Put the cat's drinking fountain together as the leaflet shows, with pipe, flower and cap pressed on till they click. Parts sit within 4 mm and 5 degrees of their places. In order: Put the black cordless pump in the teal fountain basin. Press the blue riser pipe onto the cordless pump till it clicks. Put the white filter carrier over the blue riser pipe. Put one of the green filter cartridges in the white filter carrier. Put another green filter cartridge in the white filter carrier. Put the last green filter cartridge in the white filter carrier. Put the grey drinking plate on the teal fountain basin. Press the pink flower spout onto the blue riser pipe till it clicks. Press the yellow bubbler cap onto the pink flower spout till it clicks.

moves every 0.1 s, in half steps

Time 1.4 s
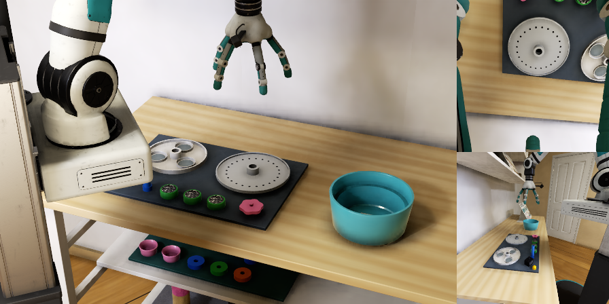C531 R509683649500600500466500594158t500410647i585472647m553573647r447573647l415472647e451564587

R500498497
R499502499
R497514497e500516500
R498530496e499534499
R498544496e500546500
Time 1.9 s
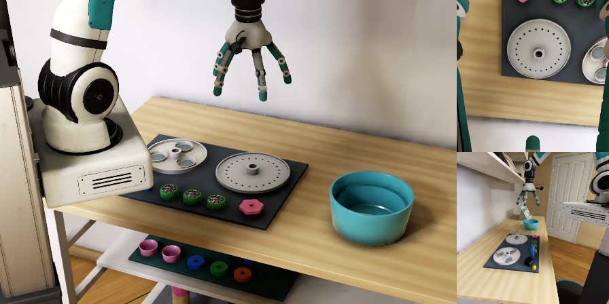C531 R509688649500600500466500594158t500410647i585472647m553573647r447573647l415472647e451568588

R500552497e504546504
R499548499e503544503
R499542499e501542501
R497540497e500542500
R498538496e500542500
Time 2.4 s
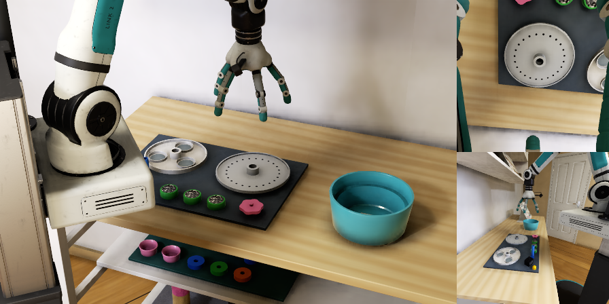C531 R509701649500600500466500594158t500410647i585472647m553573647r447573647l415472647e452579588

R498538496e500542500
R500536497e499540499
R500528497e496540496
R500512497e496524496
hold
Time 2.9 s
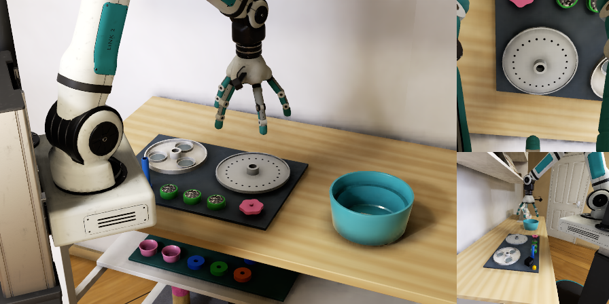C531 R510708649500600500466500594158t500410647i585472647m553573647r447573647l415472647e451589587

hold
hold
hold
R483504501500508500500t500501500i499501500m499499500r501499500l501501500
R465512506500518500500t500505500i495502500m497496500r503496500l505502500
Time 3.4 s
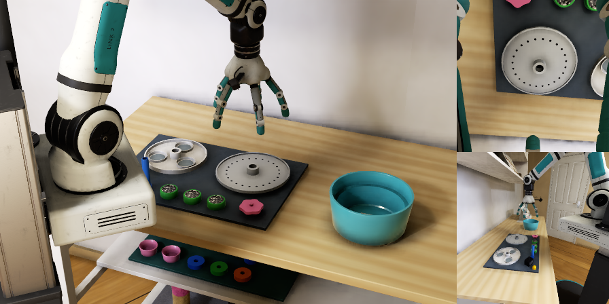C531 R507709650500600500470500595158t500411647i585473647m552572647r448572647l415473647e451589587

R447518512500526500500t500508500i492502500m495494500r505494500l508502500
R436522512500532500500t500510500i491503500m494492500r506492500l509503500
R431524514501536499500t500510500i491503500m494492500r506492500l509503500
R430526516501538501500t500508500i490503500m494492500r506492500l510503500
R430526516501536501500t500506500i490503500m494491500r506491500l510503500
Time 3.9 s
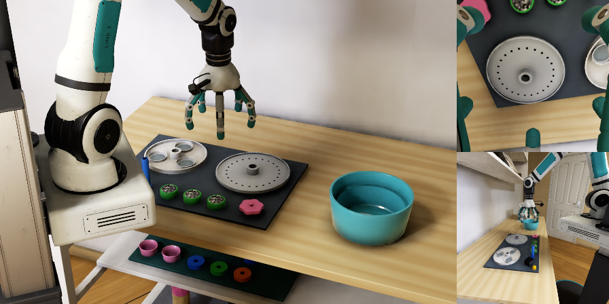C531 R490716654500600500501500600132t500426647i570477647m543560647r457560647l430477647e446588589

R431526514500536500500t500505500i490503500m494491500r506491500l510503500
R430524513500536500500t500506500i490503500m494491500r506491500l510503500
R430524516501536501500t500507500i490503500m494491500r506491500l510503500
R430524516501536501500t500508500i490504500m494491500r507491500l510504500
R431526514501536501500t500508500i489504500m493491500r507491500l511504500
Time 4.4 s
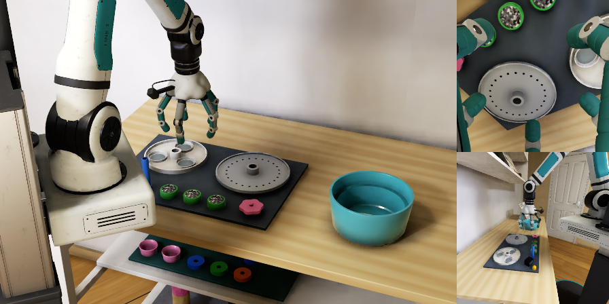C531 R472723659500600500534500594103t500436647i555482647m534546647r467546647l445482647e442589592

R431526514501536501500t500508500i489504500m493491500r507491500l511504500
R431526514501538501500t500508500i489503500m493491500r507491500l511503500
R430526516501538501500t500508500i489503500m493490500r507490500l511503500
R430526516500536500500t500509500i495502500m497495500r503495500l505502500
R431526514500536500500t500510500i494502500m497495500r503495500l506502500
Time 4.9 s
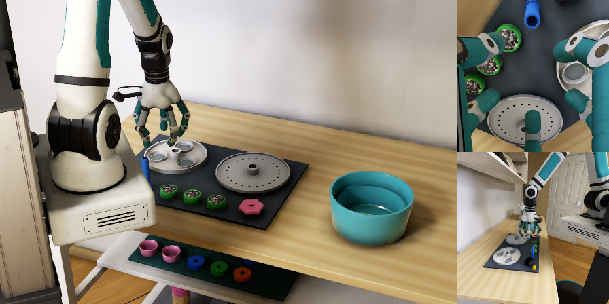C531 R455730663501600500562500579076t500448647i541486647m525534647r475534647l459486647e438590598

R433526515501536501500t500511500m498497500
R433528515501536501500t500502499i497501499m498498499r502498499l503501499
R433528515501536501500t500505499i491503498m495493498r505493498l509503498
R440526514501532501500t500503500i499500500m499499500r501499500l501500500
R451522510501526501500t500505500
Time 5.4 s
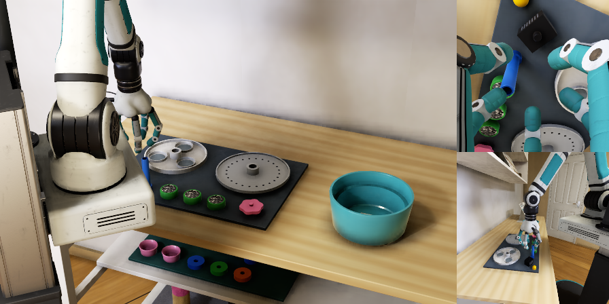C531 R436738668501600500585499553060t500459647i535489646m522529646r479529646l465489646e432593605

R466516505501518501500t500502500i499500500m499500500r500499500l501500500
R480510504501510501500t500502500i502500500m501502500r499502500l498500500
R492504501i501500500l499500500
R499500499500502500500r499502500
hold
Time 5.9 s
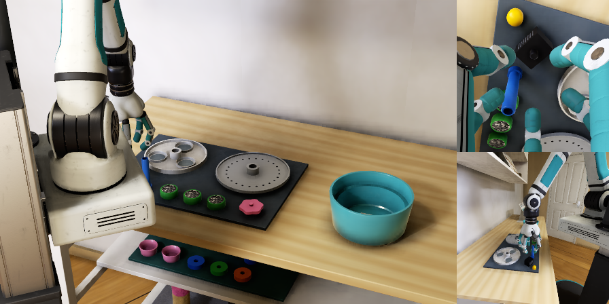C531 R432740669501600500589499546062t500461647i536488646m523532646r477531646l464488646e430595608

hold
hold
hold
R500498497
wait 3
R500514497500496500500
R499532499500490500500
R497554500500482500500
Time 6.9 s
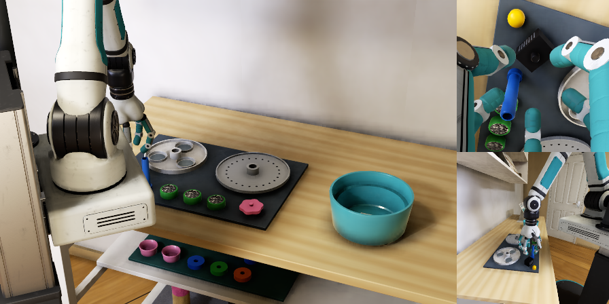C531 R432743669501600500587500549062t500461647i537488646m523532647r477532646l463488646e430596611

R496568502500480500500
R497566500501486501500
R500554500501494501500t500502500i499500500m499499500r501499500l501500500
R501536499t500505500i495501500m497496500r503496500l505501500
R500520497t500505500
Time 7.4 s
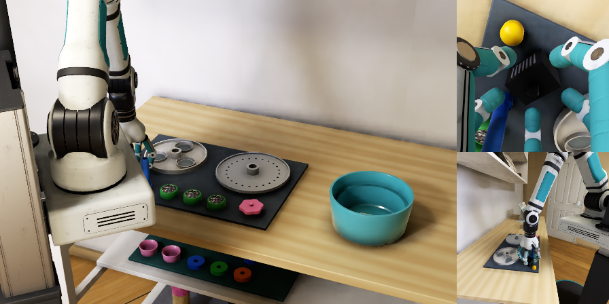C531 R431759669500600500581500558059t500463647i535488647m522531647r478530646l465488647e431605623

R500506497t500505500i495502500m497496500r503496500l505502500
Rt500505500i495502500m497496500r503496500l505502500
Rt500505500i495502500m497496500r503496500l504502500
Rt500505500i495502500m497496500r503496500l505502500
Rt500505500i498501500m497496500r503496500l505501500
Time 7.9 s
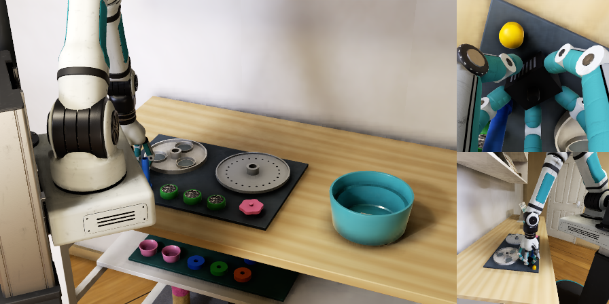C531 R431760669500600500581500558044t500471647i529491647m518525647r482525647l471491647e431606623

Rt500505500i500500499m500499500r499500500l500500499
Rt500505500i500500499r499500499l500500499
Rt500505500
Rt500501499i498501499m499498499r501498499l502501499
Rt500506497i490503496m493490495r507491496l511503496
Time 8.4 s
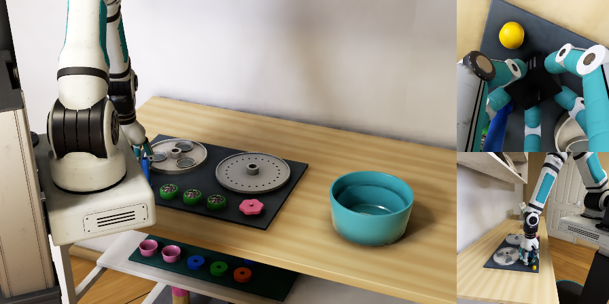C531 R431760669500600500581500558040t500477647i529491646m517524647r482524646l471491646e431606623

R501496499t500511494i482505492m488484491r511484492l518505492
R501486499t500514492i479507490m487482489r513482490l521506490
R500470497m490484491r510484491
R500452497t500514492m495484493r506485493l520507490
R500442497i480506490m498484494r503485494
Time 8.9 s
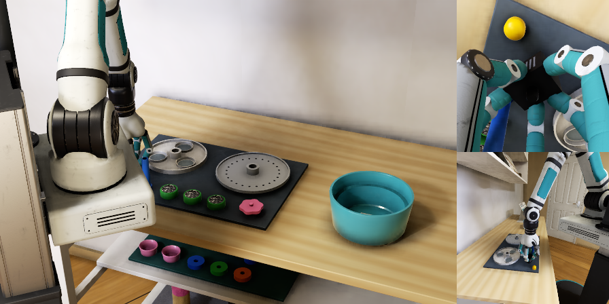C531 R431752669500600500581500558032t500477646i527491646m511522644r489522644l473491646e431602619

R500444500r502485494
R500456500
R499472499m498483493r501484493l520506490
R500484497
R501492499m500482493r500483493
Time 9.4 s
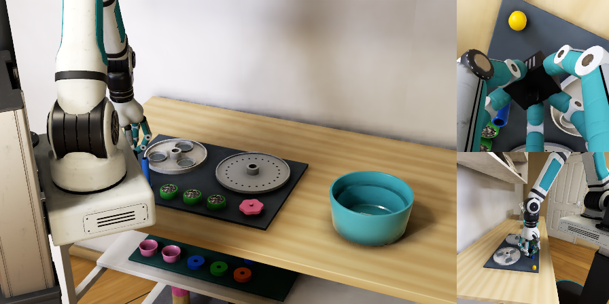C531 R431744669500600500581500558032t500477646i527491646m511521645r488521644l473491646e430597612

R501496499
hold
Rt500515493m501482494r499483494
R500492497
R500474497t500515492i479506490m502482494r498483494l521507489
R507454495
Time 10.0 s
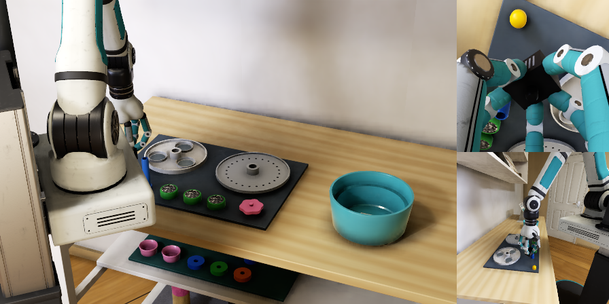C531 R432741669500600500581500558032t500476646i527490646m512521645r488521645l473490646e430596610

R524434491500498500500m503482493r497483494
R547434483500494500500
R576456474500492500500
R599480467499490499500
R608492465499488499500i479508489m503483494r496483494
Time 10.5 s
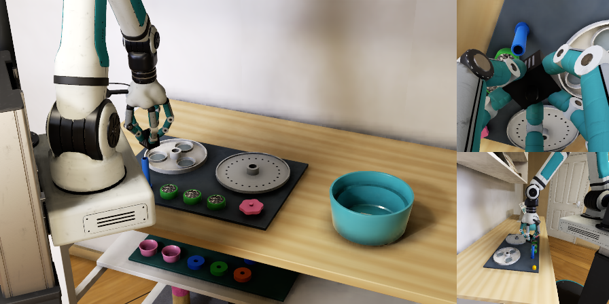C531 R450729663500600500577500563031t500476646i527490646m512520645r488520645l473490646e435590598

R608494465499488499500
R607496464499488499500
R607498464500488500500
R607498464501488499500
R608498462500488497500
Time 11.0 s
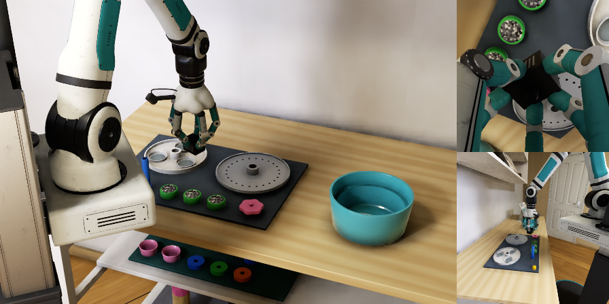C531 R478729654499600501570500572031t500476646i527490646m512520645r488520645l473490646e445590594

R608500462499488499500
R608500465499488499500
R608500465500488497500
R608500465500488497500t500516492i478507489r496484495l522507489
R607502464499490499500
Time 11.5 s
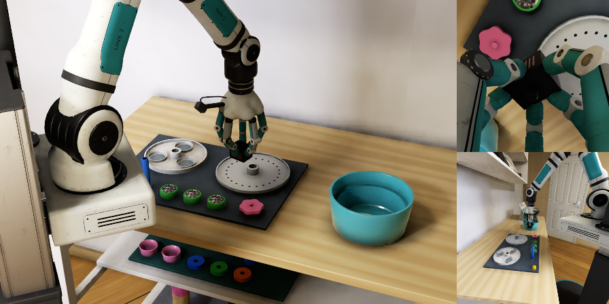C531 R505729646499600500562500578032t500476646i527490646m512520645r488520645l473490646e457593594

R607502464499490499500
R607500464500488497500
R607500464500488497500
R607502464499488499500i478506489m504484495
R607502464499488499500
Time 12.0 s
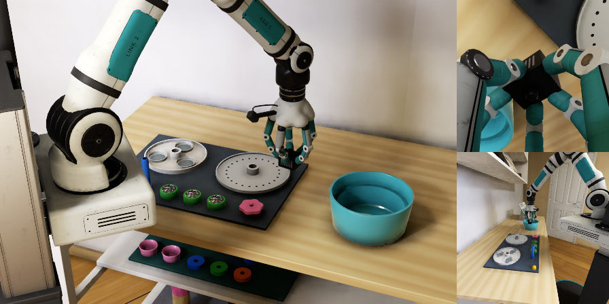C531 R536730636499600499553501585032t500476646i527490646m512520645r488521645l473490646e471599593

R606502465500490497500
R604502464500490497500
R605504462500488497500
R604504464500488500500
R599504467500490500500
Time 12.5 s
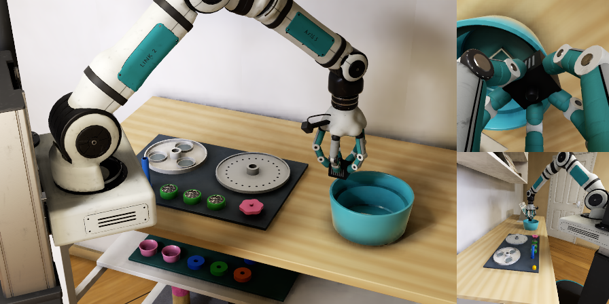C531 R565731627499600499544501590032t500476646i527490646m512520645r488521645l473490646e487610592

R589504469500490497500r496485495l522506489
R572504473500492497500
R553502480500494497500
R535502485
R519502493
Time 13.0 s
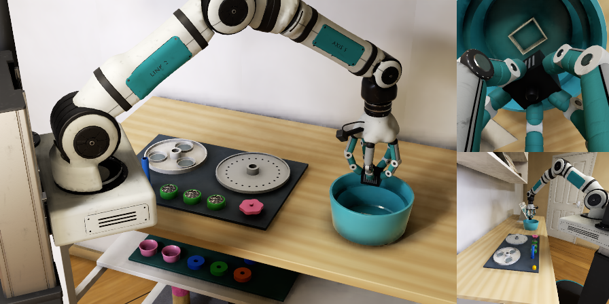C531 R581733622500600499539501592032t500476646i527490646m512520645r488521645l473490646e497620590

R507500495500500500500
hold
hold
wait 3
R496498499
Rt500517491i477506488m504485495l522505488
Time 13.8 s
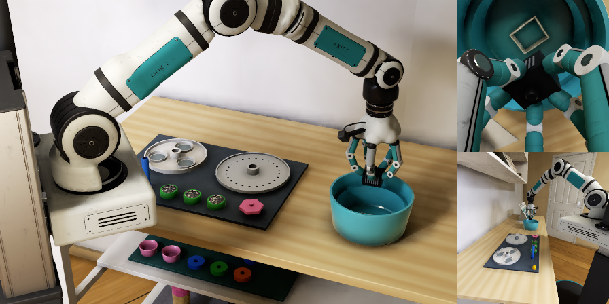C531 R581733622500600499539501592032t500476646i527490646m512521645r488521645l473490646e497621590

hold
hold
R498514493i478505489l522505489
R498536490
R496564486
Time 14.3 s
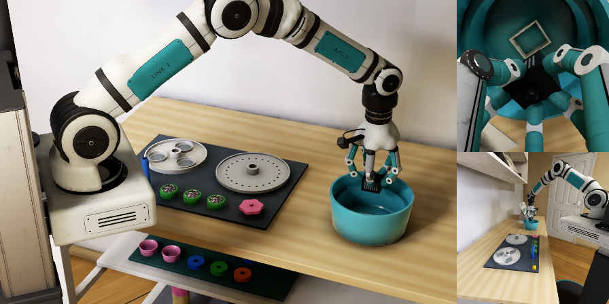C531 R581738621500600499539501592032t500476646i527490646m512521645r488521645l473490646e498622590

R496582486501502499500
R496584489
R497572495
R499550499
R499530499
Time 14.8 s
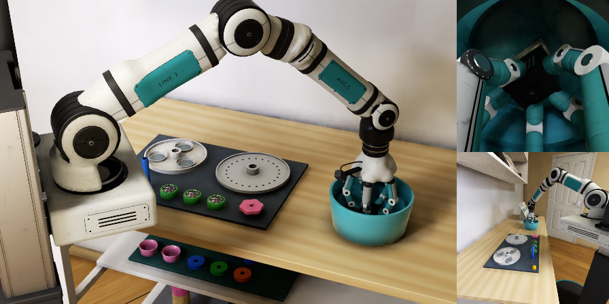C531 R581757619501600499540500592032t500476646i527490646m512521645r488521645l473490646e504632592

R499518499r495486496
R497514497t500513493i483504492m499491497r500492497l517503492
R499508499t500504498i494501498m501496499r499496499l506501498
Rt500499500i501500500m501500500r499500500l499500500
R499500499m501500500r499500500
Rm501500500r499500500
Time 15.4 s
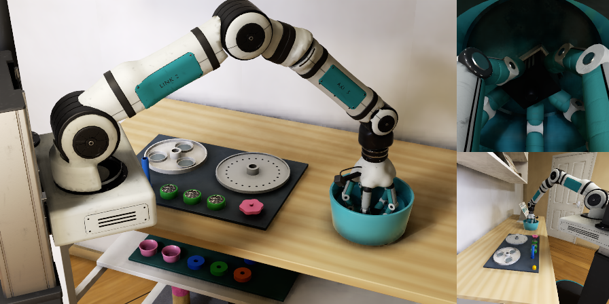C531 R580760619501600499540500592035t500474646i529490646m512522645r487522645l471489646e505634592

Rt500499500i501500500m502501500r499501500l500500499
Rt500497500i502499500m503502500r497502500l498499500
Rt500491500i507498500m507506500r494506500l493498500
Rt500489500i508498500m508507501r492508501l490497500
Rt500492500i506499500r494506501l493499500
Rt500497500i502500500l498500500
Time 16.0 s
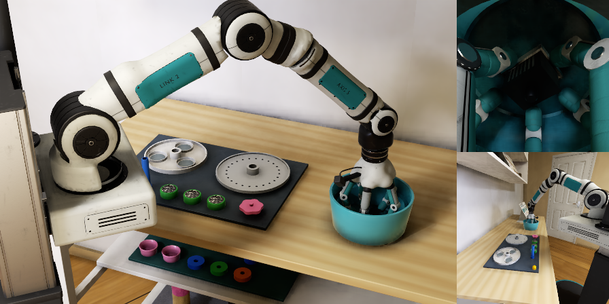C531 R580760619501600499539500592056t500463647i537488646m521529646r479529646l462487646e505634592

R500492497i499500500
R500478497i498501500l502501500
R496458499
R490430502
R476414506t500503500i498500500m499498500r500499500
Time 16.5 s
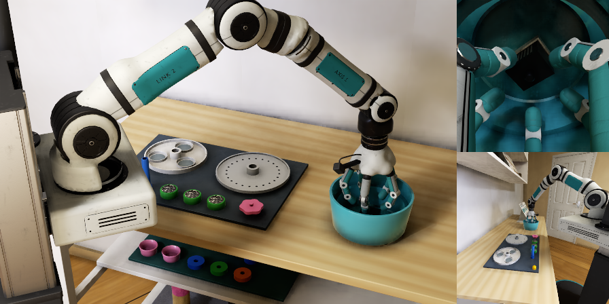C531 R579750620501600499540500592057t500463647i535489646m521530646r479530646l464488646e502628591

R453414511t500506500i495501500m497495500r502496500l504502500
R429428517t500509500i492502500m495493500r505493500l507503500
R412444524t500505500i490503500m494492500r506491500l510503500
R402458526t500505500i496502500m497496500r502497500l509503500
R398470527t500504500i496502500m498497500r502497500l504501500
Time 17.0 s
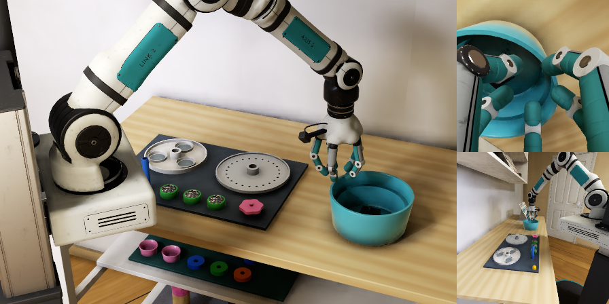C531 R558734626501600499540500592039t500472647i526491646m516522646r484523646l474492646e486609591

R398478527t500501500i499501500r501499500
R398484527t500504498i492502497m496494497r505494498l505502498
R395486528t500501500i498500500m499499500r501499500l502500500
R395490528t500502499i497501499m498498499r501498499l503501499
R397492529t500506498i493503497m495494497r504494497l508502497
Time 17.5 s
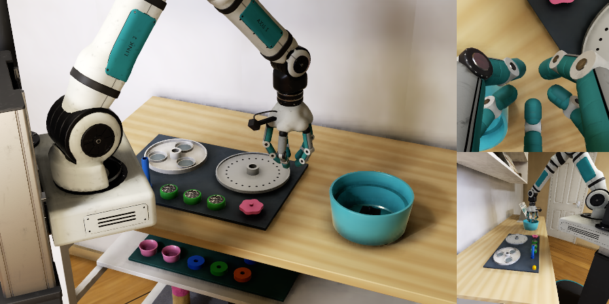C531 R530731634501600499540500592031t500476646i522493645m513518645r486519645l478493645e470598592

R395496528t500499501i502500501m501502501r499501501l499500501
R395498528m502503502
R395500528
R395502528t500499500i502499501m502502501
R395502528
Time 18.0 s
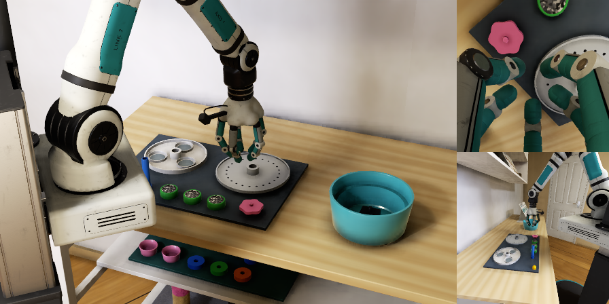C531 R502731642502600499540500592034t500475647i524493647m514520647r485520646l477493646e457592593

R397504529503500503500
R397506529
R397506529
R395508528
R395510528
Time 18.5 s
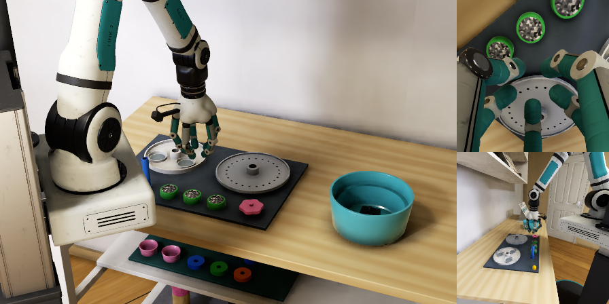C531 R474733650501600500540500592034t500475646i524492647m515520647r485520646l476493647e446590594

R397512529
R401512527
R405512526
R415512524
R430512518
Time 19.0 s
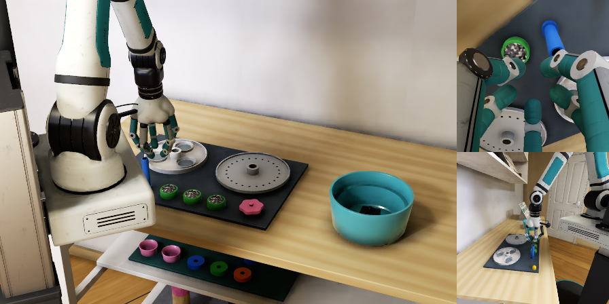C531 R450737657501600500540500592034t500475646i524492647m515520647r485520646l476493647e437591599

R450510514
R468508509
R483504504
hold
R499500499
hold
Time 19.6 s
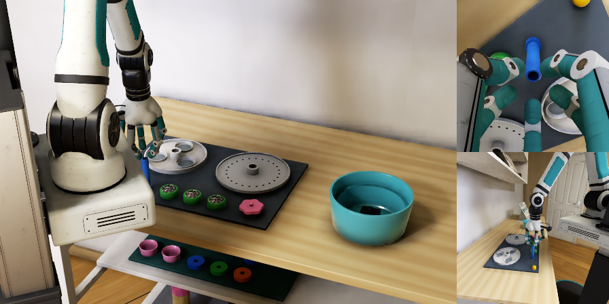C531 R443739659500600500540500592034t500475646i524492647m515520647r485520646l476493647e435592602

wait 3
R501498499
hold
hold
R501512499
R501528499
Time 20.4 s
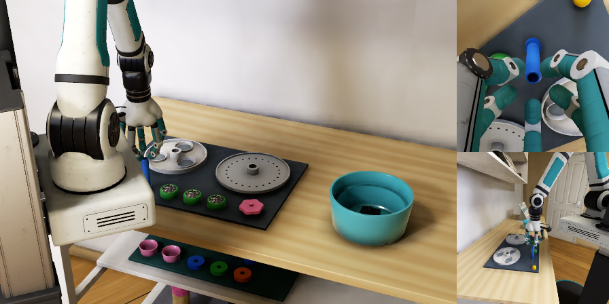C531 R443741659500600500540500592034t500475646i524492647m515520647r485520646l476493647e435592603

R501544499
R500554497
R500554497
R500544497t500501500i498501500m499498500r501499500l502500500
R500528497t500504500i495502500m497496500r503496500l505501500
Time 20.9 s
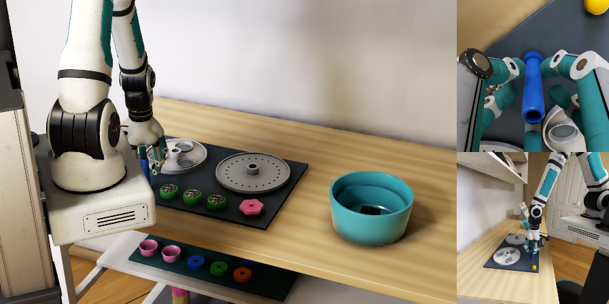C531 R443754659500600500540500592033t500476646i523493647m514520647r486520646l477493647e437599614

R500516497t500504500m497496500
Rt500504500i495501500m497496500r503496500l505502500
Rt500504500i495501500m497496500r503496500l505502500
Rt500504500i495501500m497496500r503496500l505502500
Rt500504500i495502500m497495500r503496500l505502500
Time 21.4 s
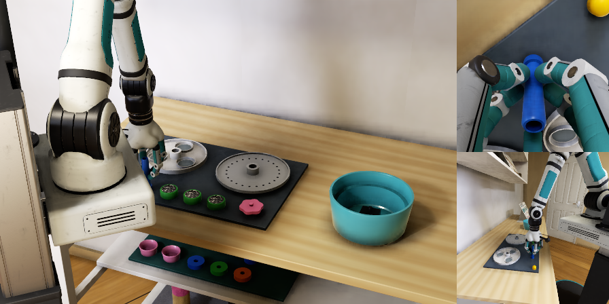C531 R443755659500600500540500592019t500482646i516495647m510514647r490514647l484495647e437600616

Rt500504500i495502500m496495500r503496500l505502500
Rt500504500i499501499m498497499r503496499l501500499
Rm499499499r500500499
Rt500504497i491503495m494493495r505494495l509503495
R501496499t500508495i484505492m490487491r509488492l516505492
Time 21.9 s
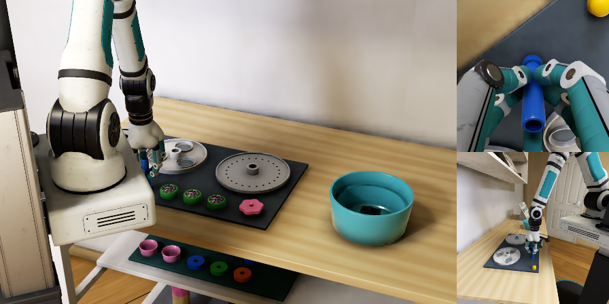C531 R443755659500600500539500592015t500485647i514495647m509512647r491513647l486495647e437600616

R501482499t500512492i480506488m487482487r512484488l520507488
R500468497
R500456497m488484488r512485489
R499450499t500511494m486486488l520504488
R499446499m485488489r512486489l520502488
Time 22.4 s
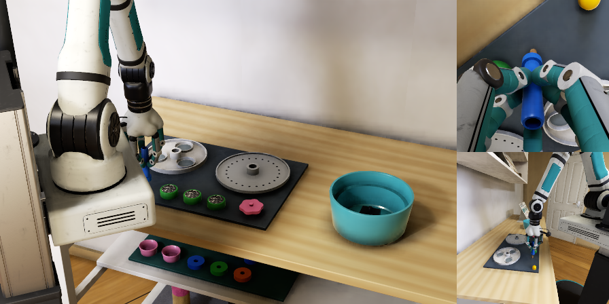C531 R443745659500600500539499592012t500486645i512495646m510508646r491512646l486498647e436595608

R500450497i483508489m484489489r512485489l521501488
R501464499
R501480499
R500492500m483489489l521501488
hold
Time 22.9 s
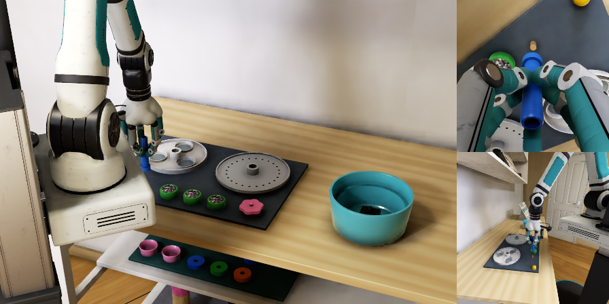C531 R443739659500600500540500592012t500486645i512495646m509509647r491512647l486497647e435592602

Rm483489489r513484488l522500488
hold
R505494497
R519486490i484507490m484489489r514486488l522502487
R543480485
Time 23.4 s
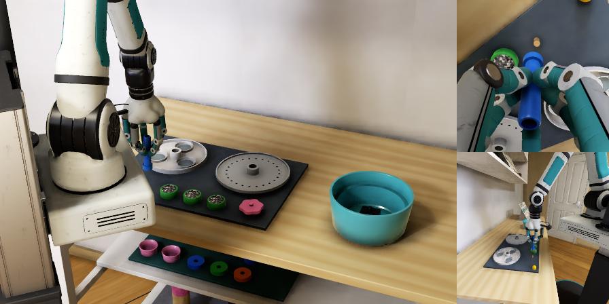C531 R446737658500600500539500592012t500486646i512496646m508510647r489511647l485495648e435591600

R572476476
R594478469
R604480467i485505490m484490489r515486488l523502486
R607484467
R607486467
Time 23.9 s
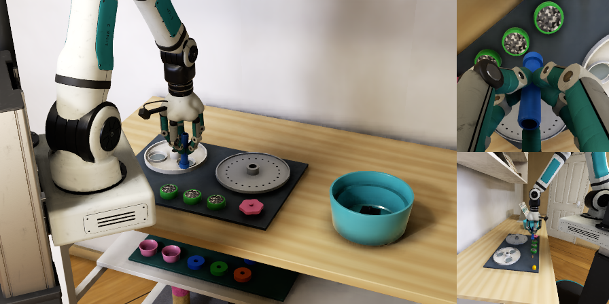C531 R472732650499600501540500592012t500486646i512496646m507510647r489511647l485495648e443589594

R608486465499500499500
R608486465
R608488465t499510494i485505491r516487488l523503486
R607490467
R607492467
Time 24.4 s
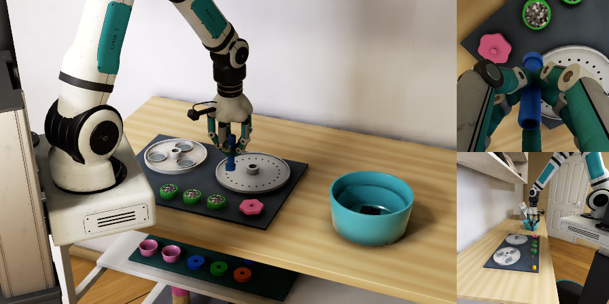C531 R501729642499600500540500592012t500486645i512496646m508510647r490511647l485495648e453591591

R608494465
R608492465
R607492467
R607494467
R608496465t499510494i485504491m484491489r517487487l524503485
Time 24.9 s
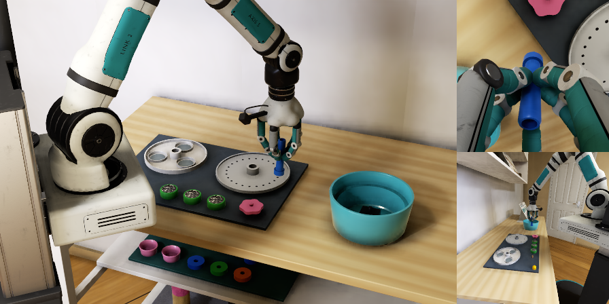C531 R530728633499600500539500592012t500486645i512496646m508510647r490511647l485495648e467596591

R608498465
R606498465t499510494
R606500465t499510494
R606502465t499510495
R604506467t499510495i486504492
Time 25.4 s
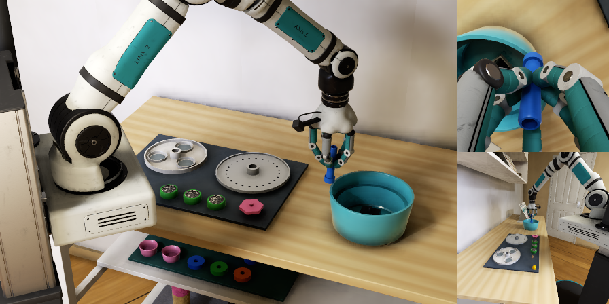C531 R556728626499600500539500592012t500486645i512496646m508511646r490511647l486495648e482605590

R599510467t499510494
R587514471t498510494m484491490r517487487l524503484
R569516476t498510494
R550518483t498510494
R528516490t498510494
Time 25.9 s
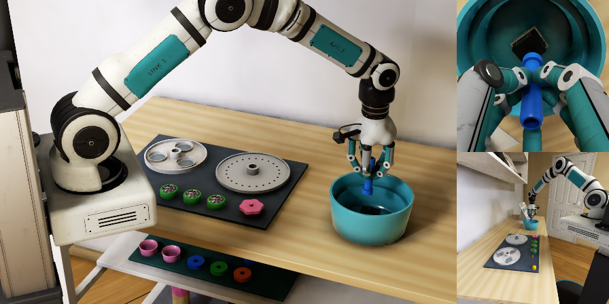C531 R579733619499600500539500592012t500486646i512496647m508511647r491512647l486496647e495618589

R512512495t498510494m483491490
R503506497t498510494
Rt498510494
Rt498510495m483490489
Rt498510495i485503492
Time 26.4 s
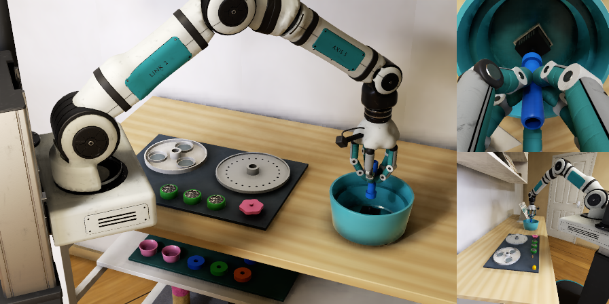C531 R580734618500600500540500592012t500486646i512496647m508511647r491512647l486496647e497620589

Rt498510495
Rt498510494
R496496499t498510494i485504491
Rt498510494
Rt498510494
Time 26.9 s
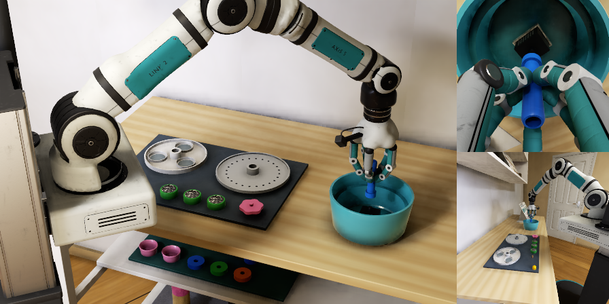C531 R579734619500600500540500592012t500486646i512496647m508511647r491512646l486496647e497619589

Rt498510494
Rt498510494r517487487
R500500497t498510494
R500510497t498510494
R501524499504500498500t498510494
R501534499t498510494
R501536496503500500500t498510494
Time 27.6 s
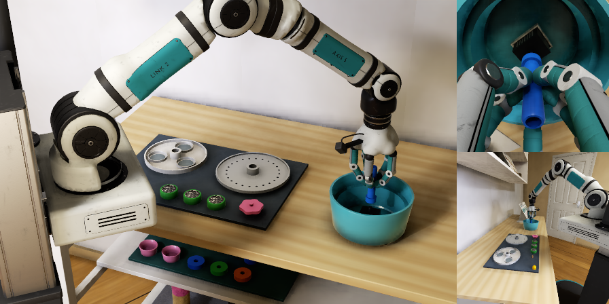C531 R580739619500600502540498592012t500486645i512496647m508511647r491512646l486496647e498621589

R500528497503500500500t498510494
R499520499t498510494
R499514499t498510494
R499514499t498510494
R500512497t498510495
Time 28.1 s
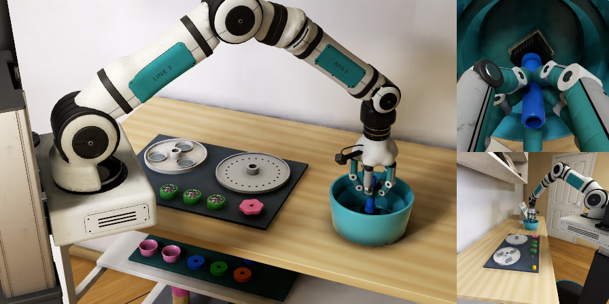C531 R580745619500600503540497592012t500486645i512496647m508511647r491512646l486496647e500625589

R500510497t498510495
R497514497t498510494
R497518497t498510494
R497518497t498510494
Rt500511494i482506488m488484488r511485489l519506488
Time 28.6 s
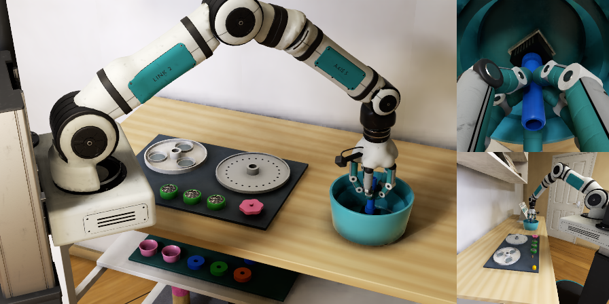C531 R580746619501600503540497592012t500486645i513496647m508511647r492511646l487496646e501625589

R497510497
R497504497
R497498497
R497494497
R497490497
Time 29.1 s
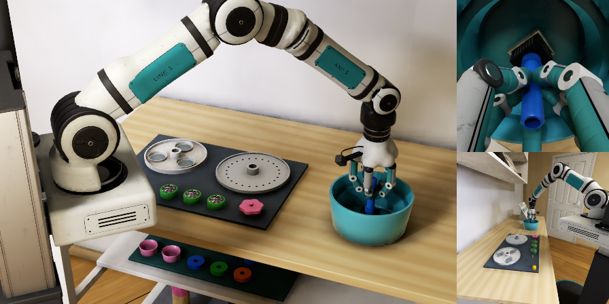C531 R580746619500600503540497592012t500486645i512495646m509510647r490511646l486497647e500625589

R497488497
hold
hold
hold
R500502497
R500506497t500508495i487505492m490489492r510489492l516503491
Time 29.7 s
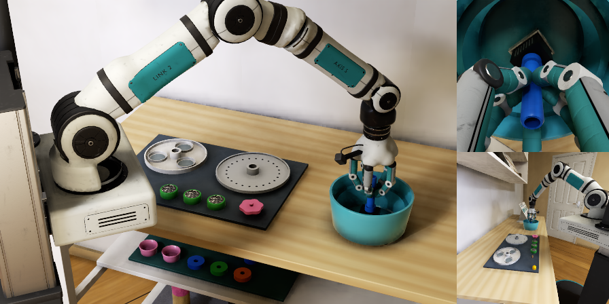C531 R580745619501600503540497592012t500486645i512495646m509510647r490511646l486497647e500624589

R499506499t500503499i495502498m497496498r503496498l506501498
R499502499t500499500i501500500m500501500r500501500l499500500
hold
Rt500499499m500500499r500500499
Ri501500499m500500499r500500499l500500499
Rt500497500i503499500m502502500r498502500l497499500
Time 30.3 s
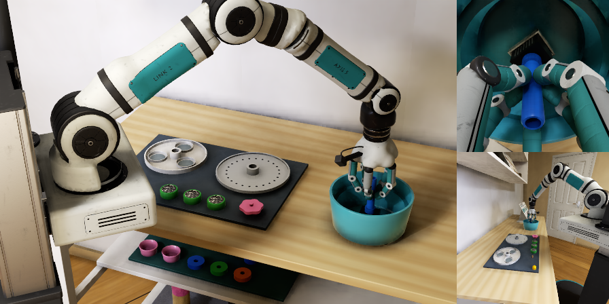C531 R580746619500600503540497592016t500484645i514495646m510512647r489513646l484496647e500625589

Rt500492501i509497500m505507500r496506500l493497500
Rt500490501i511497500m507511499r495509500l490496500
Rt500493501i508498500m504508500r496507500l493497500
Rm502504500r498504500l497498500
hold
hold
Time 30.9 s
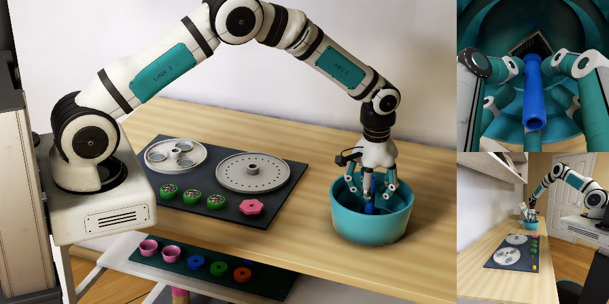C531 R580746619500600503540497592036t500474647i525492647m516521647r484521646l475492647e500625589

R499492499
R499478499
R499456499
R497428497
R483416507t500497500i503499500m501502500r499502500l497499500
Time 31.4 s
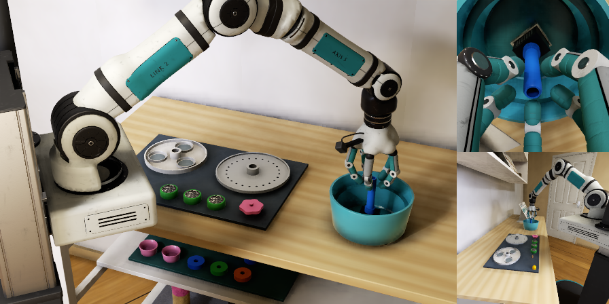C531 R580735619501600503540497592037t500474647i525492647m516521647r484521646l475492647e497620588

R454434528500498500500t500496500i504499500m502503500r498503500l496499500
R426462547499496501500
R413484556499496501500l498499500
R409498558500494500500
R409504558500494500500
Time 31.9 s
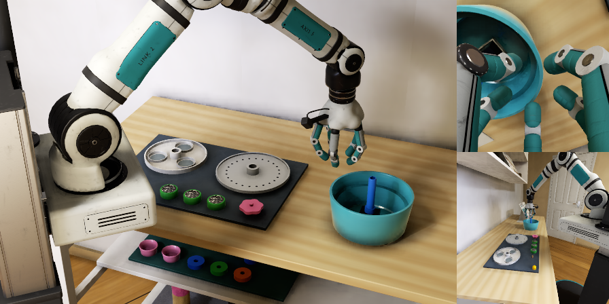C531 R559728632501600502536498593044t500470647i529491647m518524647r482524646l471491647e485608592

R409508558
R409510558499496501500
R407512557
R407512557501496501500
R409512558501494501500
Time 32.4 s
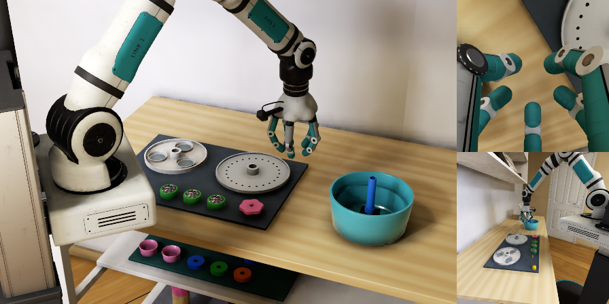C531 R534732649501600502533498594044t500470647i529491647m518524647r482524646l471491647e474603598

R410514556
R410516556500496500500
R410516556500494500500
R409516558
R409518558501496501500
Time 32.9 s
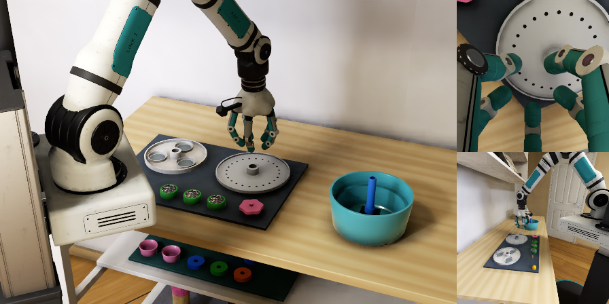C531 R510736665501600501529499596044t500470647i529491647m518524647r482524646l471491647e465602606

R410520556501496501500
R410520556500496503500
R410518556500494503500
R410518556500494500500
R410520556
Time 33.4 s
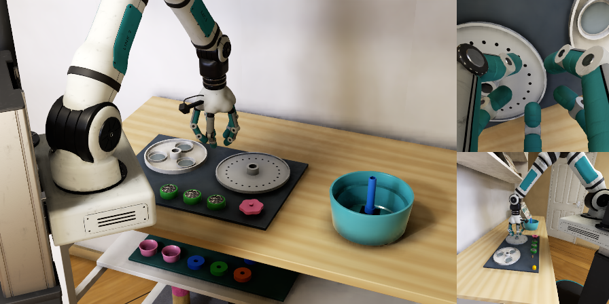C531 R486742681501600500524500597044t500470647i529491647m518524647r482524646l471491647e456605616

R410522556501496501500
R411522555501494501500
R417520552
R426518547500496500500
R440516538
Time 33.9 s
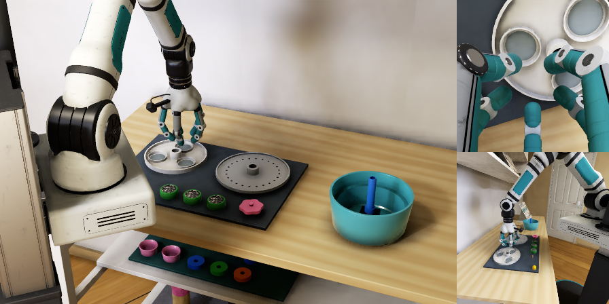C531 R464748695501600500521500598044t500470647i529491647m518524647r482524646l471491647e447611626

R455514527501498501500
R471510514
R485504508
R493500502
hold
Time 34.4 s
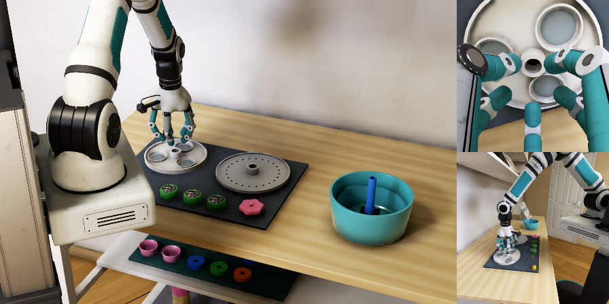C531 R459751698500600500520500598044t500470647i529491647m518524647r482524646l471491647e444613630

hold
hold
hold
R500514500500510500500
R500530500500522500500
R500542500500526500500
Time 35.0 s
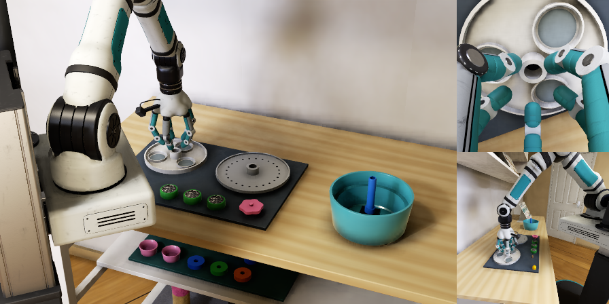C531 R459755699500600500530500595044t500470647i529491647m518524647r482524646l471491647e444615631

R500542500500526500500t500502500i498500500m499499500r501499500l502501500
R500534497500518500500t500505500i495501500m497496500r503496500l505502500
R500522497t500505500l505502500
Rt500505500i495502500m497496500r503496500l506502500
Rt500505500i495502500m497496500r503496500l506502500
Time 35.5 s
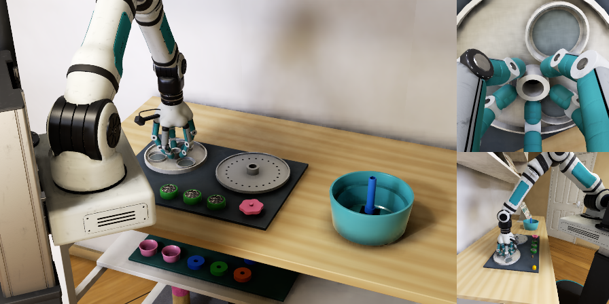C531 R459762699500600500540500592033t500476647i523492647m515520647r485520646l477493647e445620635

Rt500505500i495502500m497496500r503496500l506502500
Rt500506500i495502500m497496500r503496500l506502500
Rt500502499i498501499m499499499r501499499l503501498
R499486499t500506497i492502496m495493496r505493496l509503495
R499474499t500511494i485504491m490487491r509488492l516504491
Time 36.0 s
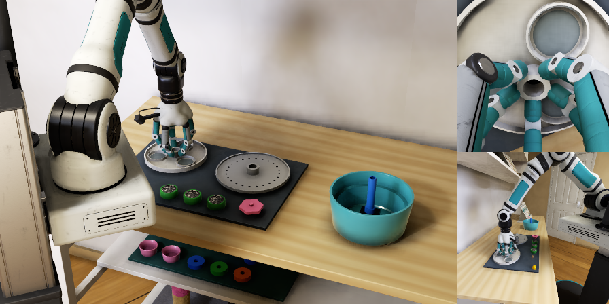C531 R459760699500600500540500592028t500479647i521494647m513518647r487518647l480494647e445620635

R499456499t500514493i481506489m488484489r511485490l519505489
R500448497t500513493
R500456497i483505490
R500472497
R499486499
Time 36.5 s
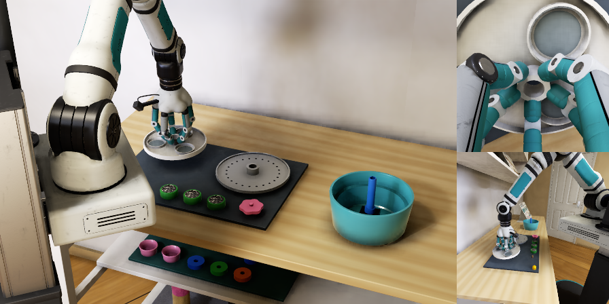C531 R459751699500600500540500592026t500480646i520494646m513517646r487517646l481494647e444614630

hold
hold
hold
R513494488
R530488476
R553480461
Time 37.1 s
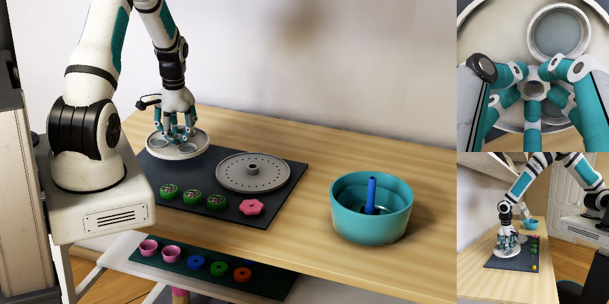C531 R462750697500600500540500592026t500480646i520494646m513517646r487517646l481494647e445612628

R574474450
R584472441
R586472440
R586472440
R587472441
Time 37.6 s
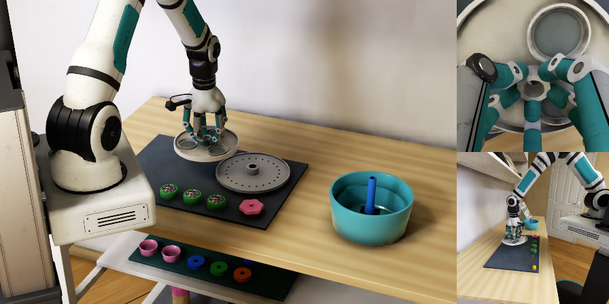C531 R484743682500600500540500592026t500480646i520494646m513517646r487517646l481494647e455606618

R586472440499498499500
R586474440i482504491r512487491l518506490
R586474440
R586474440
R586474440
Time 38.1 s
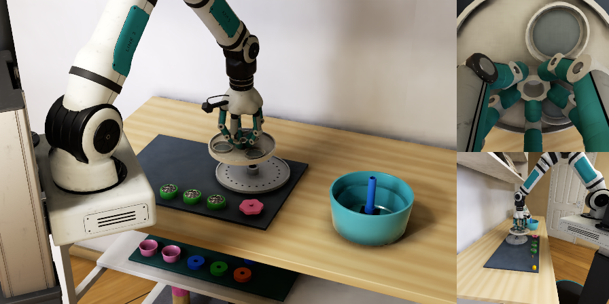C531 R507737667500600500539500592026t500480646i520494646m513517646r488517646l481495647e463603608

R587474441
R587474441
R586474440
R586476440
R586478440
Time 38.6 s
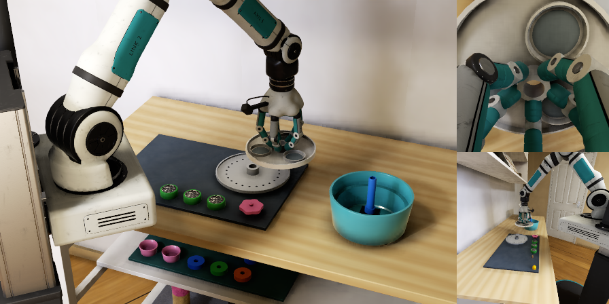C531 R531731651500600500539500592026t500480646i520494646m513517646r488517646l481495647e471602600

R586478440
R586478440
R587480438
R588482439
R588482439
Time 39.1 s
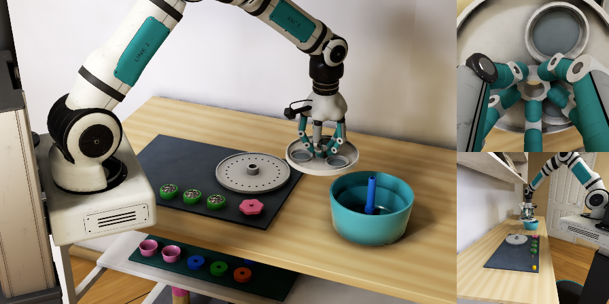C531 R555726635500600500539500592026t500480646i520494646m513517646r488517646l481495647e481606594

R586486440m487486490r511486491l518504490
R581490441
R575494446
R561500455
R546506466
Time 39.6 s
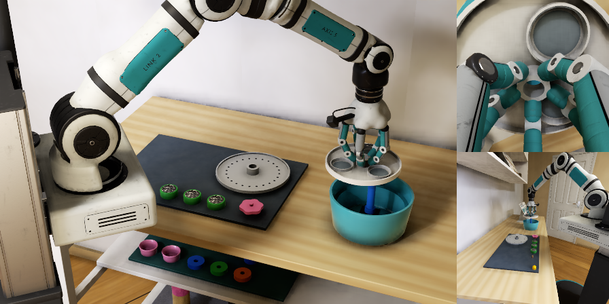C531 R576724621500600500539500592026t500480646i520494646m513518646r488517646l481494647e492614589

R529512480
R512512489
R502506494500498500500
hold
hold
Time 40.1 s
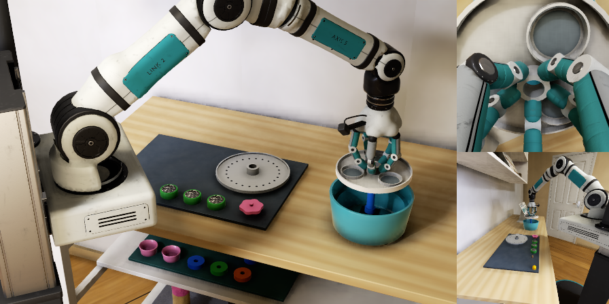C531 R580727618500600500538500592026t500480646i520494646m513518646r488517646l481494647e495617588

hold
R499508499500502500500
R499518499
R499520499
R499520499
R499528499
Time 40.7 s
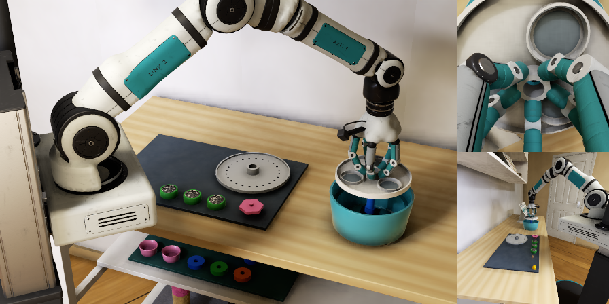C531 R580731619499600499539501592026t500480646i520494646m513518646r488517646l481494647e496619589

R499538499
R499550499
R499556499
R499550499
R499538499
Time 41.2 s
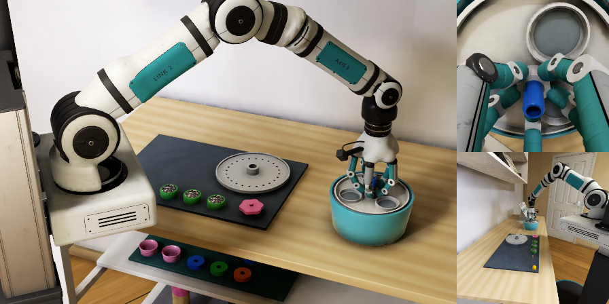C531 R580745619499600499539501592026t500480646i520494646m513518646r488517646l481494647e500625590

R497524497
R498514496t500510495i487504493m491489493r509489493l514504493
R500506497t500503498i495501498m497496498r503496498l505501498
R499502499t500499500i500499500m500501500r500501500l499500500
Ri501500500
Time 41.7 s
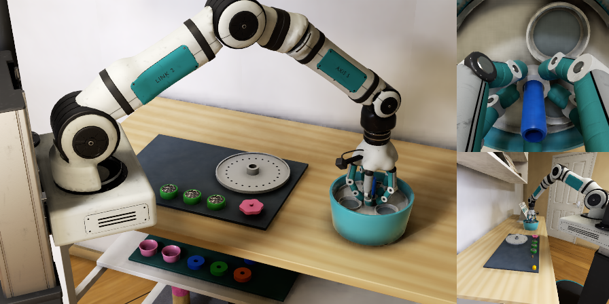C531 R580749619500600500539501592030t500478647i521493647m514519647r486518646l479494647e502627591

Rm500501500r500501500
Rt500499500i501500500m500501500r500501500l500500499
Rt500497500i503499500m502502500r498502500l498499500
Rt500493500i507497500m504506500r496506500l492497500
Rt500493500i509497500m504506500r495506500l490496500
Ri510496500m503504500r497504500l490496500
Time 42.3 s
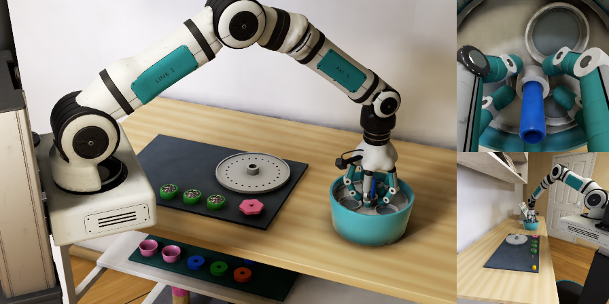C531 R580749619500600499539501592043t500471647i528491646m517524647r482524646l473491646e502627591

R500500497m501501500l492497500
Ri502499500
Ri498501501l501500501
R499490499l503501501
R499476499l504501500
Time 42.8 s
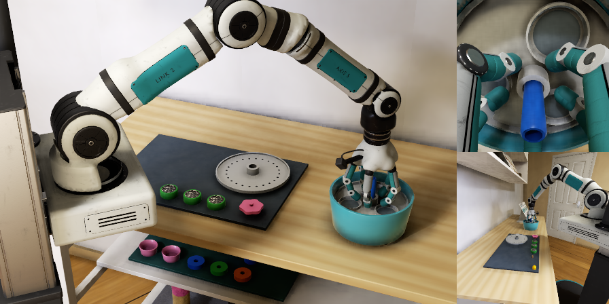C531 R580749619500600500539501592045t500470647i531490647m518525647r482524646l468490647e502627591

R499460499
R498442496
R500432497
R497434497
R499446499
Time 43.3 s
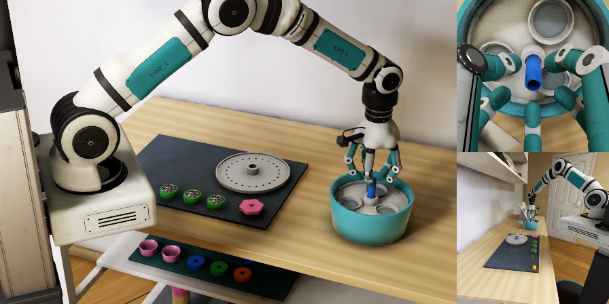C531 R580733619500600500539500592045t500470647i529490647m518525647r482524646l471490647e497620589

R500462497
R500478497
hold
R499496499501500499500
hold
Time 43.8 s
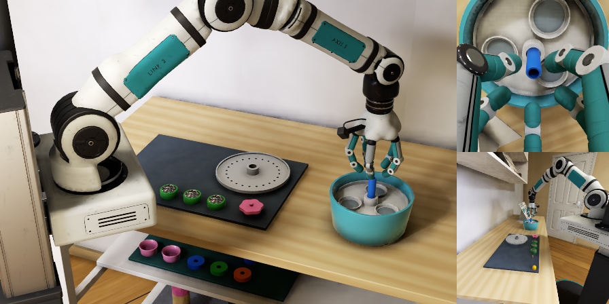C531 R580729619500600500539500592045t500470647i529490647m518525647r482524646l471490647e495618588

hold
Rt500498501i502499500m501501501r499502501l498500501
Rt500487504i514495503m508511504r492511504l483495505
Rt500468505i540487504m520528505r480528505l456486503
Rt500452501i563480494m528539501r471540501l434478491
Rt500456496i566479480m527537496r475535497l442481484
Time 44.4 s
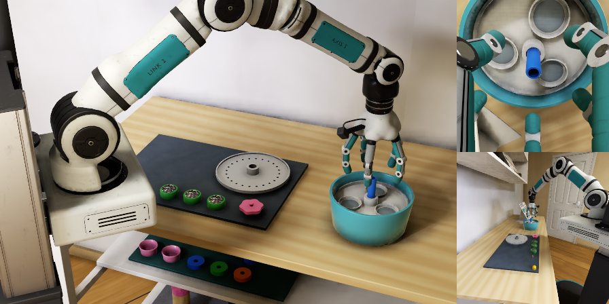C531 R580729619500600500539500592107t500438652i566478652m536549652r464549652l431478651e495618588

Rt500472494i539487484r483523494l459486480
Ri517494490r492511496l479493486
Ri510496491l488496491
Ri507498494
Ri504499497
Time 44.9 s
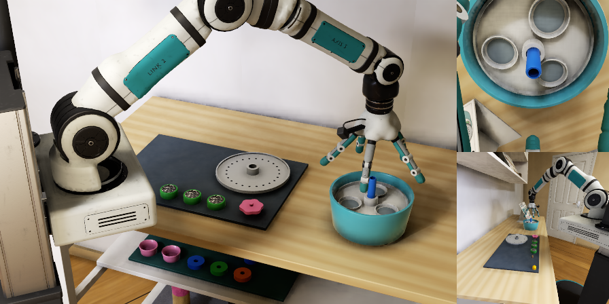C531 R580729619500600500539500592158t500410647i609464633m553572647r447572647l388463630e495618588

R493498499500502500500t500508500i504499496m499498499r502498500
R479500503500506500500t500511500m497495499r504495500
R459504507500512500500t500512500m495493500r505493500
R431510511500520500500t500509500m494493500r506492500
R410514517500524500500t500506500m494492500r506492500
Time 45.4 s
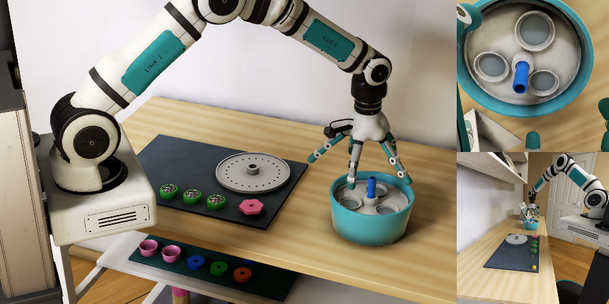C531 R572731620500600500547500588142t500424647i613463629m547565647r453565647l387463629e491613589

R402514520500526500500t500504500m494491500r506491500
R399516520501528501500t500504500m494491500r506491500
R399518520501528501500t500505500m493491500r506491500
R401518519500528500500t500506500m493491500r506491500
R401518519500528500500t500507500m493491500r507491500
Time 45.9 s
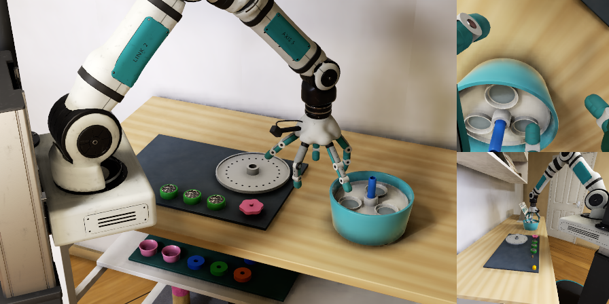C531 R545736626501600500568500573114t500432647i613463629m537551647r462551647l387463629e479603591

R401518519501528501500t500507500m493491500r507491500
R401518519500528503500t500508500m493491500r507491500
R401518519500528503500t500508500m493491500r507491500
R401520519501528501500t500508500m493490500r507491500
R401522519500528500500t500508500m493490500r507491500
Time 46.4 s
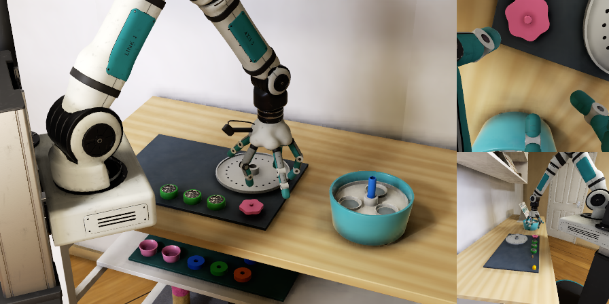C531 R521741632500600500584500555087t500443647i613463629m528540647r471539647l387463629e468598594

R401524519500526500500t500509500m496494500r503495500
R406524518501526501500t500510500m497496500r503495500
R413524517501524501500t500511500m498497500r503496500
R424522513501522501500t500511500
R438522509501516501500t500503499i499500501m497496499r503496499
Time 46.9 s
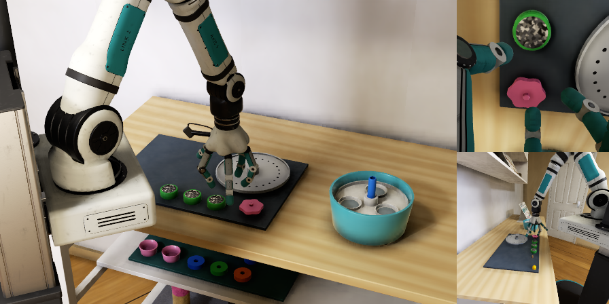C531 R495748637501600500595500532061t500460647i613463629m522530647r478530647l387463629e461597600

R456520507501512501500t500501500i501500500m499499500r500499500
R475516504t500501500
R487510499500504500500t500507499i498501502m498497499r502497499l501501501
R494504498t500503500i499500500m501501500r500501500l500501500
Ri501499498m501501500
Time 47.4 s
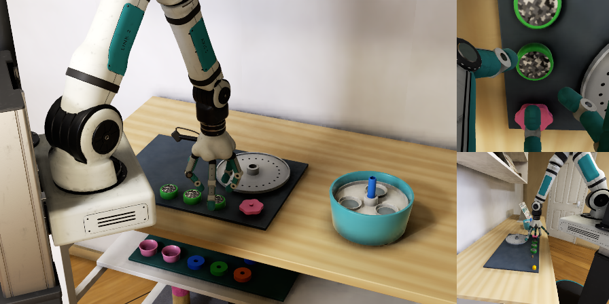C531 R488752638500600500597500525053t500465646i610464632m520528646r480528646l388464630e460598603

Ri504499496l499499499
Ri504499496
R500504497
R500518500501504501500
R500534500500508500500
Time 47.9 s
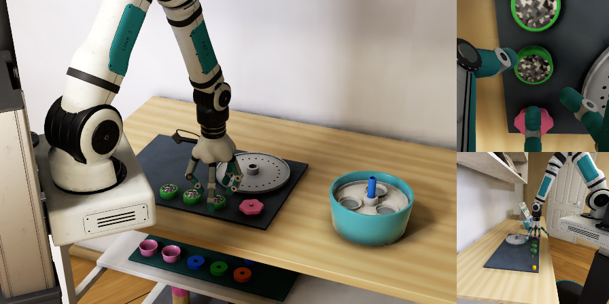C531 R488755639500600500597500523057t500464647i610464632m521529646r479529647l387463629e461599604

R500544500500510500500
R499542499500508500500t500503500i503499497m499498500r502497500
R499530499t500505500m497496500r503496500
R499516499t500505500r503495500
Rt500505500m497496500r503495500
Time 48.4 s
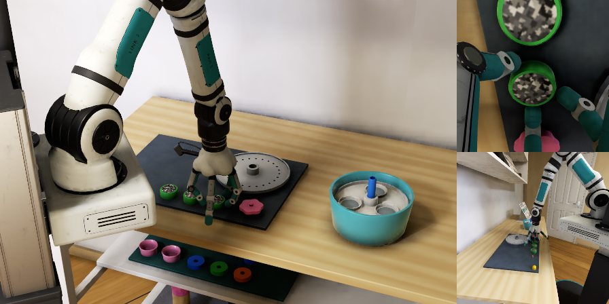C531 R488763639500600500598500519047t500469647i610464632m519526647r481525647l387463629e466605610

Rt500505500m497496500r503495500
Rt500505500m497496500r503496500
Rt500501500m497496500r501499500
R500494497t500501499m500499500r501498499
R500482497t500504498i501500499m499498499r503496498l502501502
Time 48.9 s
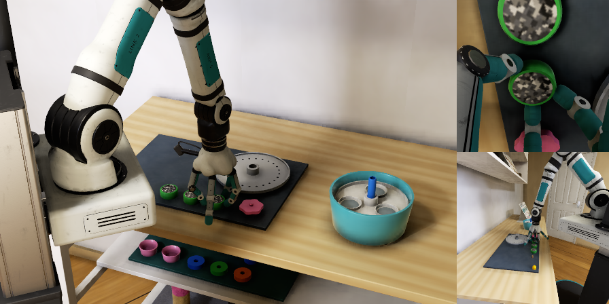C531 R488763639500600500598500519041t500471647i610464632m517523647r483523647l387463629e466605610

R500468497i499500500l503501503
R497454497i499500501l504502504
R499452499m498498499r502497499
R499462499
R500478497i500500499l502500501
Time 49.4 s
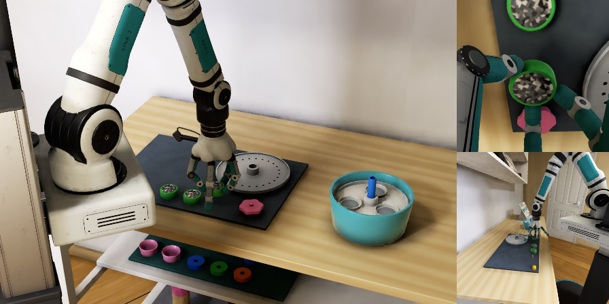C531 R488753639500600500598500519041t500472647i608465633m517523647r483523647l391465633e461599604

R500490497
Ri499500501
Ri497501503l504501503
hold
R505496497500502500500i499500501
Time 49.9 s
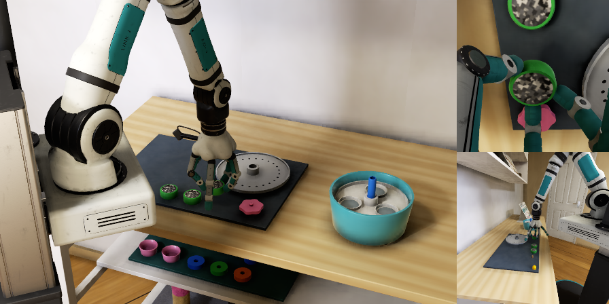C531 R488752639500600500598500519041t500472647i605466636m517523647r483523647l396466636e460598603

R520488496500506500500i502500498
R542478495500512500500
R572468491501520499500
R593460489501524499500
R601458488500528500500
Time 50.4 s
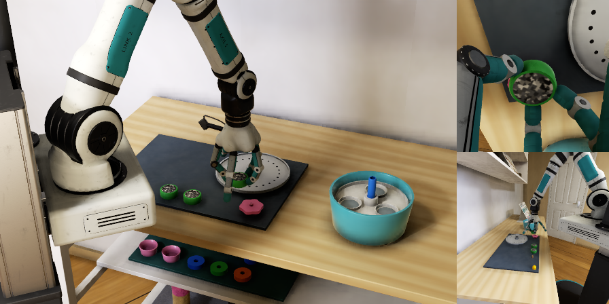C531 R506745637500600500600500503041t500472647i603467638m517523647r483523647l397466637e464597598

R601458488500528500500
R601460488500528500500
R604462488499528499500
R604464488499528499500
R604466488500528500500
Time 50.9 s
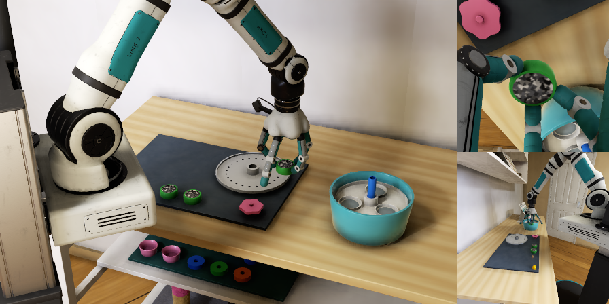C531 R534735635499600500597501477041t500472647i603467638m517523647r483523647l397466637e472600594

R604466488501528499500
R605470487500528497500
R605474487499528499500
R607480488500530500500t500503499r501496498
R608486489501530499500
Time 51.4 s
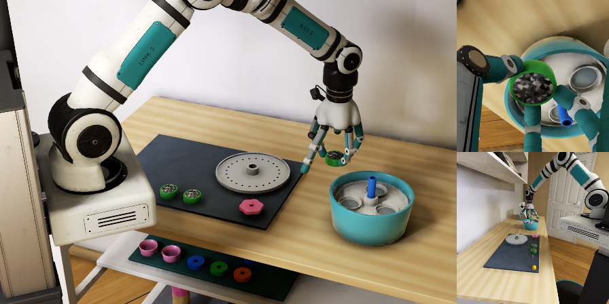C531 R563728632499600500587501451041t500472647i603467638m517523647r483523647l397466637e485609593

R604496488500528497500
R598510488500526497500
R582524489501522499500
R555538492501516499500
R531540495500508497500
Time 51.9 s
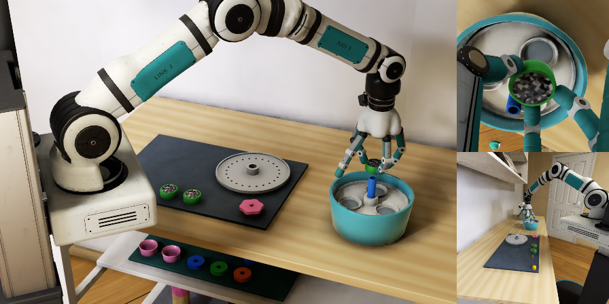C531 R584735630499600500576501435040t500472647i603467638m517523647r483522647l397466637e499625594

R513530498499504499500
R503518497
R500506497501500499500
hold
hold
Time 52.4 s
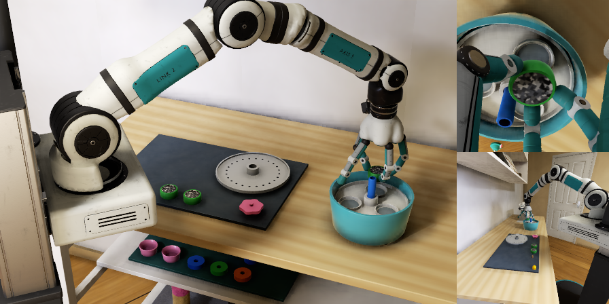C531 R585738630500600500575500434040t500472647i603467638m517523647r483522647l397466637e501629595

hold
R499510499m498498499r502498500
R500522500
R500532500
R500536497
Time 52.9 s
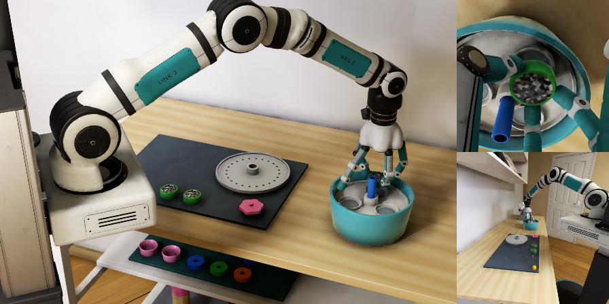C531 R585744630500600500575500434041t500472647i603467638m517523647r483523648l397466637e502632595

R498530496
R497520497
R499512499
R499510499t500503499i504499497
R500506497t500501500i501499499m500499500r500499500
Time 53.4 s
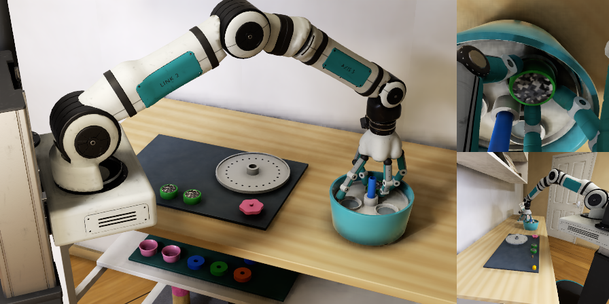C531 R585749630500600500575500434041t500472647i603467637m517523647r483523648l397466637e504635596

Rt500499500i499500500m500501500r500501500
Ri499500501
Rt500499500i498501502m501501500r499501500
R499500499t500499500i498501502m501501500r499501500
Rt500497500i499500500m502503500r498503500
Rt500495500i501500499m502503500r497504500
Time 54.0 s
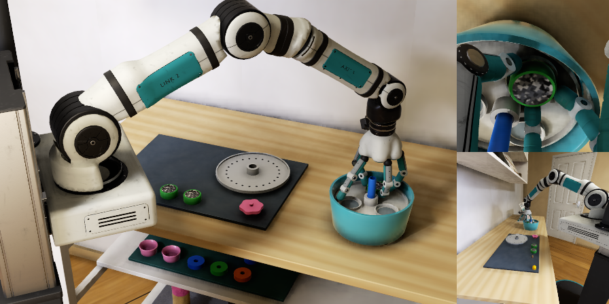C531 R585749630500600500575500434045t500469647i602467639m518525647r482525648l397466637e504635596

hold
Rt500499500i507498495l497499497
Ri508497494l494498495
Ri506498496r500500499l493498494
Ri508497493l494498495
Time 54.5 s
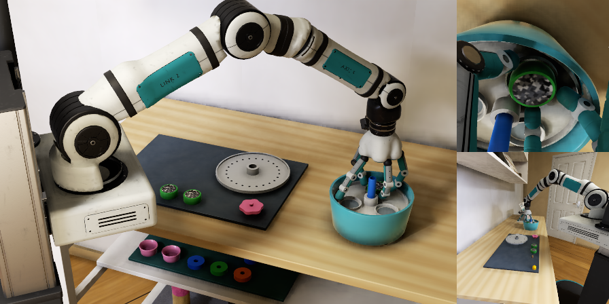C531 R585749630500600500575500434051t500466647i606466635m519527647r480528647l392465633e504635596

Ri504498496l496499497
R498494496r501500500
R498482496i504499496
R499464499l499500499
R499436499
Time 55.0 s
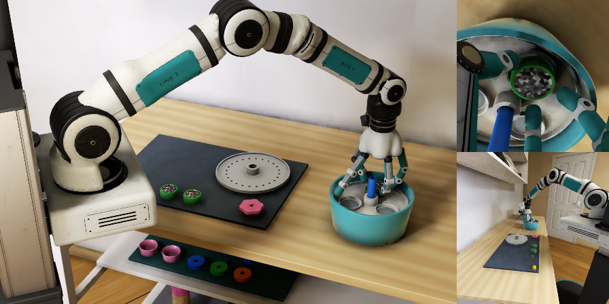C531 R585746630500600500575500434051t500466647i612464630m519527647r480528647l388463630e503633595

R493414499t500499500m501501500r499500500
R469410502500494500500t500497500m502503500r498502500
R439424505500486500500
R414448509500480500500
R400472510499476501500
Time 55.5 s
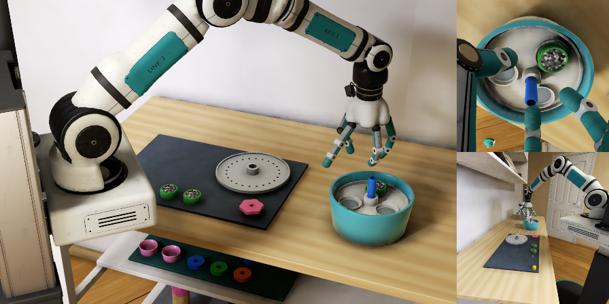C531 R574726632501600500581499441056t500464647i613464629m521529647r479529647l387464629e492616593

R393488512500476503500
R393498512501476501500
R393504512500474500500
R392508511499474501500
R390512512500476503500
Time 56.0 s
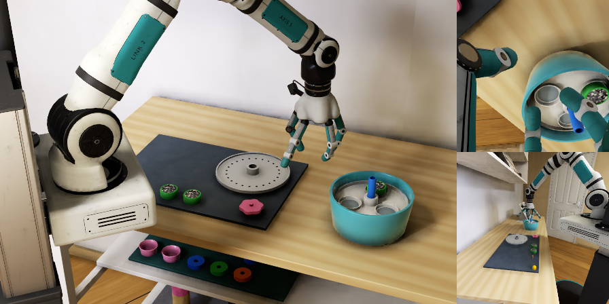C531 R545726635501600500592499462057t500463647i613464629m521530647r479529647l387463629e476602593

R393516512501476501500
R393518512500476500500
R393520512500476500500
R396522512500476503500
R396524512500476503500
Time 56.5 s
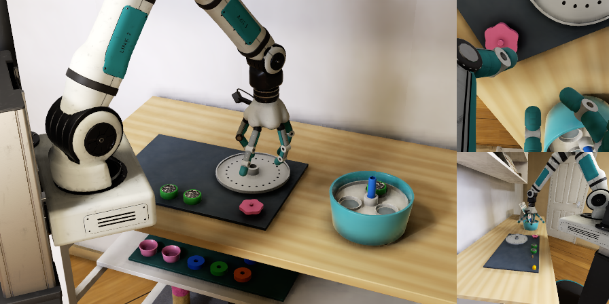C531 R517732639501600500599499484057t500463647i613464629m521530647r479529647l387463629e463595594

R396528512501476501500
R396530512500476500500
R397532510500476500500
R400536510501476501500
R407538508501478501500
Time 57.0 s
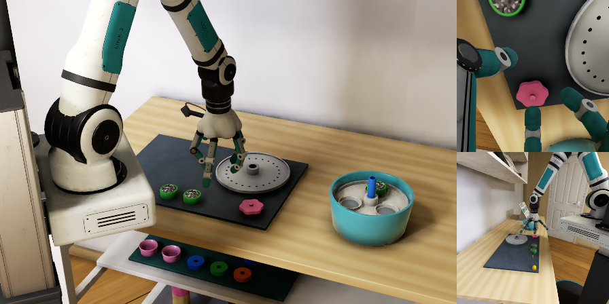C531 R489741643501600500600499506057t500463647i613464629m521530647r479529647l387463629e455594598

R417540509501482501500
R434538508501486501500
R452536503500488503500
R472528499
R487518499500498500500
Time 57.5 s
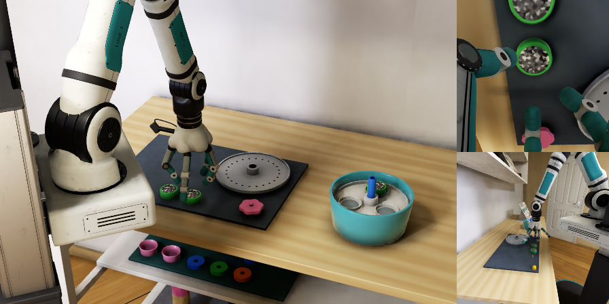C531 R474751645500600500598500518057t500463647i613464629m521530647r479529647l387463629e452597606

R496508499
R499502499
hold
hold
R499514499501492501500
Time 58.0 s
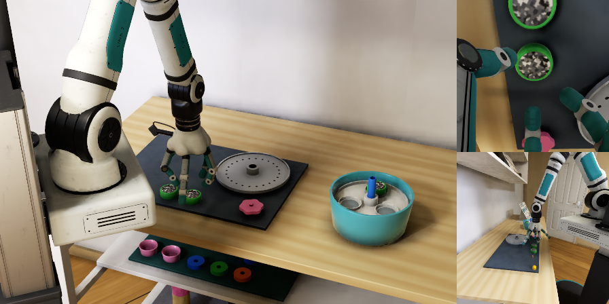C531 R473752645500600500598500519057t500463647i613464629m521530647r479529647l387463629e452597607

R500530500501484501500
R500540500500480500500
R500542500500482500500t500503500m499498500r501498500
R499534499500490500500t500506500m497495500r503495500
R500522497t500506500
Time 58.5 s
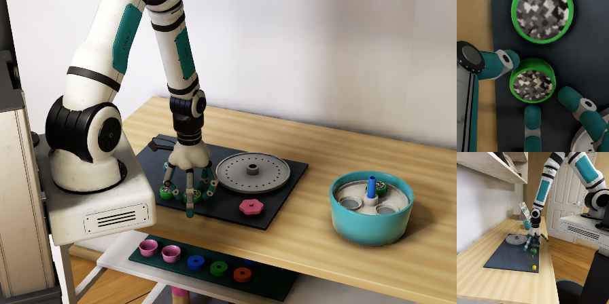C531 R473763646500600500595501532050t500468647i613464629m520527647r480527647l387463629e457604614

Rt500506500m496495500r504495500
Rt500506500m496495500r504495500
R499498499t500506500m496495500r504495500
Rt500501499m498497499r501499499
R499496499t500504498i498500502m498497498r502497498l502500502
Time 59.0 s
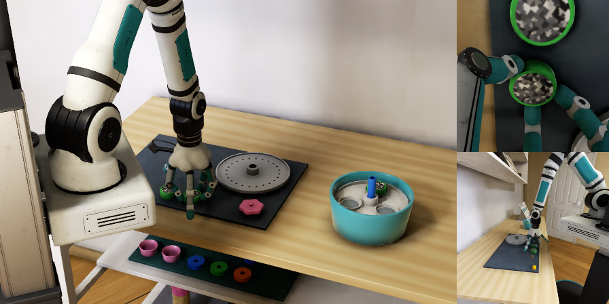C531 R473763646500600500595500532041t500472647i613464629m517523647r483523647l387463629e457605615

R500486497i496501504l505501504
R500472497i494502505l506502505
R500458497i496501504
R499450499i497501502l504502503
R499458499i497501503
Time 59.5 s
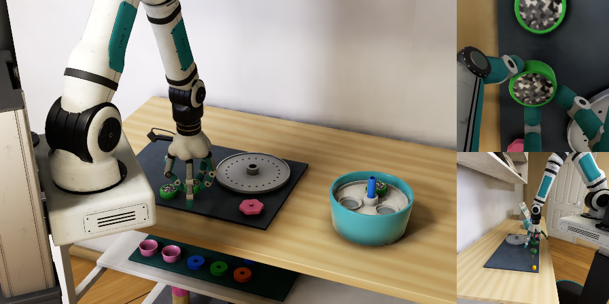C531 R473754646500600500595500532040t500472647i607465634m517523647r483523647l394466635e454599609

R499474499
R500488497
Ri501500499l501500501
hold
hold
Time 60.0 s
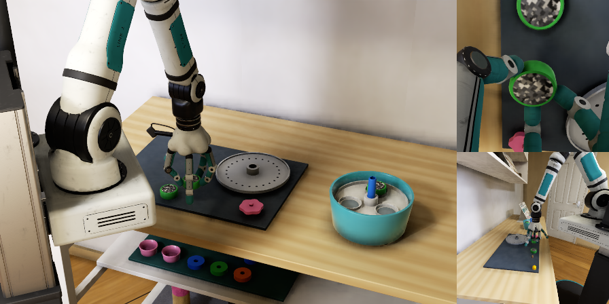C531 R473752646500600500595500532040t500472647i605466637m517523647r483523647l396466636e452597607

hold
R515490492501496499500
R536482486501494499500
R562470478500490500500
R585460471500486500500
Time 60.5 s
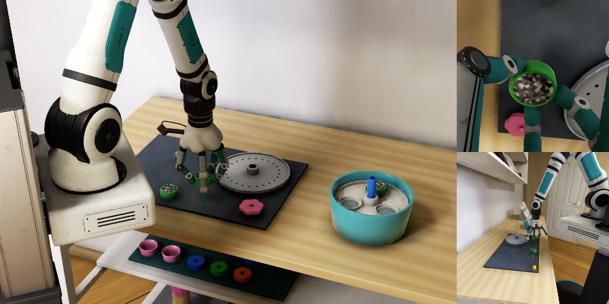C531 R483748642500600500593500538040t500472647i604466637m517523647r483523647l396466636e455596603

R597454466500486500500
R600456466500484500500
R600456466499484499500
R600458466499484499500
R600460466499484499500
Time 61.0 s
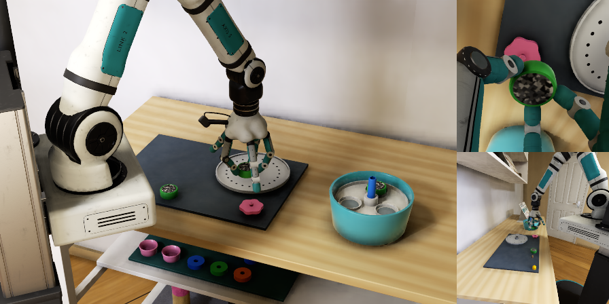C531 R510736634499600500586500551040t500472647i604466637m517523647r483523647l396466637e461594593

R601462464499484499500
R601464464499484499500
R603464465499484499500
R603466465501484499500
R601470464501484499500
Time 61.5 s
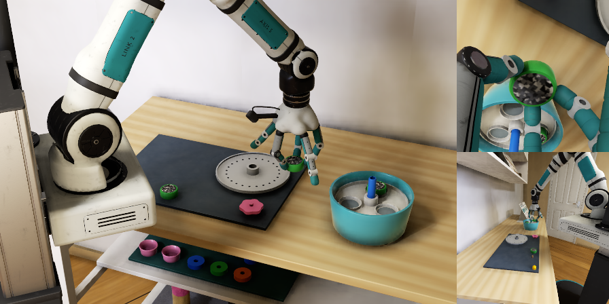C531 R538727625499600501578500563040t500472647i604466637m517523647r483523647l396466637e470597588

R603472463499484499500
R604476464499484499500
R606482465500484497500
R605488462501484499500
R605498462500484500500
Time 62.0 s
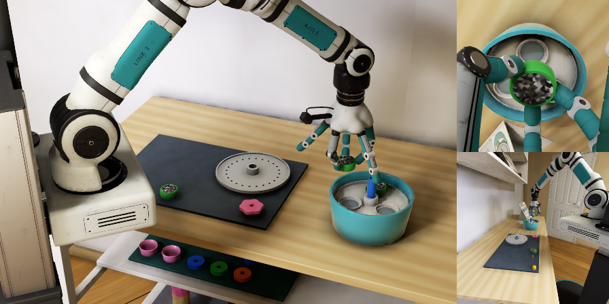C531 R566723616499600500567500574040t500472647i604466637m517523647r483523647l396466637e484605585

R604510464499484499500
R592530469500484497500
R575546473501488499500
R550554480501492499500
R526554489500496497500
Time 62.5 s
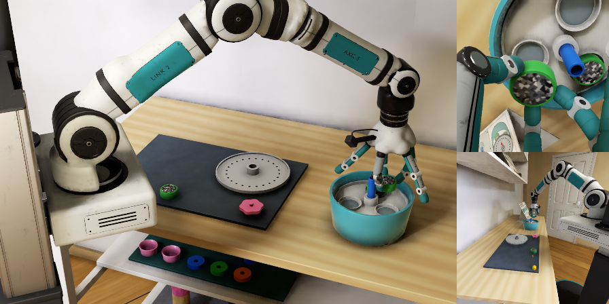C531 R587733609499600500558500581040t500472647i604466637m517523647r483523647l396466637e500621584

R510540495500498497500
R503524497
R501508499
R499502499
hold
hold
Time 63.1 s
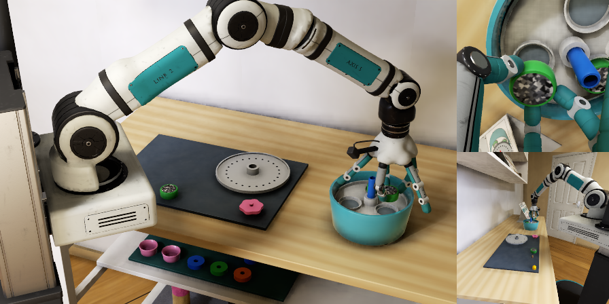C531 R588738609500600500558500582040t500472647i604466637m517523647r483523647l396466637e502625585

R499508499
R499522499
R499534499
R499536499
R497530497
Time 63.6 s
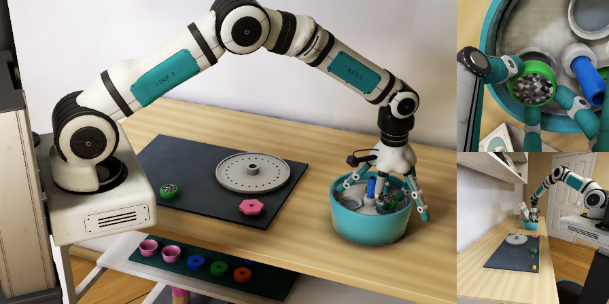C531 R588745609500600500558500582040t500472647i604466637m517523647r483523647l396466637e504629585

R499520499
R499514499
R499510499t500503498i503499498m499499499r502499499
R499504499t500501500i501500499m500499500r501499500
R499502499t500499500i499500500m500501500r499500500
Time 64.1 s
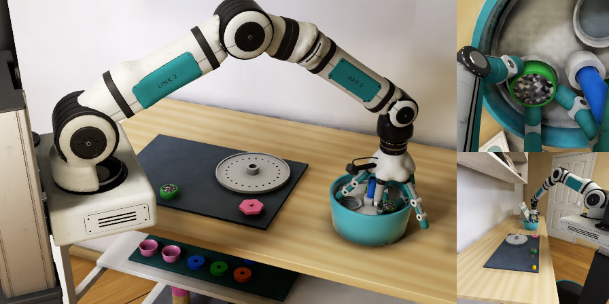C531 R588749609500600500558500582041t500472647i605466636m517523647r483523647l396466637e505631586

Ri499500501r499500500
Rt500499500i497501502m500501500r499501500
Rt500498500m501501500
Rt500496500i499500501m502503500r498503500
Rt500494500i503499498m504504500r497504500l497499498
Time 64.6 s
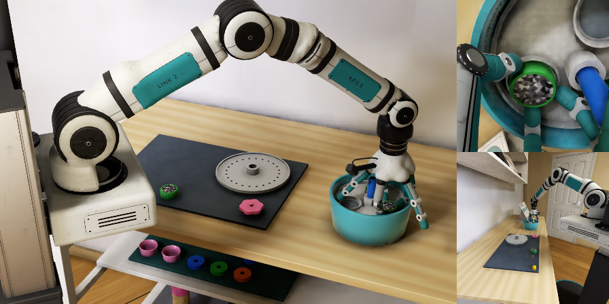C531 R588749609500600500558500582047t500469647i603467638m518526647r481525647l396466636e505631586

Rt500494500i508497494m503503500r498503500l494498495
Rt500498500m501501500l494498495
Rt500501500i507498494l495498495
Ri504499497r501500500l496499497
Ri504499496
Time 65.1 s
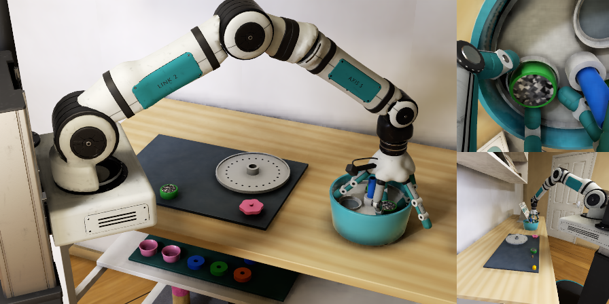C531 R588749609500600500558500582052t500466647i610464632m520527647r480527647l388464630e505631586

R499494499i503499497
R499482499
R497464497
R497436497
R496412499
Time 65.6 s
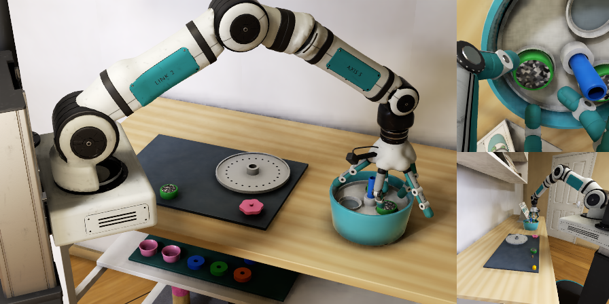C531 R587742609500600500558500582051t500467647i613464629m520527647r480527647l387464630e503627585

R479404506
R454412513500498500500t500499500m500501500r499501500
R426434523500496500500t500497500m501502500r498502500
R408458528499496501500
R400478532499496501500
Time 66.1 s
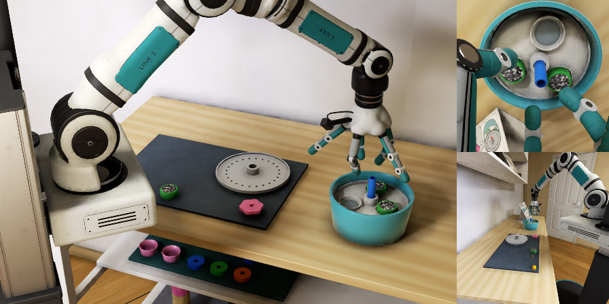C531 R571722614501600500556500583056t500464647i613464629m521529647r479529647l387464630e489609585

R399492533501494501500
R396502533501494501500
R394508532
R394512532499496501500
R397516532500494503500
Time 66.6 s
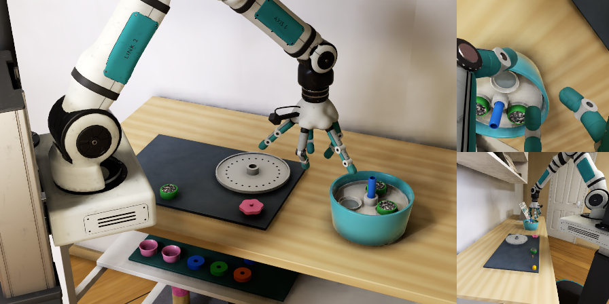C531 R543724624501600500552500586056t500464647i613464629m521529647r479529647l387464630e473598587

R397518532501494501500
R398520530501496501500
R398522530500496500500
R400524532500496500500
R400526532501494501500
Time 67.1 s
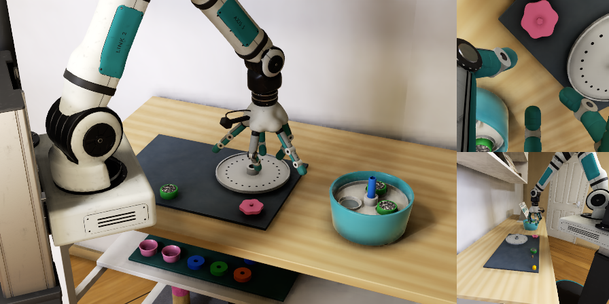C531 R516731633501600500548500588057t500464647i613464629m521529647r479529647l387464630e462593589

R400528532
R398530530500496503500
R400530529500496503500
R401530530501494501500l500500499
R401532530
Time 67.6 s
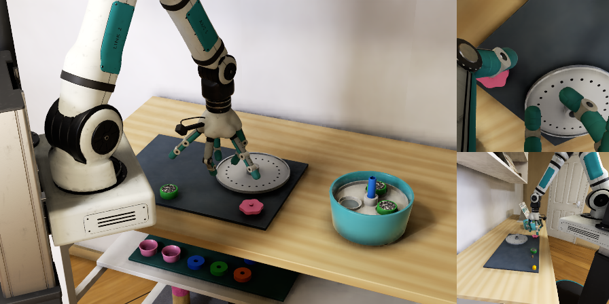C531 R489739641500600500544500590057t500464647i613464629m521529647r479529647l388464630e454592595

R401534530501496501500
R404536530501494501500
R408534528l500500501
R415532526501496501500
R430528521501496501500l500500501
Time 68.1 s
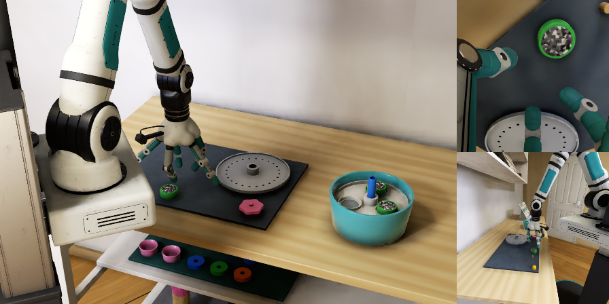C531 R465749649501600500541500591056t500464647i613464629m521529647r479529647l387464629e447595605

R446524516
R464516511
R479510506501498501500l499499499
R492504501
hold
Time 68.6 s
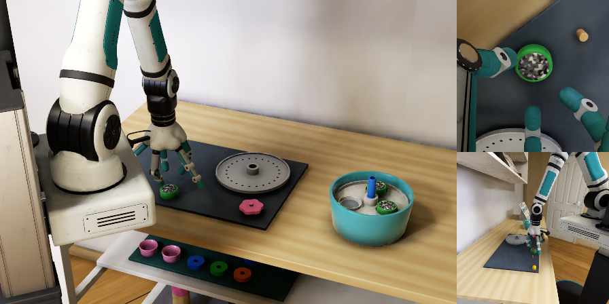C531 R458752652500600500539500592056t500464647i613464629m521529647r479529647l388463630e444597610

Rl499500499
hold
hold
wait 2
R501498499
hold
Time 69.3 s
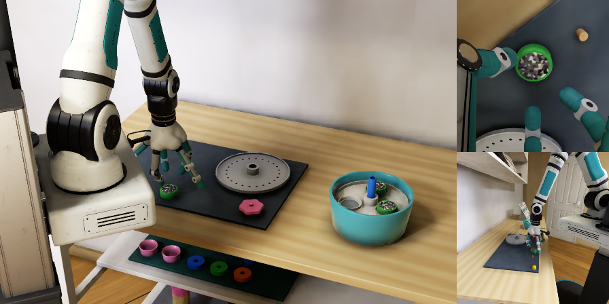C531 R458752652500600500540500592056t500464647i613464629m521529647r479529647l389464631e444597610

hold
hold
R499516499500496500500
R500532500500492500500
R500542500500490500500
R500544500500492500500t500502500m498498500r502498500
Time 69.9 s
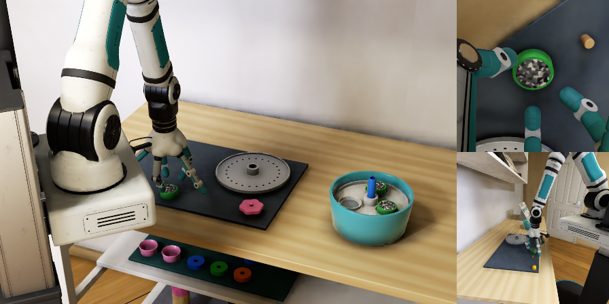C531 R458758652500600500535500594056t500464647i613464629m521529647r479529647l389464631e446601615

R499534499t500506500m497495500r504495500
R500520497m497495500
R500508497t500506500m497495500r504495500
Rt500506500m496495500r504495500
Rt500506500m496495500r504495500
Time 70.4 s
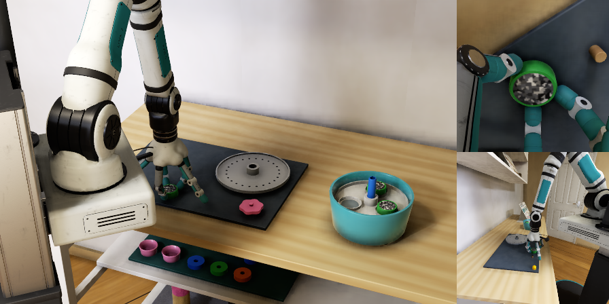C531 R458764652500600500534500594043t500471647i613464629m518524647r483524647l389464631e448605620

Rt500502499m499499499r501498499
R500496497t500503498i498501502m498497498r502497498l501500500
R500486497i495501504l502500501
R500472497i495502505l502501502
R500458497i495502504m498498499
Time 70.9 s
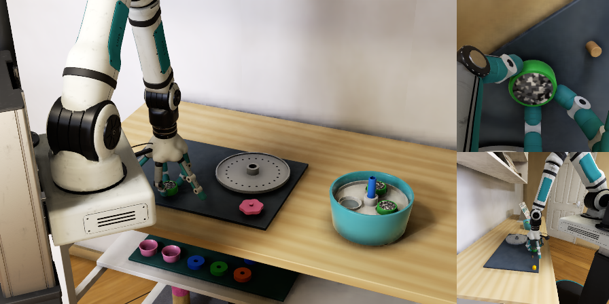C531 R458760652500600500534500594040t500471647i609465633m517523647r484523647l393465635e447603617

R499450499
R499460499
R499474499i498500502l501500500
R501488499
hold
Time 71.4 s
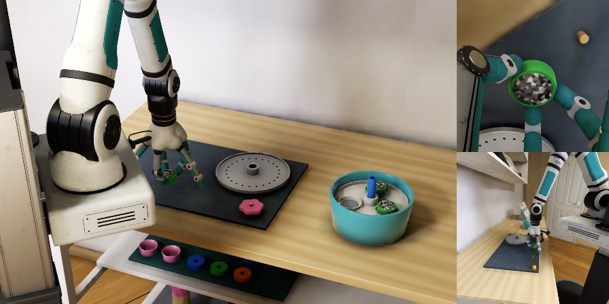C531 R458752652500600500534500594040t500472647i605466636m517523647r484523647l393465634e445597610

R500498497i502499498l503501502
hold
R503498497
R517496493500498500500
R535492488
R562486478499498499500
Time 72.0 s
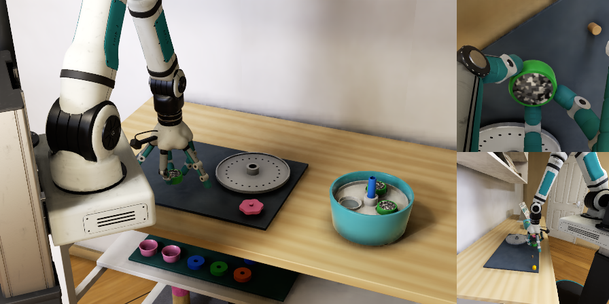C531 R463751650500600500533500595040t500472647i604466637m517523647r484523647l396466636e446597609

R586482469500496497500
R600480466
R603478465499498499500
R603478465499496499500
R603480465
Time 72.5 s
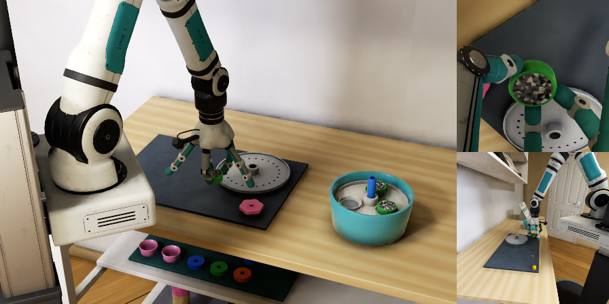C531 R490746642500600500529500596040t500472647i604466637m517523647r484523647l396466636e457596601

R603480465500496497500
R603482465498496496500
R603482465498496496500
R603480465
R601482464499496499500
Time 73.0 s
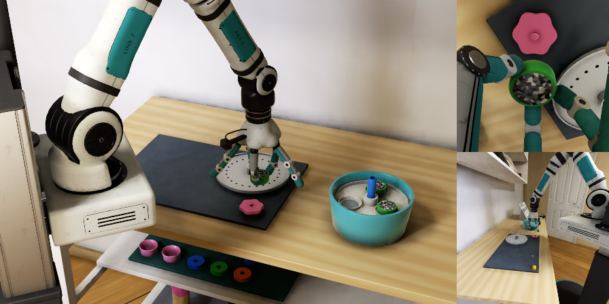C531 R518742633502600499526500597040t500472647i604466637m517523647r484523647l396466636e467598595

R601482464499496499500
R601482467500496497500
R601484467498496496500
R601486464
R601486464499498499500
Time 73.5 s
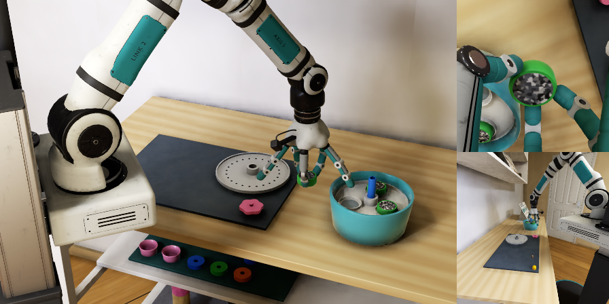C531 R546738624503600498523501597040t500472647i604466637m517523647r484523647l396466636e478603592

R597488466500496497500
R589492469500496497500m499497499
R572498476
R555502480499498499500
R536504486
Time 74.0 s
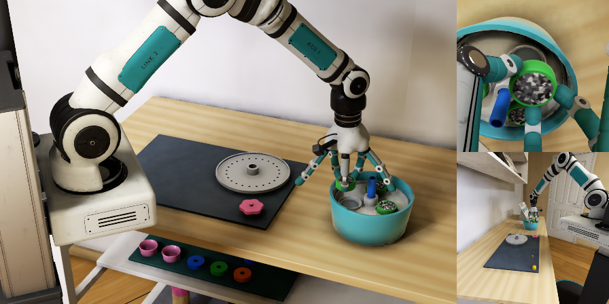C531 R566737618503600498520502598040t500471647i604466637m517522647r484523647l396466636e489611589

R519504490
R507504495
hold
hold
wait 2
R500508497
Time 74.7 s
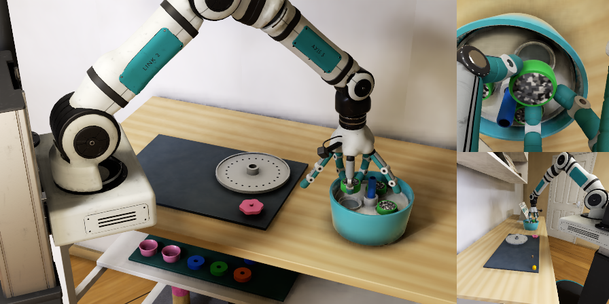C531 R567738618504600498520502598040t500471647i604466637m517522647r484523647l396466636e491613589

R500522497
R499534499500500497500
R499538499
R497530497
R498520496
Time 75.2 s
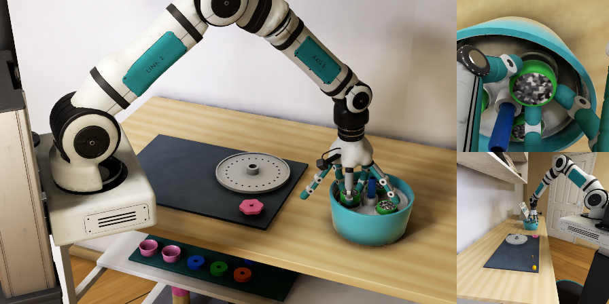C531 R568747618505600497520502598040t500471647i604466637m517522647r484523647l396466636e493616590

R497512497
R499510499t500503499i502499498m499499499r501498499
R499506499t500501500i501500499m500499500r500499500
R500502497t500499500i501500500m500501500r500501500
Rm500501500r499501500
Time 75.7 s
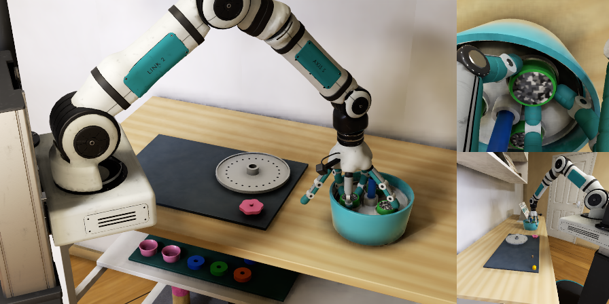C531 R567749618505600498520501598041t500471647i603466638m518523647r484522647l396466636e494618591

Rt500499499m501501500r499502500
R499502499m501501500r498502501
Rt500497500m502503500r497504501
Rt500496500i502499498m503505500r495506501l497499498
Rt500497500i505498496m503505500r497504500l494498496
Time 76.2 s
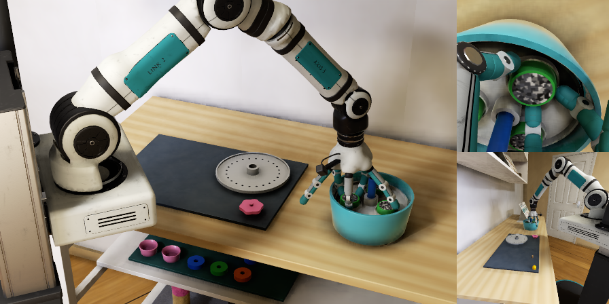C531 R568749618505600498520501598048t500467647i605466636m519525647r481526647l395466636e495618591

Rt500499500i507498495m502504500r499501500l493498495
Ri506498495l495498496
R499490499
R499476499l498499498
R499456499501498501500
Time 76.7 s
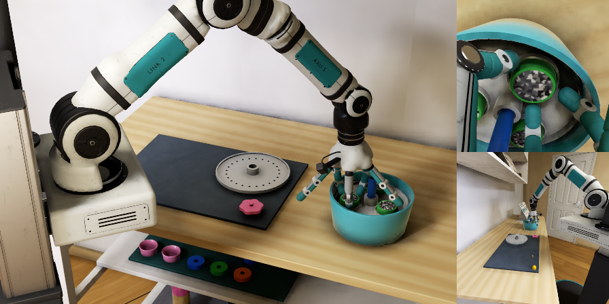C531 R568747618505600498520501598052t500466647i612463630m521528646r480527647l388463630e494617590

R500436497502498504500i501500499m500499500l499500499
R498428496503500505500m499499500
R500432497503500505500
R500448497502500504500m499499500
R500466497502500504500i502499498
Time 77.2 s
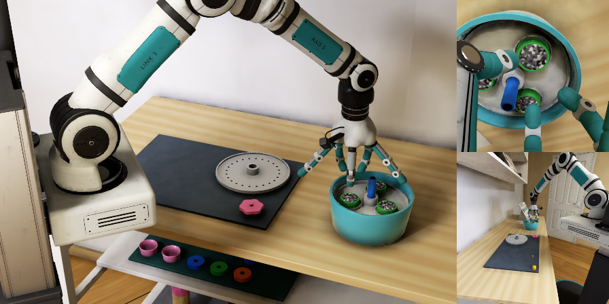C531 R567731617501600500519500598052t500466647i611464631m520528646r480527647l387463629e489610588

R500480497
hold
Ri501500499
R499498499
R499498499
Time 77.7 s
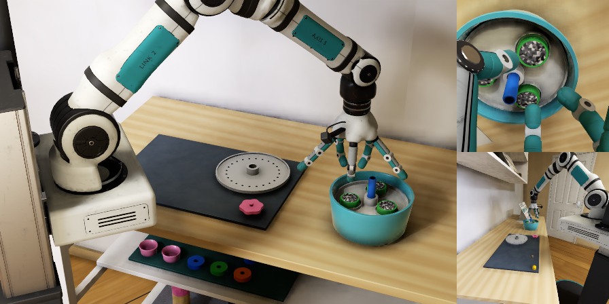C531 R568729617500600500519500598051t500466647i612464630m520527646r480527647l387463629e488610587

Rt500498501i499500500m502502501r498502500l501500501
Rt500484504i494502505m510513504r490513504l507502506
Rt500466505i485505511m521529505r479529504l517506513
Rt500455500i480507512m528539500r472539500l523508515
Rt500462496i483505509m524533496r476533496l520507512
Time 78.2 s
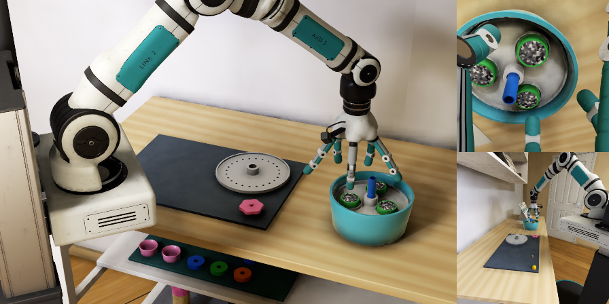C531 R568729618500600500519500598116t500433652i594469644m539553652r461553652l402468641e488610587

Rt500476495i491503503r486520495
Rt500489497
hold
Rr499501499l501500500
R496496502t500509500i498501499m498498500r501498500l504501500
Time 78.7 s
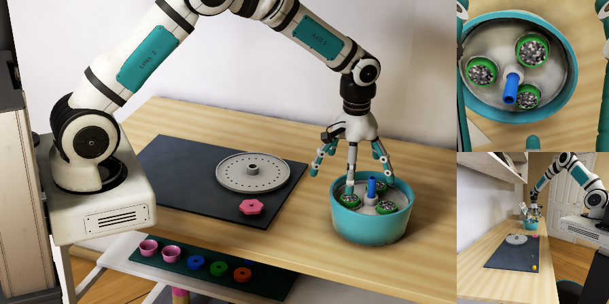C531 R568729617500600500519500598158t500409647i584473647m553573647r448573647l414472647e488610587

R489490506t500513500i494502500m496495500r504495500l507502500
R478490518i492503500m494492500r505492500l509503500
R463496536t500508499i491503499m494492499r506492499l510503499
R449504548t500506499i490503499m495492499r506492499l510503499
R442510553t500505500i490503500m495492500r506492500l510503500
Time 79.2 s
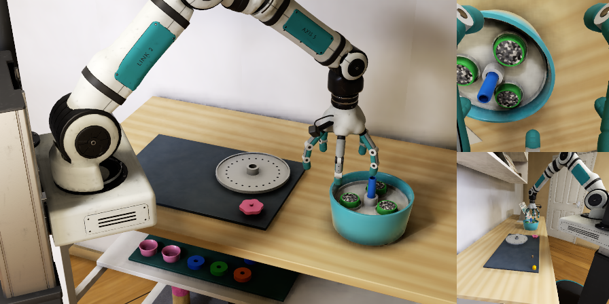C531 R560728625500600500519500598135t500426647i572477647m545562647r455562647l428477647e484607590

R442516556t500504500i490503500m494492500r506492500l510503500
R442516556t500505500i490503500m493491500r506491500l510503500
R444518554t500506500i489503500m493491500r507491500l510503500
R442520553t500507500i489504500m494491500r507491500l511504500
R442520556t500508500i489504500m494491500r507491500l511504500
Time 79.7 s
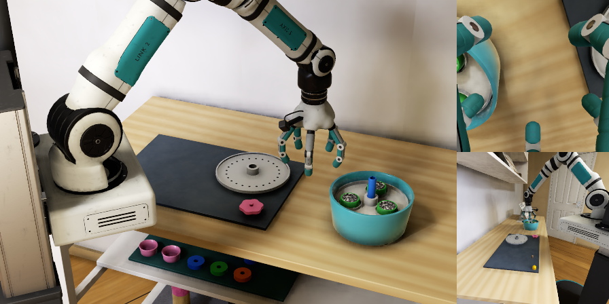C531 R547733639500600500520500598111t500433647i558481647m536550647r464550647l441481647e479606597

R442520556t500508500i489504500m493491500r507490500l511504500
R444522554t500509500i489504500m493491500r507490500l511503500
R442522553t500508500i489503500m493491500r507490500l511503500
R442524553t500509500i489503500m493491500r507490500l511504500
R444524554t500510500i489504500m493490500r507491500l512504500
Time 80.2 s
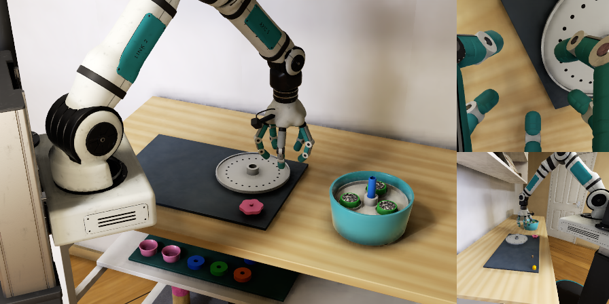C531 R530740656500600500520500598077t500447647i541487647m526535647r475534647l459487647e475608606

R445524553t500511500i489504500m493490500r507491500l511504500
R446522551t500511500i495502500m497495500r503495500l505502500
R450522547t500511500i495501500m497495500r503496500l505501500
R457520539t500511500
R465516530t500502500i495501499m497496499r503496499l505501499
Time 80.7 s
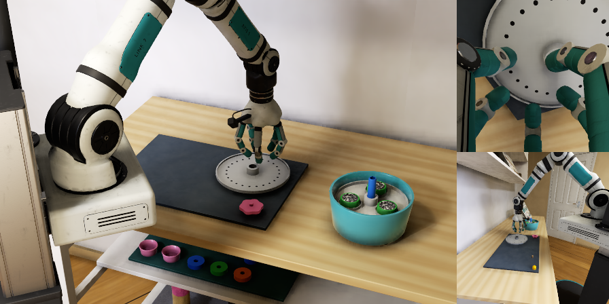C531 R516747669500600500520500598050t500465647i530490647m519526647r481526647l470490647e471611614

R473514524t500505498i490503496m493491496r506491496l510503496
R480512517t500503500i501500500m500500499r499500500l499500500
R488506511t500504499i498501499m498498499r501498499l502501499
R493502505t500507498i493502497m496495497r504495497l507502497
Rt500500501i503499501m502503501r498503501l497499501
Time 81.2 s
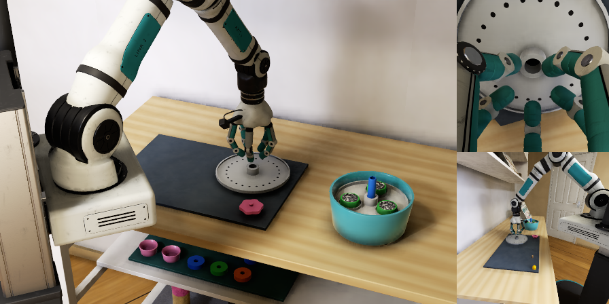C531 R512750674500600500519500598037t500471645i524492644m515520645r485520645l476492645e469613618

hold
hold
R500514497t500499500
R500530497
R498542496
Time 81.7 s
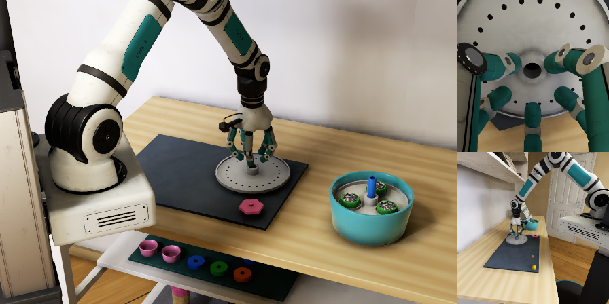C531 R512753674500600500519500598045t500469647i529490646m518525646r482525646l471490646e471615619

R500542497t500502500i499500500m500500501r501499500l501501500
R498534496t500505500i496501500m498497500r503496500l504502500
R500520497
R499508499t500505500i496502500m497496500r503496500l504501500
Rt500505500i496502500m497496500r503496500l505501500
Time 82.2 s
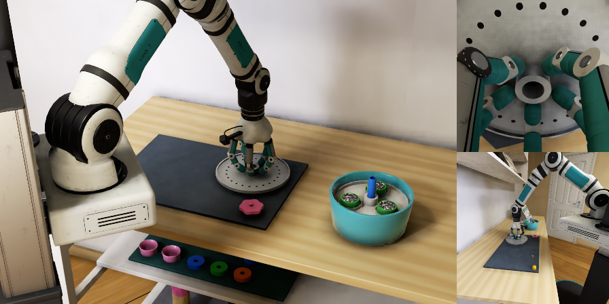C531 R512761674500600500519500598037t500474646i525491646m516522646r484521647l475492646e473620622

Rt500505500i496502500r503496500
Rt500505500i496501500m497496500r503496500l505501500
R500496497t500499500i496501500m497496500r500500499l505502500
R500486497t500502499i499500499m499499499r501498499l501501499
R500472497t500507497i492502496m496494496r505492496l508503496
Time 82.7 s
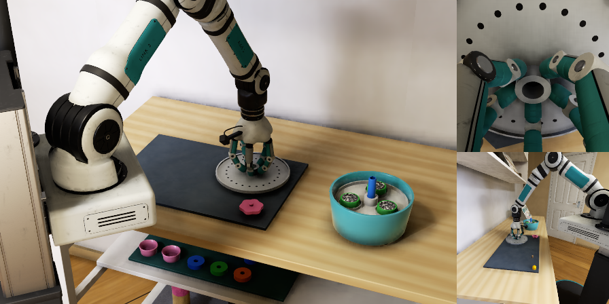C531 R512761674500600500519500598031t500477647i523493647m514519647r486520647l478493648e473619621

R499456499t500512494i486505492m492489492r510486492l514505491
R499446499t500514493i482506490m489485490r512483490l518506489
R499456499r511484490l518506490
R500472497l517505491
R500486497
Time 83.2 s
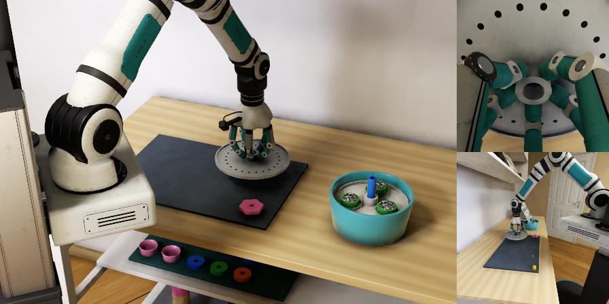C531 R512750674500600500519500598028t500479646i521493646m513518646r487518646l480493646e470613618

hold
hold
R508484491
R521470479
R544456462
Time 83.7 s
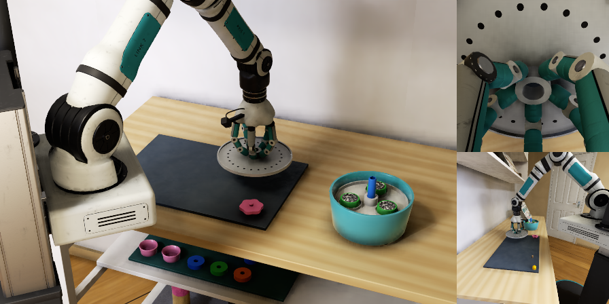C531 R514747672500600500519500598028t500479646i521493646m513518646r487518646l480493646e470612616

R563452447
R575450436
R578454433
R578456433
R579460431499500499500
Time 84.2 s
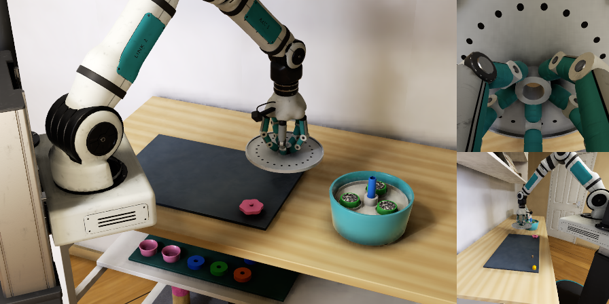C531 R531737658500600501519500598028t500479646i521493646m513518646r487518646l480493646e475607604

R579462431m490485491r510484490l516506491
R581462433500500497500
R582466431
R582468431
R581472430
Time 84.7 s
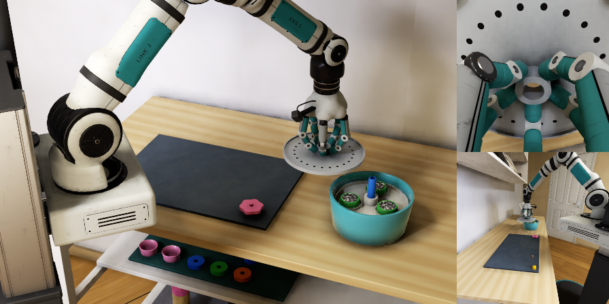C531 R556727638501600500519499598028t500479646i521493646m513518646r487518646l479493646e482607595

R581474430
R579480431
R574488437500498497500
R561500447
R546508460
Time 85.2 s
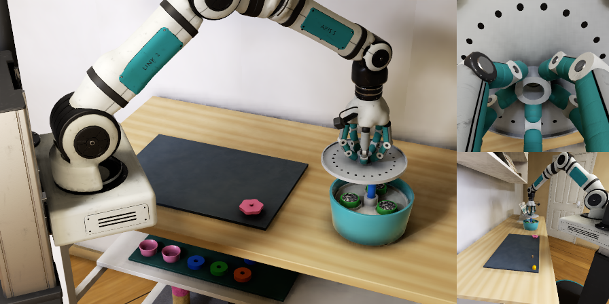C531 R576723622501600500518499598028t500479646i521493646m513518646r487518646l479493646e491613589

R527512476
R511512488
R501506496
hold
R499498499
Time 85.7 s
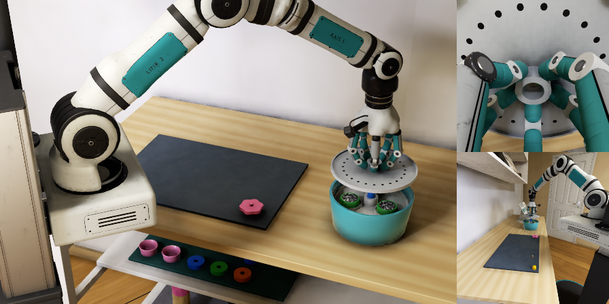C531 R580726619502600500518500598028t500479646i521493646m513518646r487518646l479493646e494616588

hold
R499500499
R499508499
R497518497
R498520496
R500520497
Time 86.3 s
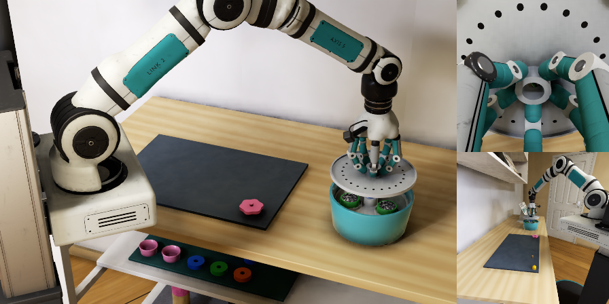C531 R580730619501600500518500598028t500479646i521493646m513518646r487518646l479493646e495617588

R499530499
R499540499
R499540499
R500532497
R497522497
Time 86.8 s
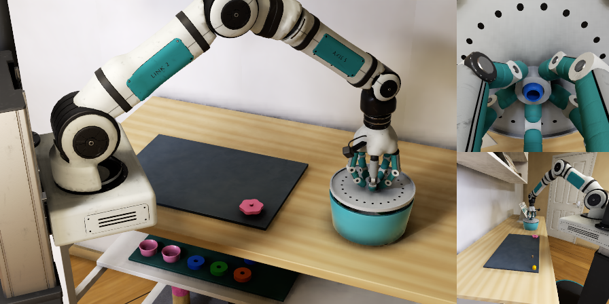C531 R580739619501600500518500598028t500479646i521493646m513518646r487518646l479493646e498622589

R499514499t500510496i487504494m493489494r507488494l512505494
R499508499t500503498i496502498m498496498r502496498l504502498
Rt500499500i501500500m500501500r500501500l499500500
hold
Rt500499500m500501500r500500499
Ri501500500r499500500l500500499
Rt500497500i503499500m502502500r498502500l497499500
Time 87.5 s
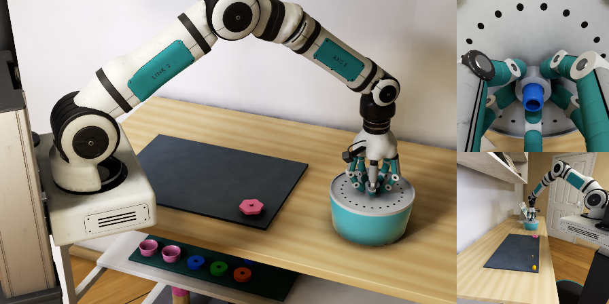C531 R580742619502600500518500598032t500477647i523493646m514520646r486520646l478492646e499623590

Rt500492500i507497500m505506500r496505500l493498500
Ri507497500m505506500r495506500l492498500
Ri504498500m503504500r497504500l495499500
hold
R497498497
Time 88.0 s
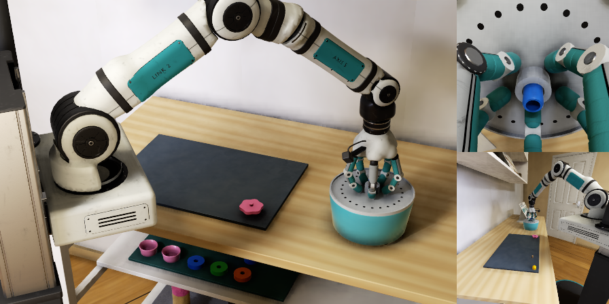C531 R580742619502600500518500598047t500469647i530490646m518526646r482525647l470491646e499623590

hold
hold
hold
R499484499
R497464497
R490436499
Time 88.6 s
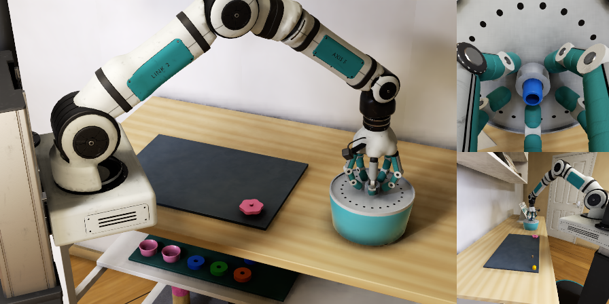C531 R580738619502600500518500598047t500469647i530490646m518526646r482525647l470491646e498621589

R479422500t500498500i502500500m501501500r499502500l498499500
R447436506t500495500i505499500m503504500r497504500l495498500
R414464512t500491500i508498500m505507500r495507500l492497500
R398494516500500503500t500490500i510497500m506508500r494508500l491497500
R396512515
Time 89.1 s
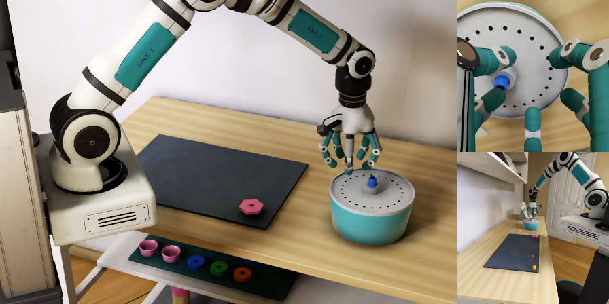C531 R564726621502600500518499598062t500460647i537488646m523531646r477531647l463488646e485607588

R399526515t500497500
R399532515
R399536515
R402538514
R405542514
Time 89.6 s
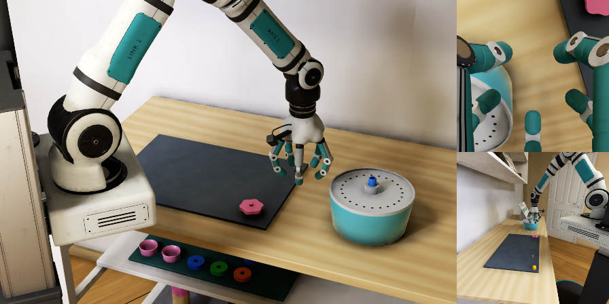C531 R539734626501600500519500598070t500457647i541487646m525535646r475535647l460487646e474600590

R406544513
R411544512
R418542511
R434536508500500503500
R449530506
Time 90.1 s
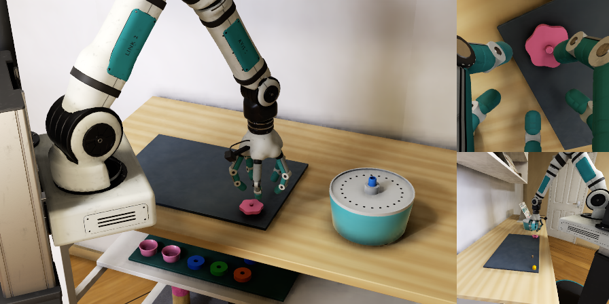C531 R515747630500600500519500598070t500457647i541487646m525535646r475535647l460487646e470599595

R468520503
R480512501
R491506498
hold
R499498499
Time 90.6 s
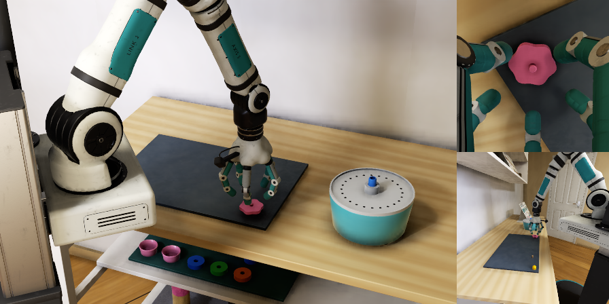C531 R510751630500600500519500598070t500457647i541487646m525535646r475535647l460487646e470600598

hold
hold
hold
R500514497
R500530497
R500542497
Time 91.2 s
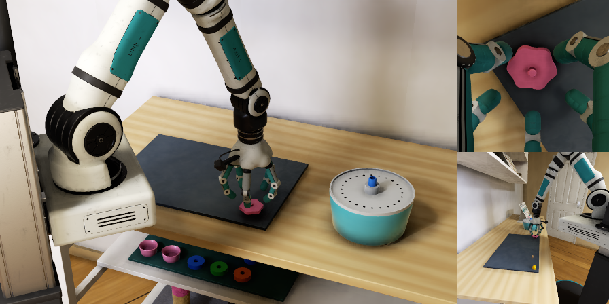C531 R510754630500600500519500598070t500457647i541487646m525535646r475535647l460487646e472602599

R500544497t500502500i499500500m499499500r501499500l501500500
R498534496t500505500i496501500m497496500r503496500l504501500
R498520496t500505500
Rt500505500i496501500m497496500r503496500l504501500
R499500499t500505500i496501500m497496500r503496500l504501500
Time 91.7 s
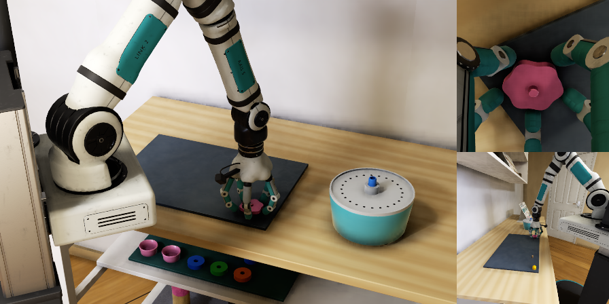C531 R510762630500600500519500598060t500462647i538488646m522531646r477531647l463488646e476607603

Rt500505500i496501500m497496500r503496500l504501500
Rt500505500i496501500m497496500r503496500l504502500
Rt500505500i496502500m497496500r503496500l504502500
Rt500500499i496502501m500501500r500500499l504502501
Rt500500499i496501500r500500499l499500500
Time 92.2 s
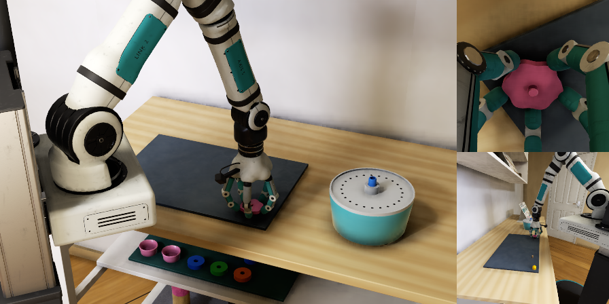C531 R510762630500600500519500598052t500467647i532490647m520528647r480528647l468489647e476607603

R500498497t500503499i499500500m498498499r502497499l501500499
R500486497t500509498i493502497m494491497r506491497l508503497
R500472497t500513496i486505494m490486494r510485494l516505494
R499458499t500515494i482506492m488483492r512483492l519506492
R499450499
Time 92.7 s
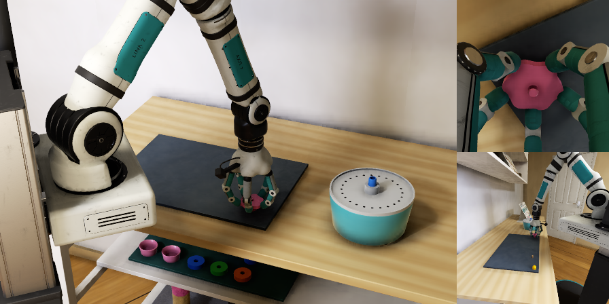C531 R510757630500600500519500598049t500468647i531490646m519527646r481527646l469490646e473604600

R499458499
R500474497
R500488497
hold
R499498499
hold
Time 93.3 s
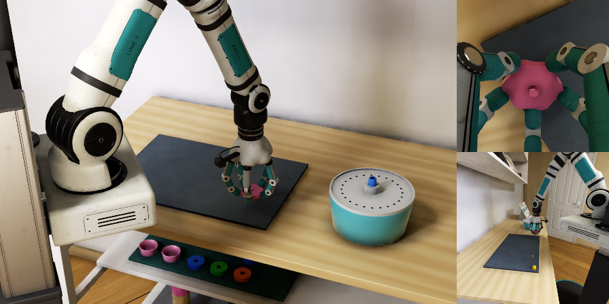C531 R510751630500600500519500598049t500468647i530490646m519527646r481527646l469490646e470600597

R500496497
R510486495
R522474493
R549464490
R574458486
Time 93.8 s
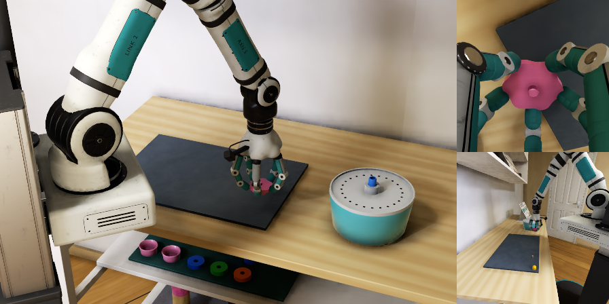C531 R518745629500600500519500598049t500468647i530490646m519526646r481527646l469490646e470599595

R590456483
R594460482
R597464481
R597464481
R595466483
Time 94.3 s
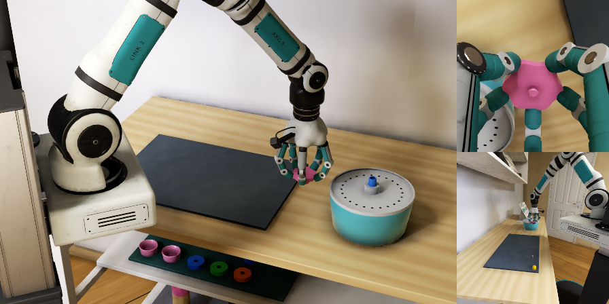C531 R543735625499600500519500598049t500468647i530490646m519526646r481527646l469490646e477602590

R597468481
R597470481501502499500t500515494i484505493m488485492l517505493
R597470481
R590472483
R581478484
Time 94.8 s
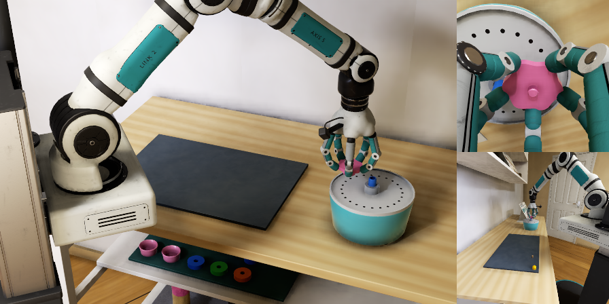C531 R569728621499600501519499598049t500468647i530490646m519527646r481527646l469490646e488610588

R569484486
R553488488
R535492491
R519496493
R508498497
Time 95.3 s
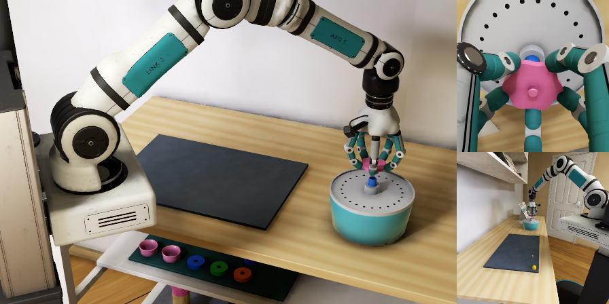C531 R580726619500600501519499598049t500468647i530490646m519527646r481527646l469490646e494616588

hold
hold
hold
R499510499
R499520499497502500500
R499522499
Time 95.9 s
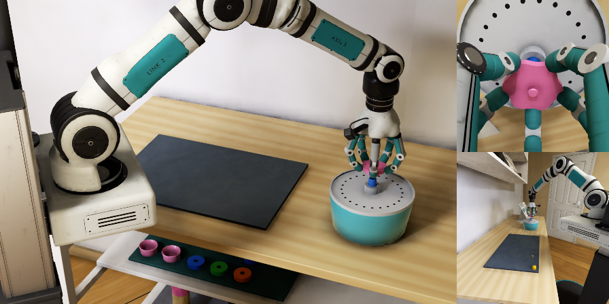C531 R580728619500600500520500598049t500468647i530490646m519527646r481527646l469490646e495617588

R499516499
R497516497
R497514497
R497514497
R499512499
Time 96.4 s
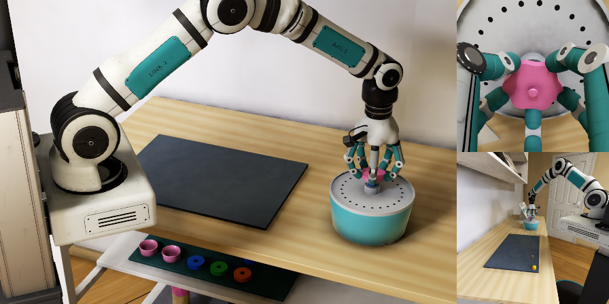C531 R580733619500600499520501598049t500468647i530490646m519527646r481527646l469490646e497619589

R499512499
R499514499
R497518497
R497522497t500516493r512483491l517504494
R497522497
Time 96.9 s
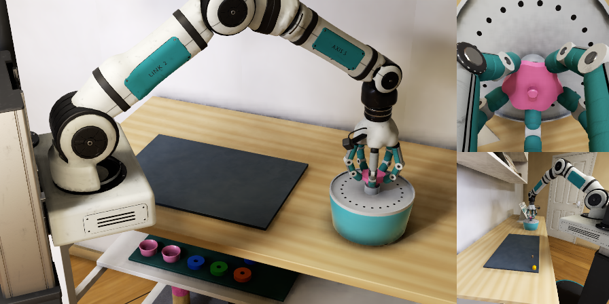C531 R580734619500600499520501598049t500469647i530490646m519526646r481527646l469490646e497620589

Rt500514494i484505493m489484492r512484492l518506492
R497512497
R497506497
R497500497
R497494497
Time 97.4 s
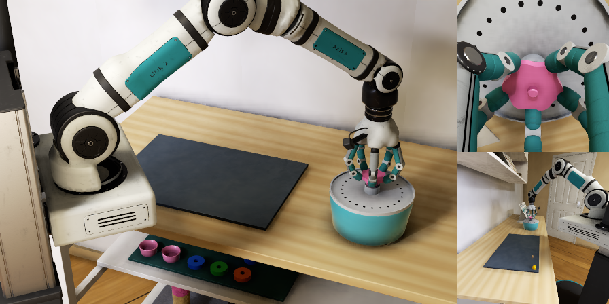C531 R580734619500600499520501598049t500468646i530490646m519526646r481527646l469490646e497620589

R497490497
R497488497
hold
hold
hold
R500502497
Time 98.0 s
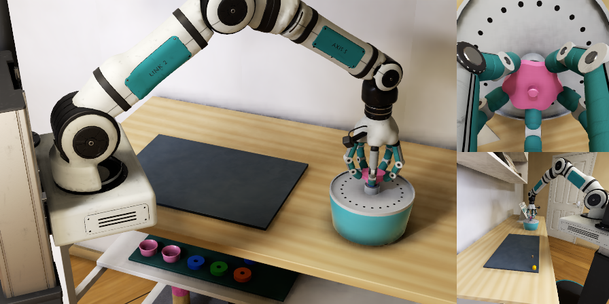C531 R580733619500600499520501598049t500468646i530490646m519526646r481527646l469490646e496619589

R500506497t500511496i487504495m491488495r509488495l513504495
R499506499t500504499i496501499m497496499r503496499l505501499
R499502499t500499500i501500500m500500499r499500500l499500500
Rm500500499
Rt500499500m500500499r500500499
Ri501500500m500501500r500501500l500500499
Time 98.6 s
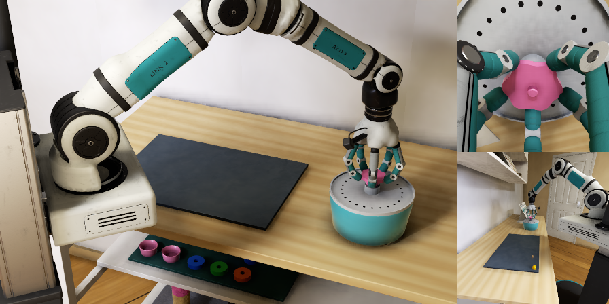C531 R580734619500600499520501598053t500466647i532489646m520528646r479528646l467489646e497620589

Rt500497500i503499500m502502501r499502500l498499500
Rt500492499i507498500m504506500r496506500l493498500
Rt500491499i508497500m505507500r495507500l491497500
Rt500494500i506498500m503505500r496505500l494498500
hold
R497496497
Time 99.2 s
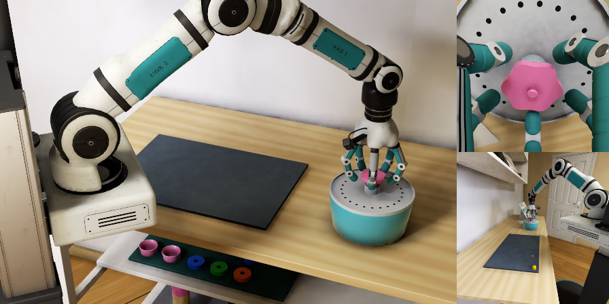C531 R580734619500600499520501598070t500457646i540487646m525534646r475535647l459487646e497620589

R497484497
R492468501t500502500i499500500m499499500r501499500l501500500
R468454506t500505500i496502500m497496500r503496500l504501500
R439448515t500508500i492503500m495493500r505493500l507502500
R413460522t500510500i490503500m494491500r506491500l510503500
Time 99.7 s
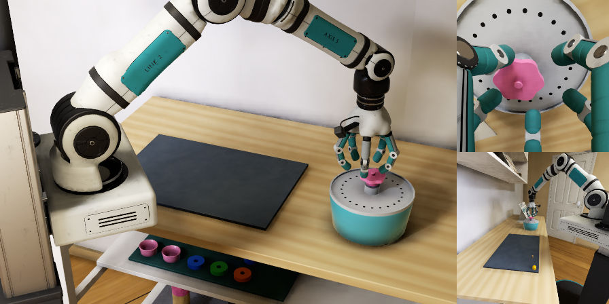C531 R573726621500600499520501598061t500462647i537488646m522531647r477532647l462488646e490612588

R400478526t500511500i489503500m494491500r507490500l511504500
R395494528t500505500i491503500m497496500r504494500l510503500
R395500528t500505500i496502500m497496500r503496500l504502500
R394504526t500501500m499499500r501499500
R394506526t500505498i496501498m497495498r504495498l504501498
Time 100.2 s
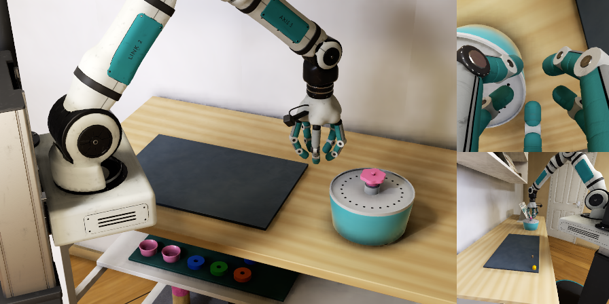C531 R546724628500600499520501598041t500472647i527492646m517523647r483523647l473491646e474600589

R394508526t500501500i499500500m499499500r501499500l501500500
R395510528t500502499i498500499m498498499r502498499l502501499
R395512528t500505498i492502497m495493497r505493497l508503497
R395514528t500511495i485505493m491487493r509487493l515505493
R394516526t500511495i485505493m491487492r509487492l515505493
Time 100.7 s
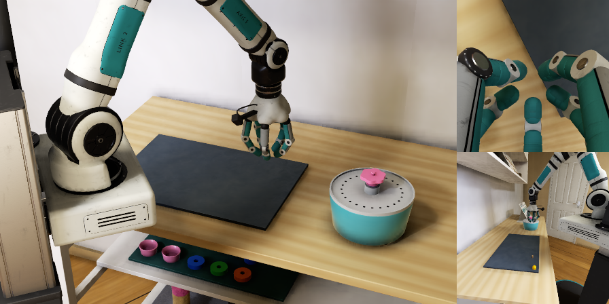C531 R520727635500600499520501598028t500477645i521493644m513518644r487517644l479493644e461593591

R395516528t500495503i506498503m504505503r496505503l494498503
R397518526i512496506m508510506r492511506l488496506
R397518526
R397518526
R395518528m501502501
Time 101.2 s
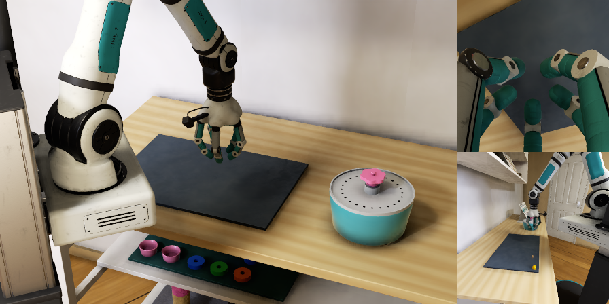C531 R490733644500600499520501598035t500475647i524492646m515520646r485521646l476492646e451591593

R395520528
R397522526
R397522526
R397522526
R398524527
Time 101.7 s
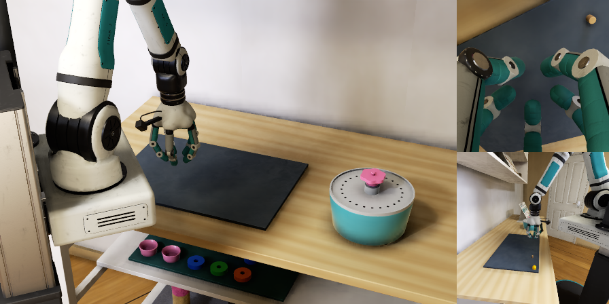C531 R462739652501600499520501598036t500474647i525492646m515521647r485521646l475492646e442591599

R398524527
R398524527
R398524527
R404526527
R411524525
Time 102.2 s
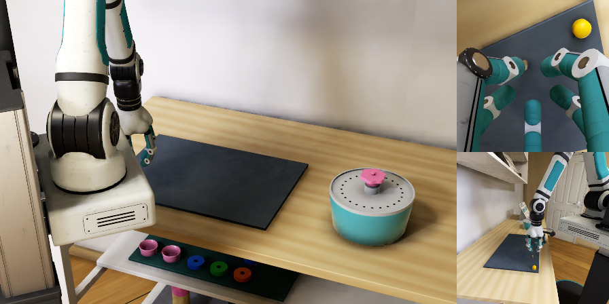C531 R435746659501600499520501598036t500474647i525492646m515521647r484521646l475492646e432595608

R426520520501500501500
R444516515
R464512511
R479510506
R490504502
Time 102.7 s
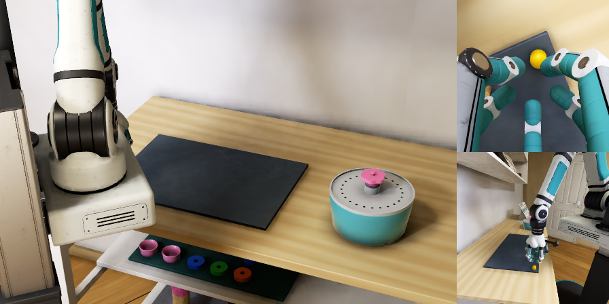C531 R421750663501600499520500598036t500474647i525492646m515521647r484521646l475492646e425598614

hold
hold
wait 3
R503500500
hold
hold
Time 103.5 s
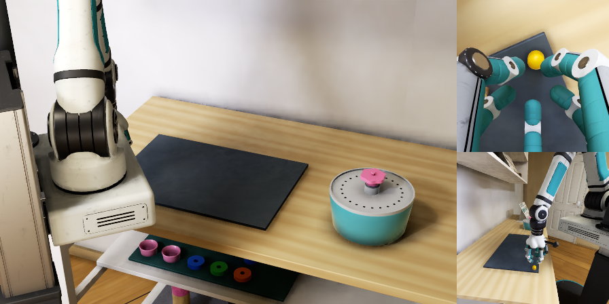C531 R421751663500600500520500598036t500474647i525492646m515521647r484521646l475492646e425599614

hold
R500518500
R499538501
R499552501
R497554500t500502500i499500500m499499500r501499500l501500500
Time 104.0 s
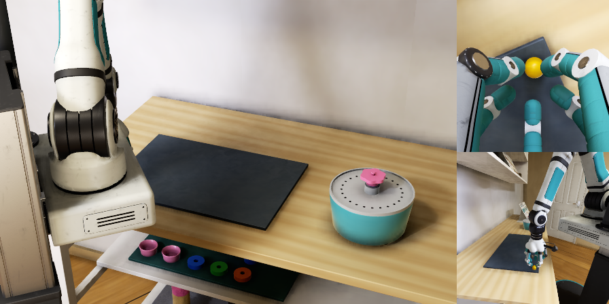C531 R421758664500600499520501598036t500474647i525492646m515521647r484521646l475492646e425603620

R499542499t500505500i496501500m497496500r503497500l504501500
R500526500t500505500
R501510499t500505500i496502500m497496500r503496500l504501500
Rt500505500i496502500m497496500r502496500l504501500
R500498497t500505500i496502500m497496500r502496500l504501500
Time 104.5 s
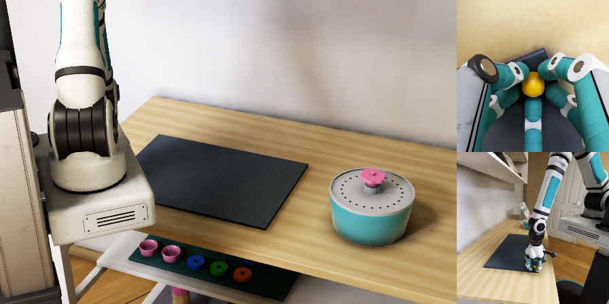C531 R421764664500600500520500598024t500481647i520494646m512516647r488517647l480493646e424607625

Rt500505500i496501500m497496500r503496500l504502500
Ri495501500r503496500l504502500
Rt500500499i495501500m500500499r501500500l504502500
R501498499t500502499i499500500m498498499r501499499l501500500
R501490499t500508496i494502496m494492495r505493495l507502496
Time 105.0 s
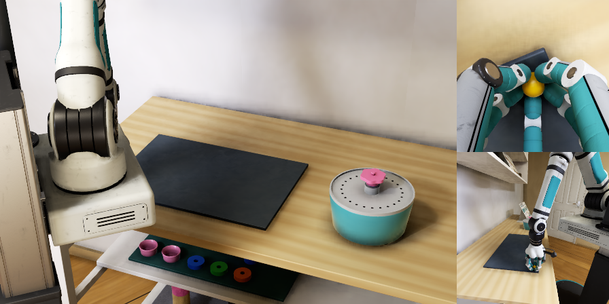C531 R421764664500600500520500598020t500483647i516495647m511515647r489515647l483495647e424607625

R500480497t500512494i487504491m490486491r509487491l513504492
R500464497t500515492i482506489m488482488r512483489l517506489
R500450500i484505490
R500448500m489484489r511485490l516505490
R500458497
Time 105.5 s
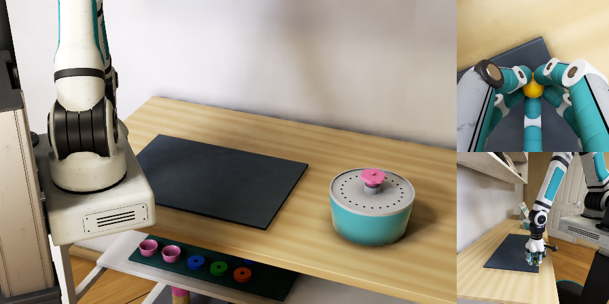C531 R421755664500600500520500598016t500485647i515495646m510514647r490514646l485495646e425601618

R500472497
R501482499
R501490499
hold
hold
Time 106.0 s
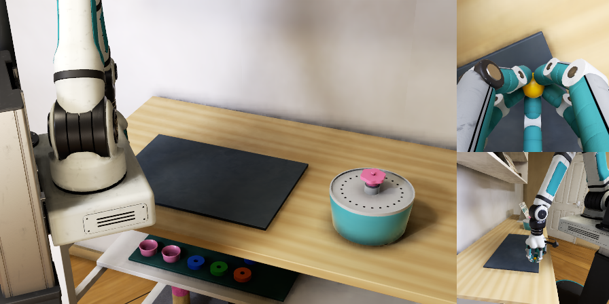C531 R421750664500600500520500598016t500485647i515495646m510514647r490514646l485495646e425599614

R518496495
R539492489
R570486479
R592482472
R603482468
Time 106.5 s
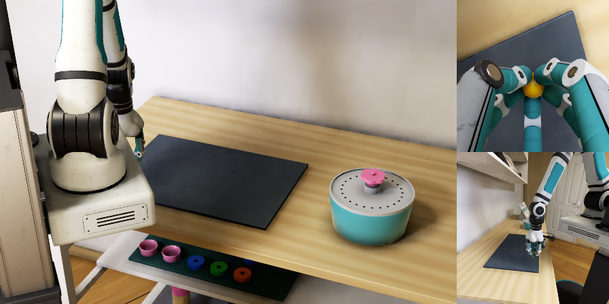C531 R434748660500600500520500598016t500485647i515495646m510514647r490514646l485495646e432596611

R606480468
R607480467
R607480467
R606482468
R606480468
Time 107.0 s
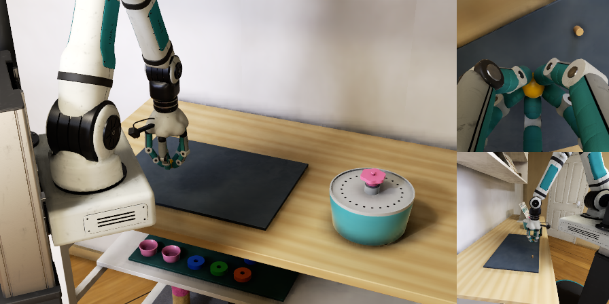C531 R462743652499600500520500598016t500485647i515495646m510514647r490514646l485495646e444593603

R607480467
R607480467
R607482469
R607482469
R607480469
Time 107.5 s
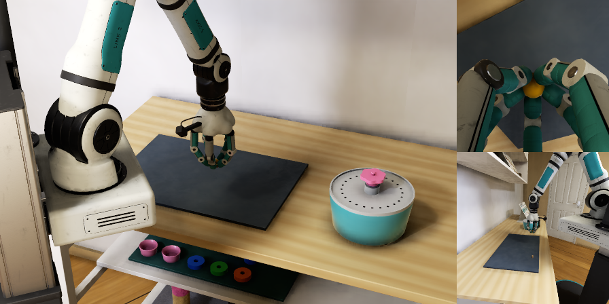C531 R491738644499600500520500598016t500485647i515495646m510514647r490514646l485495646e455593597

R607480467
R607480467
R606482468
R606482468
R606480468
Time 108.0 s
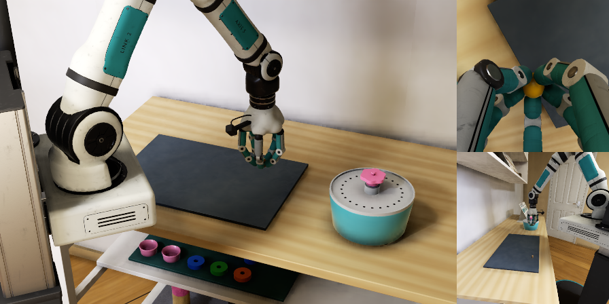C531 R520734636499600500520500598016t500485647i515495646m510514647r490514646l485495646e466596593

R604480467
R604482467501500499500
R606482468
R606482468
R604482467
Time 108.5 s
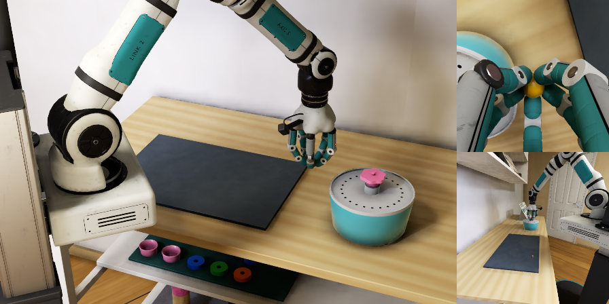C531 R548729628499600500520500598016t500485647i515495646m510514647r490514646l485495646e478603590

R604482467
R600484468
R592486472
R575488476r512485489l516506490
R560490481
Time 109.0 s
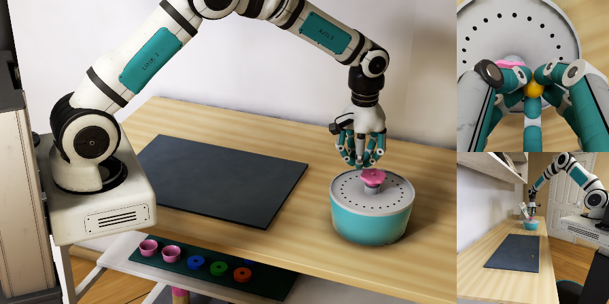C531 R574726621499600500520500598016t500485647i515495646m510514647r490514646l485495646e491613588

R540494485
R525498490
hold
hold
R499498499
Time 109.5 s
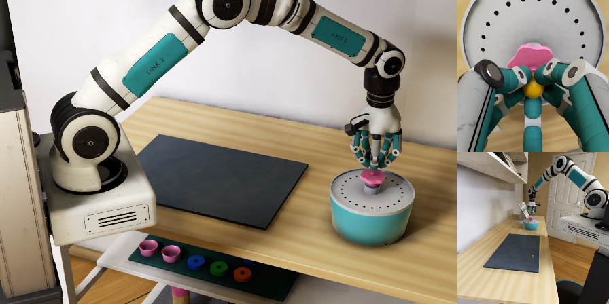C531 R580725619500600500520500598016t500485647i515495646m510514647r490514646l485495646e494616588

hold
R500500497
R497510497
R497518497
R497518497
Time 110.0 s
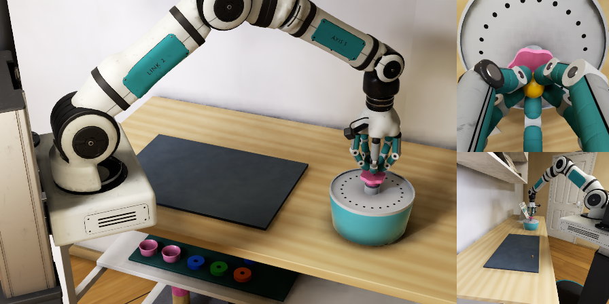C531 R580728619500600500520500598016t500485647i515495646m510514647r490514646l485495646e495617588

R500514497
R500512497
R499512499
R499510499
R499510499
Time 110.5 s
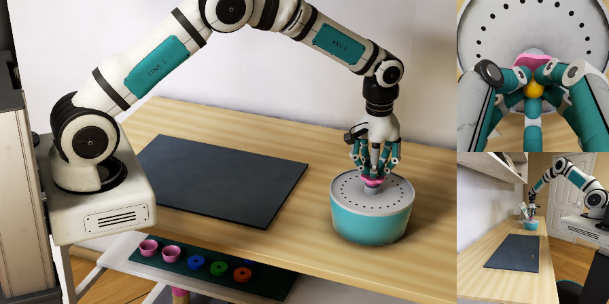C531 R580731619500600500520500598016t500485647i515495646m510514647r490514646l485495646e496618588

R499514499
R497518497
Rt500513493i485506491
Rt500514492i484505490r511485489l516505490
R499510499
R497504497
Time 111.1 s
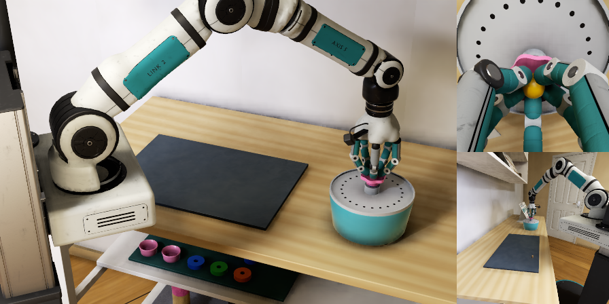C531 R580731619500600500520500598016t500485646i515495646m510514647r490514646l485495645e496619588

R497500497
R497494497
R499492499
R499490499
hold
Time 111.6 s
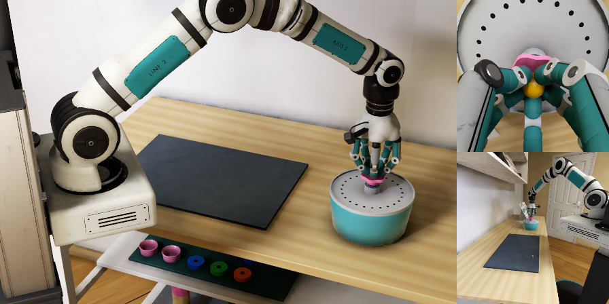C531 R580730619500600500520500598016t500485646i515495646m510514647r490514646l485495646e496618588

hold
hold
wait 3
R496496496
hold
hold
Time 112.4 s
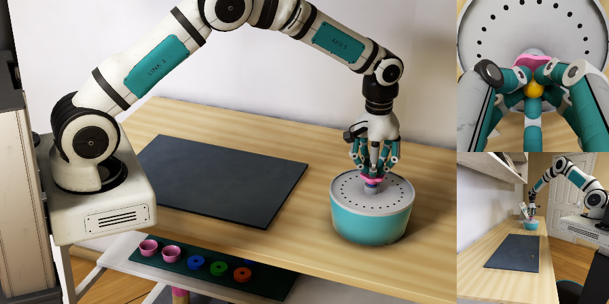C531 R580729619500600500520500598016t500485647i515495646m510514647r490514646l485495645e495618588

hold
R500502497
R500506497t500510495i488504493m491487492r508488493l512504493
R499506499t500504499i496501498m497496498r503496498l504501498
R499502499t500499500i501500500m500501500r500501500l499500500
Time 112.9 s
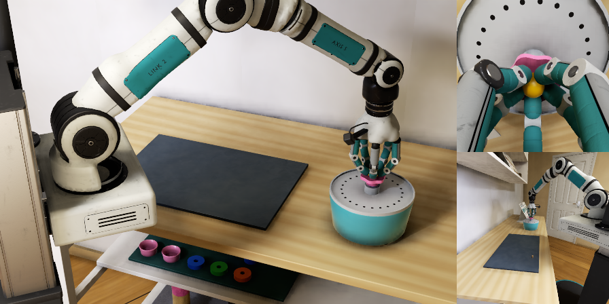C531 R580731619500600500520500598018t500484647i516495646m510514647r490514647l484495646e496618588

hold
Rt500499499m500500499r500500499
Ri501500499m501500499r500500499l500500499
Rt500497500i503499500m502502500r498502500l497499500
Rt500492500i507498500m504506500r496506500l493498500
Rt500490500i510497501m505507500r494508500l490497501
Rt500490500i507498501r496505500l493498501
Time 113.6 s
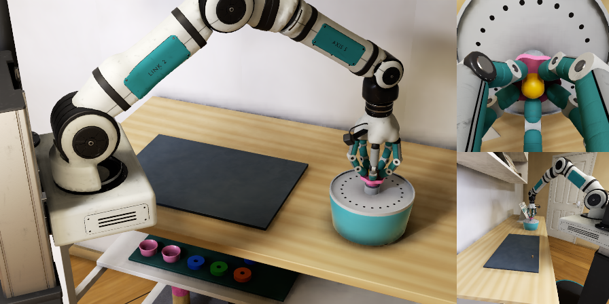C531 R580731619500600500520500598032t500476646i523493646m514519646r486520646l477493646e496618588

Rt500493500i503499501m502503500l497499501
R499496499i501499500l499499500
R499482499t500497500i504499500m503504500r498503500l495498500
R497462497t500495500i507498500m505506500r496506500l492497500
R490434494t500492500i510497500m506508500r494509500l490497500
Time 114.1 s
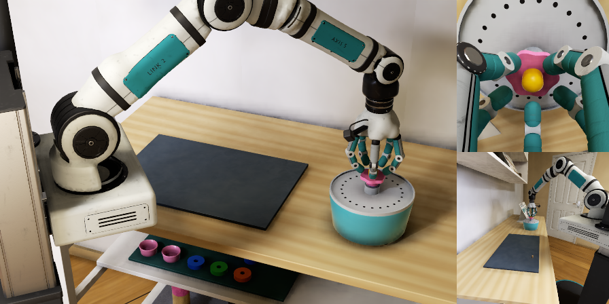C531 R580727619500600500520500598046t500468646i529491646m518525646r482524646l471490646e495617588

R481412491t500490500i511496500m507509500r493510500l489497500
R465402485t500489500i512496500m507510500r493510500l489497500
R449406479t500493500i508497500m505507500
R435420474
R429438472l498499500
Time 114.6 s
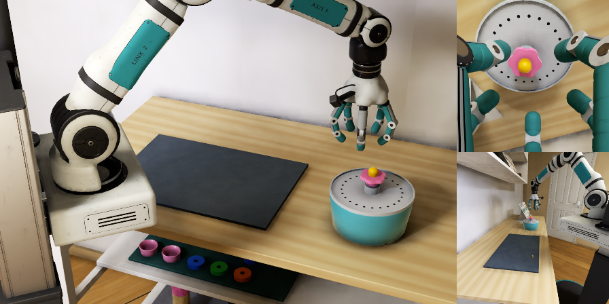C531 R571706615501600500520499598073t500455647i542486647m526536647r474536646l458487647e480602583

R433458476
R445474478
R461490484
R477498490
R488500495
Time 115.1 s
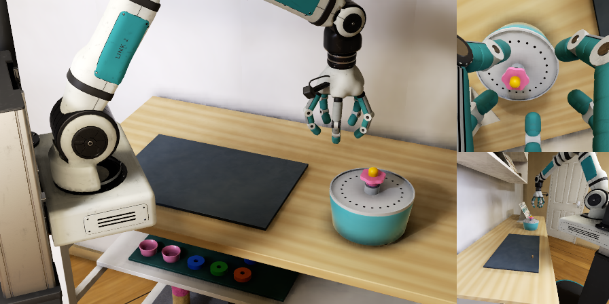C531 R557698610500600500520500598075t500455647i543486647m527537647r473537646l457486647e469594579

hold
hold
hold
hold
hold
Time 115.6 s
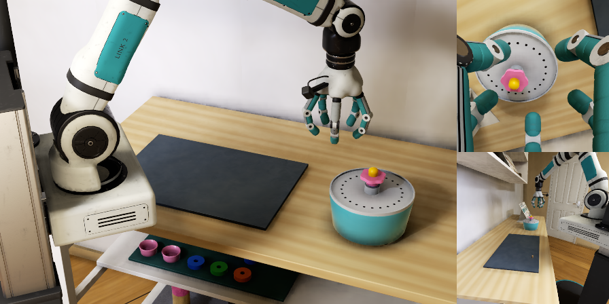C531 R556698610500600500520500598075t500455647i543486647m527537647r473537646l457486647e469594579

hold
hold
hold
hold
hold
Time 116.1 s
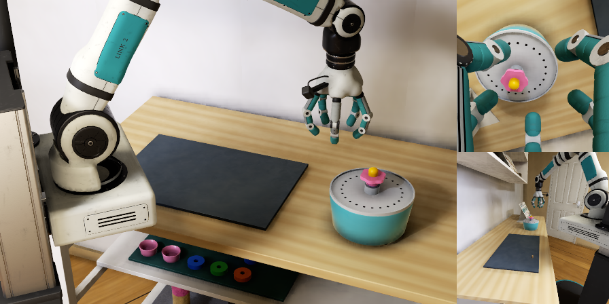C531 R556698610500600500520500598075t500455647i543486647m527537647r473537646l457486647e469594579

done
